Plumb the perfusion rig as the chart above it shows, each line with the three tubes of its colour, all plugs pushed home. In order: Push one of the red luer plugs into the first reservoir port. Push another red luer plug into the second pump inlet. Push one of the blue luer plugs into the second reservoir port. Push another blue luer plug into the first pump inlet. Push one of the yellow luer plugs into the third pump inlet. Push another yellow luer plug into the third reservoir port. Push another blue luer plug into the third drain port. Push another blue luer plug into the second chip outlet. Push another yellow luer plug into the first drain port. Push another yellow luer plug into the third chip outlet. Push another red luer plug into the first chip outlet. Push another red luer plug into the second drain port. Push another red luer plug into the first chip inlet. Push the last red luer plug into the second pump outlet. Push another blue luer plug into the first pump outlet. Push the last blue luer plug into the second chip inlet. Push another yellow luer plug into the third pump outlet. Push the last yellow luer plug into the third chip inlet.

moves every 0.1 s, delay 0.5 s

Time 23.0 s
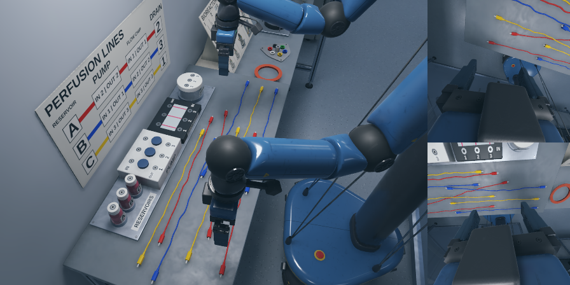C550 R512654459500600500519500598094e588620464 L509664328500600500519500598094e583626351

hold
B502501499
B506505497
B511510494
B517515491
R497501498 B522519488
B526522486
L498501499 B529524485
B532526484
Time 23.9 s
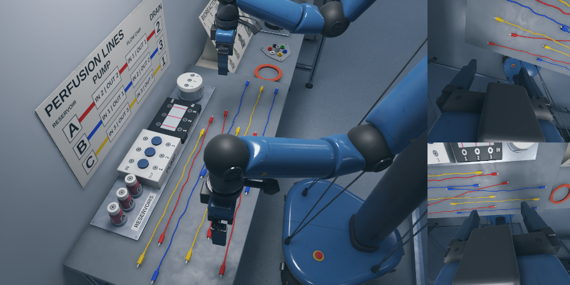C550 R510654459500600500520500598094e586620463 L506663329500600500520500598094e579626350

B532527483
B531527483
B530525484
B529523485
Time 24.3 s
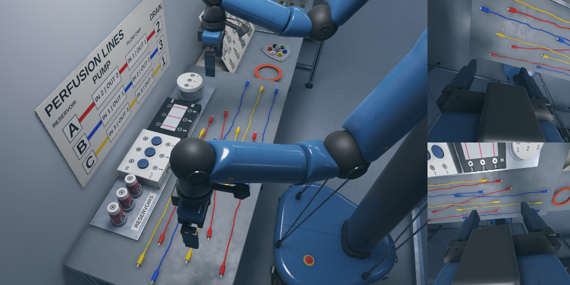C550 R497654456500600500524500597094e575620458 L486664327500600500524500597094e564626345

B525521487
B520518489
B515513492
B510508495
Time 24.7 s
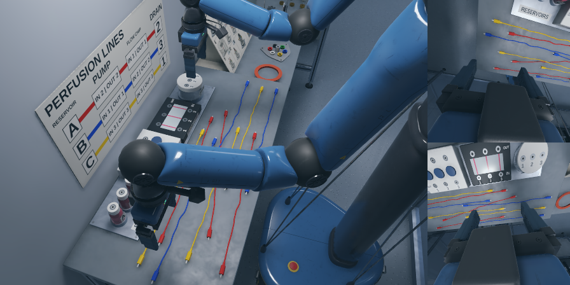C550 R485655455500600500529500596094e561620453 L469664326500600500529500596094e544626341

hold
hold
hold
hold
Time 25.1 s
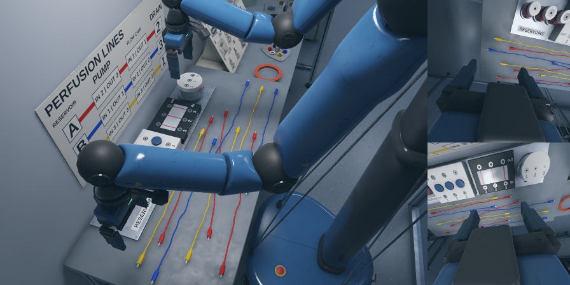C550 R475655455500600500532500595094e552620450 L454664326500600500532500595094e531626339

hold
hold
hold
hold
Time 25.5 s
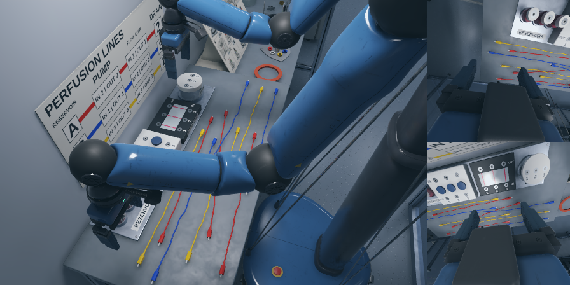C550 R475654455500600500532500595094e551620449 L454663327500600500532500595094e530626338

hold
hold
R501501500 L501501500
R500508500e500508500 L500508500e500508500
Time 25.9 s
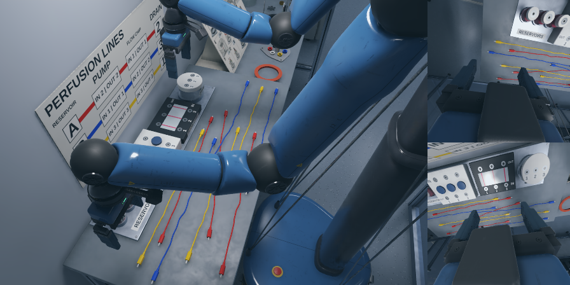C550 R475655455500600500532500595094e551620449 L454664327500600500532500595094e530626338

R499517500e500517500 L499517500e500517500
R499522500e500521500 L499522500e500521500
R500523500e501521500 L500524500e501521500
R501523500e501521500 L501523500e501521500
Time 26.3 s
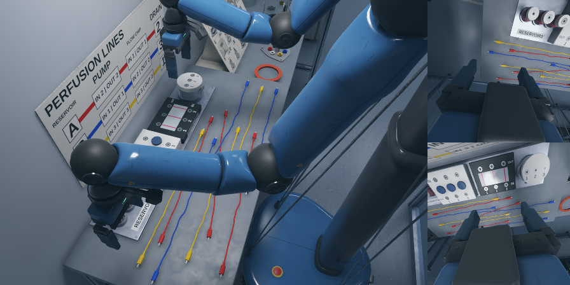C550 R475655455500600500532500595094e551620449 L454664327500600500532500595094e530627338

R501519500e500520500 L501518500e500520500
R500511500e498517500 L500511500e498517500
hold
hold
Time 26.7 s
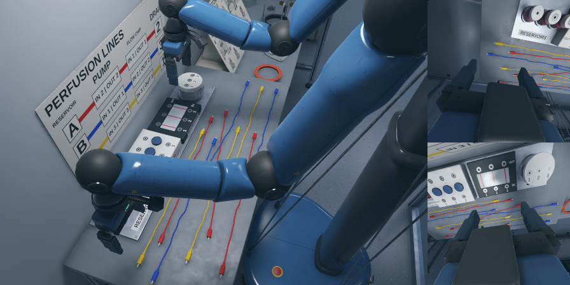C550 R475664455500600500532500595094e552628449 L454673327500600500532500595094e530635338

hold
L501500500
R501500500
R501503500501497500460 L501502501499502500460
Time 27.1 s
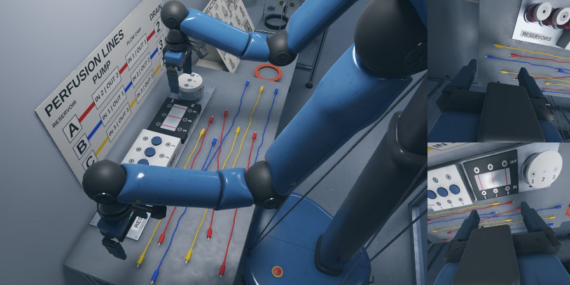C550 R475670455500600500532500595094e551635449 L454679327500600500532500595094e530642338

R502509499503492499460 L501507505497507499460
R503514498504488497460 L502512508495512499460
R505516497504486496500 L504514509495513499500
R507516496504485496460 L505514510495513498460
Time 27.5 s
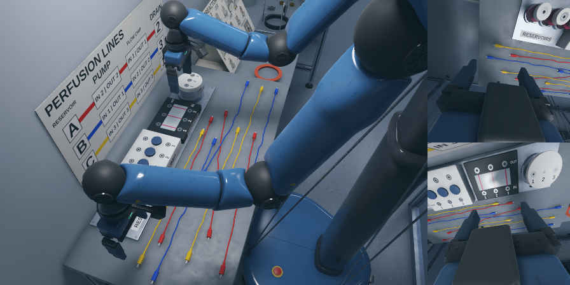C550 R475670455500600500532500595094e551635449 L454679327500600500533500594094e530642338

R508516496504485496460 L504513510495514498460
R508516496504485496464 L505513510495514498465
R508516496504485495500 L505513509494514498500
R507516498504486495500 L505512508494514498500
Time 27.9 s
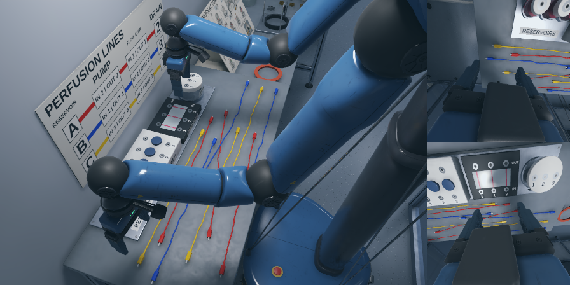C550 R476675454503600505516494599066e552635448 L455683330501600494546505588067e532642341

R507515498504486495500 L505512508495514498500
R508514498503485495500 L505512508495514498500
R508514498503485495500 L505511507494514498500
R508514498504485495500 L505510507494514498500
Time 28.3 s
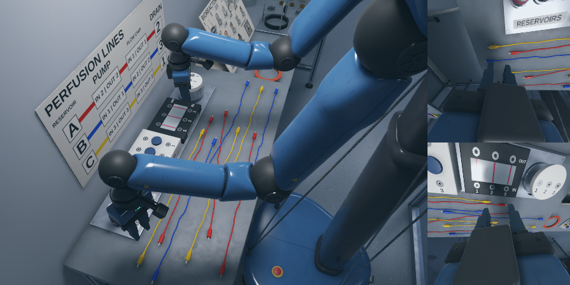C550 R480682452508599513492488599027e554637445 L457689334502599485565510576018e534643344

R508514498504484495500 L505510507495515498500
R508514499503484494500 L505510507495515497500
R508513499503485494500 L506510507494514497500
R509513499503485494500 L505510507494514497500
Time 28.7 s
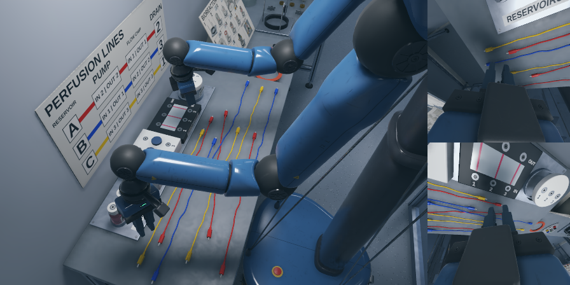C550 R483689452512597521469484594018e556637444 L459695337502597476580513559018e537644346

R509513499503485494500 L505510506494515497500
R509512500503484494500 L506509506494515497500
R509512500504484493500 L506508506494515497500
R509512499504484492500 L505508506494515497500
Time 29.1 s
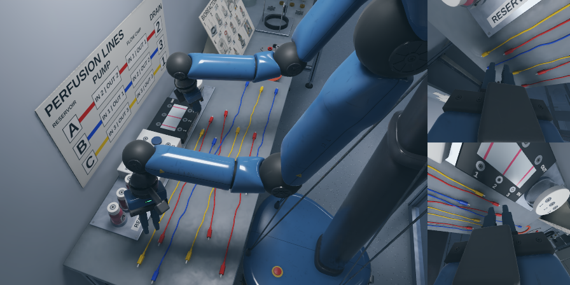C550 R487696451515594530443483580018e558638442 L461700341499594466593514535018e540645348

R510512499503484492500 L506509506494516496500
R510512500503485492500 L506509506494516496500
R510512500503484492500 L506508506493516497500
R509511501503484492500 L505507506493516497500
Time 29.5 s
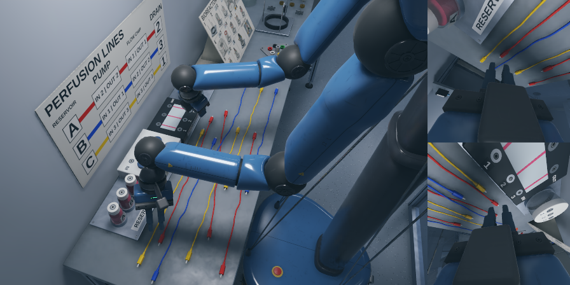C550 R491701451516591538426486565018e560639440 L463703343495591459598511514018e544646349

R507509501503485492500 L505507506493515496500
R505506501502488494500 L503505504495512497500
R502503500501494497500 L501502502
hold
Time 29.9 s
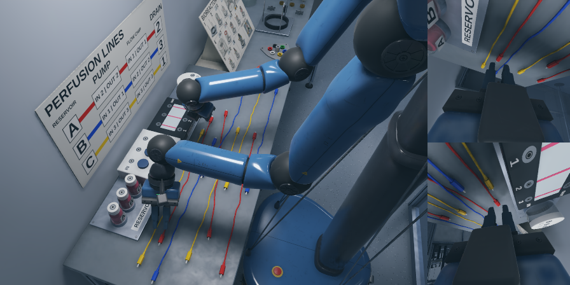C550 R495707451516587547411493544018e562640439 L466707346489587452599506489018e547647350

R500500500 L500500500500500500500
hold
R501501503502500500500 L499501497498500501500
R502504508506500499500 L497504492494500502500
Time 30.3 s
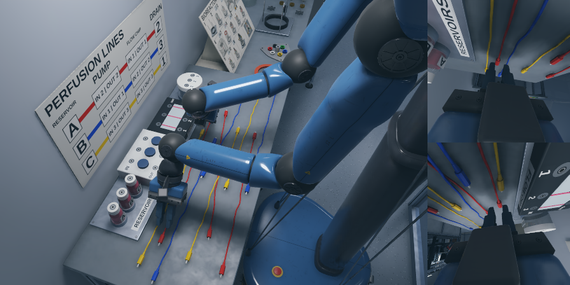C550 R497710451516584552404500528018e564641438 L467710348485584448596500472018e549647350

R503507512509500498500 L495507488491500503500
R504508513509500497500 L495508486490500503500
R503509511507500498500 L496509488492500502500
R502512508504500499500 L498512492
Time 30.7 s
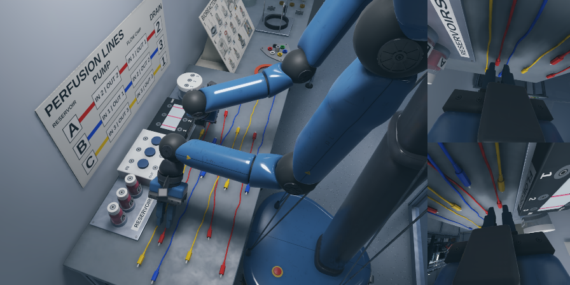C550 R497710452516583553404500528018e564641438 L467710347484583447596500472018e549647350

R501511505 L499511496
R501507502 L500506498
R501503500 L500502499
L500501500
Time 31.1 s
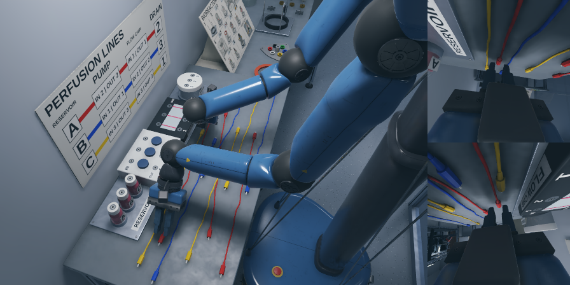C550 R499714457518575563404500528018e560639437 L465714342482575436596500472018e547647351

hold
hold
R500500500500500500482 L501500500500500500482
hold
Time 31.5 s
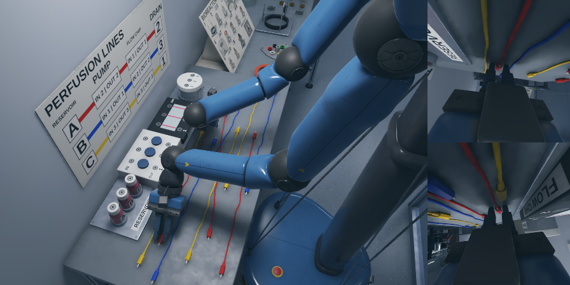C550 R499717459519574564404500528018e558638436 L465717341481574436596500472018e546646351

hold
hold
hold
hold
R500498500 L500497500
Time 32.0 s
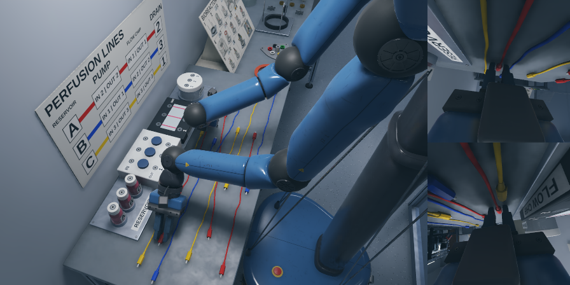C550 R499717458519574564404500528016e558638436 L465717341481574436596500472018e546646351

R500493499 L500493501
R496486495500502502500 L497486499500498501500
R488477489500504505500 L490478494502495504500
R481469484500506508500 L482471489504492506500
R476464479500508512500 L477466484506490508500
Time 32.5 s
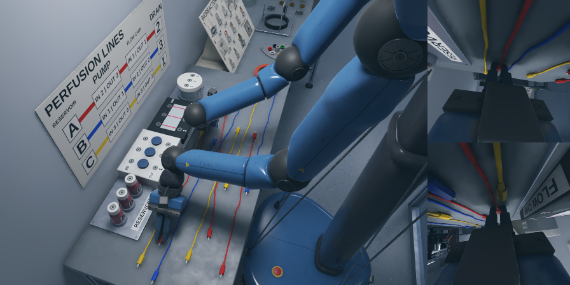C550 R499717458519574564404500528011e558638436 L465717341481574436596500472011e546646351

R479470480499508511500 L480471484505490507500
R490485490499504505500 L491486492
R498497498500501501500 L498496499500499501500
R501500501
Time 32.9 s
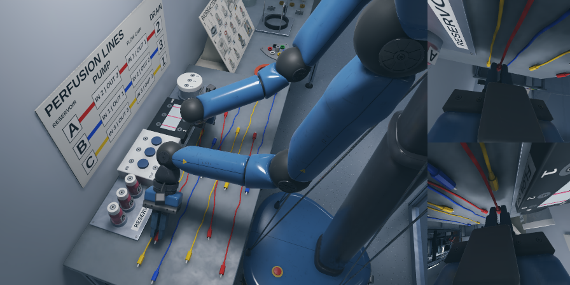C550 R494707454516576563406493533011e558638435 L460708338482575437598506479011e545646350

hold
hold
hold
hold
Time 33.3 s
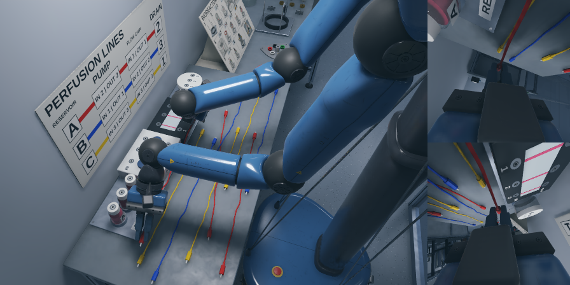C550 R488699448513578561410484540011e556637434 L455700334482577439598513488011e542646350

R489484487499504506500 L490484489504494504500
R479468475497508512500 L479467479508489508500
R476462468495509514500 L477463474510487509500
R478465466493508513500 L480466473510487509500
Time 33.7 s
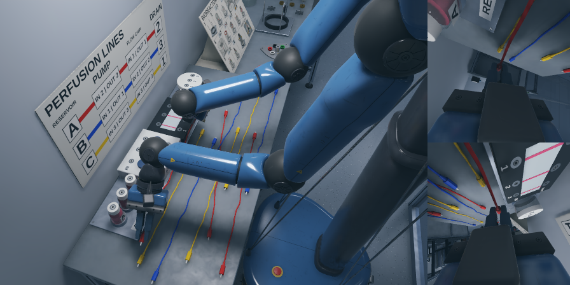C550 R489699449513578561410484540011e556637434 L455700334482577439598513488011e542646350

R480468466492508512500 L483469473511488509500
R482472467491508511500 L485472474511489509500
R483477469489507511500 L488476477512490509500
R484480471488507511500 L490479480513490508500
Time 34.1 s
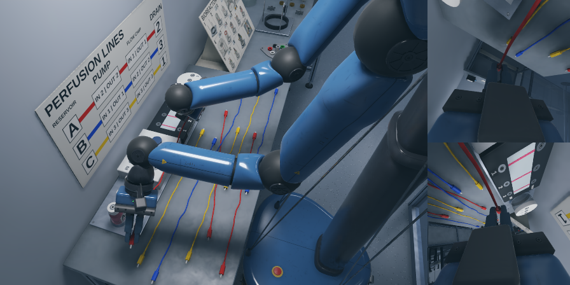C550 R482688439507582557417473549011e554635431 L448689327483581444597523503011e538644348

R484483473487508510500 L491482484514491507500
R483486474486508509500 L492485488515492507500
R481488476486508508500 L493487493516493506500
R481491479486508508500 L493489499516494505500
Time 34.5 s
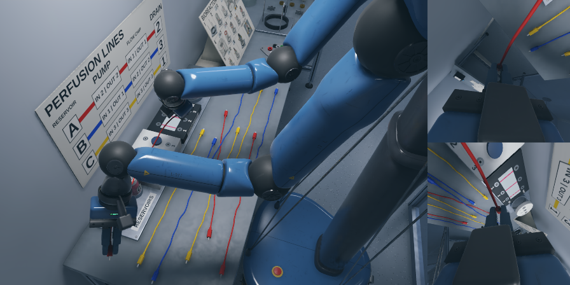C550 R473676424497590544429467563011e549631427 L442677315479588456591534525011e532642343

R481494483486508509500 L494492505517495504500
R480496485485508509500 L495493511517496503500
R480498489485507509500 L496495517517497502500
R479501492486507510500 L496498521518498502500
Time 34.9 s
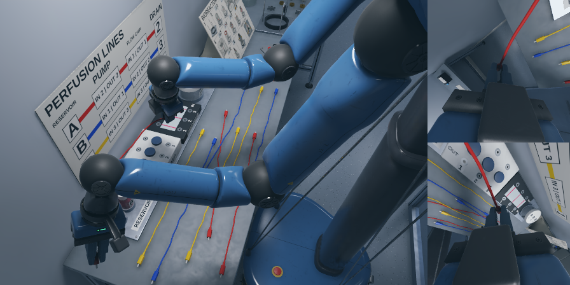C550 R466669413489596525442473577011e546628425 L438670310474593474583535544011e528641337

R480505496487508511500 L497502525518499502500
R481508499488508512500 L497504529518500502500
R482511502489506513500 L498507532519501502500
R484515506490506515500 L499510534519502503500
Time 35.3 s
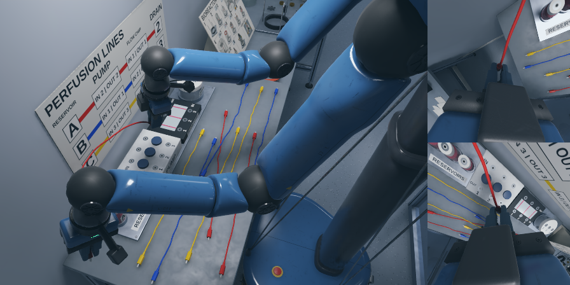C550 R457667406478597506455485588011e544627427 L435667314470595497578526558011e525639334

R487521510491506516500 L500515536518503504500
R491525511493505516500 L500518537517503506500
R495528513495505517500 L501521536516503507500
R497531513496505516500 L502524534515502507500
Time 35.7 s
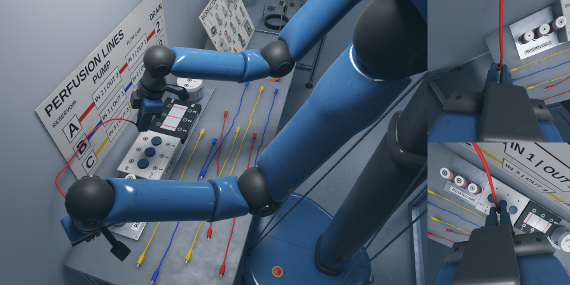C550 R448671404461592491467496594011e547630431 L434669327467591524577511563011e526639333

R499531511497504514500 L502525530513502507500
R500529509499502511500 L501524524509501507500
R497525505500501506500 L499522516505501504500
R495519501 L497518509
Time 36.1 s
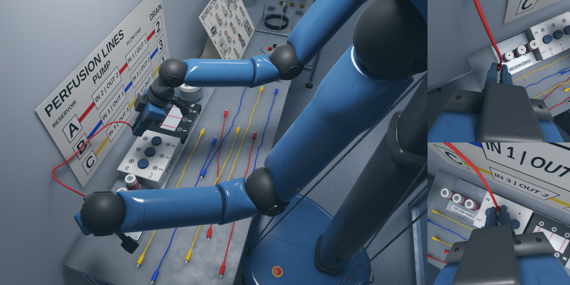C550 R443681409440578485476500597011e556637436 L433676343462579548579501561011e532642335

R496511500 L497511504
R498506500 L499505501
hold
L501500500
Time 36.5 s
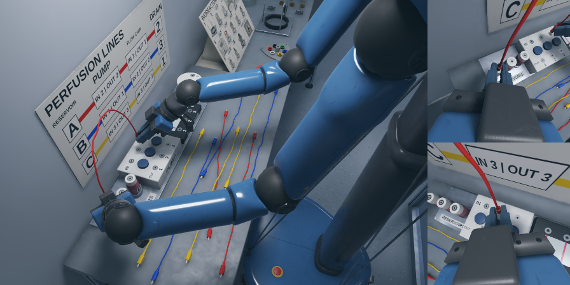C550 R442694413427567485480500598011e561640438 L433687354457568560580499560011e537644337

hold
hold
hold
hold
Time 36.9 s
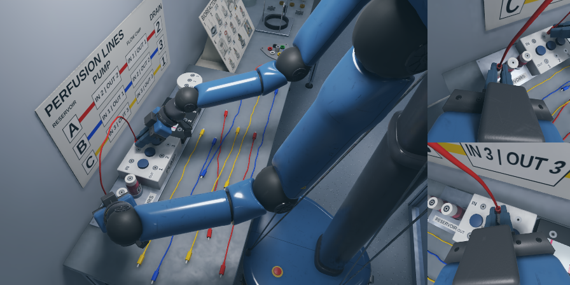C550 R440697412427567485480500598011e559639437 L432690355457568560580499559011e536644337

L500500500
R500503499 L500502500501500500500
R500506499 L500505501502500501500
R500506499 L499506500
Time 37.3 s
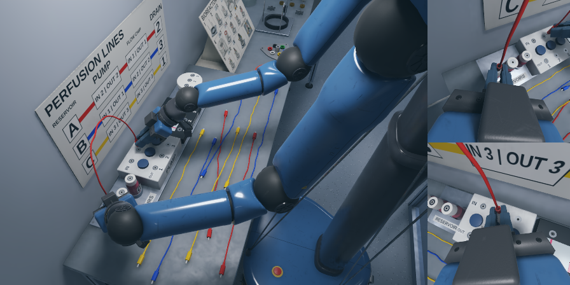C550 R441697413428567485480500598011e559639437 L433690355457568560580499559011e536644337

R500506500 L500506500
R500507500 L500507500
R500509500 L500509500
R500511500 L500511500
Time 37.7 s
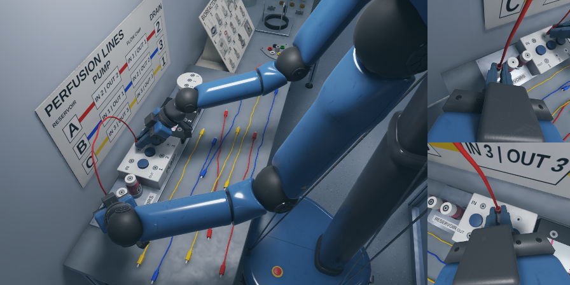C550 R441698412428567485480500598011e559638437 L432691355456566561581499559011e535644337

R500513500 L500512500
L500511500
L500507500
R501504500 L500503500
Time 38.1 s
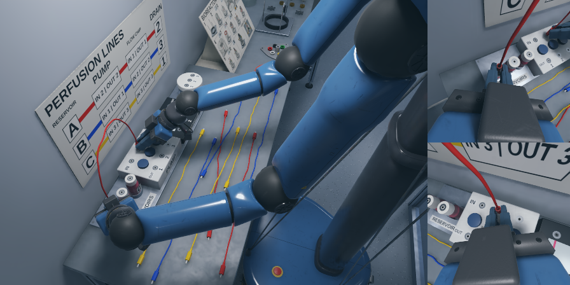C550 R440700412427566485480500598011e558638437 L432693355455565561580499559011e535643337

R501499500 L500499500
L500498500
R500498500
hold
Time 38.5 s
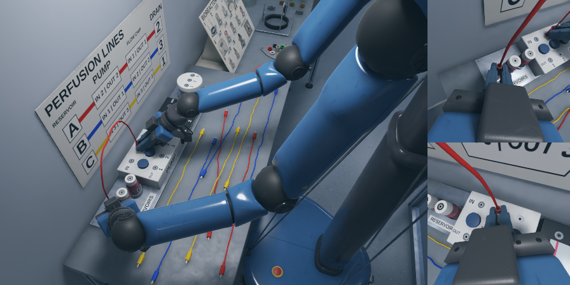C550 R440702412426566485480500598011e557638437 L432695355455565562580499559011e535643337

hold
hold
R500500500 L500499500
R500501500500500501515 L500500500500500500514
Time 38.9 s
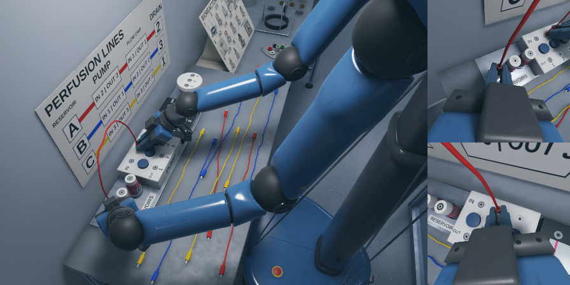C550 R440702412428567485480500598011e558638437 L432695355456566561581499559011e535644337

R500501500500500501507 L500500500500500500507
hold
hold
hold
L501501500
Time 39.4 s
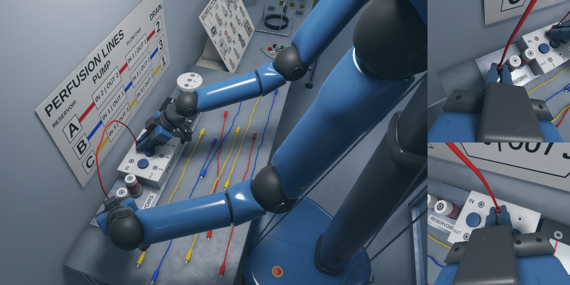C550 R440702412427567485480500598011e557638437 L432695355456566561581499559011e535643337

hold
hold
hold
R506495501 L503495496
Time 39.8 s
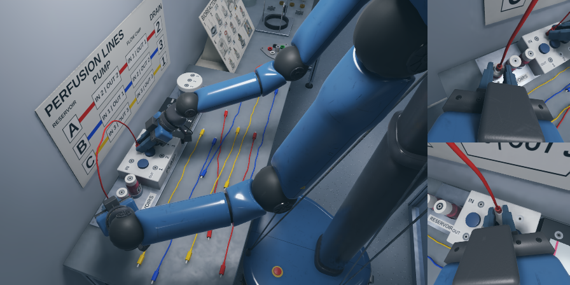C550 R440702412427567485480500598018e558638437 L432695355456566561581499559018e535643337

R512489502 L507489491
R519484503 L511483485
R522481503501499499500 L514481482
R519488497505495497500 L513490483494502500500
R513497490510491495500 L510502488488505500500
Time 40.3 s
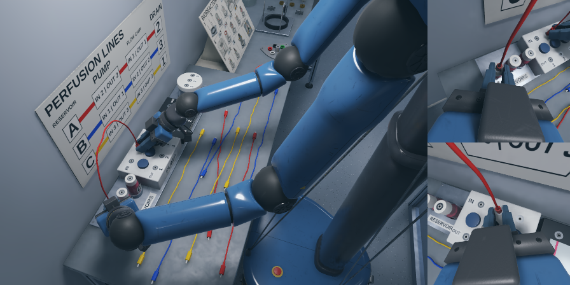C550 R441702412427567485480500598018e559639437 L432695355456566561581499559018e535643337

R510505484512489493500 L507512492485506499500
R511508480512488491500 L506519494484506499500
R515508479511488491500 L507522495483507499500
R520506480511489490500 L510522496483508498500
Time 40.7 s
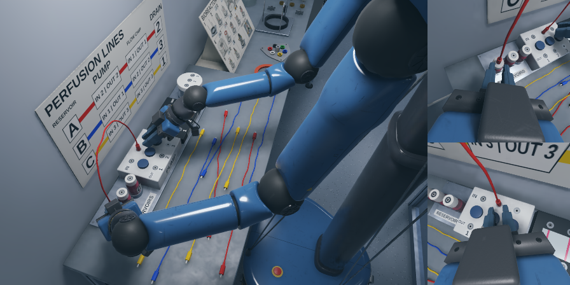C550 R450694413429569485477497597018e568643439 L438688347457569559581501558018e540645336

R525506482511490489500 L512520496483508498500
R527507484511490488500 L512519495483508498500
R527509488510491488500 L512518494483508497500
R525512494510491488500 L512517493484508497500
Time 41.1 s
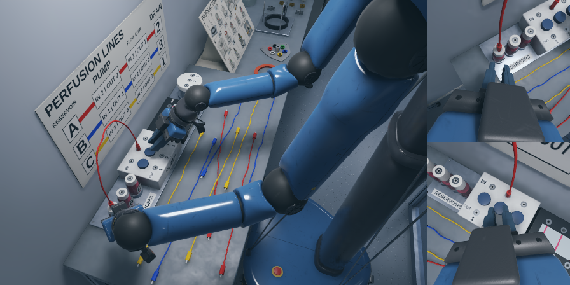C550 R454697406439578487461485591018e567642436 L441694344462580546586511550018e541645338

R522516502511491487500 L512514492484508497500
R519518509511491487500 L511511491484509497500
R517517516511492488500 L511508489484509497500
R515513521511492488500 L512506488484509497500
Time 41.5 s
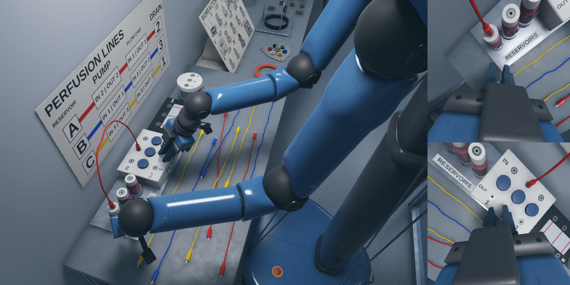C550 R466700398454589493444478580018e566641432 L446703342470591528592519535018e542646340

R515509525512492488500 L512503488484509497500
R516505526513492489500 L512502487484508497500
R517502525512492488500 L512501486484508497500
R519500523512493488500 L511500486484509497500
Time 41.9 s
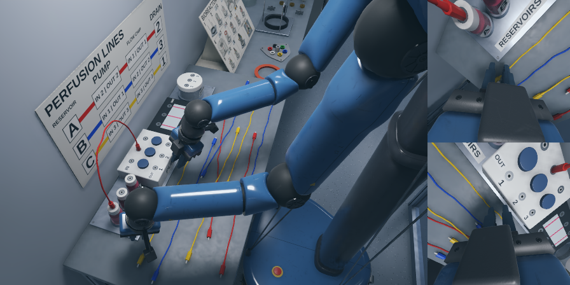C550 R475707400472596503430477568018e564640430 L451709338477597508596521517018e544646342

R521500521512493488500 L511500486483509497500
R523501518511493486500 L511499486483508497500
R524499515510493486500 L511499487484508497500
R524498512510493486500 L511498488485509496500
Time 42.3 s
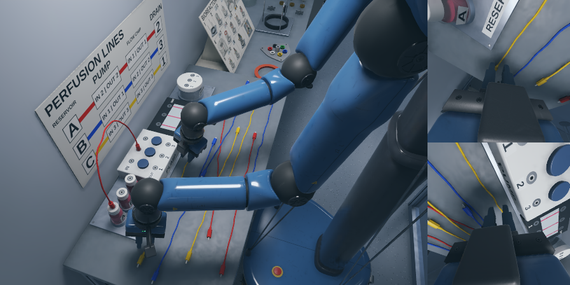C550 R482711412488597519418479554018e561639430 L456711333482597487598518499018e547647343

R522498509509494487500 L510497490486509496500
R516497506507495490500 L508498492487507497500
R509498504504497494500 L504499496492504498500
R503499501 L501499499
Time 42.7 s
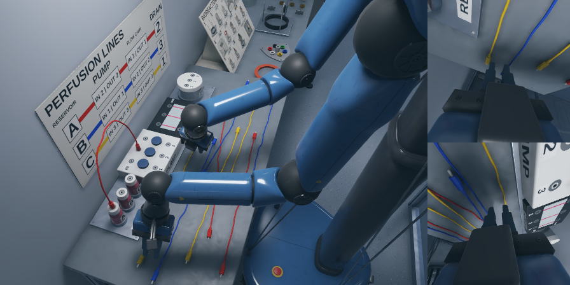C550 R491711421504593535410488541018e561638430 L461710326483592465598511482018e551648344

hold
hold
R502503505504500499500 L498504495496500502500
R504507511508500497500 L496507489492501504500
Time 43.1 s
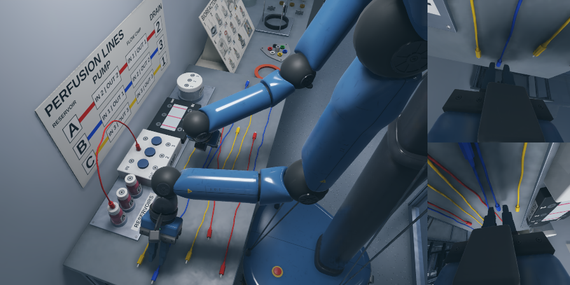C550 R499710424515587547405499532018e561638428 L465710322483584449595500469018e554648345

R504508513509500497500 L496508487491501504500
R504508513509500497500 L496509487491500503500
R503510509 L496511491494500502500
R502512505 L498513495
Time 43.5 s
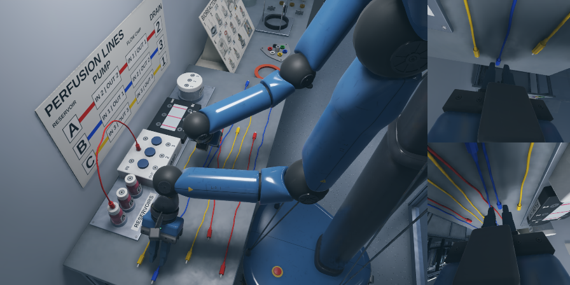C550 R500710425516586548405500532018e560638428 L465710322483583447595500469018e554648345

R501509503 L500509497
R500504501 L501504499
R500502500
hold
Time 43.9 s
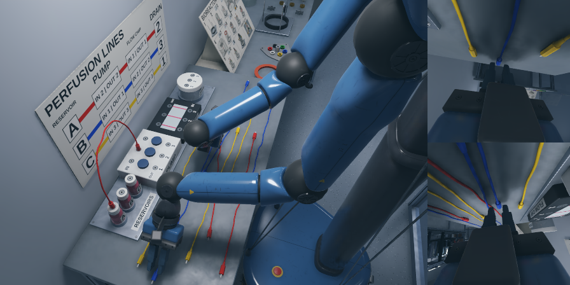C550 R502714430520578559405500532018e556635426 L463714317479575437595500468018e552648345

hold
R501500500500500500482 L500500501500500500482
hold
hold
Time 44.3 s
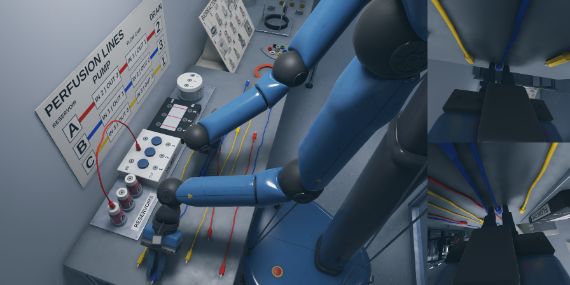C550 R502717431520578559405500532018e554634425 L463717315478574436595500468018e551648345

L500500500
hold
hold
R499499500
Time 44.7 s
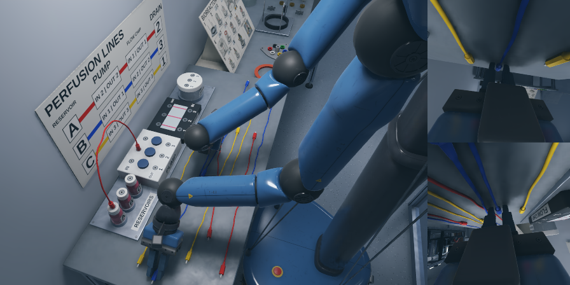C550 R502717431520578559405500532018e555634426 L463717315478574436595500468018e551648345

R499495499 L500495501
R499489497 L500489501501499500500
R494480491500502502500 L497480499502497501500
R488471484499504503500 L493472496503495503500
R483464478497506504500 L489466492504492505500
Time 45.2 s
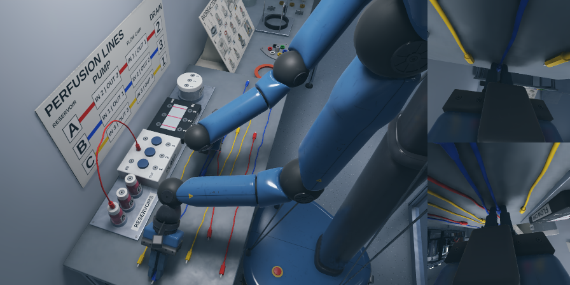C550 R502717431520578559405500532011e555634426 L463717316478574436595500468011e551648345

R482464476496507505500 L488466491505490505500
R489477485498505504500 L492478495504494503500
R496492495 L497493498
hold
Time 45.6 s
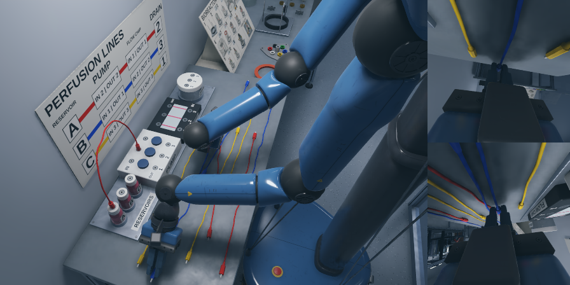C550 R500711428520579559406498534011e555634425 L462710315479575437596503471011e552648345

hold
hold
hold
L500500500
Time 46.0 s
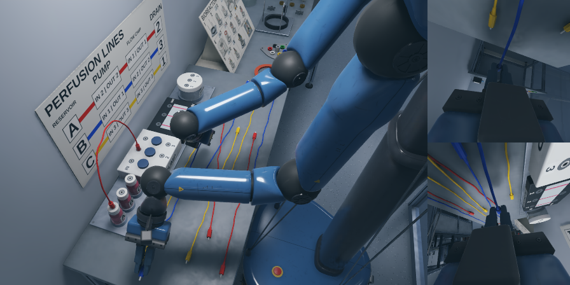C550 R494699420519582554409494541011e553632423 L458699313481578440598510481011e549647344

hold
R499496497499500501500 L499496499501498501500
R491482486497504504500 L493481495505494504500
R482469474494508507500 L488467492509489507500
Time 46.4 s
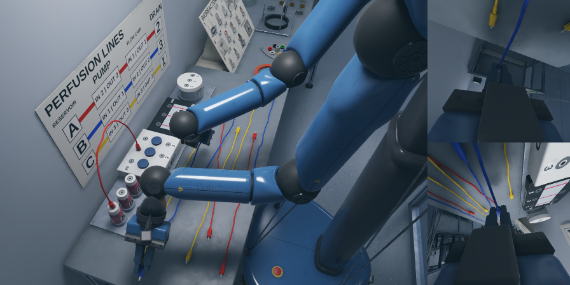C550 R494699421519582554409494541011e553632423 L458699313480578440598510481011e549647344

R477464468491509509500 L486464490511487507500
R477466466490508510500 L486467491512488507500
R476469465489508510500 L487471494513489506500
R476473465489508510500 L489474496514489506500
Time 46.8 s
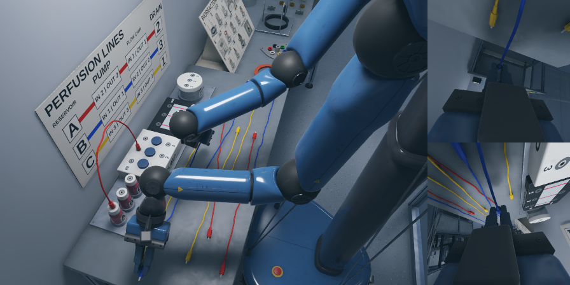C550 R494697419519583553410493542011e552632422 L458698312481578441598511483011e548647344

R475477466488508510500 L491477499514490506500
R475481468487508511500 L492480502514491505500
R475483471486508511500 L492483507515492504500
R476486473486507510500 L494486511515492503500
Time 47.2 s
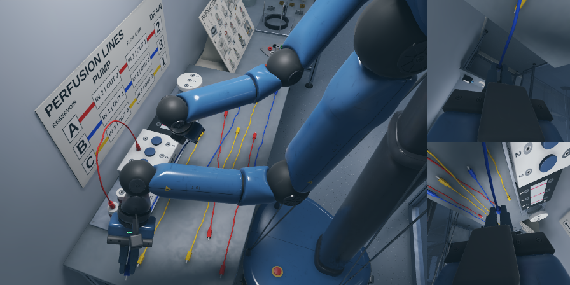C550 R484682405512591539417488555011e547627418 L451683308481586452597524504011e540645342

R476489477487508510500 L495488514515492503500
R476492480487509510500 L495490518516493503500
R477494485487508510500 L496492522516494502500
R479496490487508510500 L498494526516495502500
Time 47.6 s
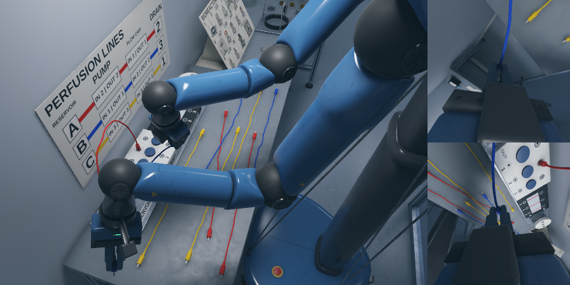C550 R473672390501598520427487567011e542621415 L447673308480593469593529525011e534643339

R481499496487509510500 L499496529517495502500
R482501501487509510500 L499498532517496502500
R484504506488509510500 L500501535517496502500
R486507511489509511500 L500503537517497502500
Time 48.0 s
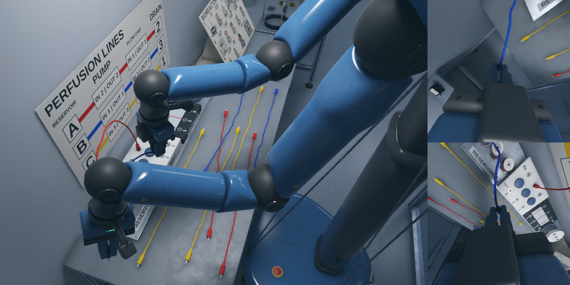C550 R462668379487599500438492578011e540620416 L445668316477597489587525542011e530641337

R489512515489509513500 L500507537518498502500
R491516520490509514500 L499510537518498503500
R492520523493508515500 L499514537518499505500
R492525525495507516500 L498518537517500507500
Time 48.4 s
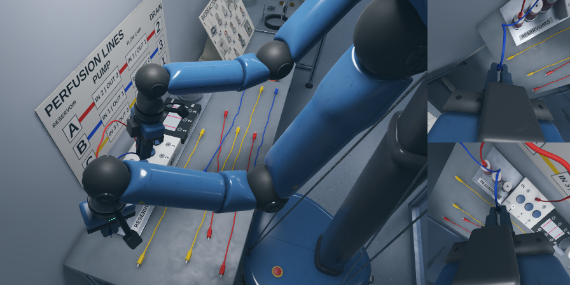C550 R453668378472595484450500587011e543624421 L444667329474596512583516553011e531642337

R492529526496506516500 L496522535516500508500
R489531526497505516500 L493524532515500509500
R482531524499505514500 L489526527512500508500
R479529520500504511500 L488526522509499507500
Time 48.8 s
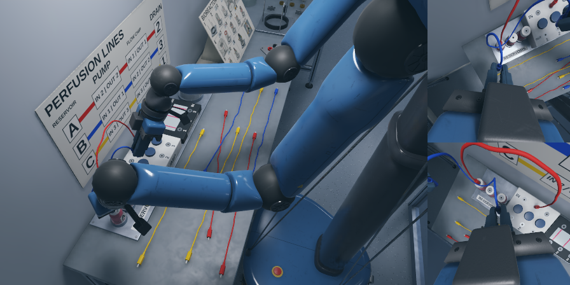C550 R448674385452584475462506592011e553634429 L443671346470588536581504559011e537644339

R483524511501502506500 L490522515
R490518502 L494517508501500502500
R496510498 L497510503
R499504498 L500505501
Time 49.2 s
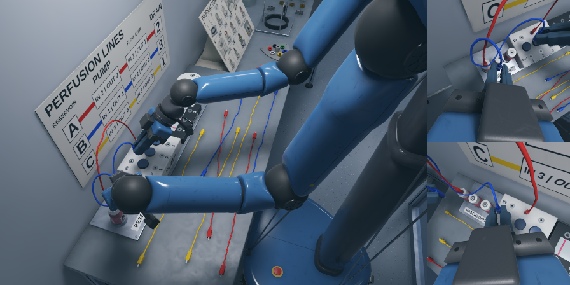C550 R443687397431568475469503595011e559638434 L441680361460573555581499559011e542646340

hold
hold
L500500500
hold
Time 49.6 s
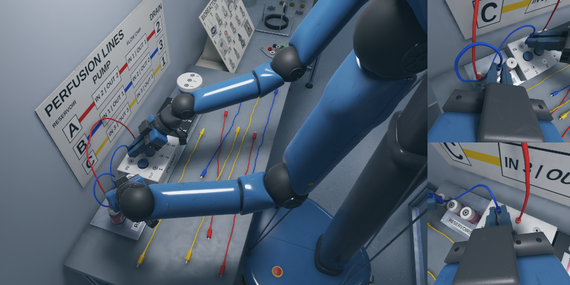C550 R437696400426563478472501596011e554635434 L436689367456567559580500560011e542646341

hold
R500501500
R500503501500500501500 L500502500501500500500
R500505501500500502500 L499505500502500500500
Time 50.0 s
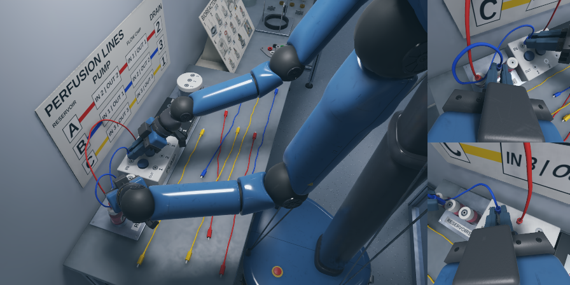C550 R437697400426563478471500596011e554635433 L437690367456567559580500560011e542646341

R499506500 L499506500502500500500
R499506500500500501500 L499507500
R500507500 L500508499
R501509500 L500508500
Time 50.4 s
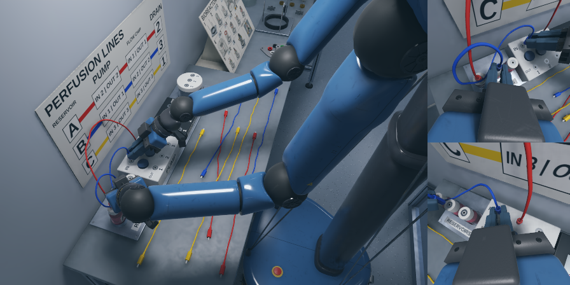C550 R436698400425563478471500596011e553635433 L436690367456567560580500559011e542646341

R501511500 L500511500
R500513500 L500512500
L500511500
L500507500
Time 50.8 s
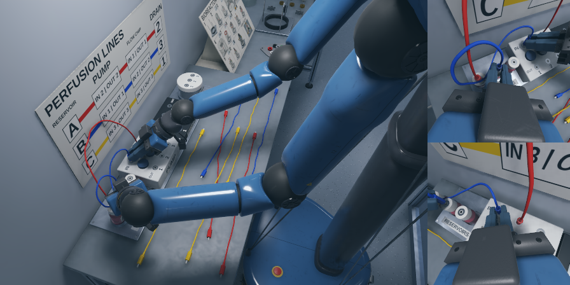C550 R436700400424561477471500596011e552634433 L436693367456566561581499559011e541645341

R500503500 L500503500
R500499501 L500499500
R500498500 L500498500
hold
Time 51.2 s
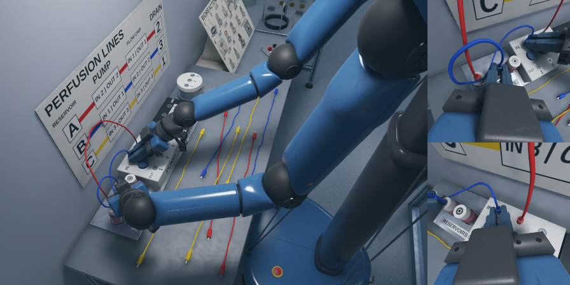C550 R436701400423560477471500596011e551633433 L436694367455565561580500560011e541645341

hold
R500499500 L500499500
R500500500500500500514 L500500500500500500515
R500501500500500500507 L500500500500500500507
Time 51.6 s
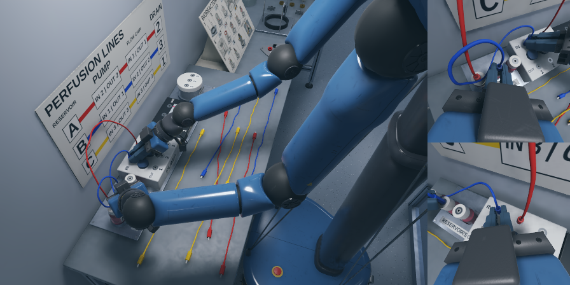C550 R436701400425562477471500596011e552634433 L436694367456566561580499559011e541646341

hold
hold
hold
R500500500
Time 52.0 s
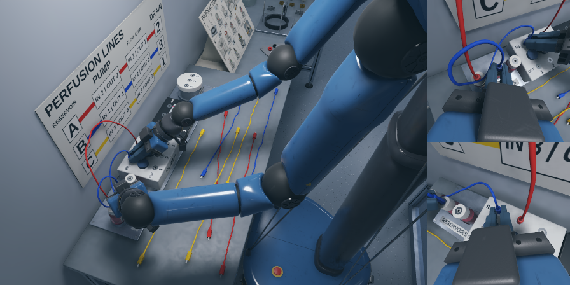C550 R436701400425562478471500596011e552634433 L436694367456566561580499559011e541645341

hold
hold
hold
R506496502 L503496496
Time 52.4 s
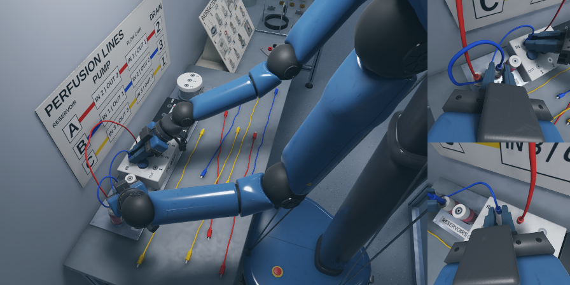C550 R436702400425562478471500596022e551634433 L436694367456566561580499559018e541645341

R512491503 L507490490
R519485505 L511484485
R524481506 L514481482
R521488504505497498500 L512488483495503500500
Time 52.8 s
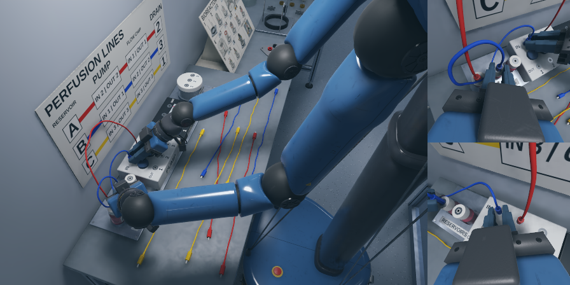C550 R436702400425562478471500596018e551634433 L436694367456566561580499559018e541645341

R515497501510493495500 L509500486488506500500
R511503500512492492500 L505510489485507499500
R510506501513492491500 L503517492484507499500
R513507503514492490500 L503520493483508499500
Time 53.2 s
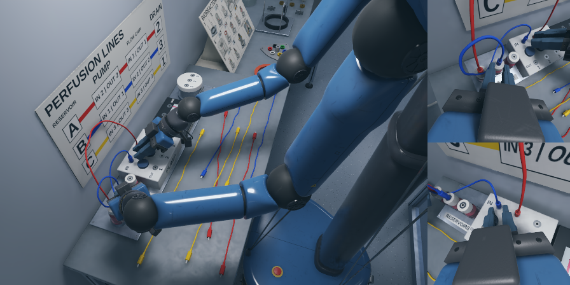C550 R444696403425562478471500596018e563640436 L440688361456566561580499560018e545646340

R518505507514493489500 L504522494483508498500
R523503512513494489500 L505522494483507498500
R527503517513494488500 L505520494483507498500
R530503522513494487500 L505519493483508498500
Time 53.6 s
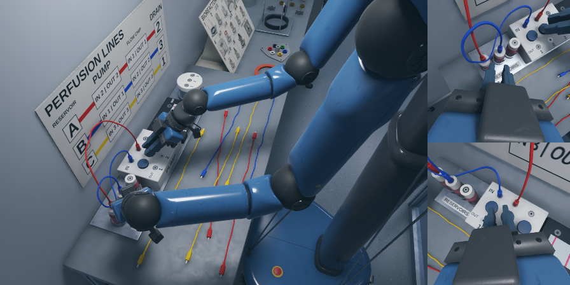C550 R450696403434573482460487591018e565641436 L444692355462578549586510550018e545646340

R531504527513495487500 L504517492483509498500
R530506529512495487500 L505514491483508497500
R527508530511494486500 L505511490484508497500
R523511529511494485500 L506509488484508497500
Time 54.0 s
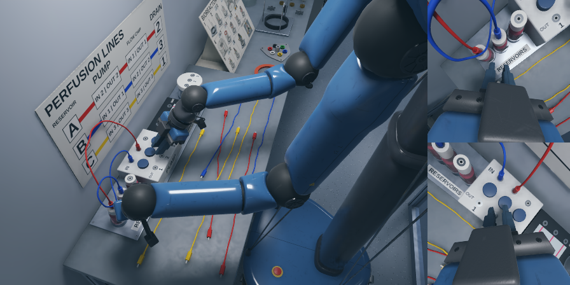C550 R460698408449586492448476582018e566642436 L446701353470590531592518536018e543646342

R519513525511495485500 L506506488484508496500
R514514517510494485500 L506504487484509496500
R511513509509493485500 L506503486484509497500
R512510504509493485500 L505502486484509497500
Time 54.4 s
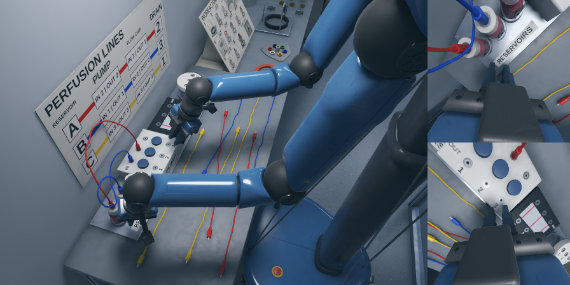C550 R472700421467594505436473572018e569643438 L448708349477597511596521518018e541645343

R513508501508492486500 L505501487484508497500
R512508502507490487500 L505499487484508497500
R511507506507489487500 L505499488484509497500
R509504508506489488500 L505499489484509497500
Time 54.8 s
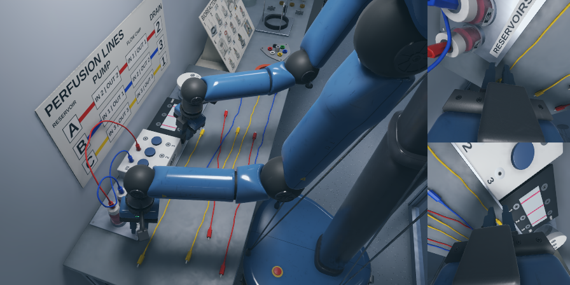C550 R479706429488598518424479561018e564641437 L450710343482598489598518500018e540645345

R508502510506489489500 L504498490484509497500
R508500510505490491500 L503498492485508497500
R507498508503492493500 L503498494487507497500
R504499504502496497500 L502498497493505499500
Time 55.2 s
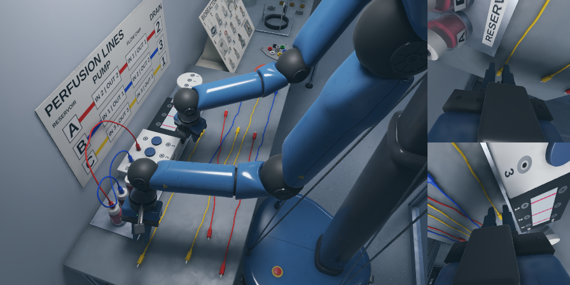C550 R485710431504595529412490547018e557637434 L452710337484593468598511483018e541645347

hold
R501499500
hold
R500500500
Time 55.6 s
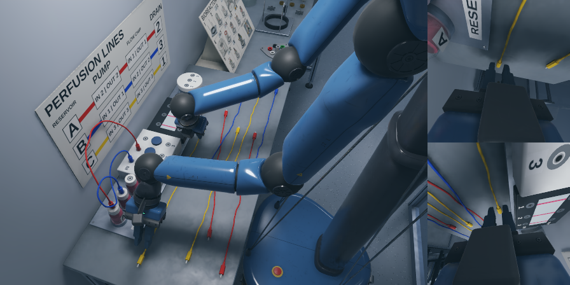C550 R488710435513592537405500532018e555636433 L454710333484585450595500469018e541645348

R500501501501500499500 L499501499499500500500
R502503506504500498500 L498504494495500501500
R504506511507500497500 L497507489492499503500
R505508513509500497500 L496508487491499503500
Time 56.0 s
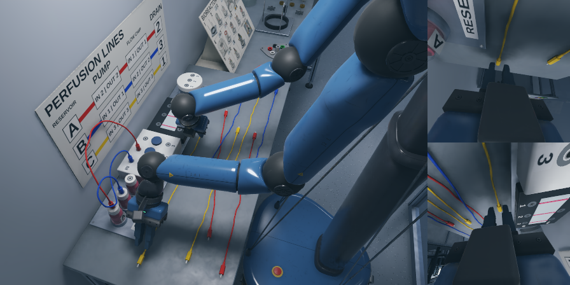C550 R488710435512591539405500532018e556636433 L454709333483584449595500468018e542646348

R504508512509500497500 L495508487491500503500
R503511509506500498500 L497511491494500502500
R502512506 L499513495
R501509503 L499508498
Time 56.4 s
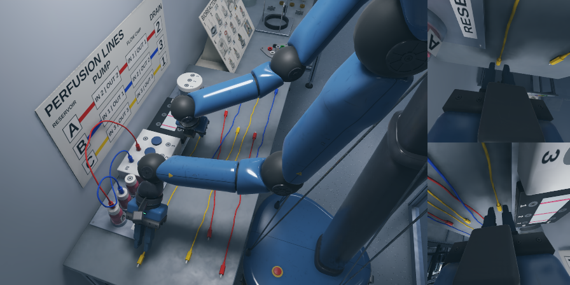C550 R489712438516588545405500532018e553635433 L453712330481579442595500469018e541645349

R501504501 L500503499
L501501500
hold
hold
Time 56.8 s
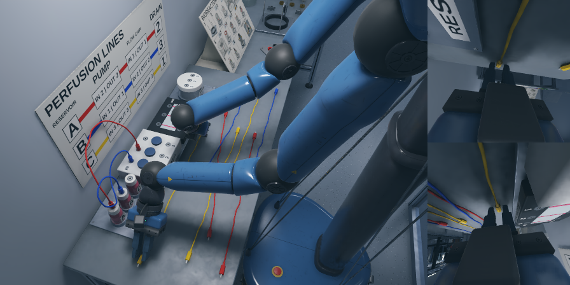C550 R490717442518584552405500532018e549632431 L452716326480574436595499469018e537644349

R500500500500500500482 L500500500500500500482
hold
hold
hold
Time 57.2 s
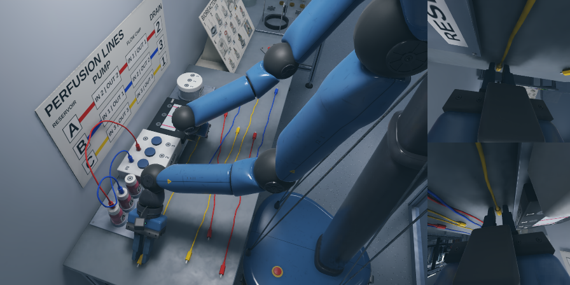C550 R491718442517584552405500532018e549632431 L452717326480574436595499469018e537644349

hold
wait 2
R500496499 L501495501
R499489497 L501489501
R493480493499502501500 L496480499502498502500
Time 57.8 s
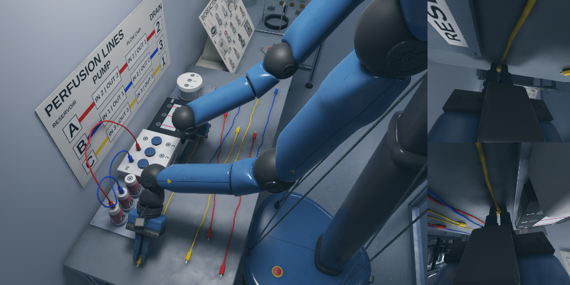C550 R490718442517584552405500532011e549632431 L452717326480574436595500469011e537644349

R487473489498504503500 L491473496503495504500
R483466484497506505500 L488467494504492506500
R483464482497506505500 L488466493505491506500
R488477488498504503500 L492478495503494504500
hold
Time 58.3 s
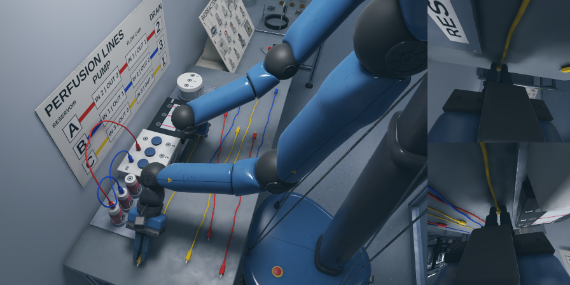C550 R490714441517584551405500532011e550633431 L452714326479574436595500469011e538645349

L500499500
R501500501
hold
hold
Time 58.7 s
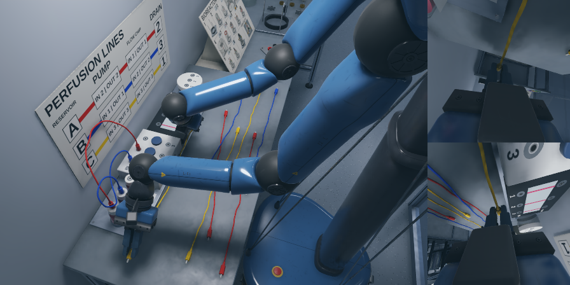C550 R483700434515587546408495540011e548631430 L447700324480577439598510480011e537644348

hold
R491482489497504504500 L494483496504495503500
R483465479493507508500 L489467492508491507500
R482461476491508509500 L488463492511489508500
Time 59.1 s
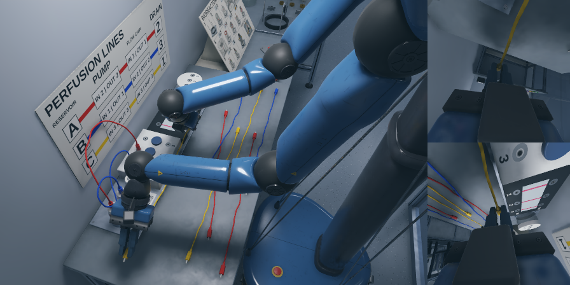C550 R483700434516588546409495540011e548631430 L447699324480576439598510481011e537644348

R484465476490509510500 L490466493511488508500
R485468477489509510500 L491470495512489508500
R486473479488508510500 L493474498513490507500
R486477482487508510500 L495477502514490507500
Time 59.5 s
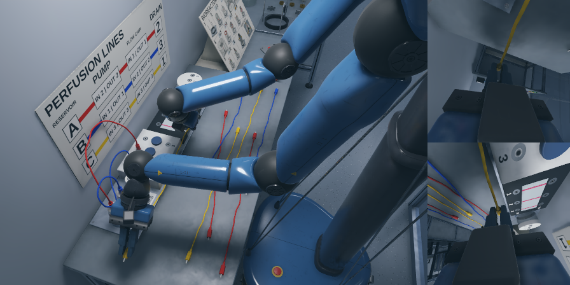C550 R480694431513590542411492544011e548630429 L445694323480578441598515487011e535644347

R486481484487508510500 L497480505515491506500
R487484486486507510500 L499483509515491505500
R488486487486507510500 L500485512516492505500
R487489491486508509500 L501488516516493505500
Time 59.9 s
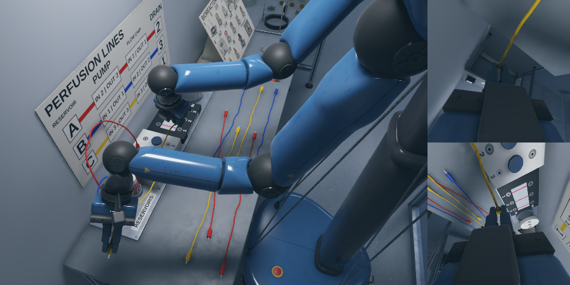C550 R473679420504597526419488557011e547630429 L441680320479585453596527507011e532642345

R486492494485508508500 L502490519516493504500
R486494496485508508500 L503492523517493503500
R486496499486508509500 L504494526517494502500
R485498502486509509500 L505496529517494501500
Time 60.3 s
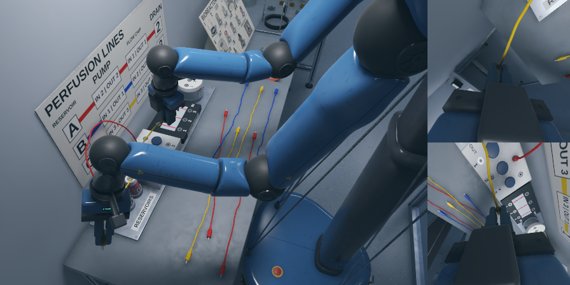C550 R467671413490599505428489568011e548631431 L439672323476592470591532527011e530642343

R485501505487509509500 L506498531517495501500
R485504507487509511500 L507501533518496500500
R486507509488509511500 L507504535518497500500
R487510512490509512500 L507507535518498502500
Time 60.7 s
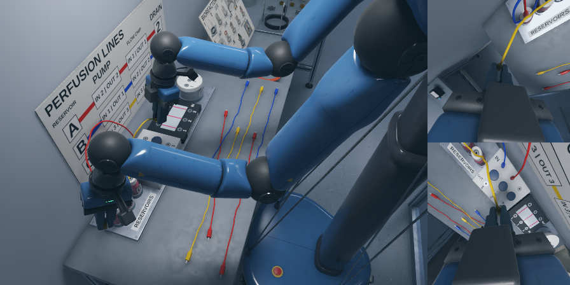C550 R461668410478596485438497578011e550633436 L440668332472596491585529545011e531642342

R488515514491510514500 L506510535519499503500
R491520514493510515500 L505514535519500504500
R492524515496509516500 L503518534518500506500
R493528514498508516500 L500522532517501507500
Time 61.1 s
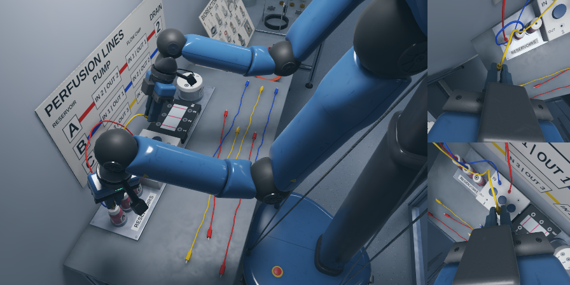C550 R454669413461587471449506586011e555637440 L443667346471595514581516557011e534643342

R495531513499508515500 L496525530516501508500
R496532512500507513500 L492525527513501508500
R497531509501505510500 L490525522510501507500
R495526504501503506500 L491522514505500504500
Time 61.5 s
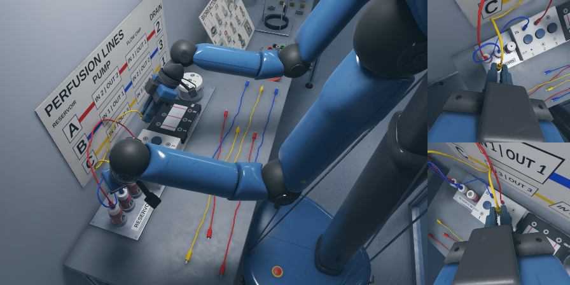C550 R448676419440573468461508592011e565642443 L445673362466586539579503561011e543646343

R494519499501501502500 L494518508
R496511498 L497512504
R499505499 L499505501
R500502499 L500501500
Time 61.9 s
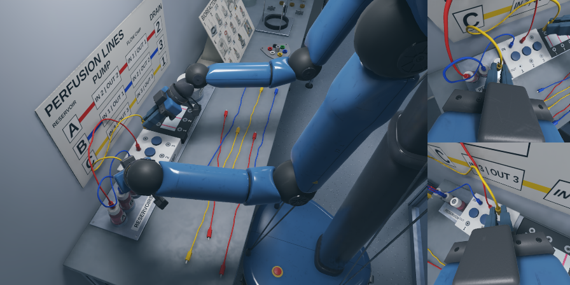C550 R446690424423558474470503595011e570644444 L442683375458571557580499560011e547647343

hold
hold
hold
R500502500500500501500 L500502500501501501500
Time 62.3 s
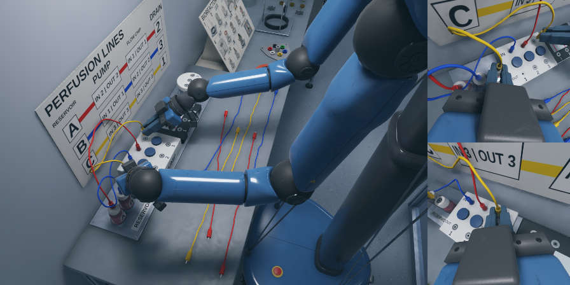C550 R444697424420555476472501596011e568643444 L440690379457568559580499560011e546647344

R501504500500500502500 L500504500502501501500
R501505500500500502500 L500506499
R500506500 L500506500
R500507500 L501507500
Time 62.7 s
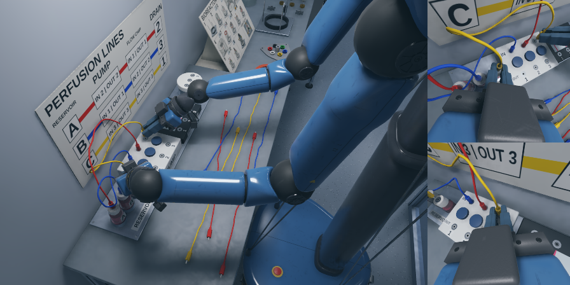C550 R444697424420555476472501596011e567643444 L440690379457568559580499560011e546647344

R500509500 L500509500
R500511500 L500511500500500500500
R500512500 L500512500
R500512500 L500511500
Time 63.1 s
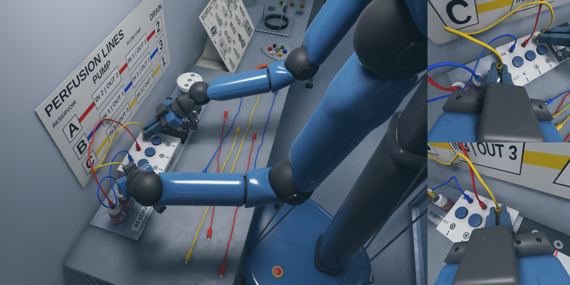C550 R444699424419553476472500596011e567643444 L440693378457567561581499559011e545646344

R500508500
R500503500 L500503500
R500499500 L500499500
R500498500 L500498500
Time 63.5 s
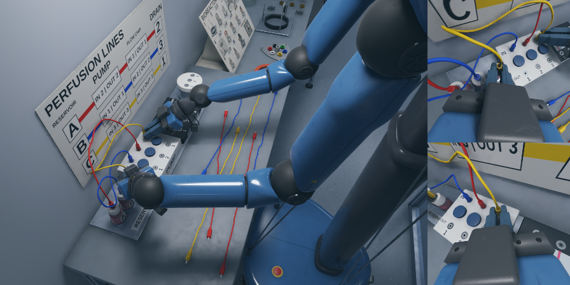C550 R444701424418552476472500596011e566642443 L440694378455565561581500559011e545646343

hold
hold
R500499500 L500500500
R500500500500500500514 L500501500500500500515
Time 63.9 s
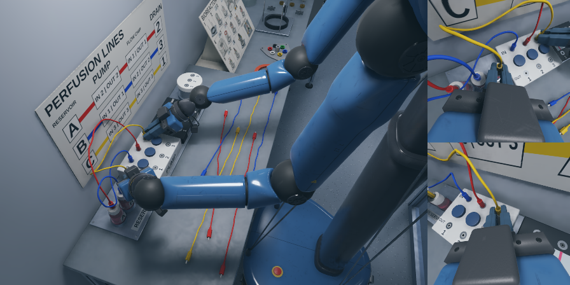C550 R444701424419553476472500596011e566642443 L440695379456565561581499559011e546647344

R500500500500500500507 L500501500500500500507
hold
hold
R501501500
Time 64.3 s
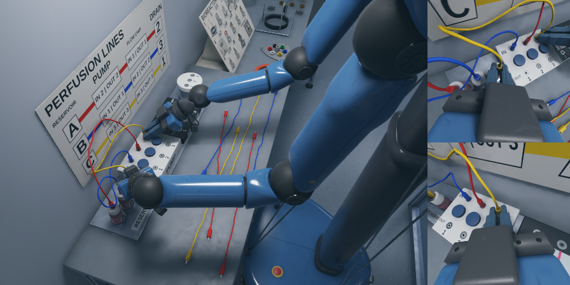C550 R444701424419554476472500596011e566642443 L440695379456566561581499559011e545647344

hold
hold
hold
R505496502 L503495496
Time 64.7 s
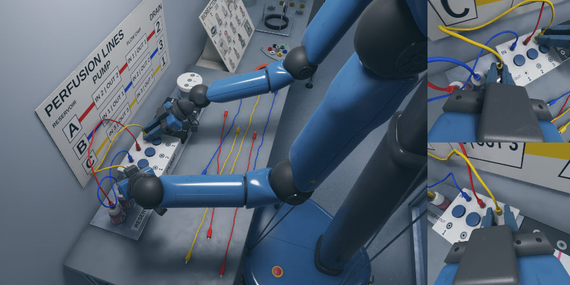C550 R444701424419554476472500596025e566642443 L440695379456566561581499559024e545647344

R512492504 L507490491
R520487505 L511484485
R525484508501499500500 L515481483
R524491513507497497500 L516489491496503498500
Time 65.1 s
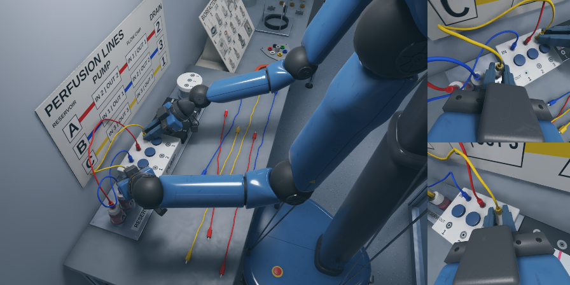C550 R444701424419554476472500596018e566642443 L440695379456566561581499559018e545647344

R519500517512494494500 L517502502492507495500
R515508522515493493500 L518511512490510493500
R513512526516494492500 L520517518488511493500
R516512528515494492500 L524519521488512493500
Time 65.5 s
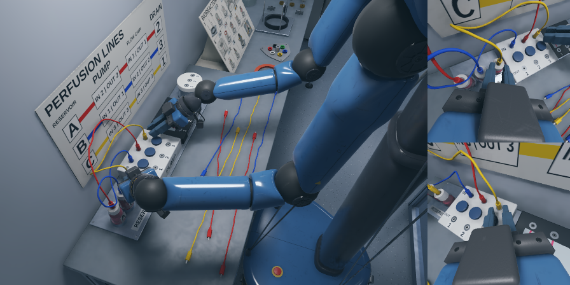C550 R452696427419554476471500596018e577646445 L445689373456566561581499559018e550647343

R521511530515494491500 L529518522488512492500
R526509531516495491500 L532517522487512493500
R529506532516496491500 L532518522488512493500
R532505533515496490500 L528519521488512494500
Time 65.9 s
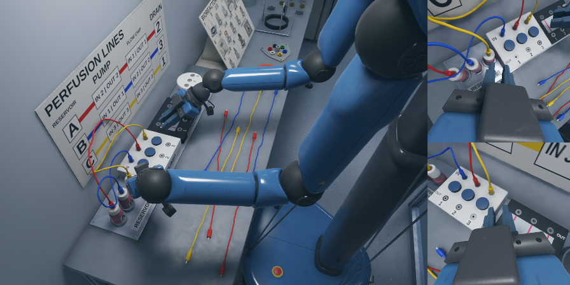C550 R460699436428566482461483591018e581647446 L453692377470578555588500548018e550647344

R534504533515496489500 L523520521487513495500
R534505533515496489500 L518519520487513496500
R533506534514496488500 L514516519486512497500
R530508534513497487500 L512511517486511499500
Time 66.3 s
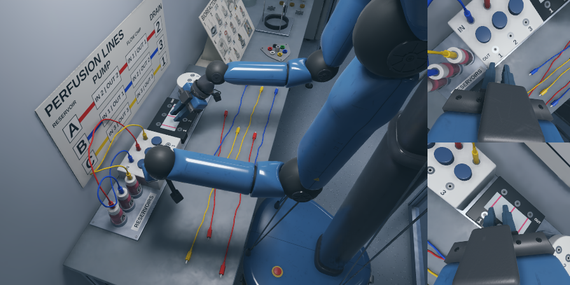C550 R472703452440580495450467580018e586648447 L468702388491591541596496529018e551648346

R527510535513497487500 L511508515486512501500
R525510535512496486500 L511504512486512501500
R523509535511496485500 L512501510486511501500
R523506534511497485500 L512500508485511503500
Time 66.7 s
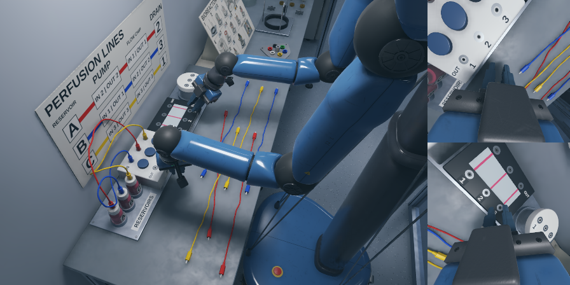C550 R485705465452587509440460569018e592648447 L475709396502597523599495513018e547647351

R526504532511497485500 L513500506485511503500
R531502529510496484500 L514498504485510503500
R535500526509496484500 L516498503485509504500
R538500523508496484500 L517498502485509504500
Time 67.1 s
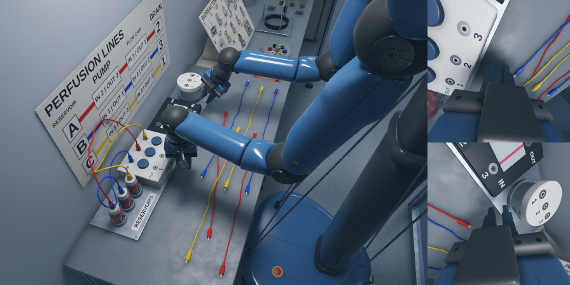C550 R496709481470593523428462558018e591648448 L480711402503600501600497496018e544645357

R540501520508495484500 L517498501484508504500
R540500517508495483500 L516498500484508504500
R538499514507495483500 L515497499486507505500
R532498510506496484500 L513497499488506504500
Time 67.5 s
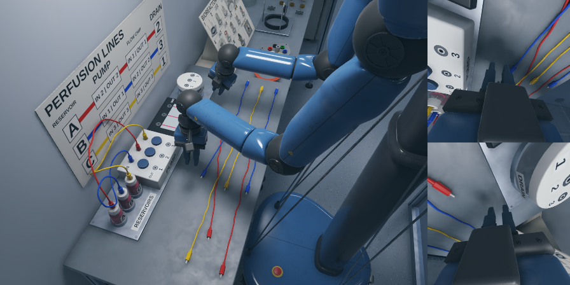C550 R510710495490593536417473548018e591648449 L486711404496597478598500481018e546645362

R526497507505496486500 L511498498490505503500
R514498504502497492500
R504499501 L502500499
L500500500500500500500
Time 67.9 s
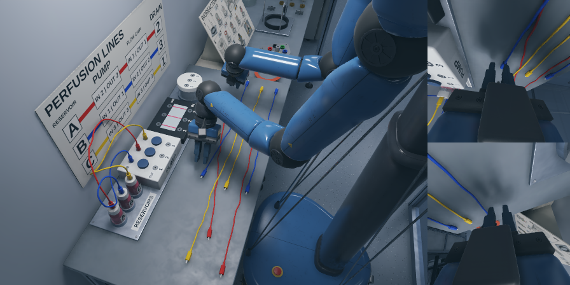C550 R527710503510588546409490539018e596648447 L493710404485589457595501469018e548644366

L500500500
hold
hold
R502504506505499498500 L498503495496502502500
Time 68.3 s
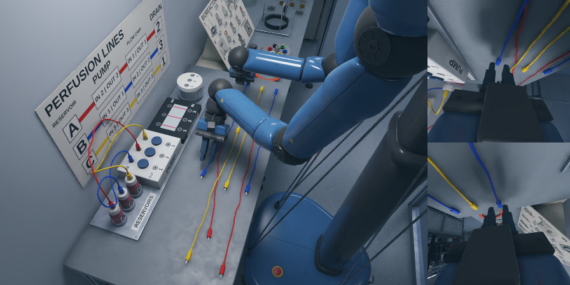C550 R534710505519584551406500535018e597649447 L496710404481584450594500465018e550644367

R504507511509497497500 L496507490491503503500
R505508512510497497500 L495508488490503504500
R506509512509497497500 L496509489491503504500
R504511509506498498500 L497511491495502502500
R502512505 L498512495
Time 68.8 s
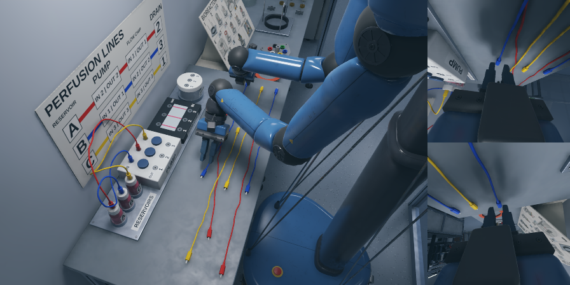C550 R534710506520582553406500534018e597649447 L496710403479583448593500463018e550644368

R501508503 L499509497
R501504501 L499504499
R500502500 L500501500
hold
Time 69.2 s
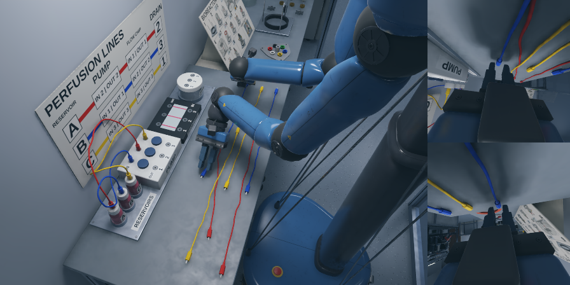C550 R536715511521574564405500531018e596649447 L494715398473574439592500460018e549643370

hold
R500500499500500500482 L500500500500501500482
hold
hold
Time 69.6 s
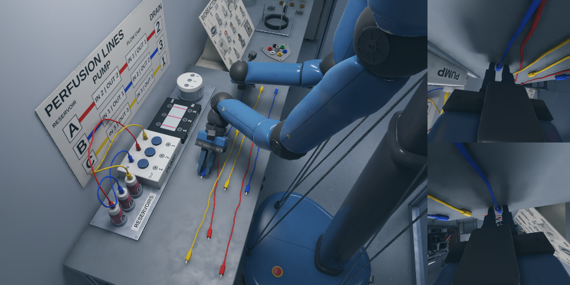C550 R537717512521574564405500531018e596648447 L493717397473574439592500460018e548643371

R500500500
hold
hold
hold
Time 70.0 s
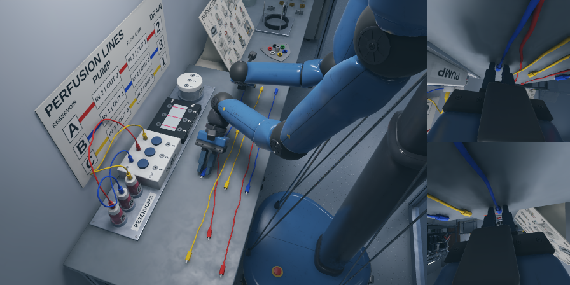C550 R537717512521574564405500530018e596648447 L493717398473574439591500459018e548643370

hold
hold
hold
R500499500 L500499500
R499495499 L501495501
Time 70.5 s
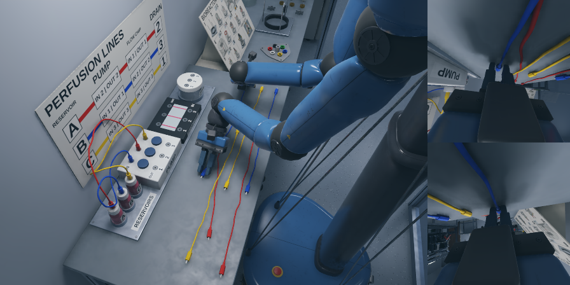C550 R537717511521574564405500531011e596648447 L493717397473575439591500459018e548643370

R499490499499501501500 L501489503500499500500
R496482503499503503500 L498480511503496501500
R492474509499506506500 L494472521506494502500
R489468514499510509500 L492466529509492503500
R488467516498511510500 L492465530510491503500
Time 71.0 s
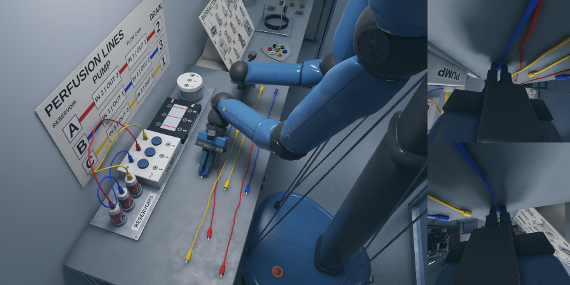C550 R537717512521574564405500531011e596649447 L493717398473575439591500459011e548643370

R492478511499507507500 L495478519507494501500
R498493504500502502500 L498493506
L500499500
hold
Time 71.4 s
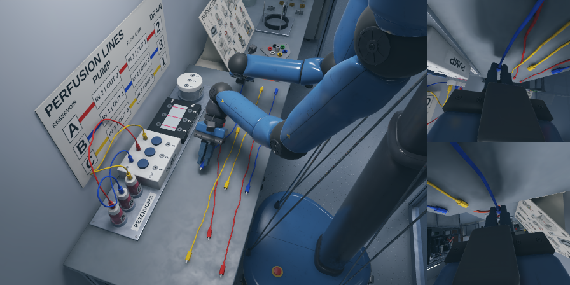C550 R534708514519576562407494537011e595648448 L492707404475578442594504465011e547642373

hold
hold
R495483509498505506500 L497484516506495502500
R490466518496511511500 L494468532513491503500
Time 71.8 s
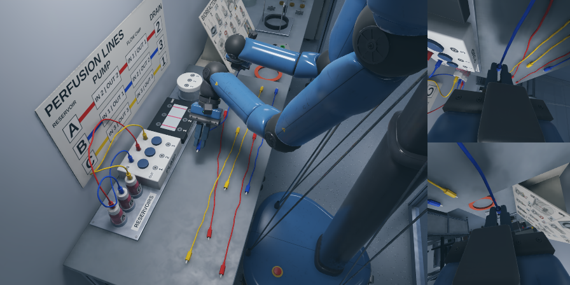C550 R531700518518579559412487545011e593648449 L490699411478582448596509473011e545641375

R490462520495513513500 L494462539516490502500
R492466519495512513500 L495465539516491501500
R493469517494511512500 L497469539515492501500
R494472515493510512500 L499472538515491500500
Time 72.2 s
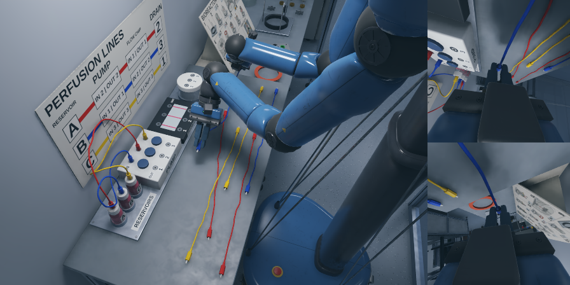C550 R531699518518579558412486546011e592648450 L490698412478583448596509474011e545641376

R494476513493509512500 L501475535515491499500
R494480511492509512500 L502478532514492498500
R493483507491508511500 L503483530513492497500
R491485504491507511500 L502486529512491496500
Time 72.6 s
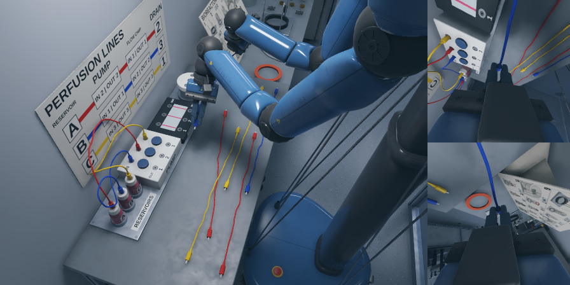C550 R527683527511587549426474563011e585647456 L487682429481592466598517491011e540636382

R489487502491506512500 L499490527512492496500
R487490499491506512500 L495493525513492497500
R485493496490505511500 L492496522514492498500
R483495493489504511500 L488497521514492499500
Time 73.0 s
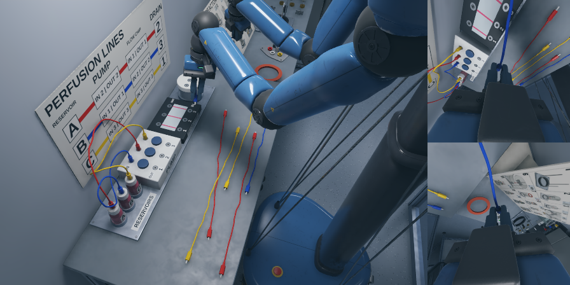C550 R524673532501593537441471576011e580645462 L487672444486598485598516508011e537632388

R480496489489504511500 L485500518514492500500
R477499486489504510500 L481504515514492500500
R475503484489504511500 L478508510515492501500
R473505481489503512500 L476510507516493502500
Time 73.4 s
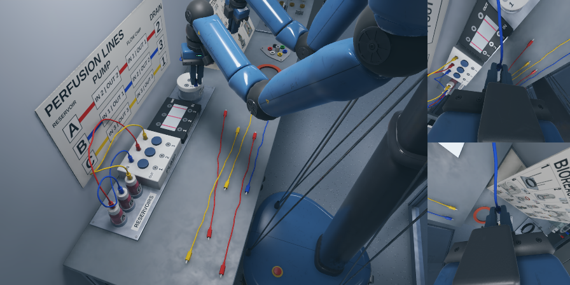C550 R518668532487596523454473585011e578643467 L486668456491600502597508523011e534629390

R472508478489502513500 L474514502516493504500
R472511476489502514500 L473519497515492505500
R473515474489501515500 L475525493515492507500
R474518473490500516500 L477530490515492509500
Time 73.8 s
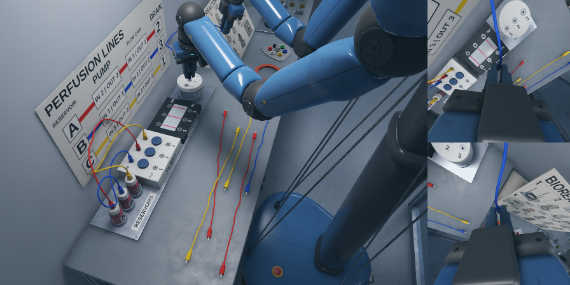C550 R509667527473596508463482591011e576642470 L479669464490597522593501536011e531630388

R476521474491501516500 L480534486515492510500
R478524475491501516500 L483537484514493510500
R481525478493501515500 L488537485511494510500
R485525482495501512500 L491534488509494509500
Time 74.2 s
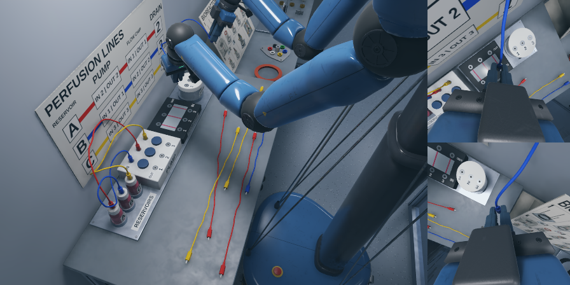C550 R496672517455589493469492595011e578644467 L467676465481588542588497547011e532635379

R490522489498500507500 L494528495505496505500
R493518496 L496520502
R495512499500500500500 L498511504
R498506500 L500506501
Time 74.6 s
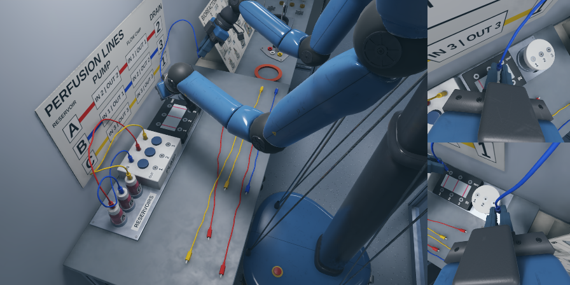C550 R486682505435574481471499596011e583646461 L458691459464574557583498556011e538641369

L500502500
hold
hold
hold
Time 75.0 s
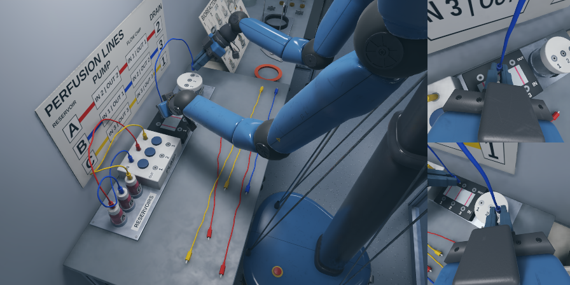C550 R482691501429567479472500596011e583646461 L456702457456568559580499560011e537640370

hold
hold
hold
R500502500499500501500 L500502500
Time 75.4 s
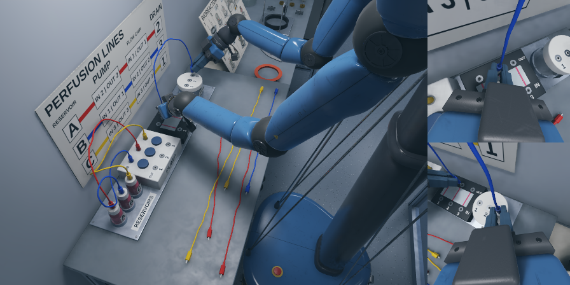C550 R481691501429567479472500596011e583646461 L456703458456568559580499560011e537640370

R500505500 L500504500
R500506500500500501500 L500505500
R500506499 L500506500
R500507499 L501507500
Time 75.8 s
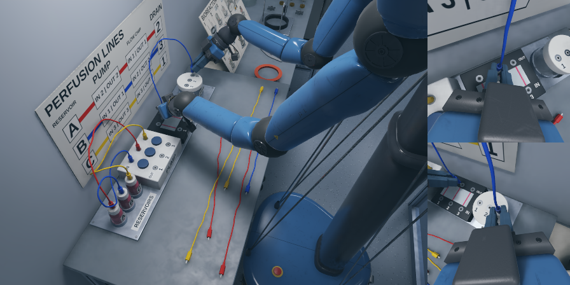C550 R481691501429567479472500596011e583646461 L456703458456568559580499560011e537640370

R500509500 L501509499
R500511500 L501511500500501500500
R500512500 L500512500
R500511500 L500512500
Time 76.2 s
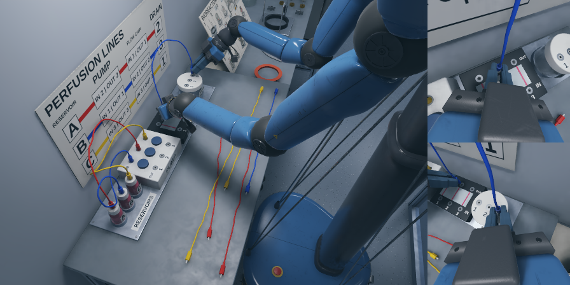C550 R481694501428566479472500596011e583646461 L456705458456568559580499560011e536640371

R500507500 L500508499
R500503500 L501503499
R500499500 L501499499
R501498500 L500498499
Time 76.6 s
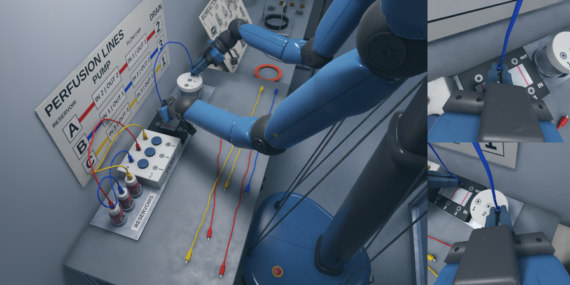C550 R481695501427565479472499596011e582646461 L456707458455566561581500559011e535639372

hold
hold
hold
hold
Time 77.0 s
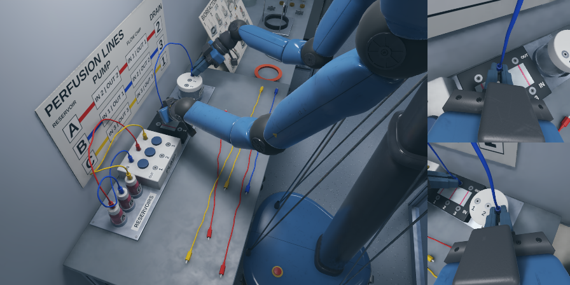C550 R481696501428566479472500596011e583646461 L456707458456567560581500559011e536640371

R500499500 L501499500
R500500500500500500514 L501500500500499500515
R500501500500500500507 L501501500500500500507
hold
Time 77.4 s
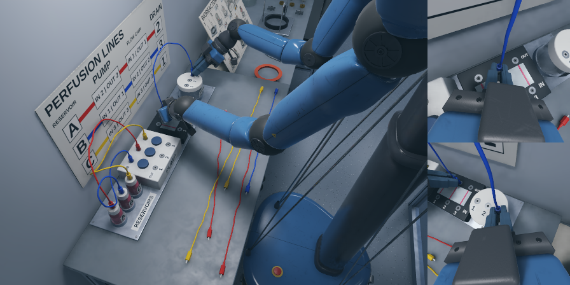C550 R481696501428566479472500596011e583646461 L456707458457568560581499559011e536639371

hold
hold
L500499500
hold
hold
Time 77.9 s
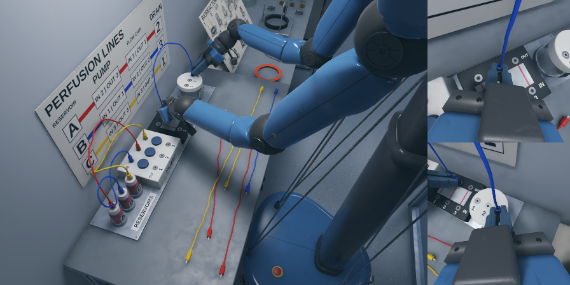C550 R481696501428567479472500596019e582646461 L456707458456567560581500559011e535639371

hold
R506495501 L503496496
R511490503 L506490491
R518484505 L511483485
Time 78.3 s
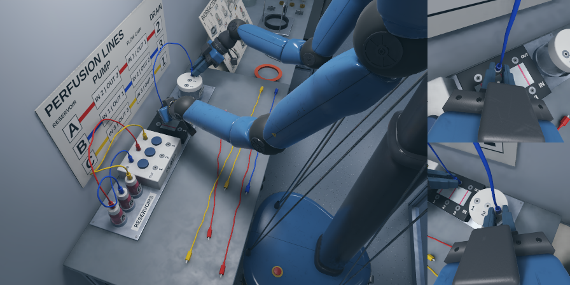C550 R481696501428566479472500596018e582646461 L456707458457568560581499559018e535639371

R522480504500499500500 L514479480499500501500
R522485499503496496500 L514482474494503503500
R518493494505493491500 L513487471489507505500
R514502488507491488500 L511493467486508506500
R510508483508490487500 L510498464485508505500
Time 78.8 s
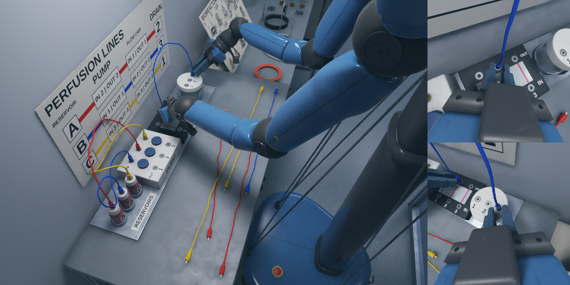C550 R484693502429567479472500596018e585646460 L457704455457568560581499559018e540642366

R508513477508490486500 L510502460484508504500
R507516474508491486500 L511504458483508504500
R507517471508491486500 L511506456483507503500
R506518469508491486500 L509508454483507501500
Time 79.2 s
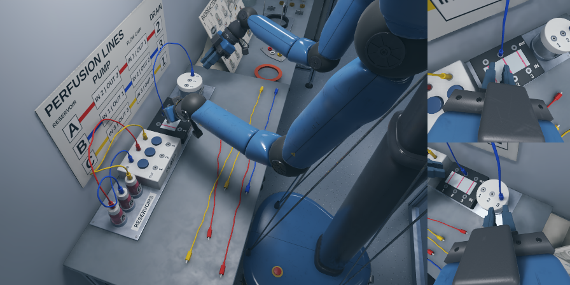C550 R494688501436574478465498594018e587647458 L464697443457572554584510553018e549646357

R505519467508491486500 L508510453482507500500
R504519466508490486500 L507511452482506499500
R505517466508490486500 L505513451482505498500
R506516466509491487500 L504514450482505498500
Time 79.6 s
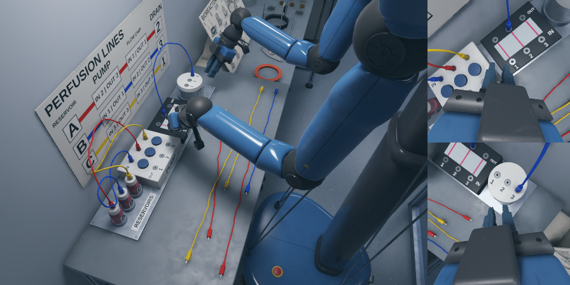C550 R497694491456588480451495587018e587647455 L469698425458581540589527538018e557648350

R508514466510490488500 L505514448482506497500
R510512466510490488500 L506513447482506496500
R512509467510490489500 L507511447482506496500
R515508468510490489500 L508509446482506496500
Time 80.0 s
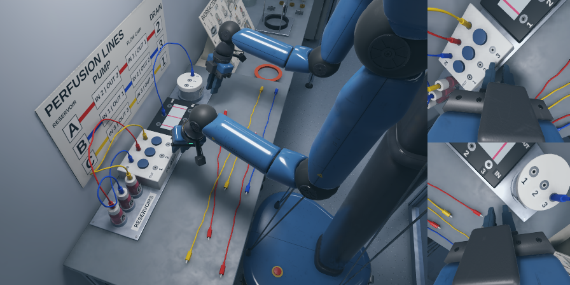C550 R500703476479597488437496578018e585647451 L473702404462590522592534521018e562649346

R516506470511490490500 L508506447482506495500
R517503472512490490500 L510503448482506495500
R518501474512489491500 L511501450482506495500
R518500477512489492500 L511500453483506494500
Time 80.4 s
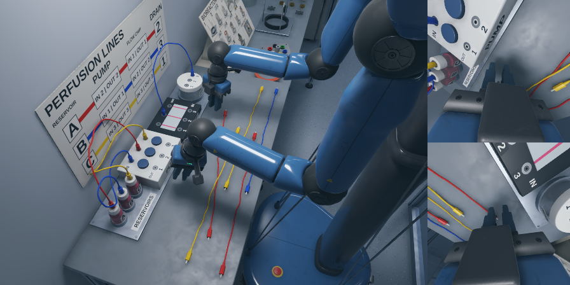C550 R504709461498600502426497567018e584647448 L476708381468595500595532504018e566649343

R518499480512490492500 L511499458483506493500
R516498483512490492500 L511499463483506493500
R514497487513489493500 L509499469483507493500
R511497491512490494500 L507499475485507493500
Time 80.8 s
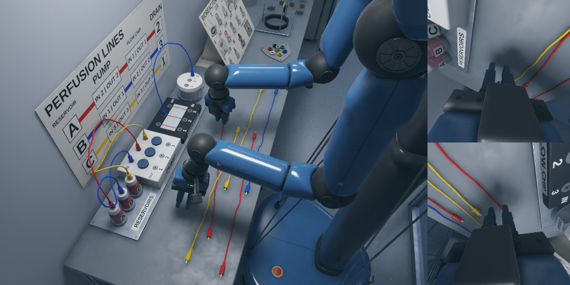C550 R512711447512596524415498552018e584647444 L481710356475593475596522485018e570648342

R506498495507494496500 L504499486491504496500
hold
L500500500
R500501500500500500500
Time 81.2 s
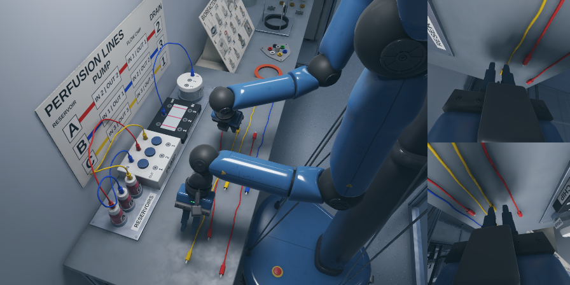C550 R519710440517589542408499539018e584647440 L485710341480588457596509474018e572648341

hold
hold
R503503506504499499500 L498504495495500501500
R505507511508497497500 L497507490491500502500
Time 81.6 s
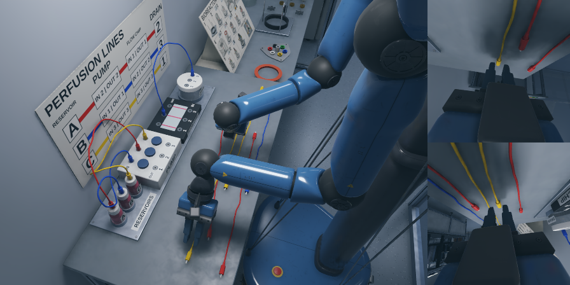C550 R521710438517584552405500532018e583647439 L487710335482584449595501468018e572648341

R505508513510497497500 L496508488490499503500
R504508512509497497500 L495508488491499503500
R503511509505498498500 L497511490495499502500
R502512505 L499512494
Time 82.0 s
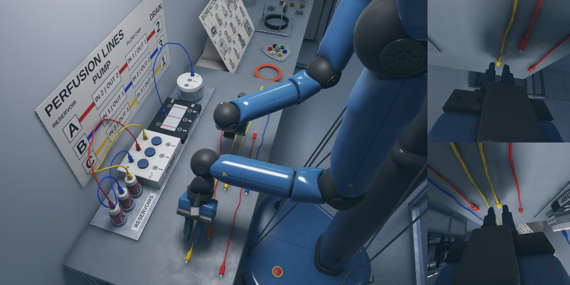C550 R521710438517583553405500531018e583647439 L487710335482583448595500468018e572648341

R501508502 L500509497
R501504501 L500504500
hold
hold
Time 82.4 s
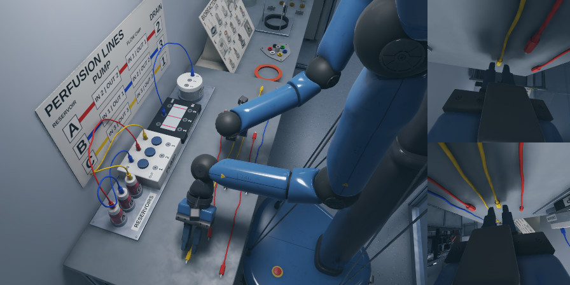C550 R523714444518575564404500527018e582647438 L485714330480575437595499469018e569648342

R500500500500500500482 L500500500500500500482
hold
hold
hold
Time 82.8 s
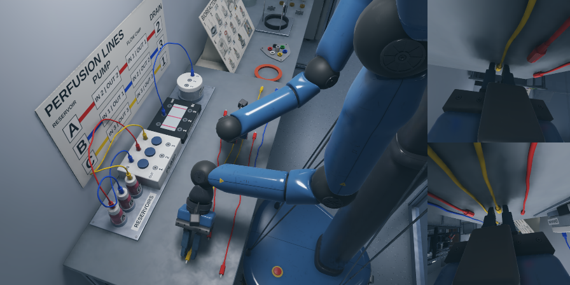C550 R524717445518574564404500527018e582646438 L485717329480574436595500470018e569648342

hold
hold
R500499500
R500495499 L501496501
R498490498 L500490502
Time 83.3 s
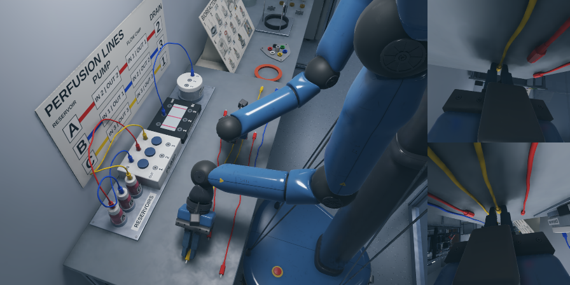C550 R524717445518574564404500527012e582646438 L485717329480574436595500470012e568648342

R490482496497502503500 L493482507501498504500
R480475494494505505500 L487476512502495508500
R473470493492508507500 L482471516504492510500
R471470494491508508500 L480471518505492511500
R481481497494505505500 L487481512503495507500
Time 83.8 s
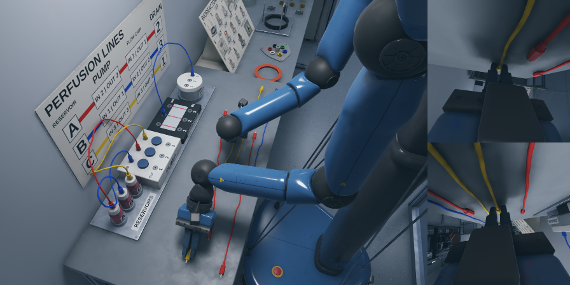C550 R523715444518575564404500527011e582647438 L485715329480574436595500470011e569648342

R494494499
L500499500
hold
R501499500
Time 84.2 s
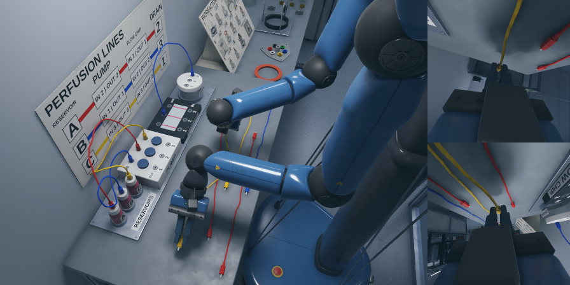C550 R511702441515584552408494538011e578646438 L477702337475574438597517481011e566649343

hold
R492492499497502503500 L495491506502498503500
R479477496492505508500 L488476517505494509500
R471467494488507510500 L485466525508491512500
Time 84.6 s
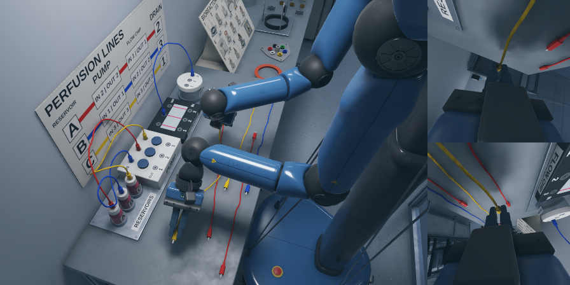C550 R511701441516584551408494538011e577645438 L476702337475574438597517482011e565649344

R471466495487507511500 L487464529510490512500
R474469496487507511500 L490467531511490511500
R478472497487507511500 L494471533511491510500
R483475499487508510500 L497474536512492508500
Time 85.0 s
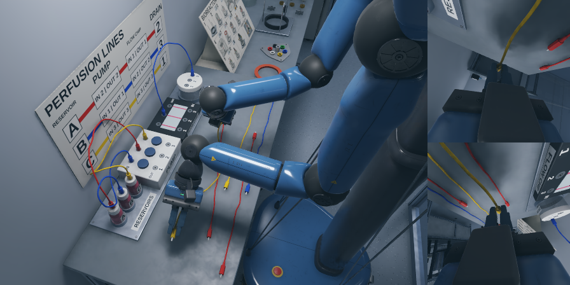C550 R507696440512588546410491542011e576645438 L474697340472575440596524486011e563649344

R487478500486508509500 L500477538513493506500
R490480501486508508500 L502481541514494505500
R493482503485508507500 L503484545515494504500
R495485507485508505500 L503486549515495502500
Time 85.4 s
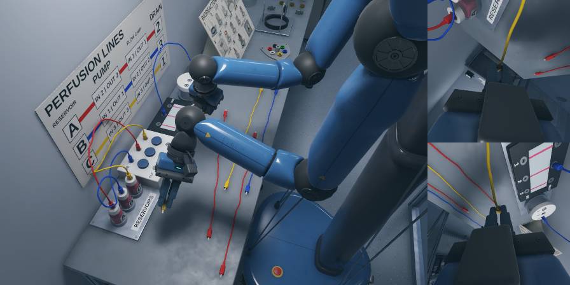C550 R494681438499597523418486556011e571644439 L469681356467579449590543508011e558648347

R497487510485508504500 L502489551515496500500
R497489513486507503500 L501492553516497498500
R498491516487506502500 L499495555516497497500
R498493519488506502500 L497497556516497497500
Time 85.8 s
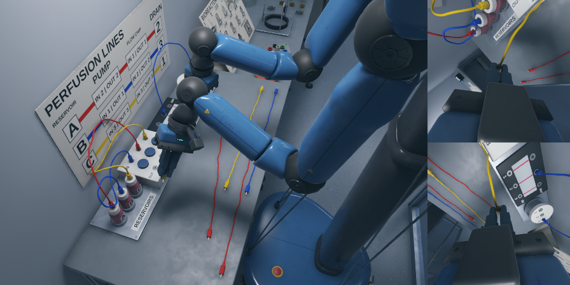C550 R490673438491599504426490567011e570644443 L469673373465585461585546524011e553647352

R498495523489506503500 L497499556517498497500
R497497525489507504500 L496502556518498497500
R496500527490508505500 L495504557518499497500
R494503529492509507500 L495507556519499498500
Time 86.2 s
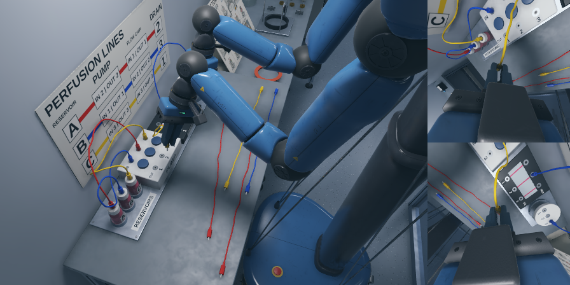C550 R489668444486598484434503575011e570644448 L469669396468592480584538539011e545645360

R493506530493510509500 L497511553520500499500
R493509530494511511500 L498515550520500501500
R493512530495511513500 L499518546519500503500
R493514530497511513500 L501523542519500504500
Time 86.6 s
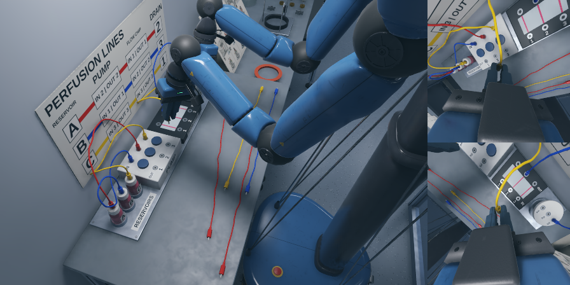C550 R487667455478593469442513581011e571644454 L467670422472596504584523550011e539641368

R494517530499511513500 L502528538519500505500
R494520528501510513500 L500532534518499506500
R494522526502509513500 L498534530517498506500
R494523522502508512500 L493534527514498506500
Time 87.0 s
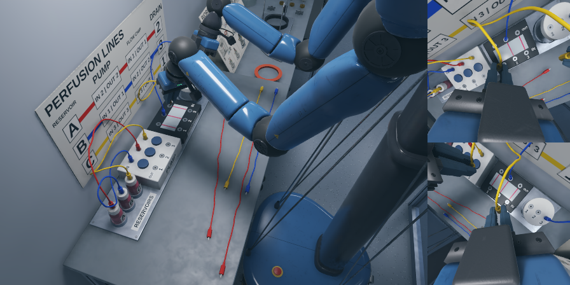C550 R484671469458584465454513588011e577645456 L466676444471591530583508555011e538640371

R492523517503507509500 L486532525511498506500
R492522511502505506500 L485527520508498505500
R492519504 L490522511
R494514499 L495515505
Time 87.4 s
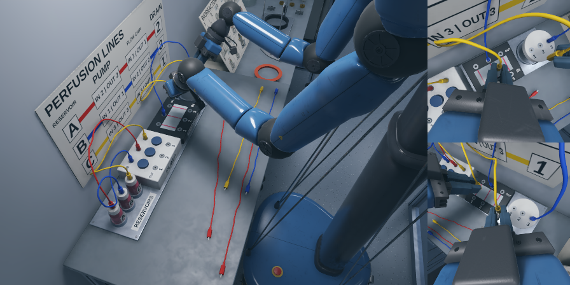C550 R481679481438574472466506594011e584647455 L466689460464577552582500557011e541641370

R497507498 L498508501
R499503498 L500504499
hold
hold
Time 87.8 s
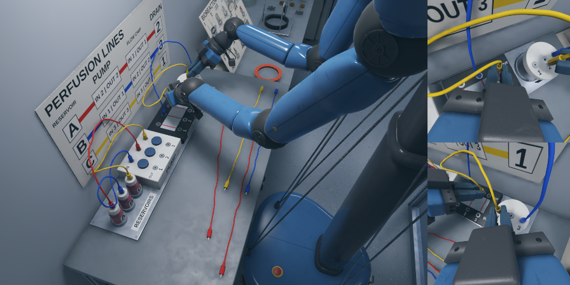C550 R477689487429567479472501596011e586647455 L461701469458568560580498559011e536638376

hold
hold
hold
R500502500500499502500 L498501500
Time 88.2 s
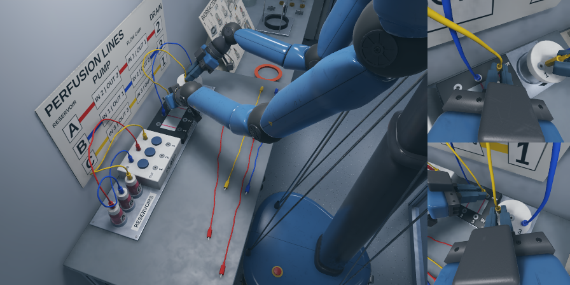C550 R476691486429567479472501596011e585647455 L460704470457568560580498559011e535636378

R500504500500499504500 L497503500500500501500
R500506500 L498504500
R500507500500500501500 L500505500
R500507500 L500507500
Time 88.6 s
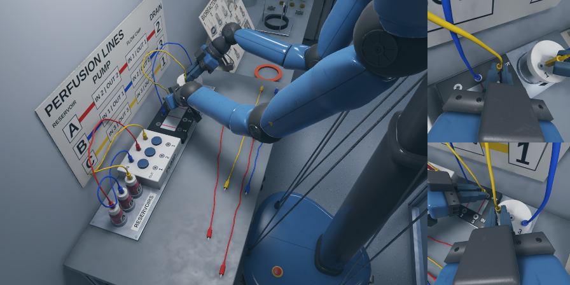C550 R476691486429568479472501596011e585647455 L460704470457568560581498559011e535636378

R500509500 L500510499
R500511500 L500511499
R500512500 L500513499
hold
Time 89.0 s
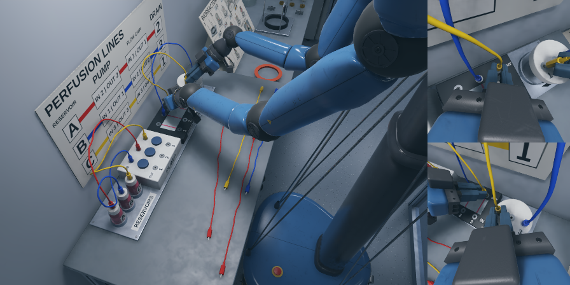C550 R476694486427565478471500596011e585647455 L459705470457568560581499559011e534636379

hold
R500503500 L500504499
R500499500 L500500499
R500498500 L500499500
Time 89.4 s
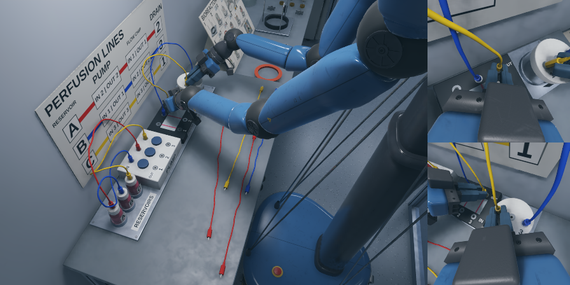C550 R476696486426563478471499596011e585647455 L459707470456566561581499559011e532634380

L500498500
hold
hold
R500499500 L500500500
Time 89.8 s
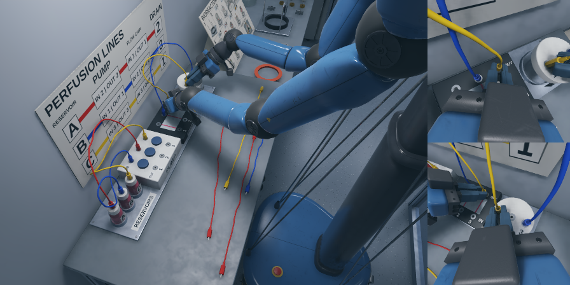C550 R476696486427565478471500596011e585647455 L459707470457567560581499559011e533635380

R500500500500500501515 L500501500501500500515
R500500500500500501507 L500501500500500500507
hold
L500501500500500500500
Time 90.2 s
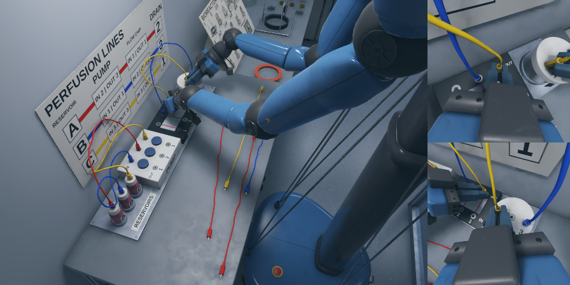C550 R476696486427565478471500596011e585647455 L459707470457568559581499559011e533635380

hold
hold
hold
hold
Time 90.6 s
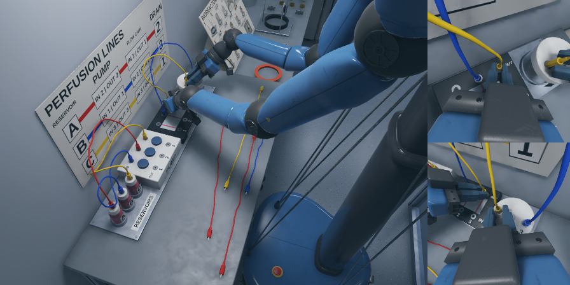C550 R476696486427564478471500596026e585647455 L459707470457568560581499559019e533635380

R505496502 L503495495
R511491503 L506489491
R519484504 L511484485
R523480505501500499500 L514480481
R521488499504496496500 L513486478497502501500
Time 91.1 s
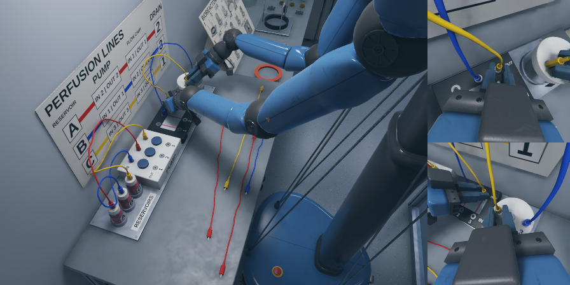C550 R476696486427564478471500596018e585647455 L459707470457568560581499559018e533635380

R516499491508491493500 L511495479493504502500
R510508485510489491500 L510503478490506502500
R506514481510489490500 L511507476488507501500
R505519478510489489500 L513509473486509501500
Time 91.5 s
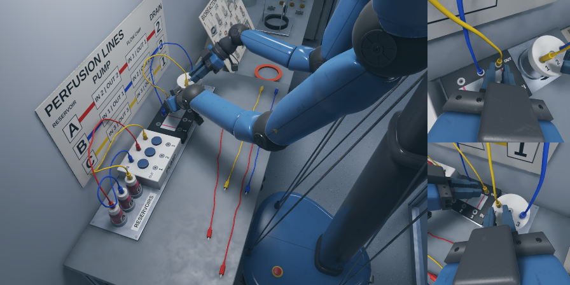C550 R483690488427565478471500596018e590648453 L464701464457568560581499559018e541641371

R505521477510488489500 L516509469485510502500
R504521477510488489500 L518509466484509502500
R505521478510488489500 L519509464483508501500
R506519481510489490500 L517509463483508501500
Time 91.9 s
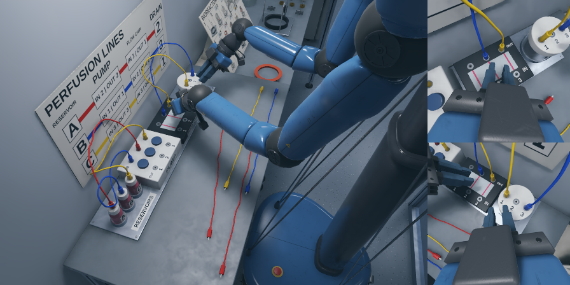C550 R489692482439576478457491590018e591648451 L469701453460575553585509552018e546644364

R507517483509489490500 L514510462483508501500
R508514485510489489500 L508510462483507500500
R509511487511489489500 L503508461482506500500
R510508490510489490500 L498506460482505500500
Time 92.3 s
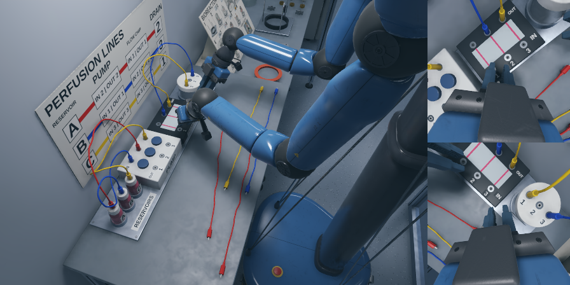C550 R491702472457588482439486578018e589648450 L477705439465585539591521535018e551647358

R510506492511489490500 L494505459483504499500
R511505493512489490500 L494503457483503498500
R511503494512490490500 L495501454482503498500
R512502496512490491500 L500500452482503497500
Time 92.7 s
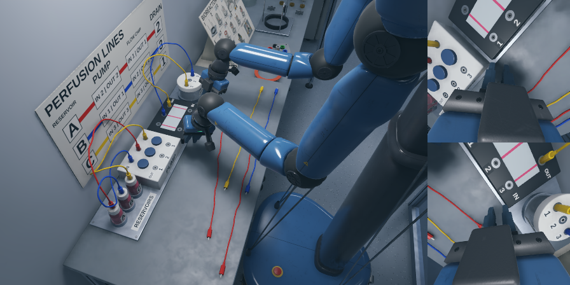C550 R495708465474596491425486564018e587648449 L481709422468593519594529518018e555648353

R512501496512490491500 L505499451483502496500
R513500496513490491500 L510499449483502495500
R513499497514491492500 L515500448483502494500
R513499498514491492500 L520500449484501493500
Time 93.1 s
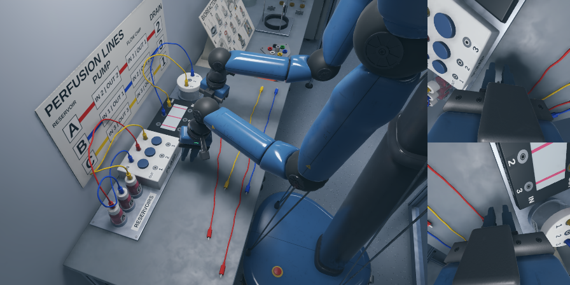C550 R500711462489599506413488548018e585647448 L479710402471596496596529505018e556648352

R512499498514491492500 L523500450484501492500
R512498498514491492500 L524499454485502492500
R512498498513491493500 L524498459486502492500
R510498498512493494500 L522498467488501493500
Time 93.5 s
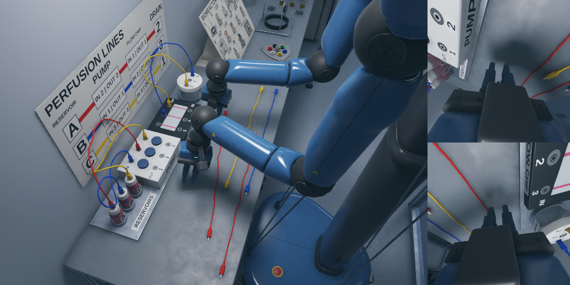C550 R505711461500597525406491532018e585647446 L484710380478594472598521494018e560648347

R507498499510494495500 L518498475491500494500
R504498499 L509498486495500496500
R501500500501499499500
L500500500
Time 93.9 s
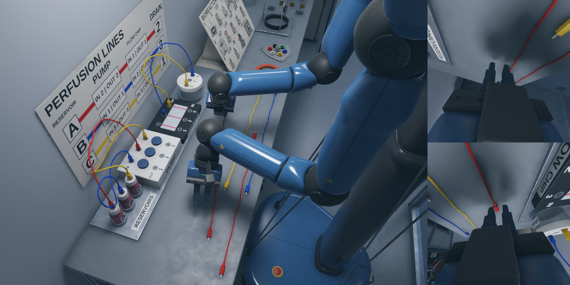C550 R511710460505589546402497517018e586648444 L494710359489587453599507489018e567649342

hold
R500500501501500500500 L500501500
R501503505504501500500 L500504495496501501500
R500506510508502499500 L499507489492502502500
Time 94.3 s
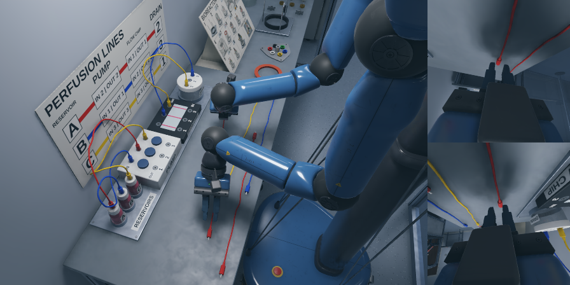C550 R513710460507584554401500511018e586648443 L499709352494584446599500488018e569648341

R500508513510502499500 L499509486490502502500
R500509513509502499500 L499510487490502502500
R500511510505502499500 L499512491
R501512506 L499512494
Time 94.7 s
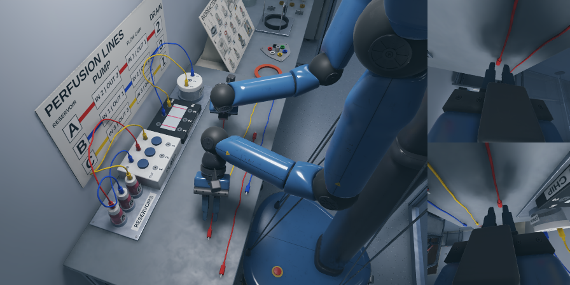C550 R513710461507582557401500512018e586647443 L499710352493582444599500488018e569648341

R501509502 L500509497500500500500
R500504500
R500501500 L500501500
hold
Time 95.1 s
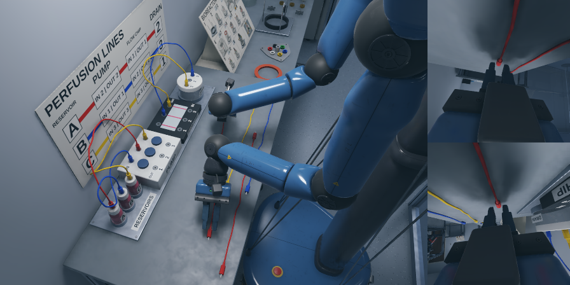C550 R512715466510575566401500515018e581647442 L499715346490574434599500485018e568648341

hold
R500500500500500500482 L500500500500500500482
hold
hold
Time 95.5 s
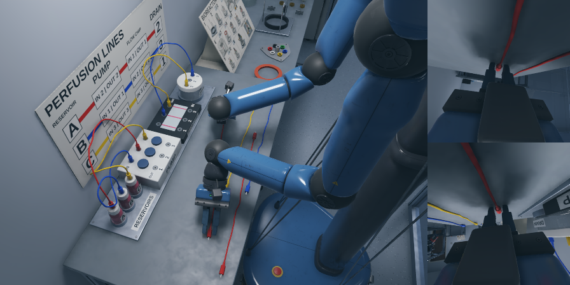C550 R513717467510575566401500515018e580646442 L499717345490574434599500485018e568648342

hold
hold
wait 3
R500497499 L500498501
R500492499 L500493502
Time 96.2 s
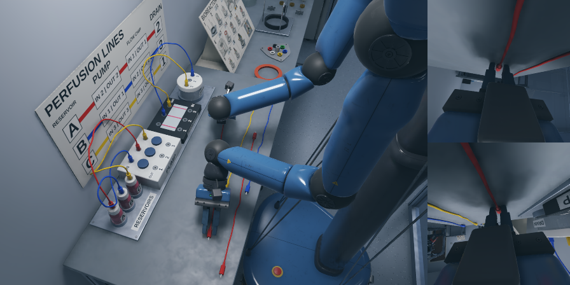C550 R513717467510575566401500515011e580646442 L499717345490574434599500485018e568649342

R499485500500502502500 L499485505501499502500
R497478502499506505500 L496477509503497504500
R495471506498509508500 L493471515505496507500
R493466509498512510500 L491466519507495509500
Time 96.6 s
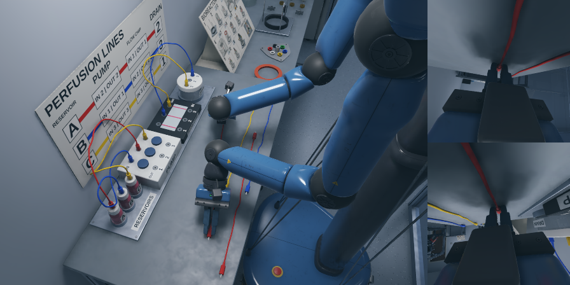C550 R513717467510575566401500515011e581647442 L499717345490574434599500485011e568649342

R494472508498510509500 L493472516506495507500
R497487504499505504500 L496487508
L499497501500500501500
hold
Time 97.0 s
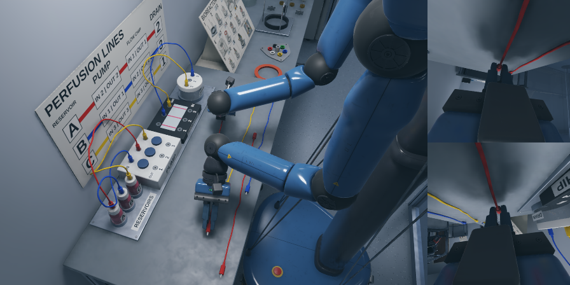C550 R511709467510576564402495521011e583647443 L497709349488576436599505488011e569648341

hold
L500500500
hold
hold
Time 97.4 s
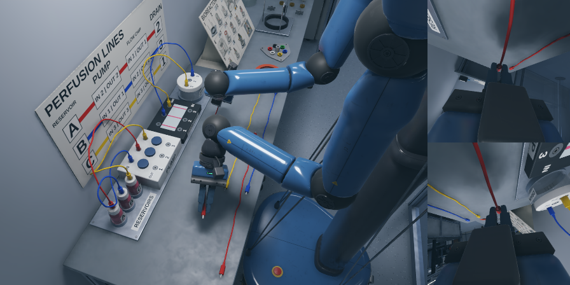C550 R510700470510579561406486533011e583647444 L495700354485579440599514494011e568649341

R497484506498506505500 L496483512506497504500
R494468511495511511500 L492466525511494509500
R494464513494513512500 L493463531513493510500
R495467513494513511500 L494465532514494509500
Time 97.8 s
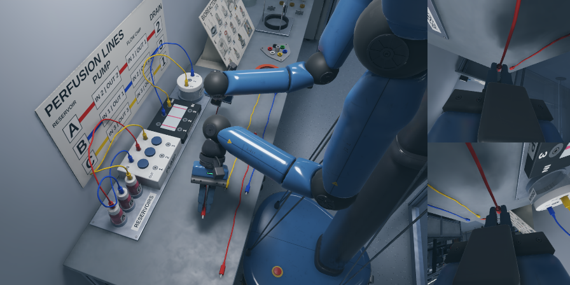C550 R510700470510579561406486533011e583647444 L495700354484579440599515493011e568648341

R494470513493512512500 L495469533516494508500
R494474513492511511500 L496473534516495507500
R495478512491511511500 L497477535517496506500
R495480511491511511500 L497481535518496504500
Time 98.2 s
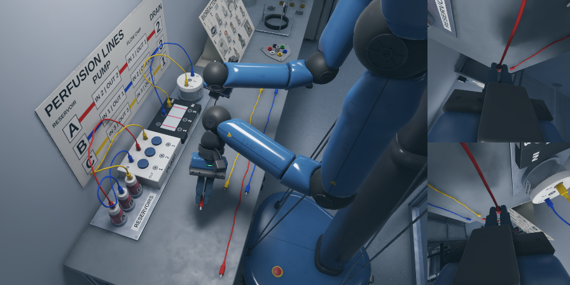C550 R508691473508583556412479543011e583647445 L493691361480583448597524501011e566649342

R495482510491511510500 L497483536517495502500
R494484509490510510500 L498485536517495500500
R493487508489510510500 L497488537517496498500
R492489507489510510500 L496490536516496496500
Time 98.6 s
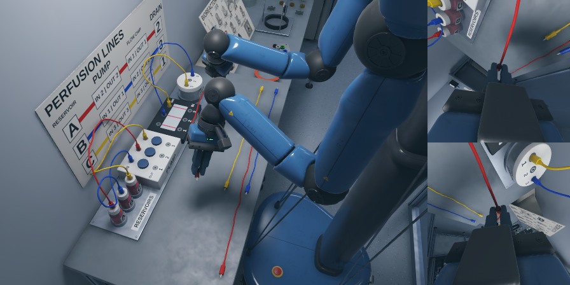C550 R505678479502590544427471562011e581647447 L490677376473590467593534516011e563649345

R492491506490510510500 L494493537515495494500
R492493506490509510500 L493495537515495494500
R491495505489509510500 L490497536515496495500
R490496505489509510500 L488500536515496495500
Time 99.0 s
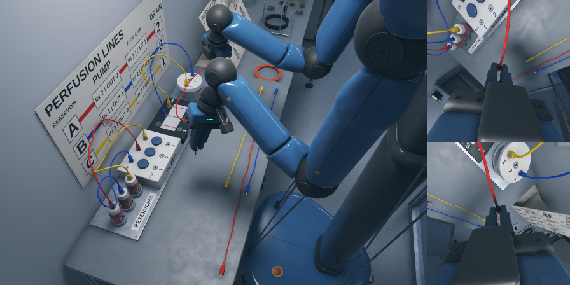C550 R503671483493595530443471577011e578646451 L489670392472595490590530531011e558648350

R490498504489509511500 L485503534515496495500
R490500504490509511500 L482505533516496497500
R491503504491508512500 L479508532516496499500
R491506504491508513500 L477511529515496500500
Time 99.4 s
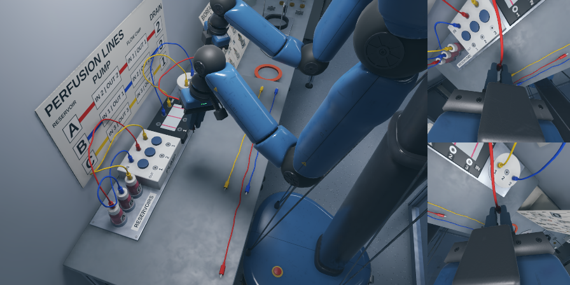C550 R499667486482597516459478589011e577645454 L486667409479597511589514543011e550647356

R491509505491508513500 L475515527514496503500
R490511505492507514500 L473520525514496505500
R489515505494506515500 L472525522513496507500
R489519505496505515500 L473529518512495509500
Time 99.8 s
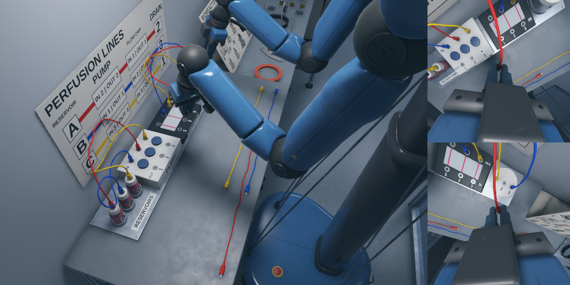C550 R494667488465594502477489597011e580646455 L477670426484593534586496551011e545645360

R489522505497505515500 L475533515510496511500
R488524506498505515500 L477536512508496512500
R486525506499504513500 L481536509506496511500
R485524506500503510500 L486533507504497509500
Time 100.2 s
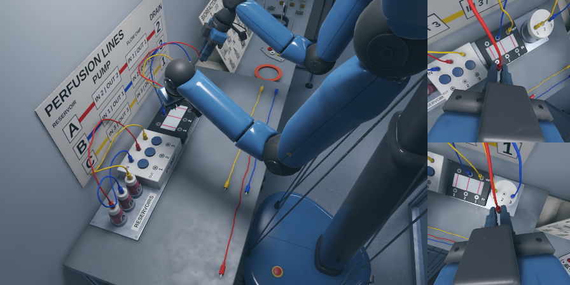C550 R490671490449586496488497599011e586647454 L467677436478584550584490554011e542644360

R488522504 L490527506502499506500
R491517501500500501500 L494520505
R495511499 L498512503
R498505499 L500506501
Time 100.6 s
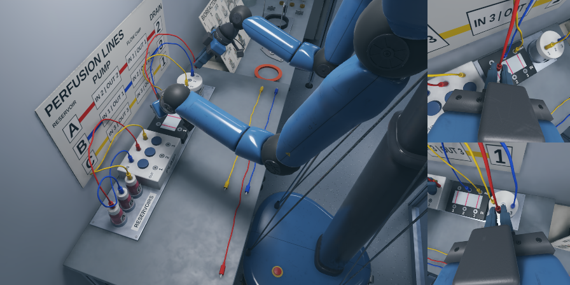C550 R484682492431572496496501600011e591648451 L456691443463572559581495558011e542644361

hold
hold
hold
hold
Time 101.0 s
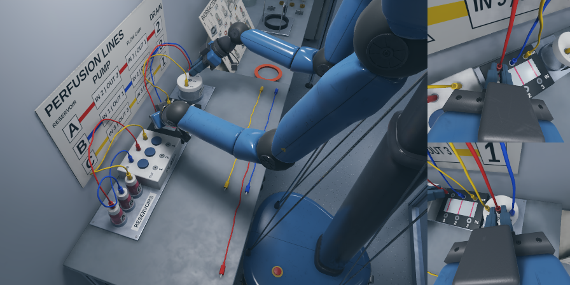C550 R479690494426568497497501600011e590648452 L452702446457567560580498559011e539643364

hold
hold
R500503500500500504500 L500503499
R500506500501500506500 L500505499501500500500
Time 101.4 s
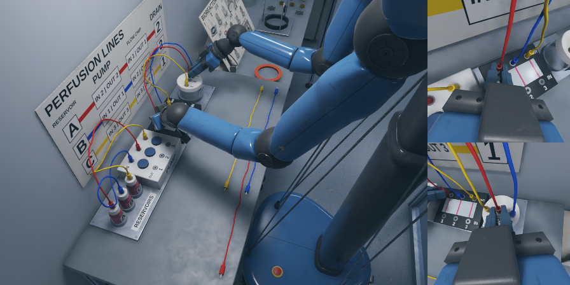C550 R479691493426568497497501600011e590648452 L452703446457567560580499559011e538642364

R500506500501500504500 L499506500502500501500
R500506500 L500506500
R500507500 L500507500
R500509500 L500510500
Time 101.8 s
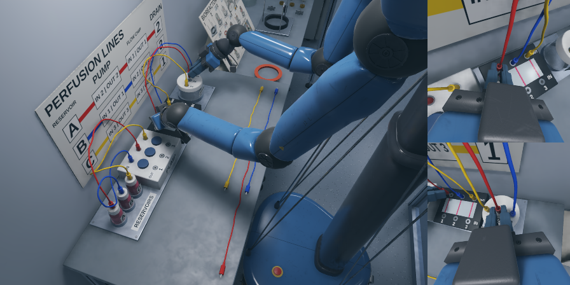C550 R479691493426567497497501600011e590648452 L452703446457567560580499559011e538642364

R500511500 L500512499
R500512500 L500513499
R500511500499500498500
hold
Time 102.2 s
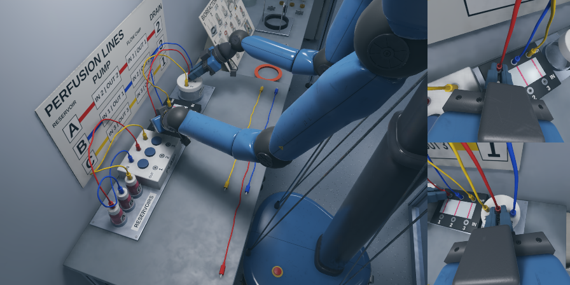C550 R479694493422563498497500600011e591648452 L452706446456566561581498559011e538642364

R500503500 L500504499
R500499500 L500500499
R500498500 L500499499
hold
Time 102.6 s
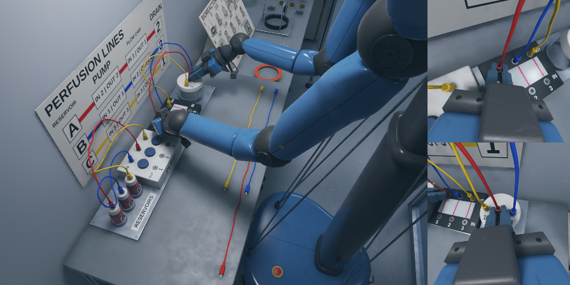C550 R479696493421561498497500600011e591648452 L452707446455564562581499559011e537642365

hold
hold
hold
R500499500 L500500499
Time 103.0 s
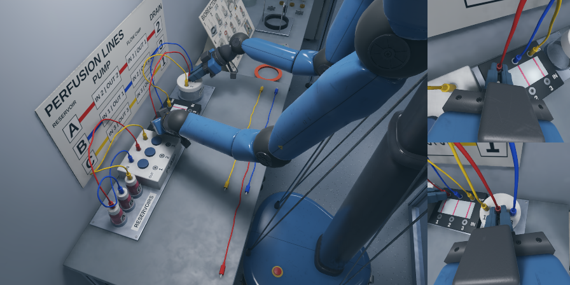C550 R479696493422563497497501600011e591648452 L452707446456566561581498559011e538642364

R500500500500500501515 L500501500500499500515
R500501500500500501507 L500501500500499500507
hold
hold
hold
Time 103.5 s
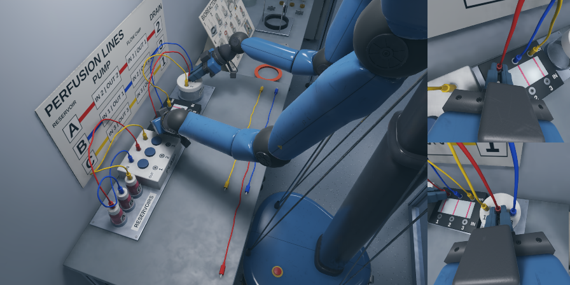C550 R479696493423563497497501600011e591648452 L452707446457566561581498559011e537642364

hold
hold
hold
R505496500 L503495495
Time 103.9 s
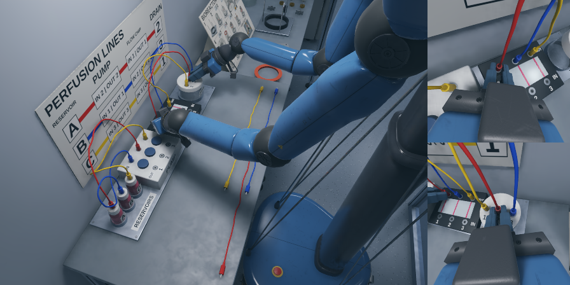C550 R479696493422563497497501600013e591648452 L452707446456566561580498560026e537642365

R512491500 L507490490
R519484500 L511484485
R525481499501500499500 L514479481499501500500
R525485495504496494500 L519482478496503501500
R521493491507491490500 L523488477493505503500
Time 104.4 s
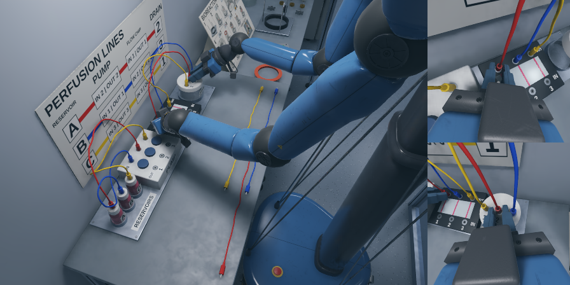C550 R479696493422563497497501600018e591648451 L452707446456566561580498560018e538642364

R517501488508489488500 L525495475489507504500
R516506485508488487500 L525500473486509504500
R515510481508488487500 L525505471485510504500
R515512478508489488500 L524508468484509503500
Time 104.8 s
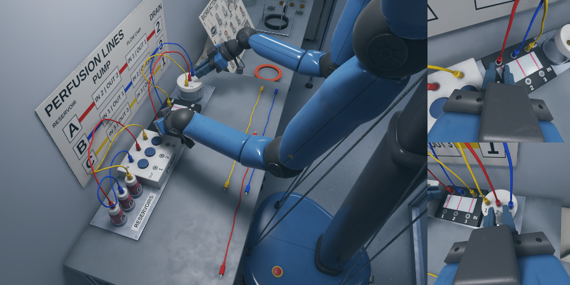C550 R488689493423564497496499600018e598649447 L457700438457567560581499559018e548646356

R515514475508489488500 L522514464483509502500
R514514474508488488500 L519518462483509501500
R515515473508489487500 L515520460483508499500
R515516471508489487500 L511519458483507498500
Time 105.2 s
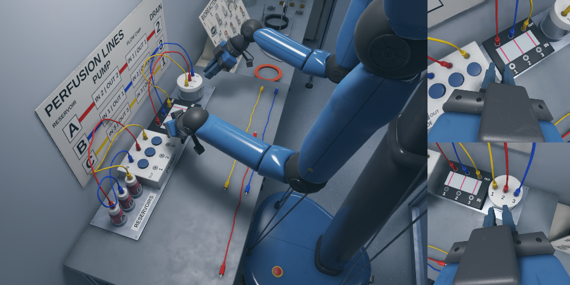C550 R496690487437578494478489597018e600649446 L469698427459575552587513548018e558648348

R515516470508489487500 L509514455483507497500
R516516470507490486500 L509509453483507496500
R518515470507491486500 L510505451482506496500
R519513470508490487500 L512503449482505495500
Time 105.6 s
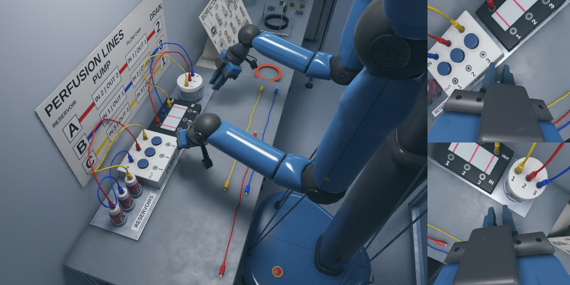C550 R503696476453588496459483590018e603649444 L478705410464585537592526531018e566649343

R521512471508490487500 L513501448482505495500
R521511472508491487500 L515500447482506496500
R521509473509490488500 L518500448482506496500
R521507474509489488500 L519499449482505496500
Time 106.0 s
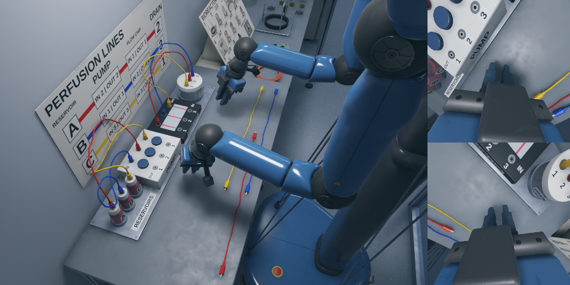C550 R510703463473596502442482580018e604648445 L483710390471594518595526514018e570648341

R521506477509489488500 L520499450482505496500
R520504479510490489500 L521500452482505496500
R518502480511489491500 L521500455483506496500
R517500482511488491500 L520499458484506496500
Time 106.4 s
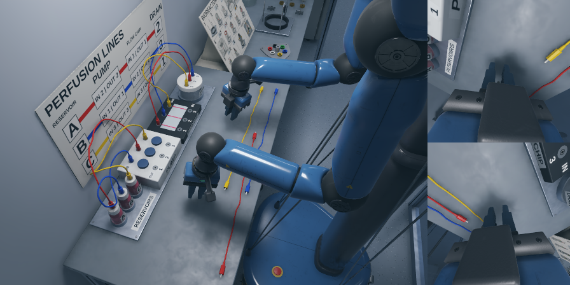C550 R520709450491599513428485568018e605648446 L489710367479598494598521499018e576648339

R516499485511489491500 L519499463485505496500
R514498488511489492500 L518498468486504497500
R511498491512488493500 L514498475489504497500
R508497494511489494500 L510498482492503498500
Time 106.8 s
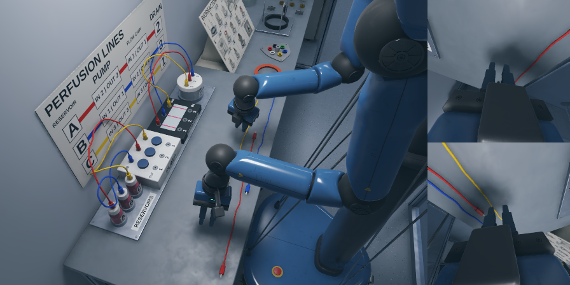C550 R529711440504596528415488552018e602649447 L499710345484594470598513486018e585646337

R504498497506494496500 L506499490495501499500
R501500499502498499500
R500500500
hold
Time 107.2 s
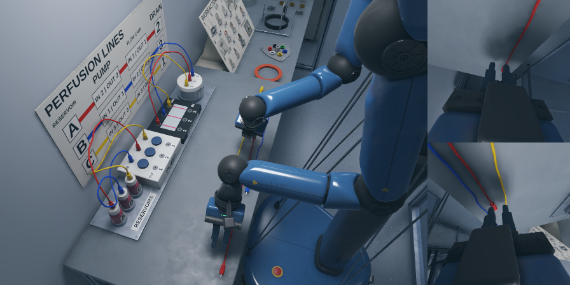C550 R536710434509588547406491534018e599649446 L508710330486587452597503477018e592644336

R500500501500500499500 L500500499499500500500
R501504504503501497500 L498503494496500501500
R502507507507501494500 L496507490492500502500
R503508509508501493500 L496509488490500503500
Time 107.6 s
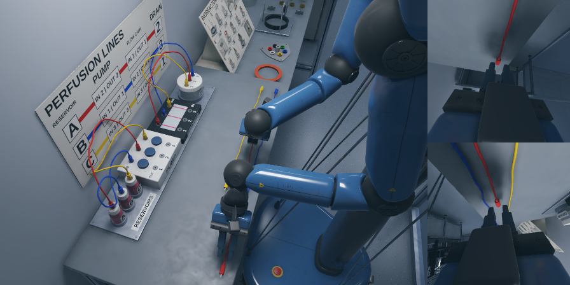C550 R537710433508583555403493525018e598649445 L510709326487584447597500475018e593644336

R503508509507501493500 L496509488491500503500
R502510507504500496500 L497511491495500502500
R501512505 L499512494
R501509502 L500508497
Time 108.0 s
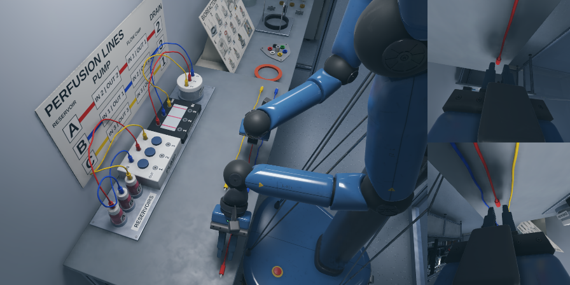C550 R538711435512580559403496526018e596648443 L509711324486580442597499475018e591644336

R501504500500500500500 L501504500
R500501500
hold
hold
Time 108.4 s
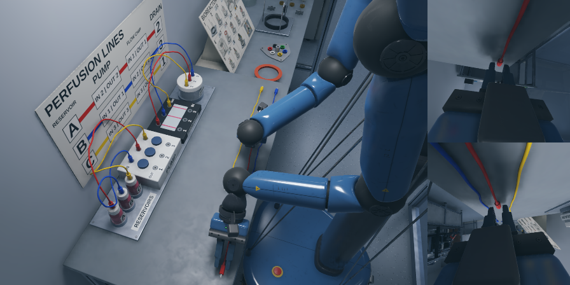C550 R538715438518575564403500526018e593648441 L508715320483574435597500475018e589645336

R500500500500500500482 L500500500500500500482
hold
hold
hold
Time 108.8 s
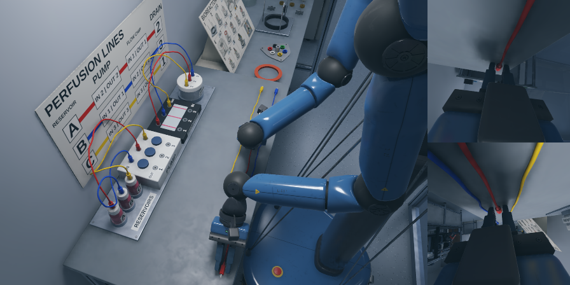C550 R539717438518574564403500526018e592648441 L508717319483574435597500475018e589645337

hold
hold
L500499500
R500495499 L500495501
R498489498499500501500 L500489502500499500500
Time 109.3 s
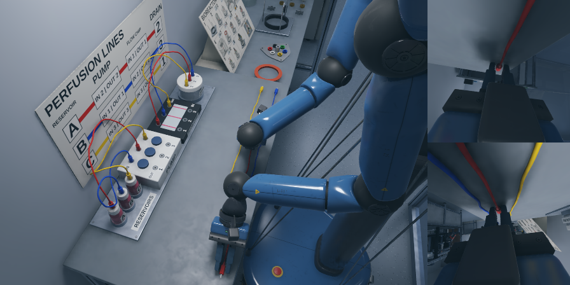C550 R538717438518574564403500526011e592648441 L508717319483574435597500475012e589645337

R488482496496502504500 L497481503502497503500
R478475493494505508500 L493474504505494507500
R468470490491507511500 L489467505508491509500
R465469490490506511500 L487466506508491509500
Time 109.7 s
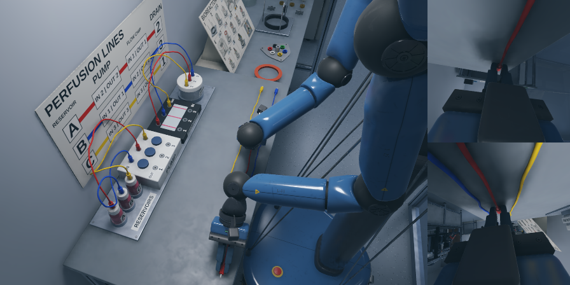C550 R539716438518574564403500526011e592648441 L508716320483574435597500475011e590645336

R478480494494504507500 L492479503505494506500
R493494498 L497493501
L500499500
hold
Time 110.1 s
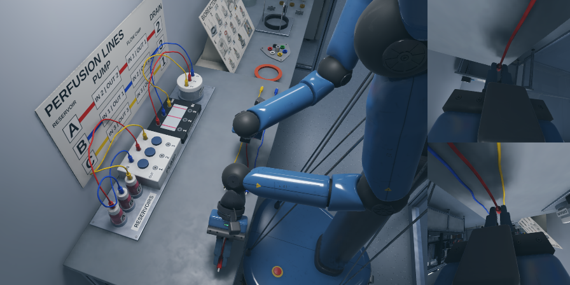C550 R530706435513582556406493533011e591648441 L505705322482577439598511484011e591644337

hold
hold
R483485494496503506500 L493483504505496504500
R466470488491506512500 L486466508510491508500
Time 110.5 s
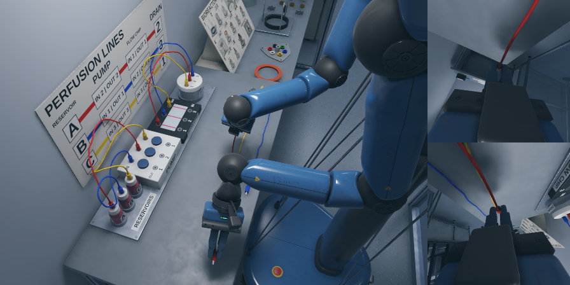C550 R524701433510586551408489536011e589648440 L502699322481579442598516490011e591644337

R460465486489507513500 L484462510511490509500
R462466485489508513500 L485465511511491508500
R465467483489509512500 L486469512512492507500
R469469482488509511500 L487473514513492506500
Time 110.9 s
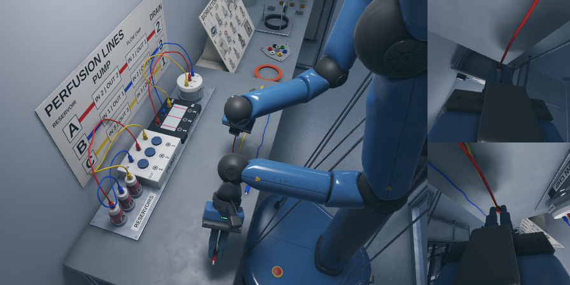C550 R521699432507587549409486538011e588648440 L501697323480580444598519493011e591645337

R474473483488509510500 L489477517514493505500
R480477485488509508500 L490480519514493505500
R486481488488509506500 L490483521514494504500
R490485490488509504500 L490486523515494503500
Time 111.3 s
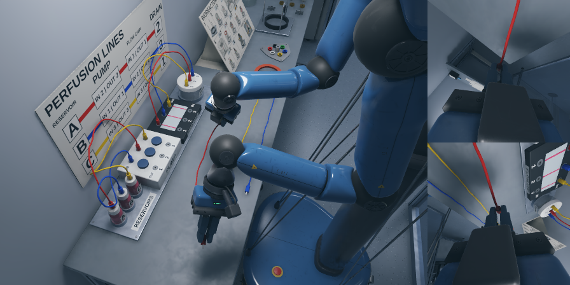C550 R504683425495594532418477552011e579646437 L495681328476586456594532511011e586646340

R494488494488508502500 L489489526515495502500
R497491498488508502500 L489492528515495502500
R497493502488508502500 L488495531515495501500
R496496506488507503500 L488497533515496500500
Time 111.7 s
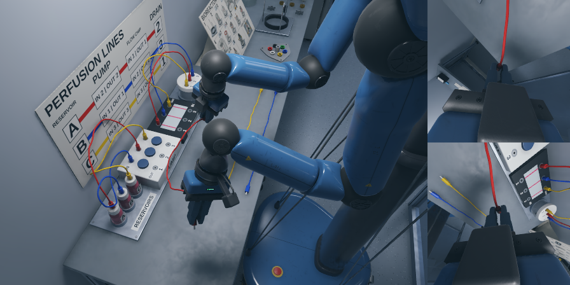C550 R495673418486598516429479568011e573644435 L490672336473592472590534528011e579647342

R494500510488506505500 L487500536516496500500
R491504513489507506500 L485502538516496500500
R488507516490507508500 L484505540516497501500
R486510519490507510500 L484508542516498501500
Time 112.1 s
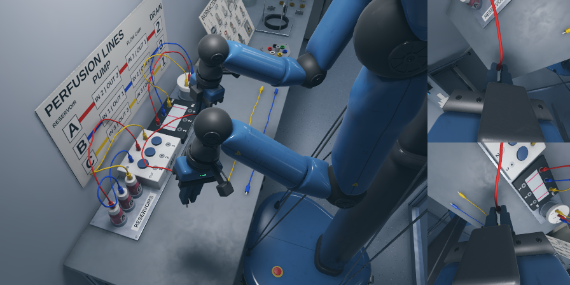C550 R493668417484599499439491579011e572644438 L485668349472596491586529543011e571648343

R484514521491507512500 L483511543517499502500
R483518523492508513500 L482515543517500503500
R483523523492508514500 L482519543517500504500
R483528522493507515500 L483522541517500505500
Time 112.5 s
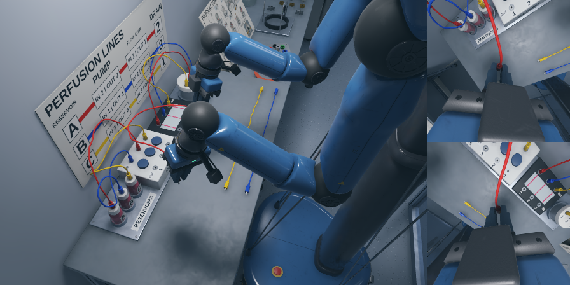C550 R488671423473595483449501586011e576645442 L477670368471595515582516554011e565649344

R485533520495508515500 L484526538518500506500
R487536518496509515500 L486529534517499507500
R490537513497508514500 L488531528515498507500
R492535509498506512500 L490530523512499506500
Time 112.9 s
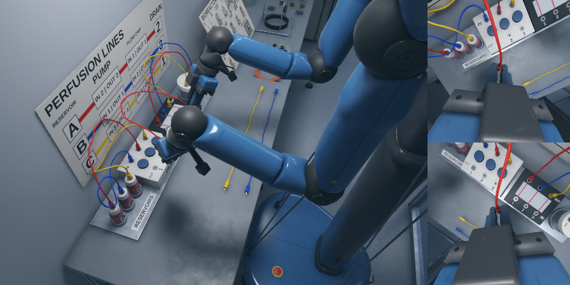C550 R481678432455586476458504591011e585647446 L470676385468588536582507557011e562649344

R493528504499504508500 L493525515507499504500
R494520500 L495519507
R496512498 L497512503
R498505499 L499506501
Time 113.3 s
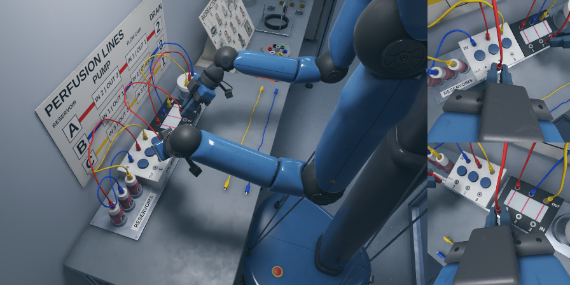C550 R475693440435572476469503595011e593648446 L463688400460573555581499559011e563649344

R500501499
hold
hold
R500500500
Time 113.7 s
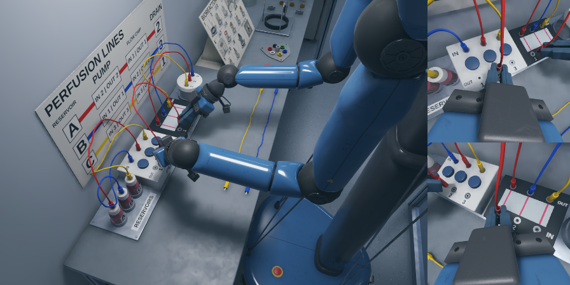C550 R472703440429567478472502596011e592648446 L460697405457568559580498560011e561648345

L500501500
R499502500 L500503500501500501500
R499505500501500501500 L500504500502501502500
R500506500 L500506500
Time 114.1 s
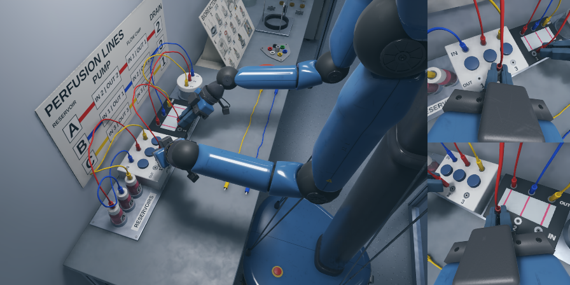C550 R472703440429567478472502596011e592648446 L460697405457568559580498560011e561648345

R501506499 L500506500
R500507499 L500507500
R500509500 L501509500
R500511500 L501511500
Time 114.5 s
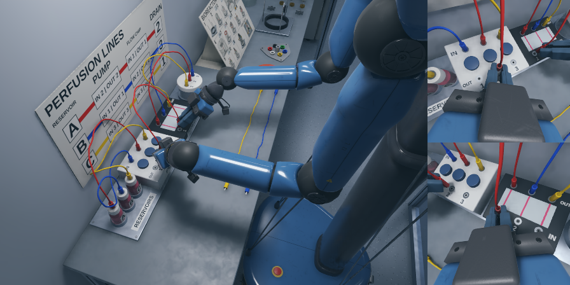C550 R472705440429567478472501596011e591648446 L460698405457567561581499559011e561649345

R500512501 L501512500
R500511501 L500511500
R500507501
R500503501 L500503500
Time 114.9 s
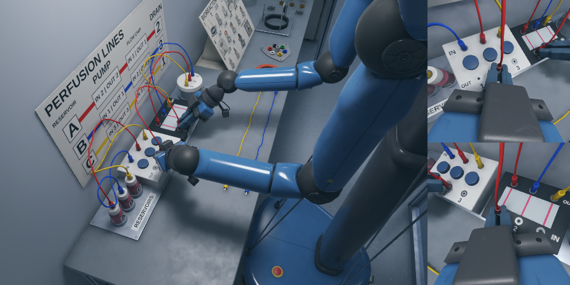C550 R472706440428566478472501596011e591648447 L460700405456565561581499559011e561648345

R500499501 L500499500
R500498501
hold
hold
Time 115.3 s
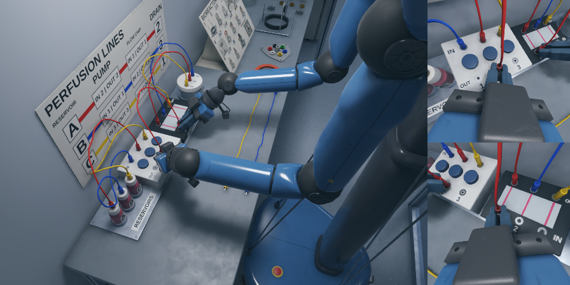C550 R472708440427565478472501596011e590648447 L460702405455565562581499559011e561648345

L500498500
hold
hold
R500499500 L501500500
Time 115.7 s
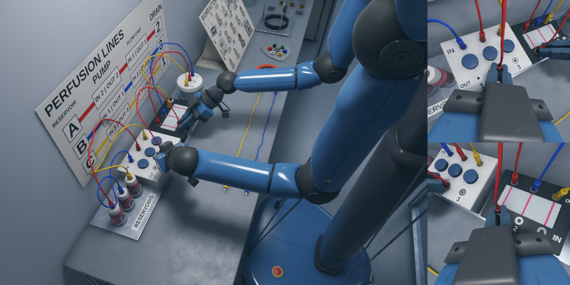C550 R472708440429567478472501596011e591648447 L460702405457566561581499559011e561649345

R500501500500500501515 L501501500500500500514
R500501500500500500507 L500501500500500500507
hold
hold
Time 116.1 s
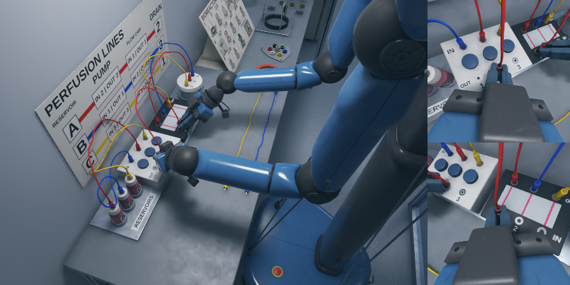C550 R472708440429567478471502596011e591648447 L460702405457567561581499559011e561649345

hold
R501500500
hold
hold
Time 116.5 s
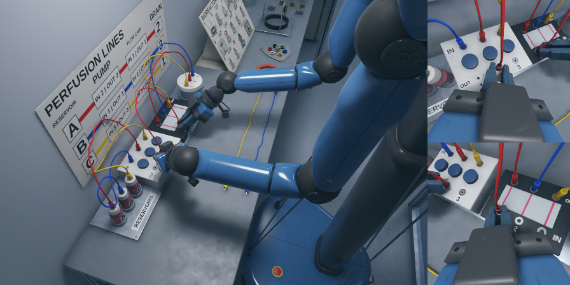C550 R472708440429567478472501596027e590648447 L460702405456566561581499559025e560648345

hold
R505495502 L503495496
R511490503 L507490491
R517483505 L511484485
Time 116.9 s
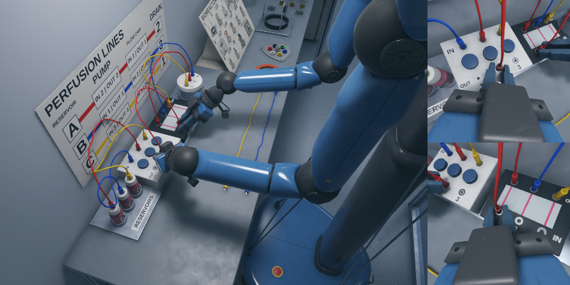C550 R472708440429567478472501596018e590648447 L460702405457567561581499559018e560648345

R523480507501499500500 L515480481499501500500
R526488509506496497500 L519486483495505498500
R528499510512493494500 L522495488491509496500
R528508513514491493500 L524505492488511495500
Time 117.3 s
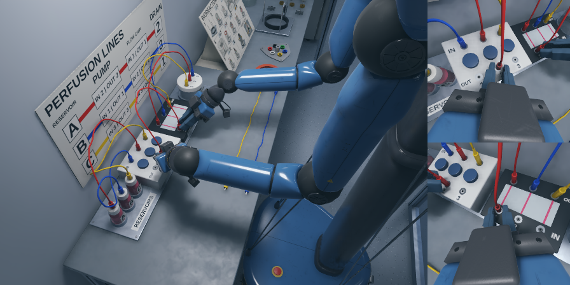C550 R474706441429567478472501596018e593648446 L461700403457567561581499559018e563649344

R528514514514491492500 L527512495487512495500
R530515516514491491500 L530517498486512495500
R532513518514492491500 L532519500486512495500
R533511519514492490500 L533519500486512495500
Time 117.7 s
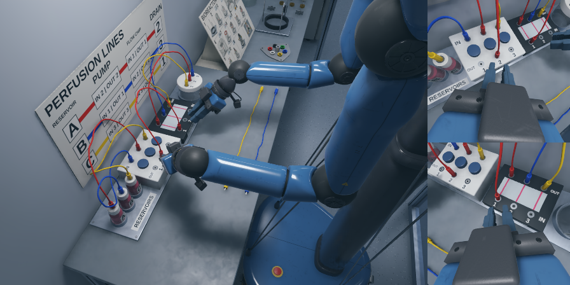C550 R486701445433572481466493594018e603649445 L470694396463572558585501553018e569648343

R534509520513492490500 L534519501486512495500
R535506522513492489500 L533518501486512495500
R535504522513492489500 L532516501486511496500
R536502523513492489500 L531512501486511497500
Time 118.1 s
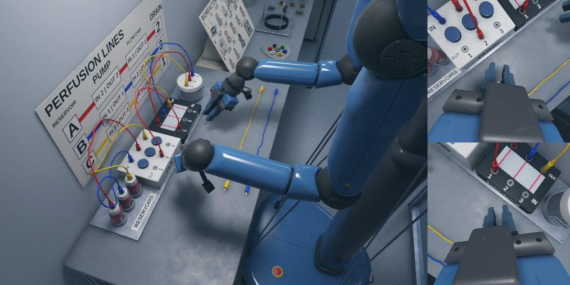C550 R499707452445583489452479585018e609648444 L483701395479585547593503536018e571648342

R536501523513493489500 L530508500486511497500
R536501523513493488500 L529504499486511498500
R536501523513493488500 L528502499485511499500
R535500524513493488500 L527501498485510500500
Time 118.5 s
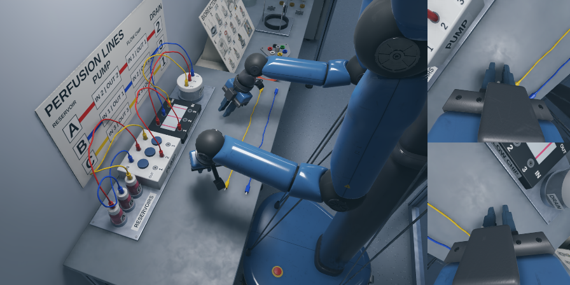C550 R514710462460592501438472573018e615647442 L498709395492595530598502519018e572648340

R534500524513494487500 L525500497485510501500
R533500523512494487500 L523499496484509502500
R532500521512494487500 L521499496484509502500
R532500520511494486500 L519499495485509503500
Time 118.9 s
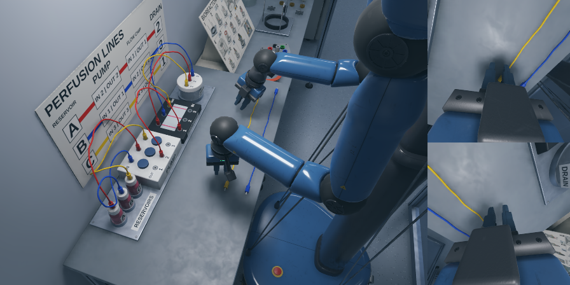C550 R530710472475596516425471559018e621646439 L511711395498600508600502501018e572648337

R531500519510494485500 L518499494485508504500
R529500517510495485500 L516499493486507505500
R527499515509495485500 L514498493488506505500
R523497511508494485500 L512497494490505504500
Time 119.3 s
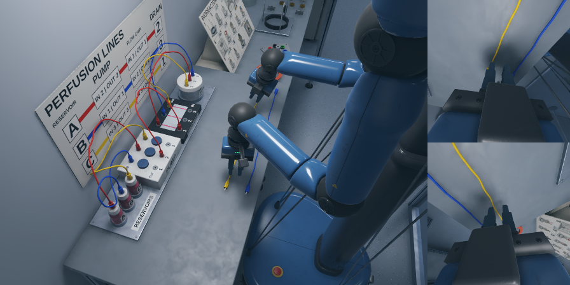C550 R545710483491594532414476546018e625644436 L521711394495599485599503486018e569648337

R519497508507494487500 L509497495492504503500
R511498505504497492500 L504498497
L501499499499501500500
hold
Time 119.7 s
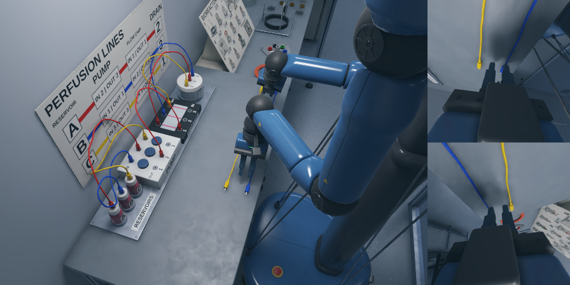C550 R558710491509589546407491536018e627644435 L528711391485592465596506474018e567648337

hold
R501504505504500499500 L498504494495499500500
R503508510508500498500 L496508488490499499500
R504509511510500497500 L496509487489499499500
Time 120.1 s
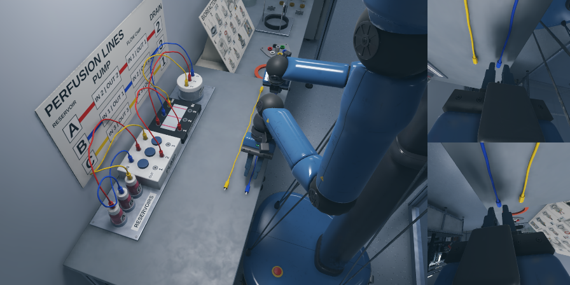C550 R564709493517584552405501530018e627644436 L531710389480589459595507469018e567648338

R503509511509500497500 L496509487489500499500
R502511508505500499500 L497511491493500499500
R502512505502500500500 L498512494
R501508502 L499509497
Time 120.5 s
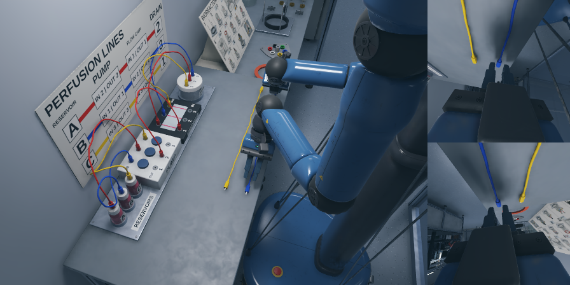C550 R565712496519579558405500531018e627644436 L530712386482585451595503470018e566649340

R500504500 L500504499
hold
hold
R500500500500500500482 L500500500500500500482
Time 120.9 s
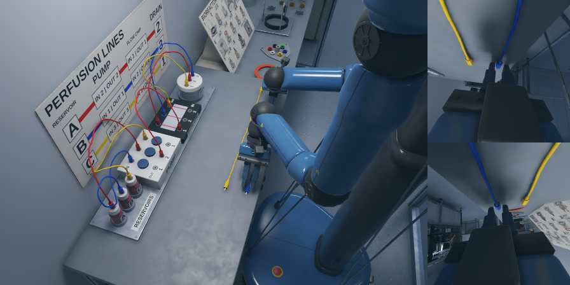C550 R565716499520574564405500531018e625645437 L529716383483581443595499470018e565649343

hold
hold
hold
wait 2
R500499500
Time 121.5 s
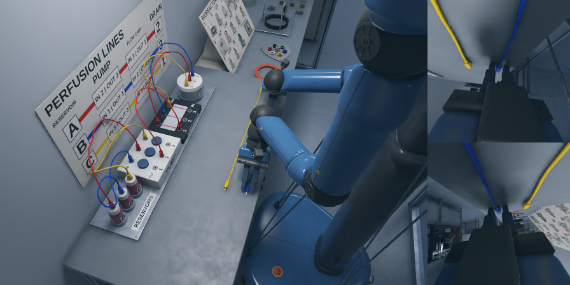C550 R565717499520574564405500531018e624645437 L529717382483581443595499470018e565649343

R500495499 L501496501
R499490498 L500490504501500500500
R493482501500502504500 L493482511505498500500
R486474505500505508500 L486475519510496501500
R481468507501508511500 L480470526514495501500
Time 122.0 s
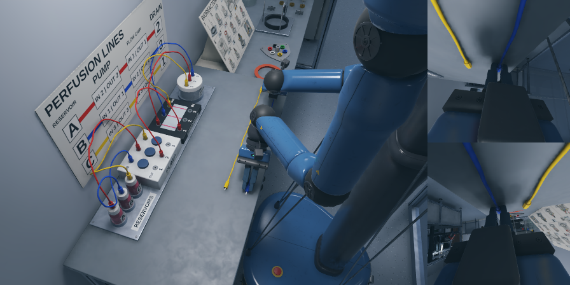C550 R565717499520574564405500531011e624645437 L529717382483581443595500470011e565649343

R480467508501509512500 L478469528515495501500
R487479506500506507500 L485480518510497501500
R496493502
hold
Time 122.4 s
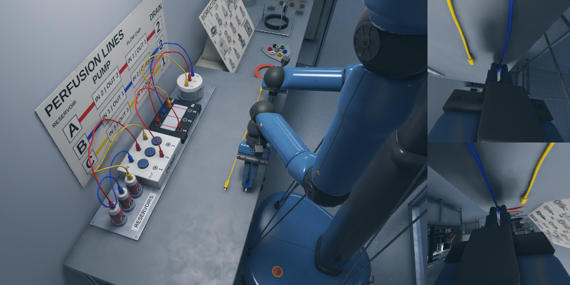C550 R563711499519575563406496533011e625645437 L527712386484584448596501472011e565649343

hold
hold
hold
R490483503499505507500 L489484514508498500500
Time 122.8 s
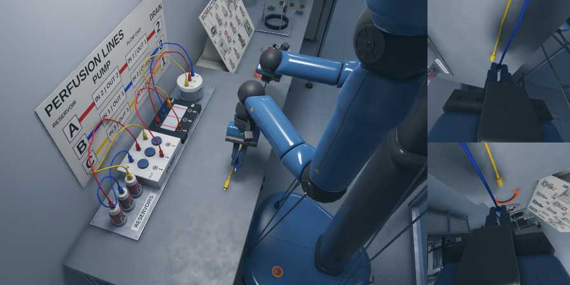C550 R556700502515577562411484542011e622645437 L519701395485592463597507478011e564649345

R481466506499510513500 L479468527515496500500
R479462507498511514500 L478464531517495500500
R481464506497511514500 L481466529518494500500
R482468503496512514500 L484468526518494499500
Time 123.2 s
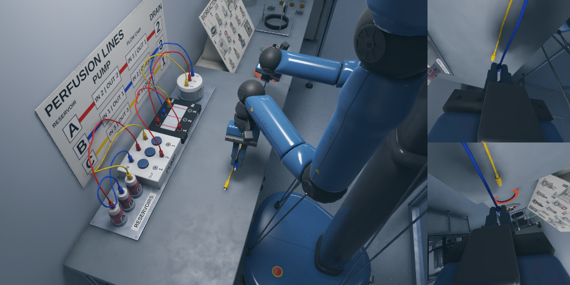C550 R557700502515577562411484542011e622645437 L519701395485591462597507478011e564649345

R484472501495512514500 L487471523517494497500
R485476499493510514500 L490474519516493495500
R484480497492510514500 L492477516515493493500
R482484494492509513500 L493480512515493492500
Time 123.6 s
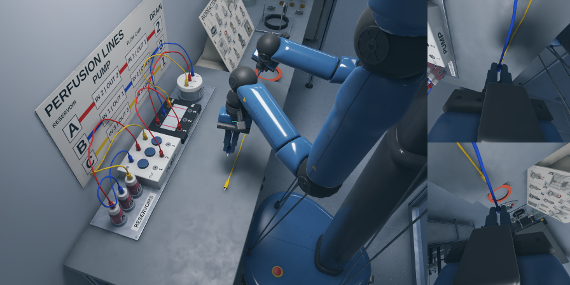C550 R549687504509581558422470554011e616647438 L511689406486597482598511486011e560648350

R480487492492508512500 L492484508514493491500
R478490489491508512500 L490486503512494491500
R475492486490506512500 L488489499511494492500
R470495483489505512500 L485493495511494494500
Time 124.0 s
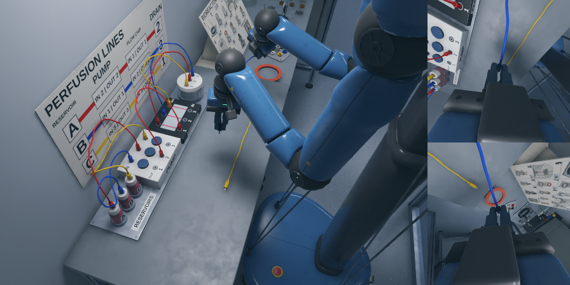C550 R542675504500587549440461570011e609648441 L506676415492599507600508499011e556648354

R466498480488504512500 L481496492511493496500
R462502477487503512500 L477499489512491498500
R459505473486502512500 L473503486513490500500
R457509470486500512500 L470506484513489502500
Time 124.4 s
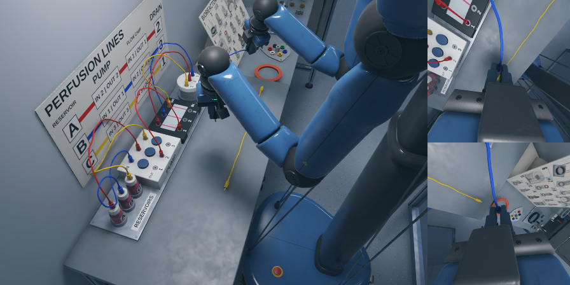C550 R533669500488592538457461582011e603648444 L502669418504596527599494510011e553647354

R456512469486499513500 L468509482513488504500
R457517468486499514500 L467513479513488507500
R460520467487498515500 L467516478512488508500
R464524467488498515500 L467521478510488509500
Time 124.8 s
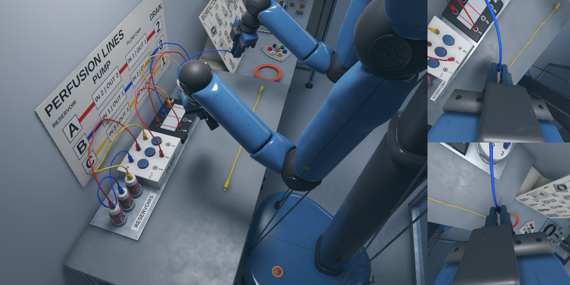C550 R517669490474594521469471590011e597649447 L492668414504590544597486520011e553648350

R467528467489498515500 L467525478509487510500
R470531467489498516500 L469528479508487511500
R474533468489499515500 L472530480507487511500
R480533472490500512500 L476529484505488509500
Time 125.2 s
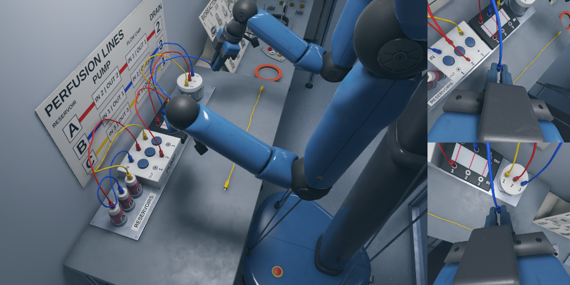C550 R498676476456590501472486595011e594648448 L478673405489578561593487534011e559648346

R484532477493500510500 L481527490503490507500
R488526486496500506500 L488523498501494504500
R493520494 L494518504
R497512498 L497512505
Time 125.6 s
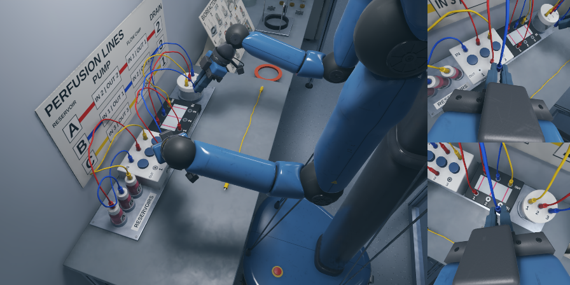C550 R482690459436575483472498596011e596649447 L462686394463564567586495552011e563649344

R499506500 L499506502500500500500
R500502500
hold
hold
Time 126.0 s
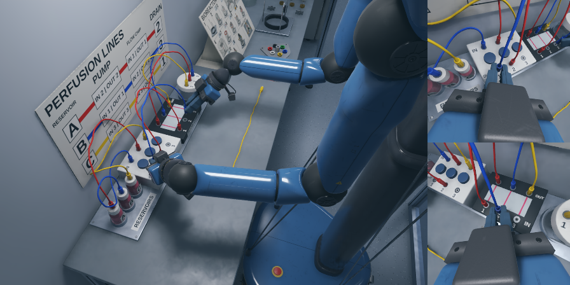C550 R476701452429567477472503596011e594648447 L456695392453560565580499560011e563649344

hold
R500503501 L500502502
R500505501501499501500 L500504502501501501500
R500506500 L500505501
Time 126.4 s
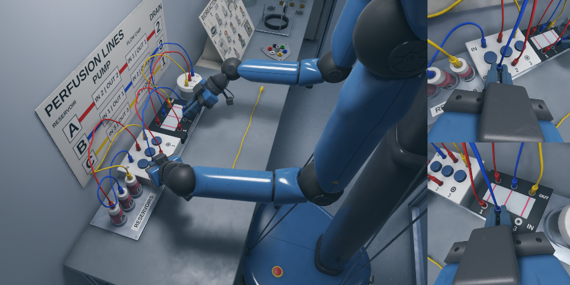C550 R476703452429567477472503596011e594648447 L456698393452560565580499560011e562649344

R500507500 L500506500
R500507500 L500507500
R501509500 L501509500
R501511500 L501511500
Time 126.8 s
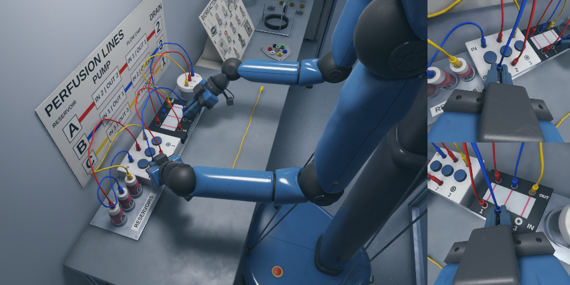C550 R476704452429567477471502596011e594648447 L456698393452559565580499560011e562649344

R501512500 L500512500499500499500
R500511500 L500511500
R500507500 L500507500
R500503500 L500503500
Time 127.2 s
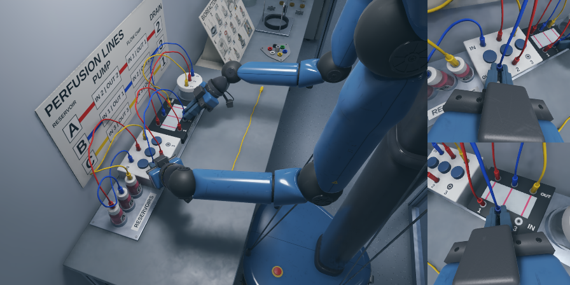C550 R476706452428566477471501596011e593648447 L456700393452558566581500559011e561648344

R501499500 L500499500
L500498500
R500498500
hold
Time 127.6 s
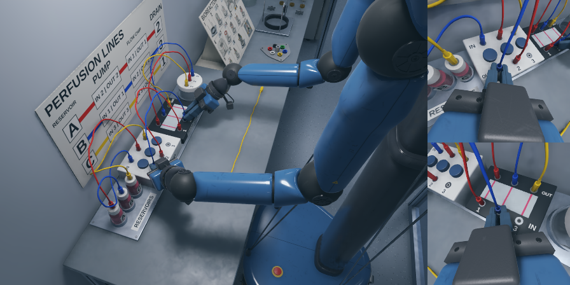C550 R476708452427565477471501596011e593648447 L456702393451557566581500559011e561648344

hold
hold
hold
R501499500 L500499500
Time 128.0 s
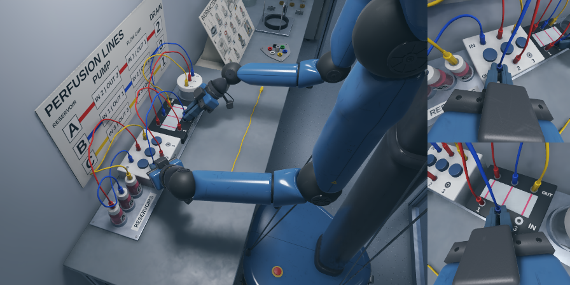C550 R476708452429567477471501596011e593648447 L456702393453559565581499559011e561649344

R501500500500500501515 L500500500501500501514
R500501500500500501507 L500500500500500501507
L500501500500500500500
hold
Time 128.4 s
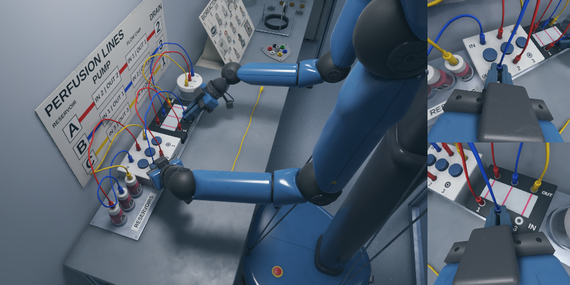C550 R476708452429567477471501596011e593648447 L456702393453559565581499559011e561649344

hold
hold
hold
L501500501
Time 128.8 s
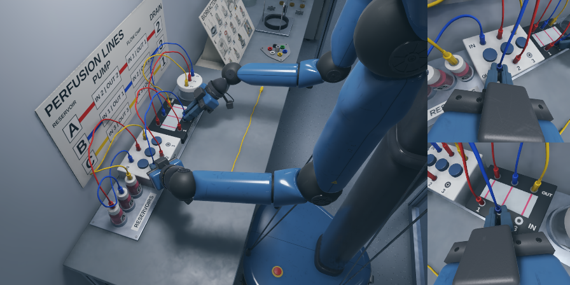C550 R476708452428566477471501596026e593648447 L456702393452559565581500559011e561648344

hold
hold
hold
R505495501 L503496495
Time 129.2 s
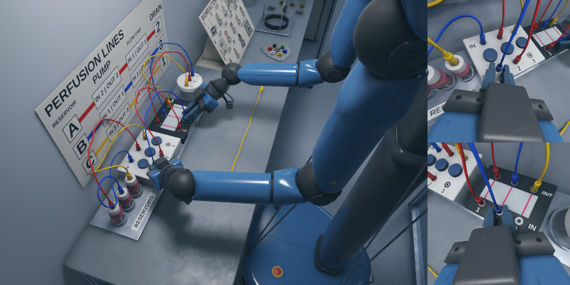C550 R476708452428566477471501596018e593648447 L456702393452558566581500559018e561648344

R511490503 L507491490
R518484505 L512485484
R523480507 L516483481499501500500
R522487508504498498500 L518492490495505498500
R518498508509496496500 L518504502490509496500
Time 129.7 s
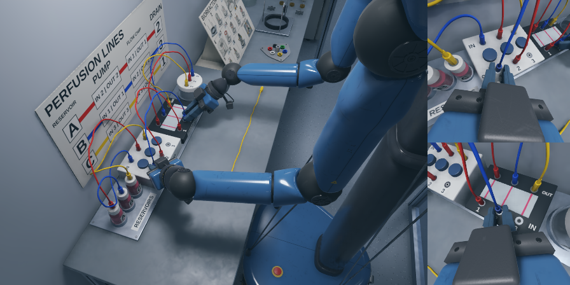C550 R476708452428566477471501596018e594648447 L456702393452558566581500559018e562649344

R514507510512494494500 L517513512487512496500
R512511511514492493500 L518518518487513495500
R512513512514491493500 L521519520487512494500
R514513512514491492500 L523519521487512495500
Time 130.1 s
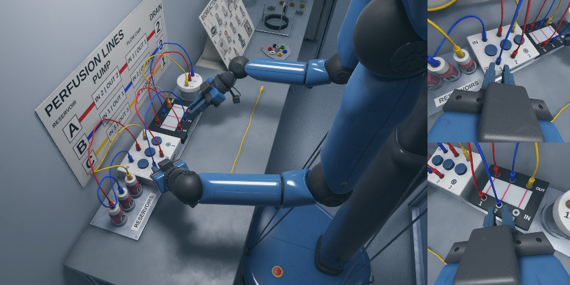C550 R484701455429567478470500596018e602649445 L462696386454560565582500558018e568649344

R516511513514492492500 L524517520488513495500
R516509513514492492500 L524513518488513495500
R517507514514492491500 L524510515487513496500
R517505515514492490500 L524508512486512497500
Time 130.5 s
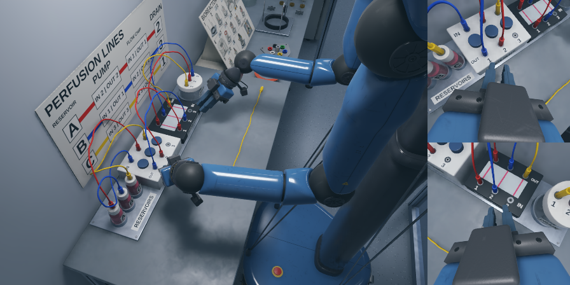C550 R492705460438577485458484589018e603648445 L472703394472576558592503540018e566649344

R518504516513492490500 L522504510486512497500
R519502517512492490500 L520502508486512498500
R521501517512493490500 L519502506486511499500
R523501517512494489500 L519502503485510500500
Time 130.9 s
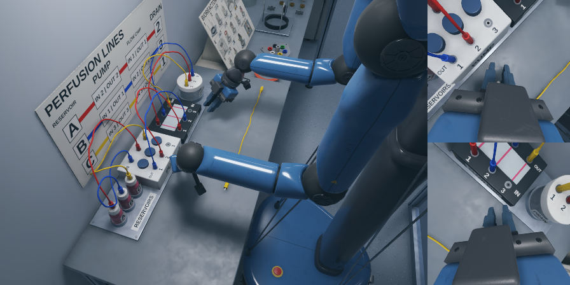C550 R498708465448585495446472580018e604648444 L481709401486587548597503523018e563649345

R524501517512494489500 L518501500485509500500
R525501518512494488500 L517500498484509501500
R527500518512495487500 L516500496484508502500
R528500518511495487500 L516500493484507502500
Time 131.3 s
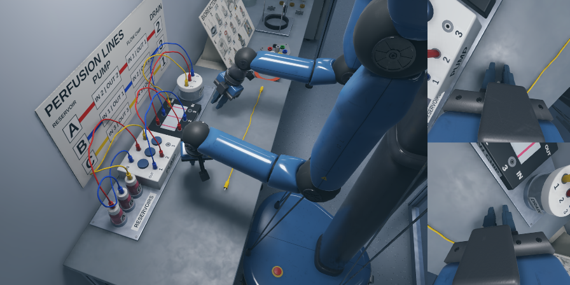C550 R507710474463593508431467564018e605648444 L491711406497596526600502502018e560648347

R531500518511495486500 L516500491483506503500
R533500518511495486500 L516499490483506504500
R533500516510495485500 L516499488483506504500
R534500515510496484500 L516499486483505505500
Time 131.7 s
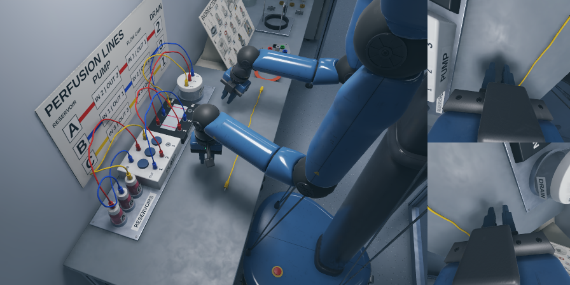C550 R517710481477595521421469553018e607648443 L498711405498600505599503490018e559648349

R533500513509496484500 L516498486483505506500
R530499511508496485500 L515497487484505506500
R526498509507496487500 L513497488486504506500
R521497507505497490500 L510497490488503505500
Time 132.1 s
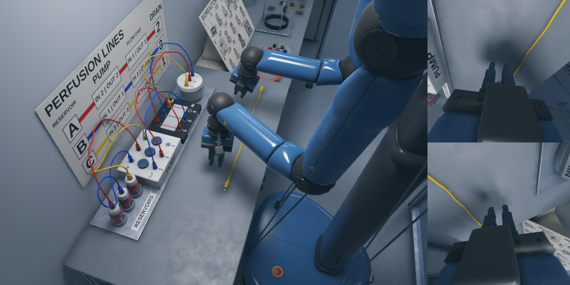C550 R531710489494593536412478541018e610648442 L505711401492598480598504479018e560648350

R511498504503499494500 L505497495493502503500
R503499501501500498500 L502499499
L500500500
hold
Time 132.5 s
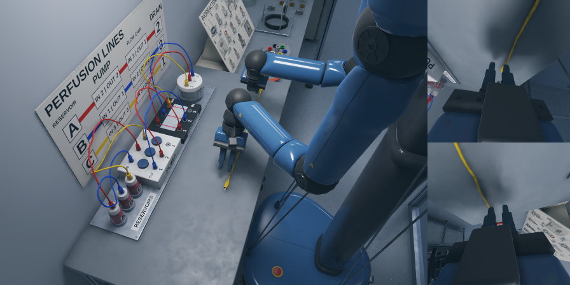C550 R545710495512587548406495534018e613647441 L512710395481588457595506471018e561648350

R500500501 L500500499
R502504505504500499500 L499504494495499499500
R503507509508500497500 L497507488491499499500
R503509511509500497500 L495508486489499499500
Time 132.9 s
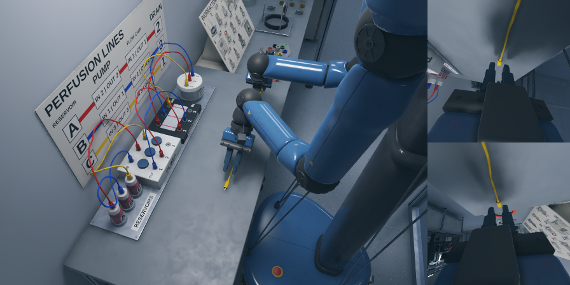C550 R549709496518584552405500532018e614647441 L514709393477584450594507468018e561648351

R503509511509500497500 L495509487490499499500
R503511508506500498500 L496511491494500499500
R502512505 L498512494
R501508502 L500509497
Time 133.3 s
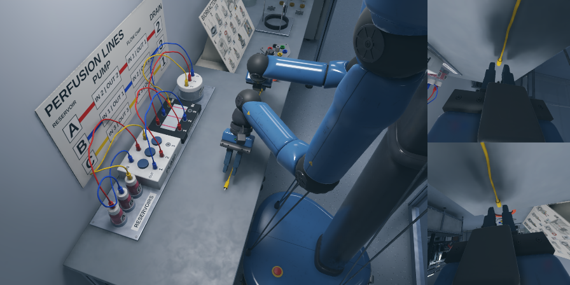C550 R550711498519581555405500532018e613648442 L514711391478581446595505468018e560648353

R500504500 L501504499
hold
hold
R500500500500500500482 L500500500500500500482
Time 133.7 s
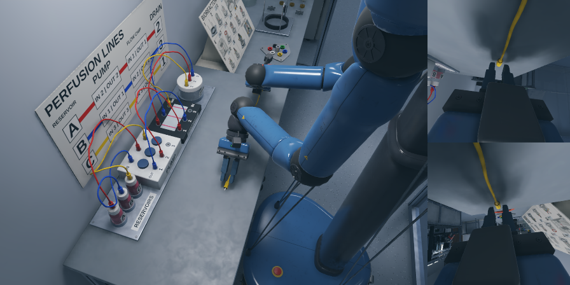C550 R551716502521574563405500532018e611648442 L512715386480574436595499469018e559648356

hold
hold
hold
hold
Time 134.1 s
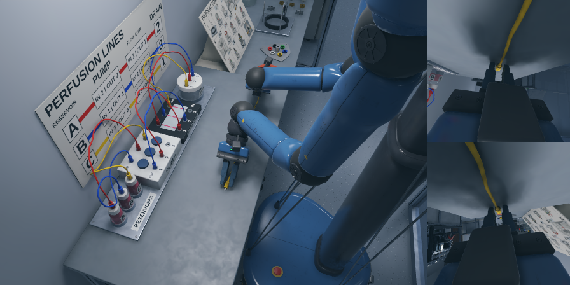C550 R551717502521574563405500532018e610648442 L512717386479575437595499468018e559648356

hold
R500499500
R500495499 L500495501
R499490499 L499489503501500501500
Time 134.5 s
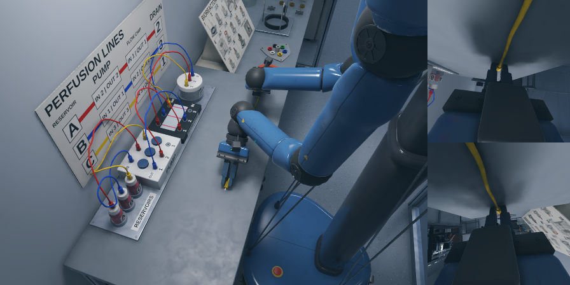C550 R551717502521574564405500532011e610648442 L512717386479575437595499468011e559648356

R494481502500503504500 L494482511505498502500
R488473507500506508500 L488474518509495503500
R485467510500508510500 L482468525512494504500
R484467511499509511500 L480467527514494504500
R489479507499506507500 L487479517509496502500
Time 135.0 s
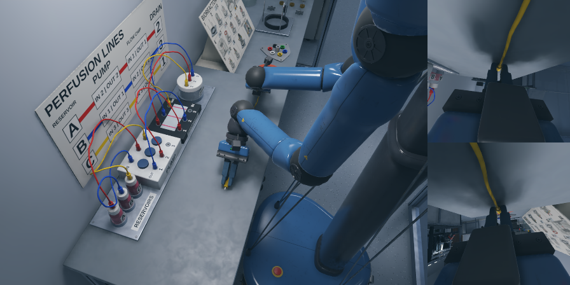C550 R550715502521574563405500532011e611648442 L512715387479575437595500468011e559648355

R497493503 L496494505
L500500500
hold
hold
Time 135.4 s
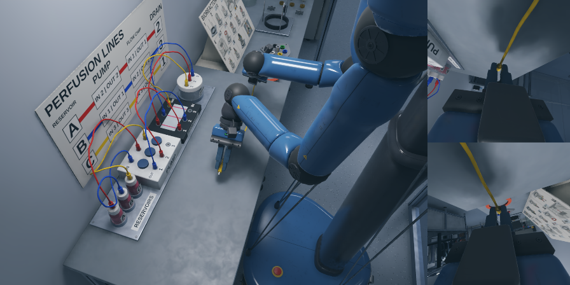C550 R544702506517578560410487542011e609648442 L505702397479584450597510477011e557647357

hold
R492482505499505506500 L490484514508497502500
R484465510498510512500 L481468527515495504500
R484461510497512514500 L480464531517494504500
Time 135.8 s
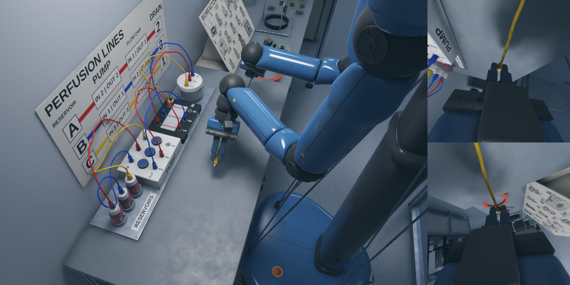C550 R543700506517578560411485544011e608648443 L504700398480585451597511479011e556647358

R486465508496512514500 L483467529517493503500
R488469506495512513500 L486469526517492502500
R489472504494511513500 L490472524516492501500
R489476500493510513500 L493476521516492499500
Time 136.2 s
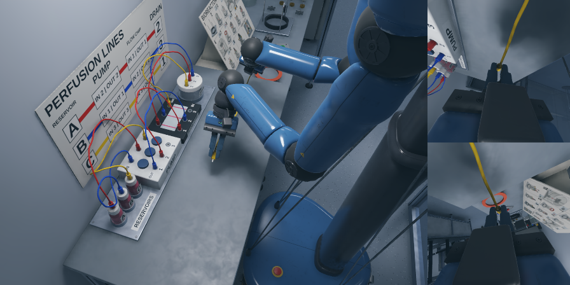C550 R540692508514581557417478551011e605648443 L499693404478589461597516484011e555647360

R490480498493509513500 L496479518516492497500
R489483496492508513500 L498482515515491496500
R487487493491508512500 L499485511514492494500
R485490490491507511500 L499487507513493493500
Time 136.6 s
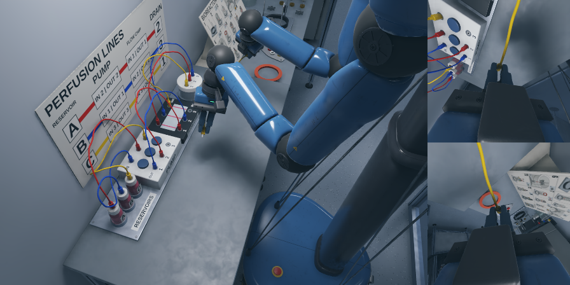C550 R534678511506587549433467567011e599649446 L493679416478596482598522501011e550645364

R482492488491506511500 L498490504512493493500
R480496485490506511500 L497492501511493494500
R477498483489505512500 L495495499511494495500
R474501480489504512500 L492498497511494496500
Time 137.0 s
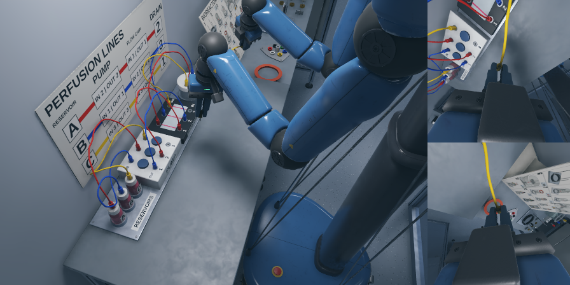C550 R529670509494593537450465579011e595648449 L492671422485599503597514518011e547644365

R472504478488503511500 L490501495512493498500
R469507475487502512500 L487505494514493501500
R466510472487501513500 L484509493514493503500
R466515469488500514500 L483513492515492504500
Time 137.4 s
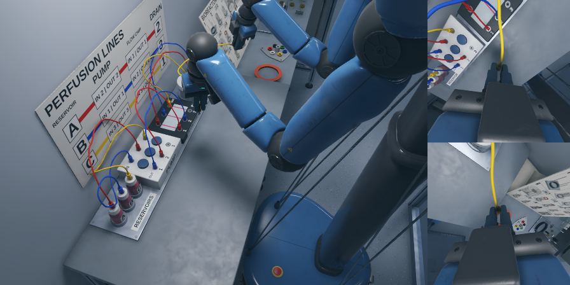C550 R520668503481595524463470588011e592648450 L490668423493598519596501529011e546645362

R466520468488499514500 L482516491515491506500
R467525467488499515500 L482520490514490508500
R469529468489498516500 L481524491513491509500
R472533469489498516500 L480528491512491510500
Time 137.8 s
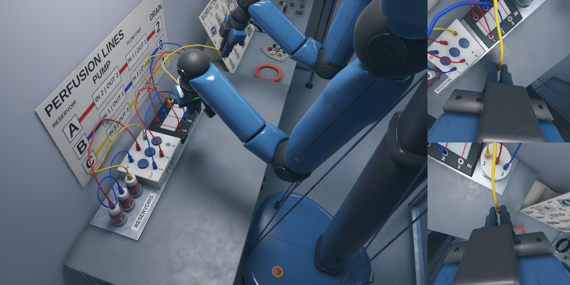C550 R506671491465593507471482594011e591648451 L484670421490592538592494539011e549647355

R475535470489499515500 L479530493510491510500
R479535474491500513500 L478531496507492509500
R484532480494500510500 L478529499505494507500
R489527488497500506500 L484524503503496504500
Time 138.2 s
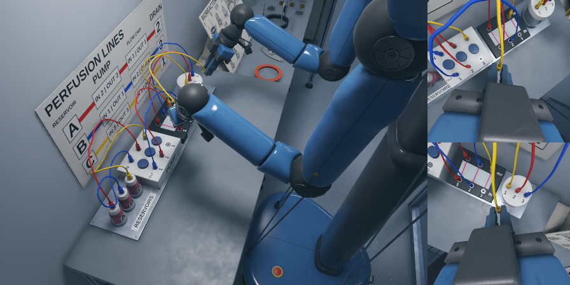C550 R492682477445583490472493596011e594648448 L476679417475580554587494550011e559648347

R492520495 L491518506
R496511499 L497511505
R499505500 L500505502
hold
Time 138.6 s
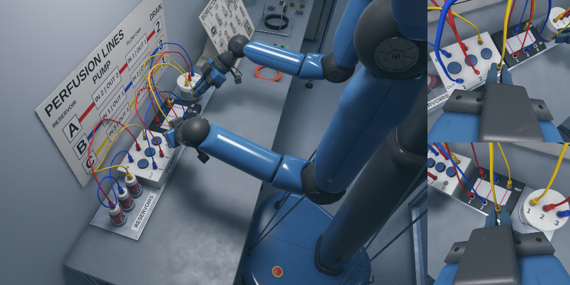C550 R482697465431569478472502596011e596649447 L466692415459569559581498559011e563649345

hold
hold
hold
R500503500500500501500 L500503500501501502500
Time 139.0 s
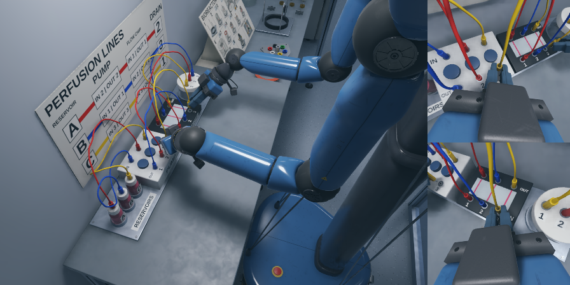C550 R480703464430568478472502596011e594648448 L464697417457568559580498560011e560648346

R500506500500500503500 L500506501502501503500
R501507500 L500506500
R501506500 L500506499500500501500
R500507500 L500507500
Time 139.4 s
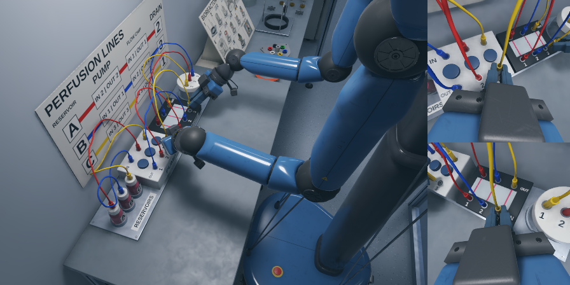C550 R480703464430567478472502596011e594648448 L464697417457568560580499560011e560648346

R500509500 L500510500
R500511500 L500511500
R500512500 L500513500
R500510500
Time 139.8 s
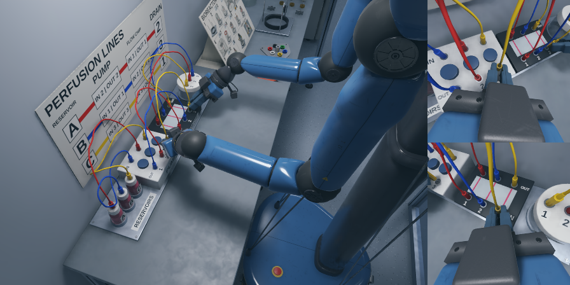C550 R480706464428565478472501596011e594648448 L464700417455565561581500559011e561648346

L500508499
R500503500 L500504499
R500499500 L500500499
L500499499
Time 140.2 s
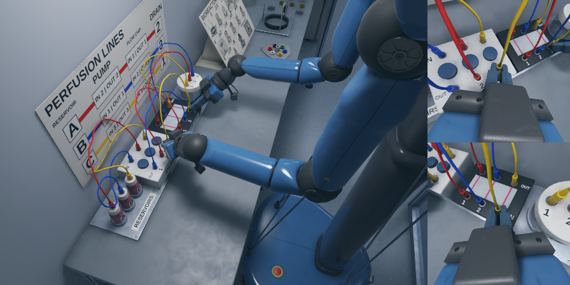C550 R480708464427564478472501596011e594648448 L464702417454564562581500559011e560648346

R500498500
hold
hold
R500499500 L500500500
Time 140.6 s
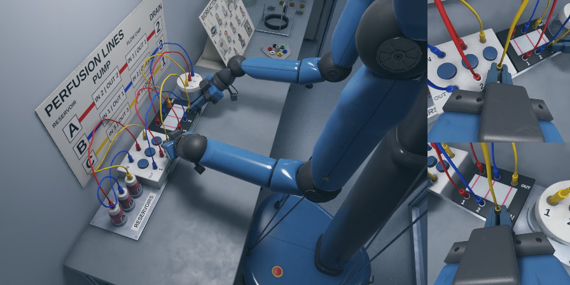C550 R480708464428565478472501596011e594648448 L464702417455565561581500559011e561649346

R500500500500500500515 L500501500500500500514
R500501500500500500507 L500501500500500500507
hold
hold
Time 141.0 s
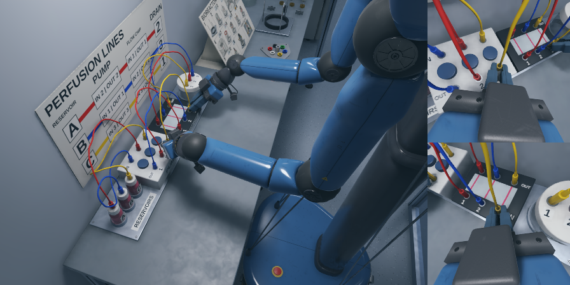C550 R480708464428566478472501596011e594648448 L464702417455566561581500559011e561649346

hold
hold
L500500500
hold
hold
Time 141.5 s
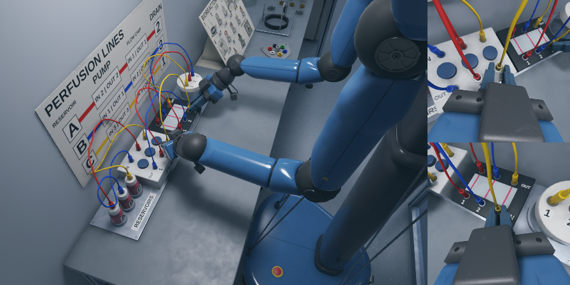C550 R480708464428566478472501596017e594648448 L464702417455566561581500559025e561648346

R505495501 L503496496
R511490503 L506490491
R519483505 L511483484
R526476507500500501540 L516476478500500500540
R533471509500500501540 L520471473500500500540
R536467510500500500540 L522468470500500500540
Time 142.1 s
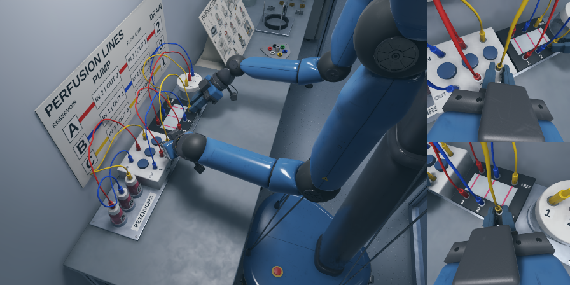C550 R480707464428566478472501596018e595648448 L464701416455566561581500559018e561649345

R536466511500500500540 L523466469500500500540
R535468511500500500540 L522467470500500500540
R530472509500500500540 L518472474500500500540
R524478507500499500530 L514478480500500500540
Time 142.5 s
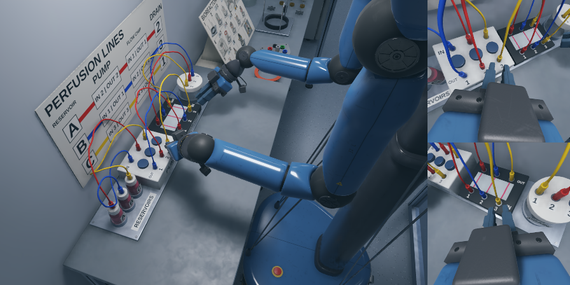C550 R492697467428566478472501596020e604648443 L471691407455566561581500559018e571648341

R513488504 L508488489500500500528
hold
hold
R499500500
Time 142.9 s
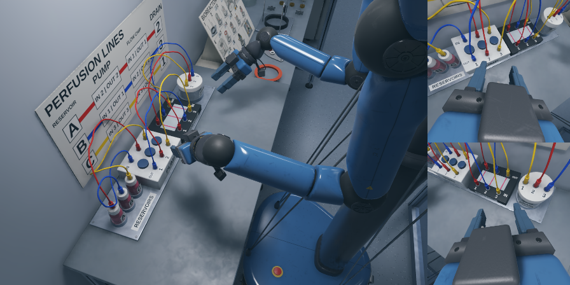C550 R507683472428566478472501596078e612647436 L481677394455566561580500559066e584646339

hold
hold
hold
hold
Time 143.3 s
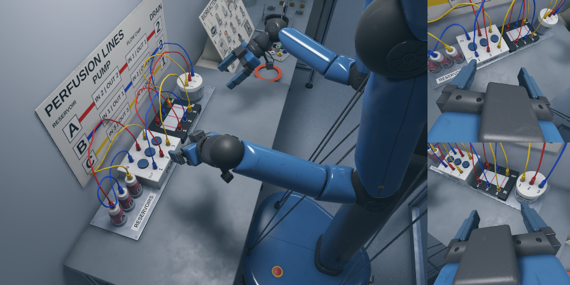C550 R510680473428566478471501596094e613647434 L483674391455566561580500559094e587646339

hold
hold
hold
hold
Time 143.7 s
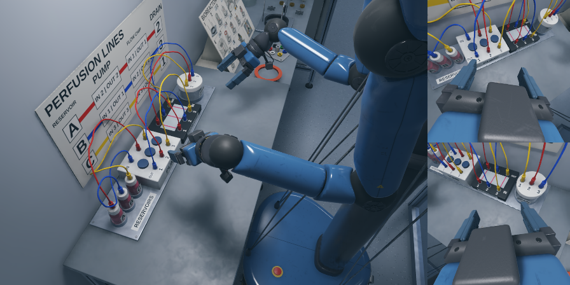C550 R510680473428566478471501596094e613647434 L483674391455566561580500559094e587646339

hold
hold
hold
hold
hold
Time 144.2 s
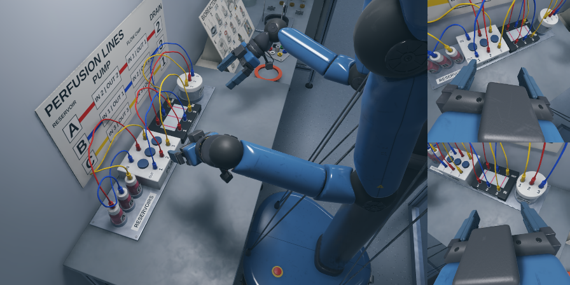C550 R510680473428566478471501596094e613647434 L483674391455566561580500559094e587646339

hold
hold
hold
hold
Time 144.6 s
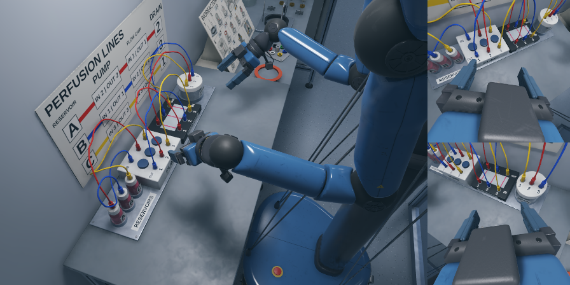C550 R510680473428566478471501596094e613647434 L483674391455566561580500559094e587646339

hold
hold
hold
hold
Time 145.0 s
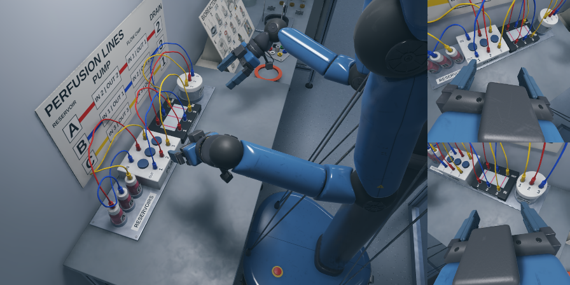C550 R510680473428566478471501596094e613647434 L483674391455566561580500559094e587646339

done
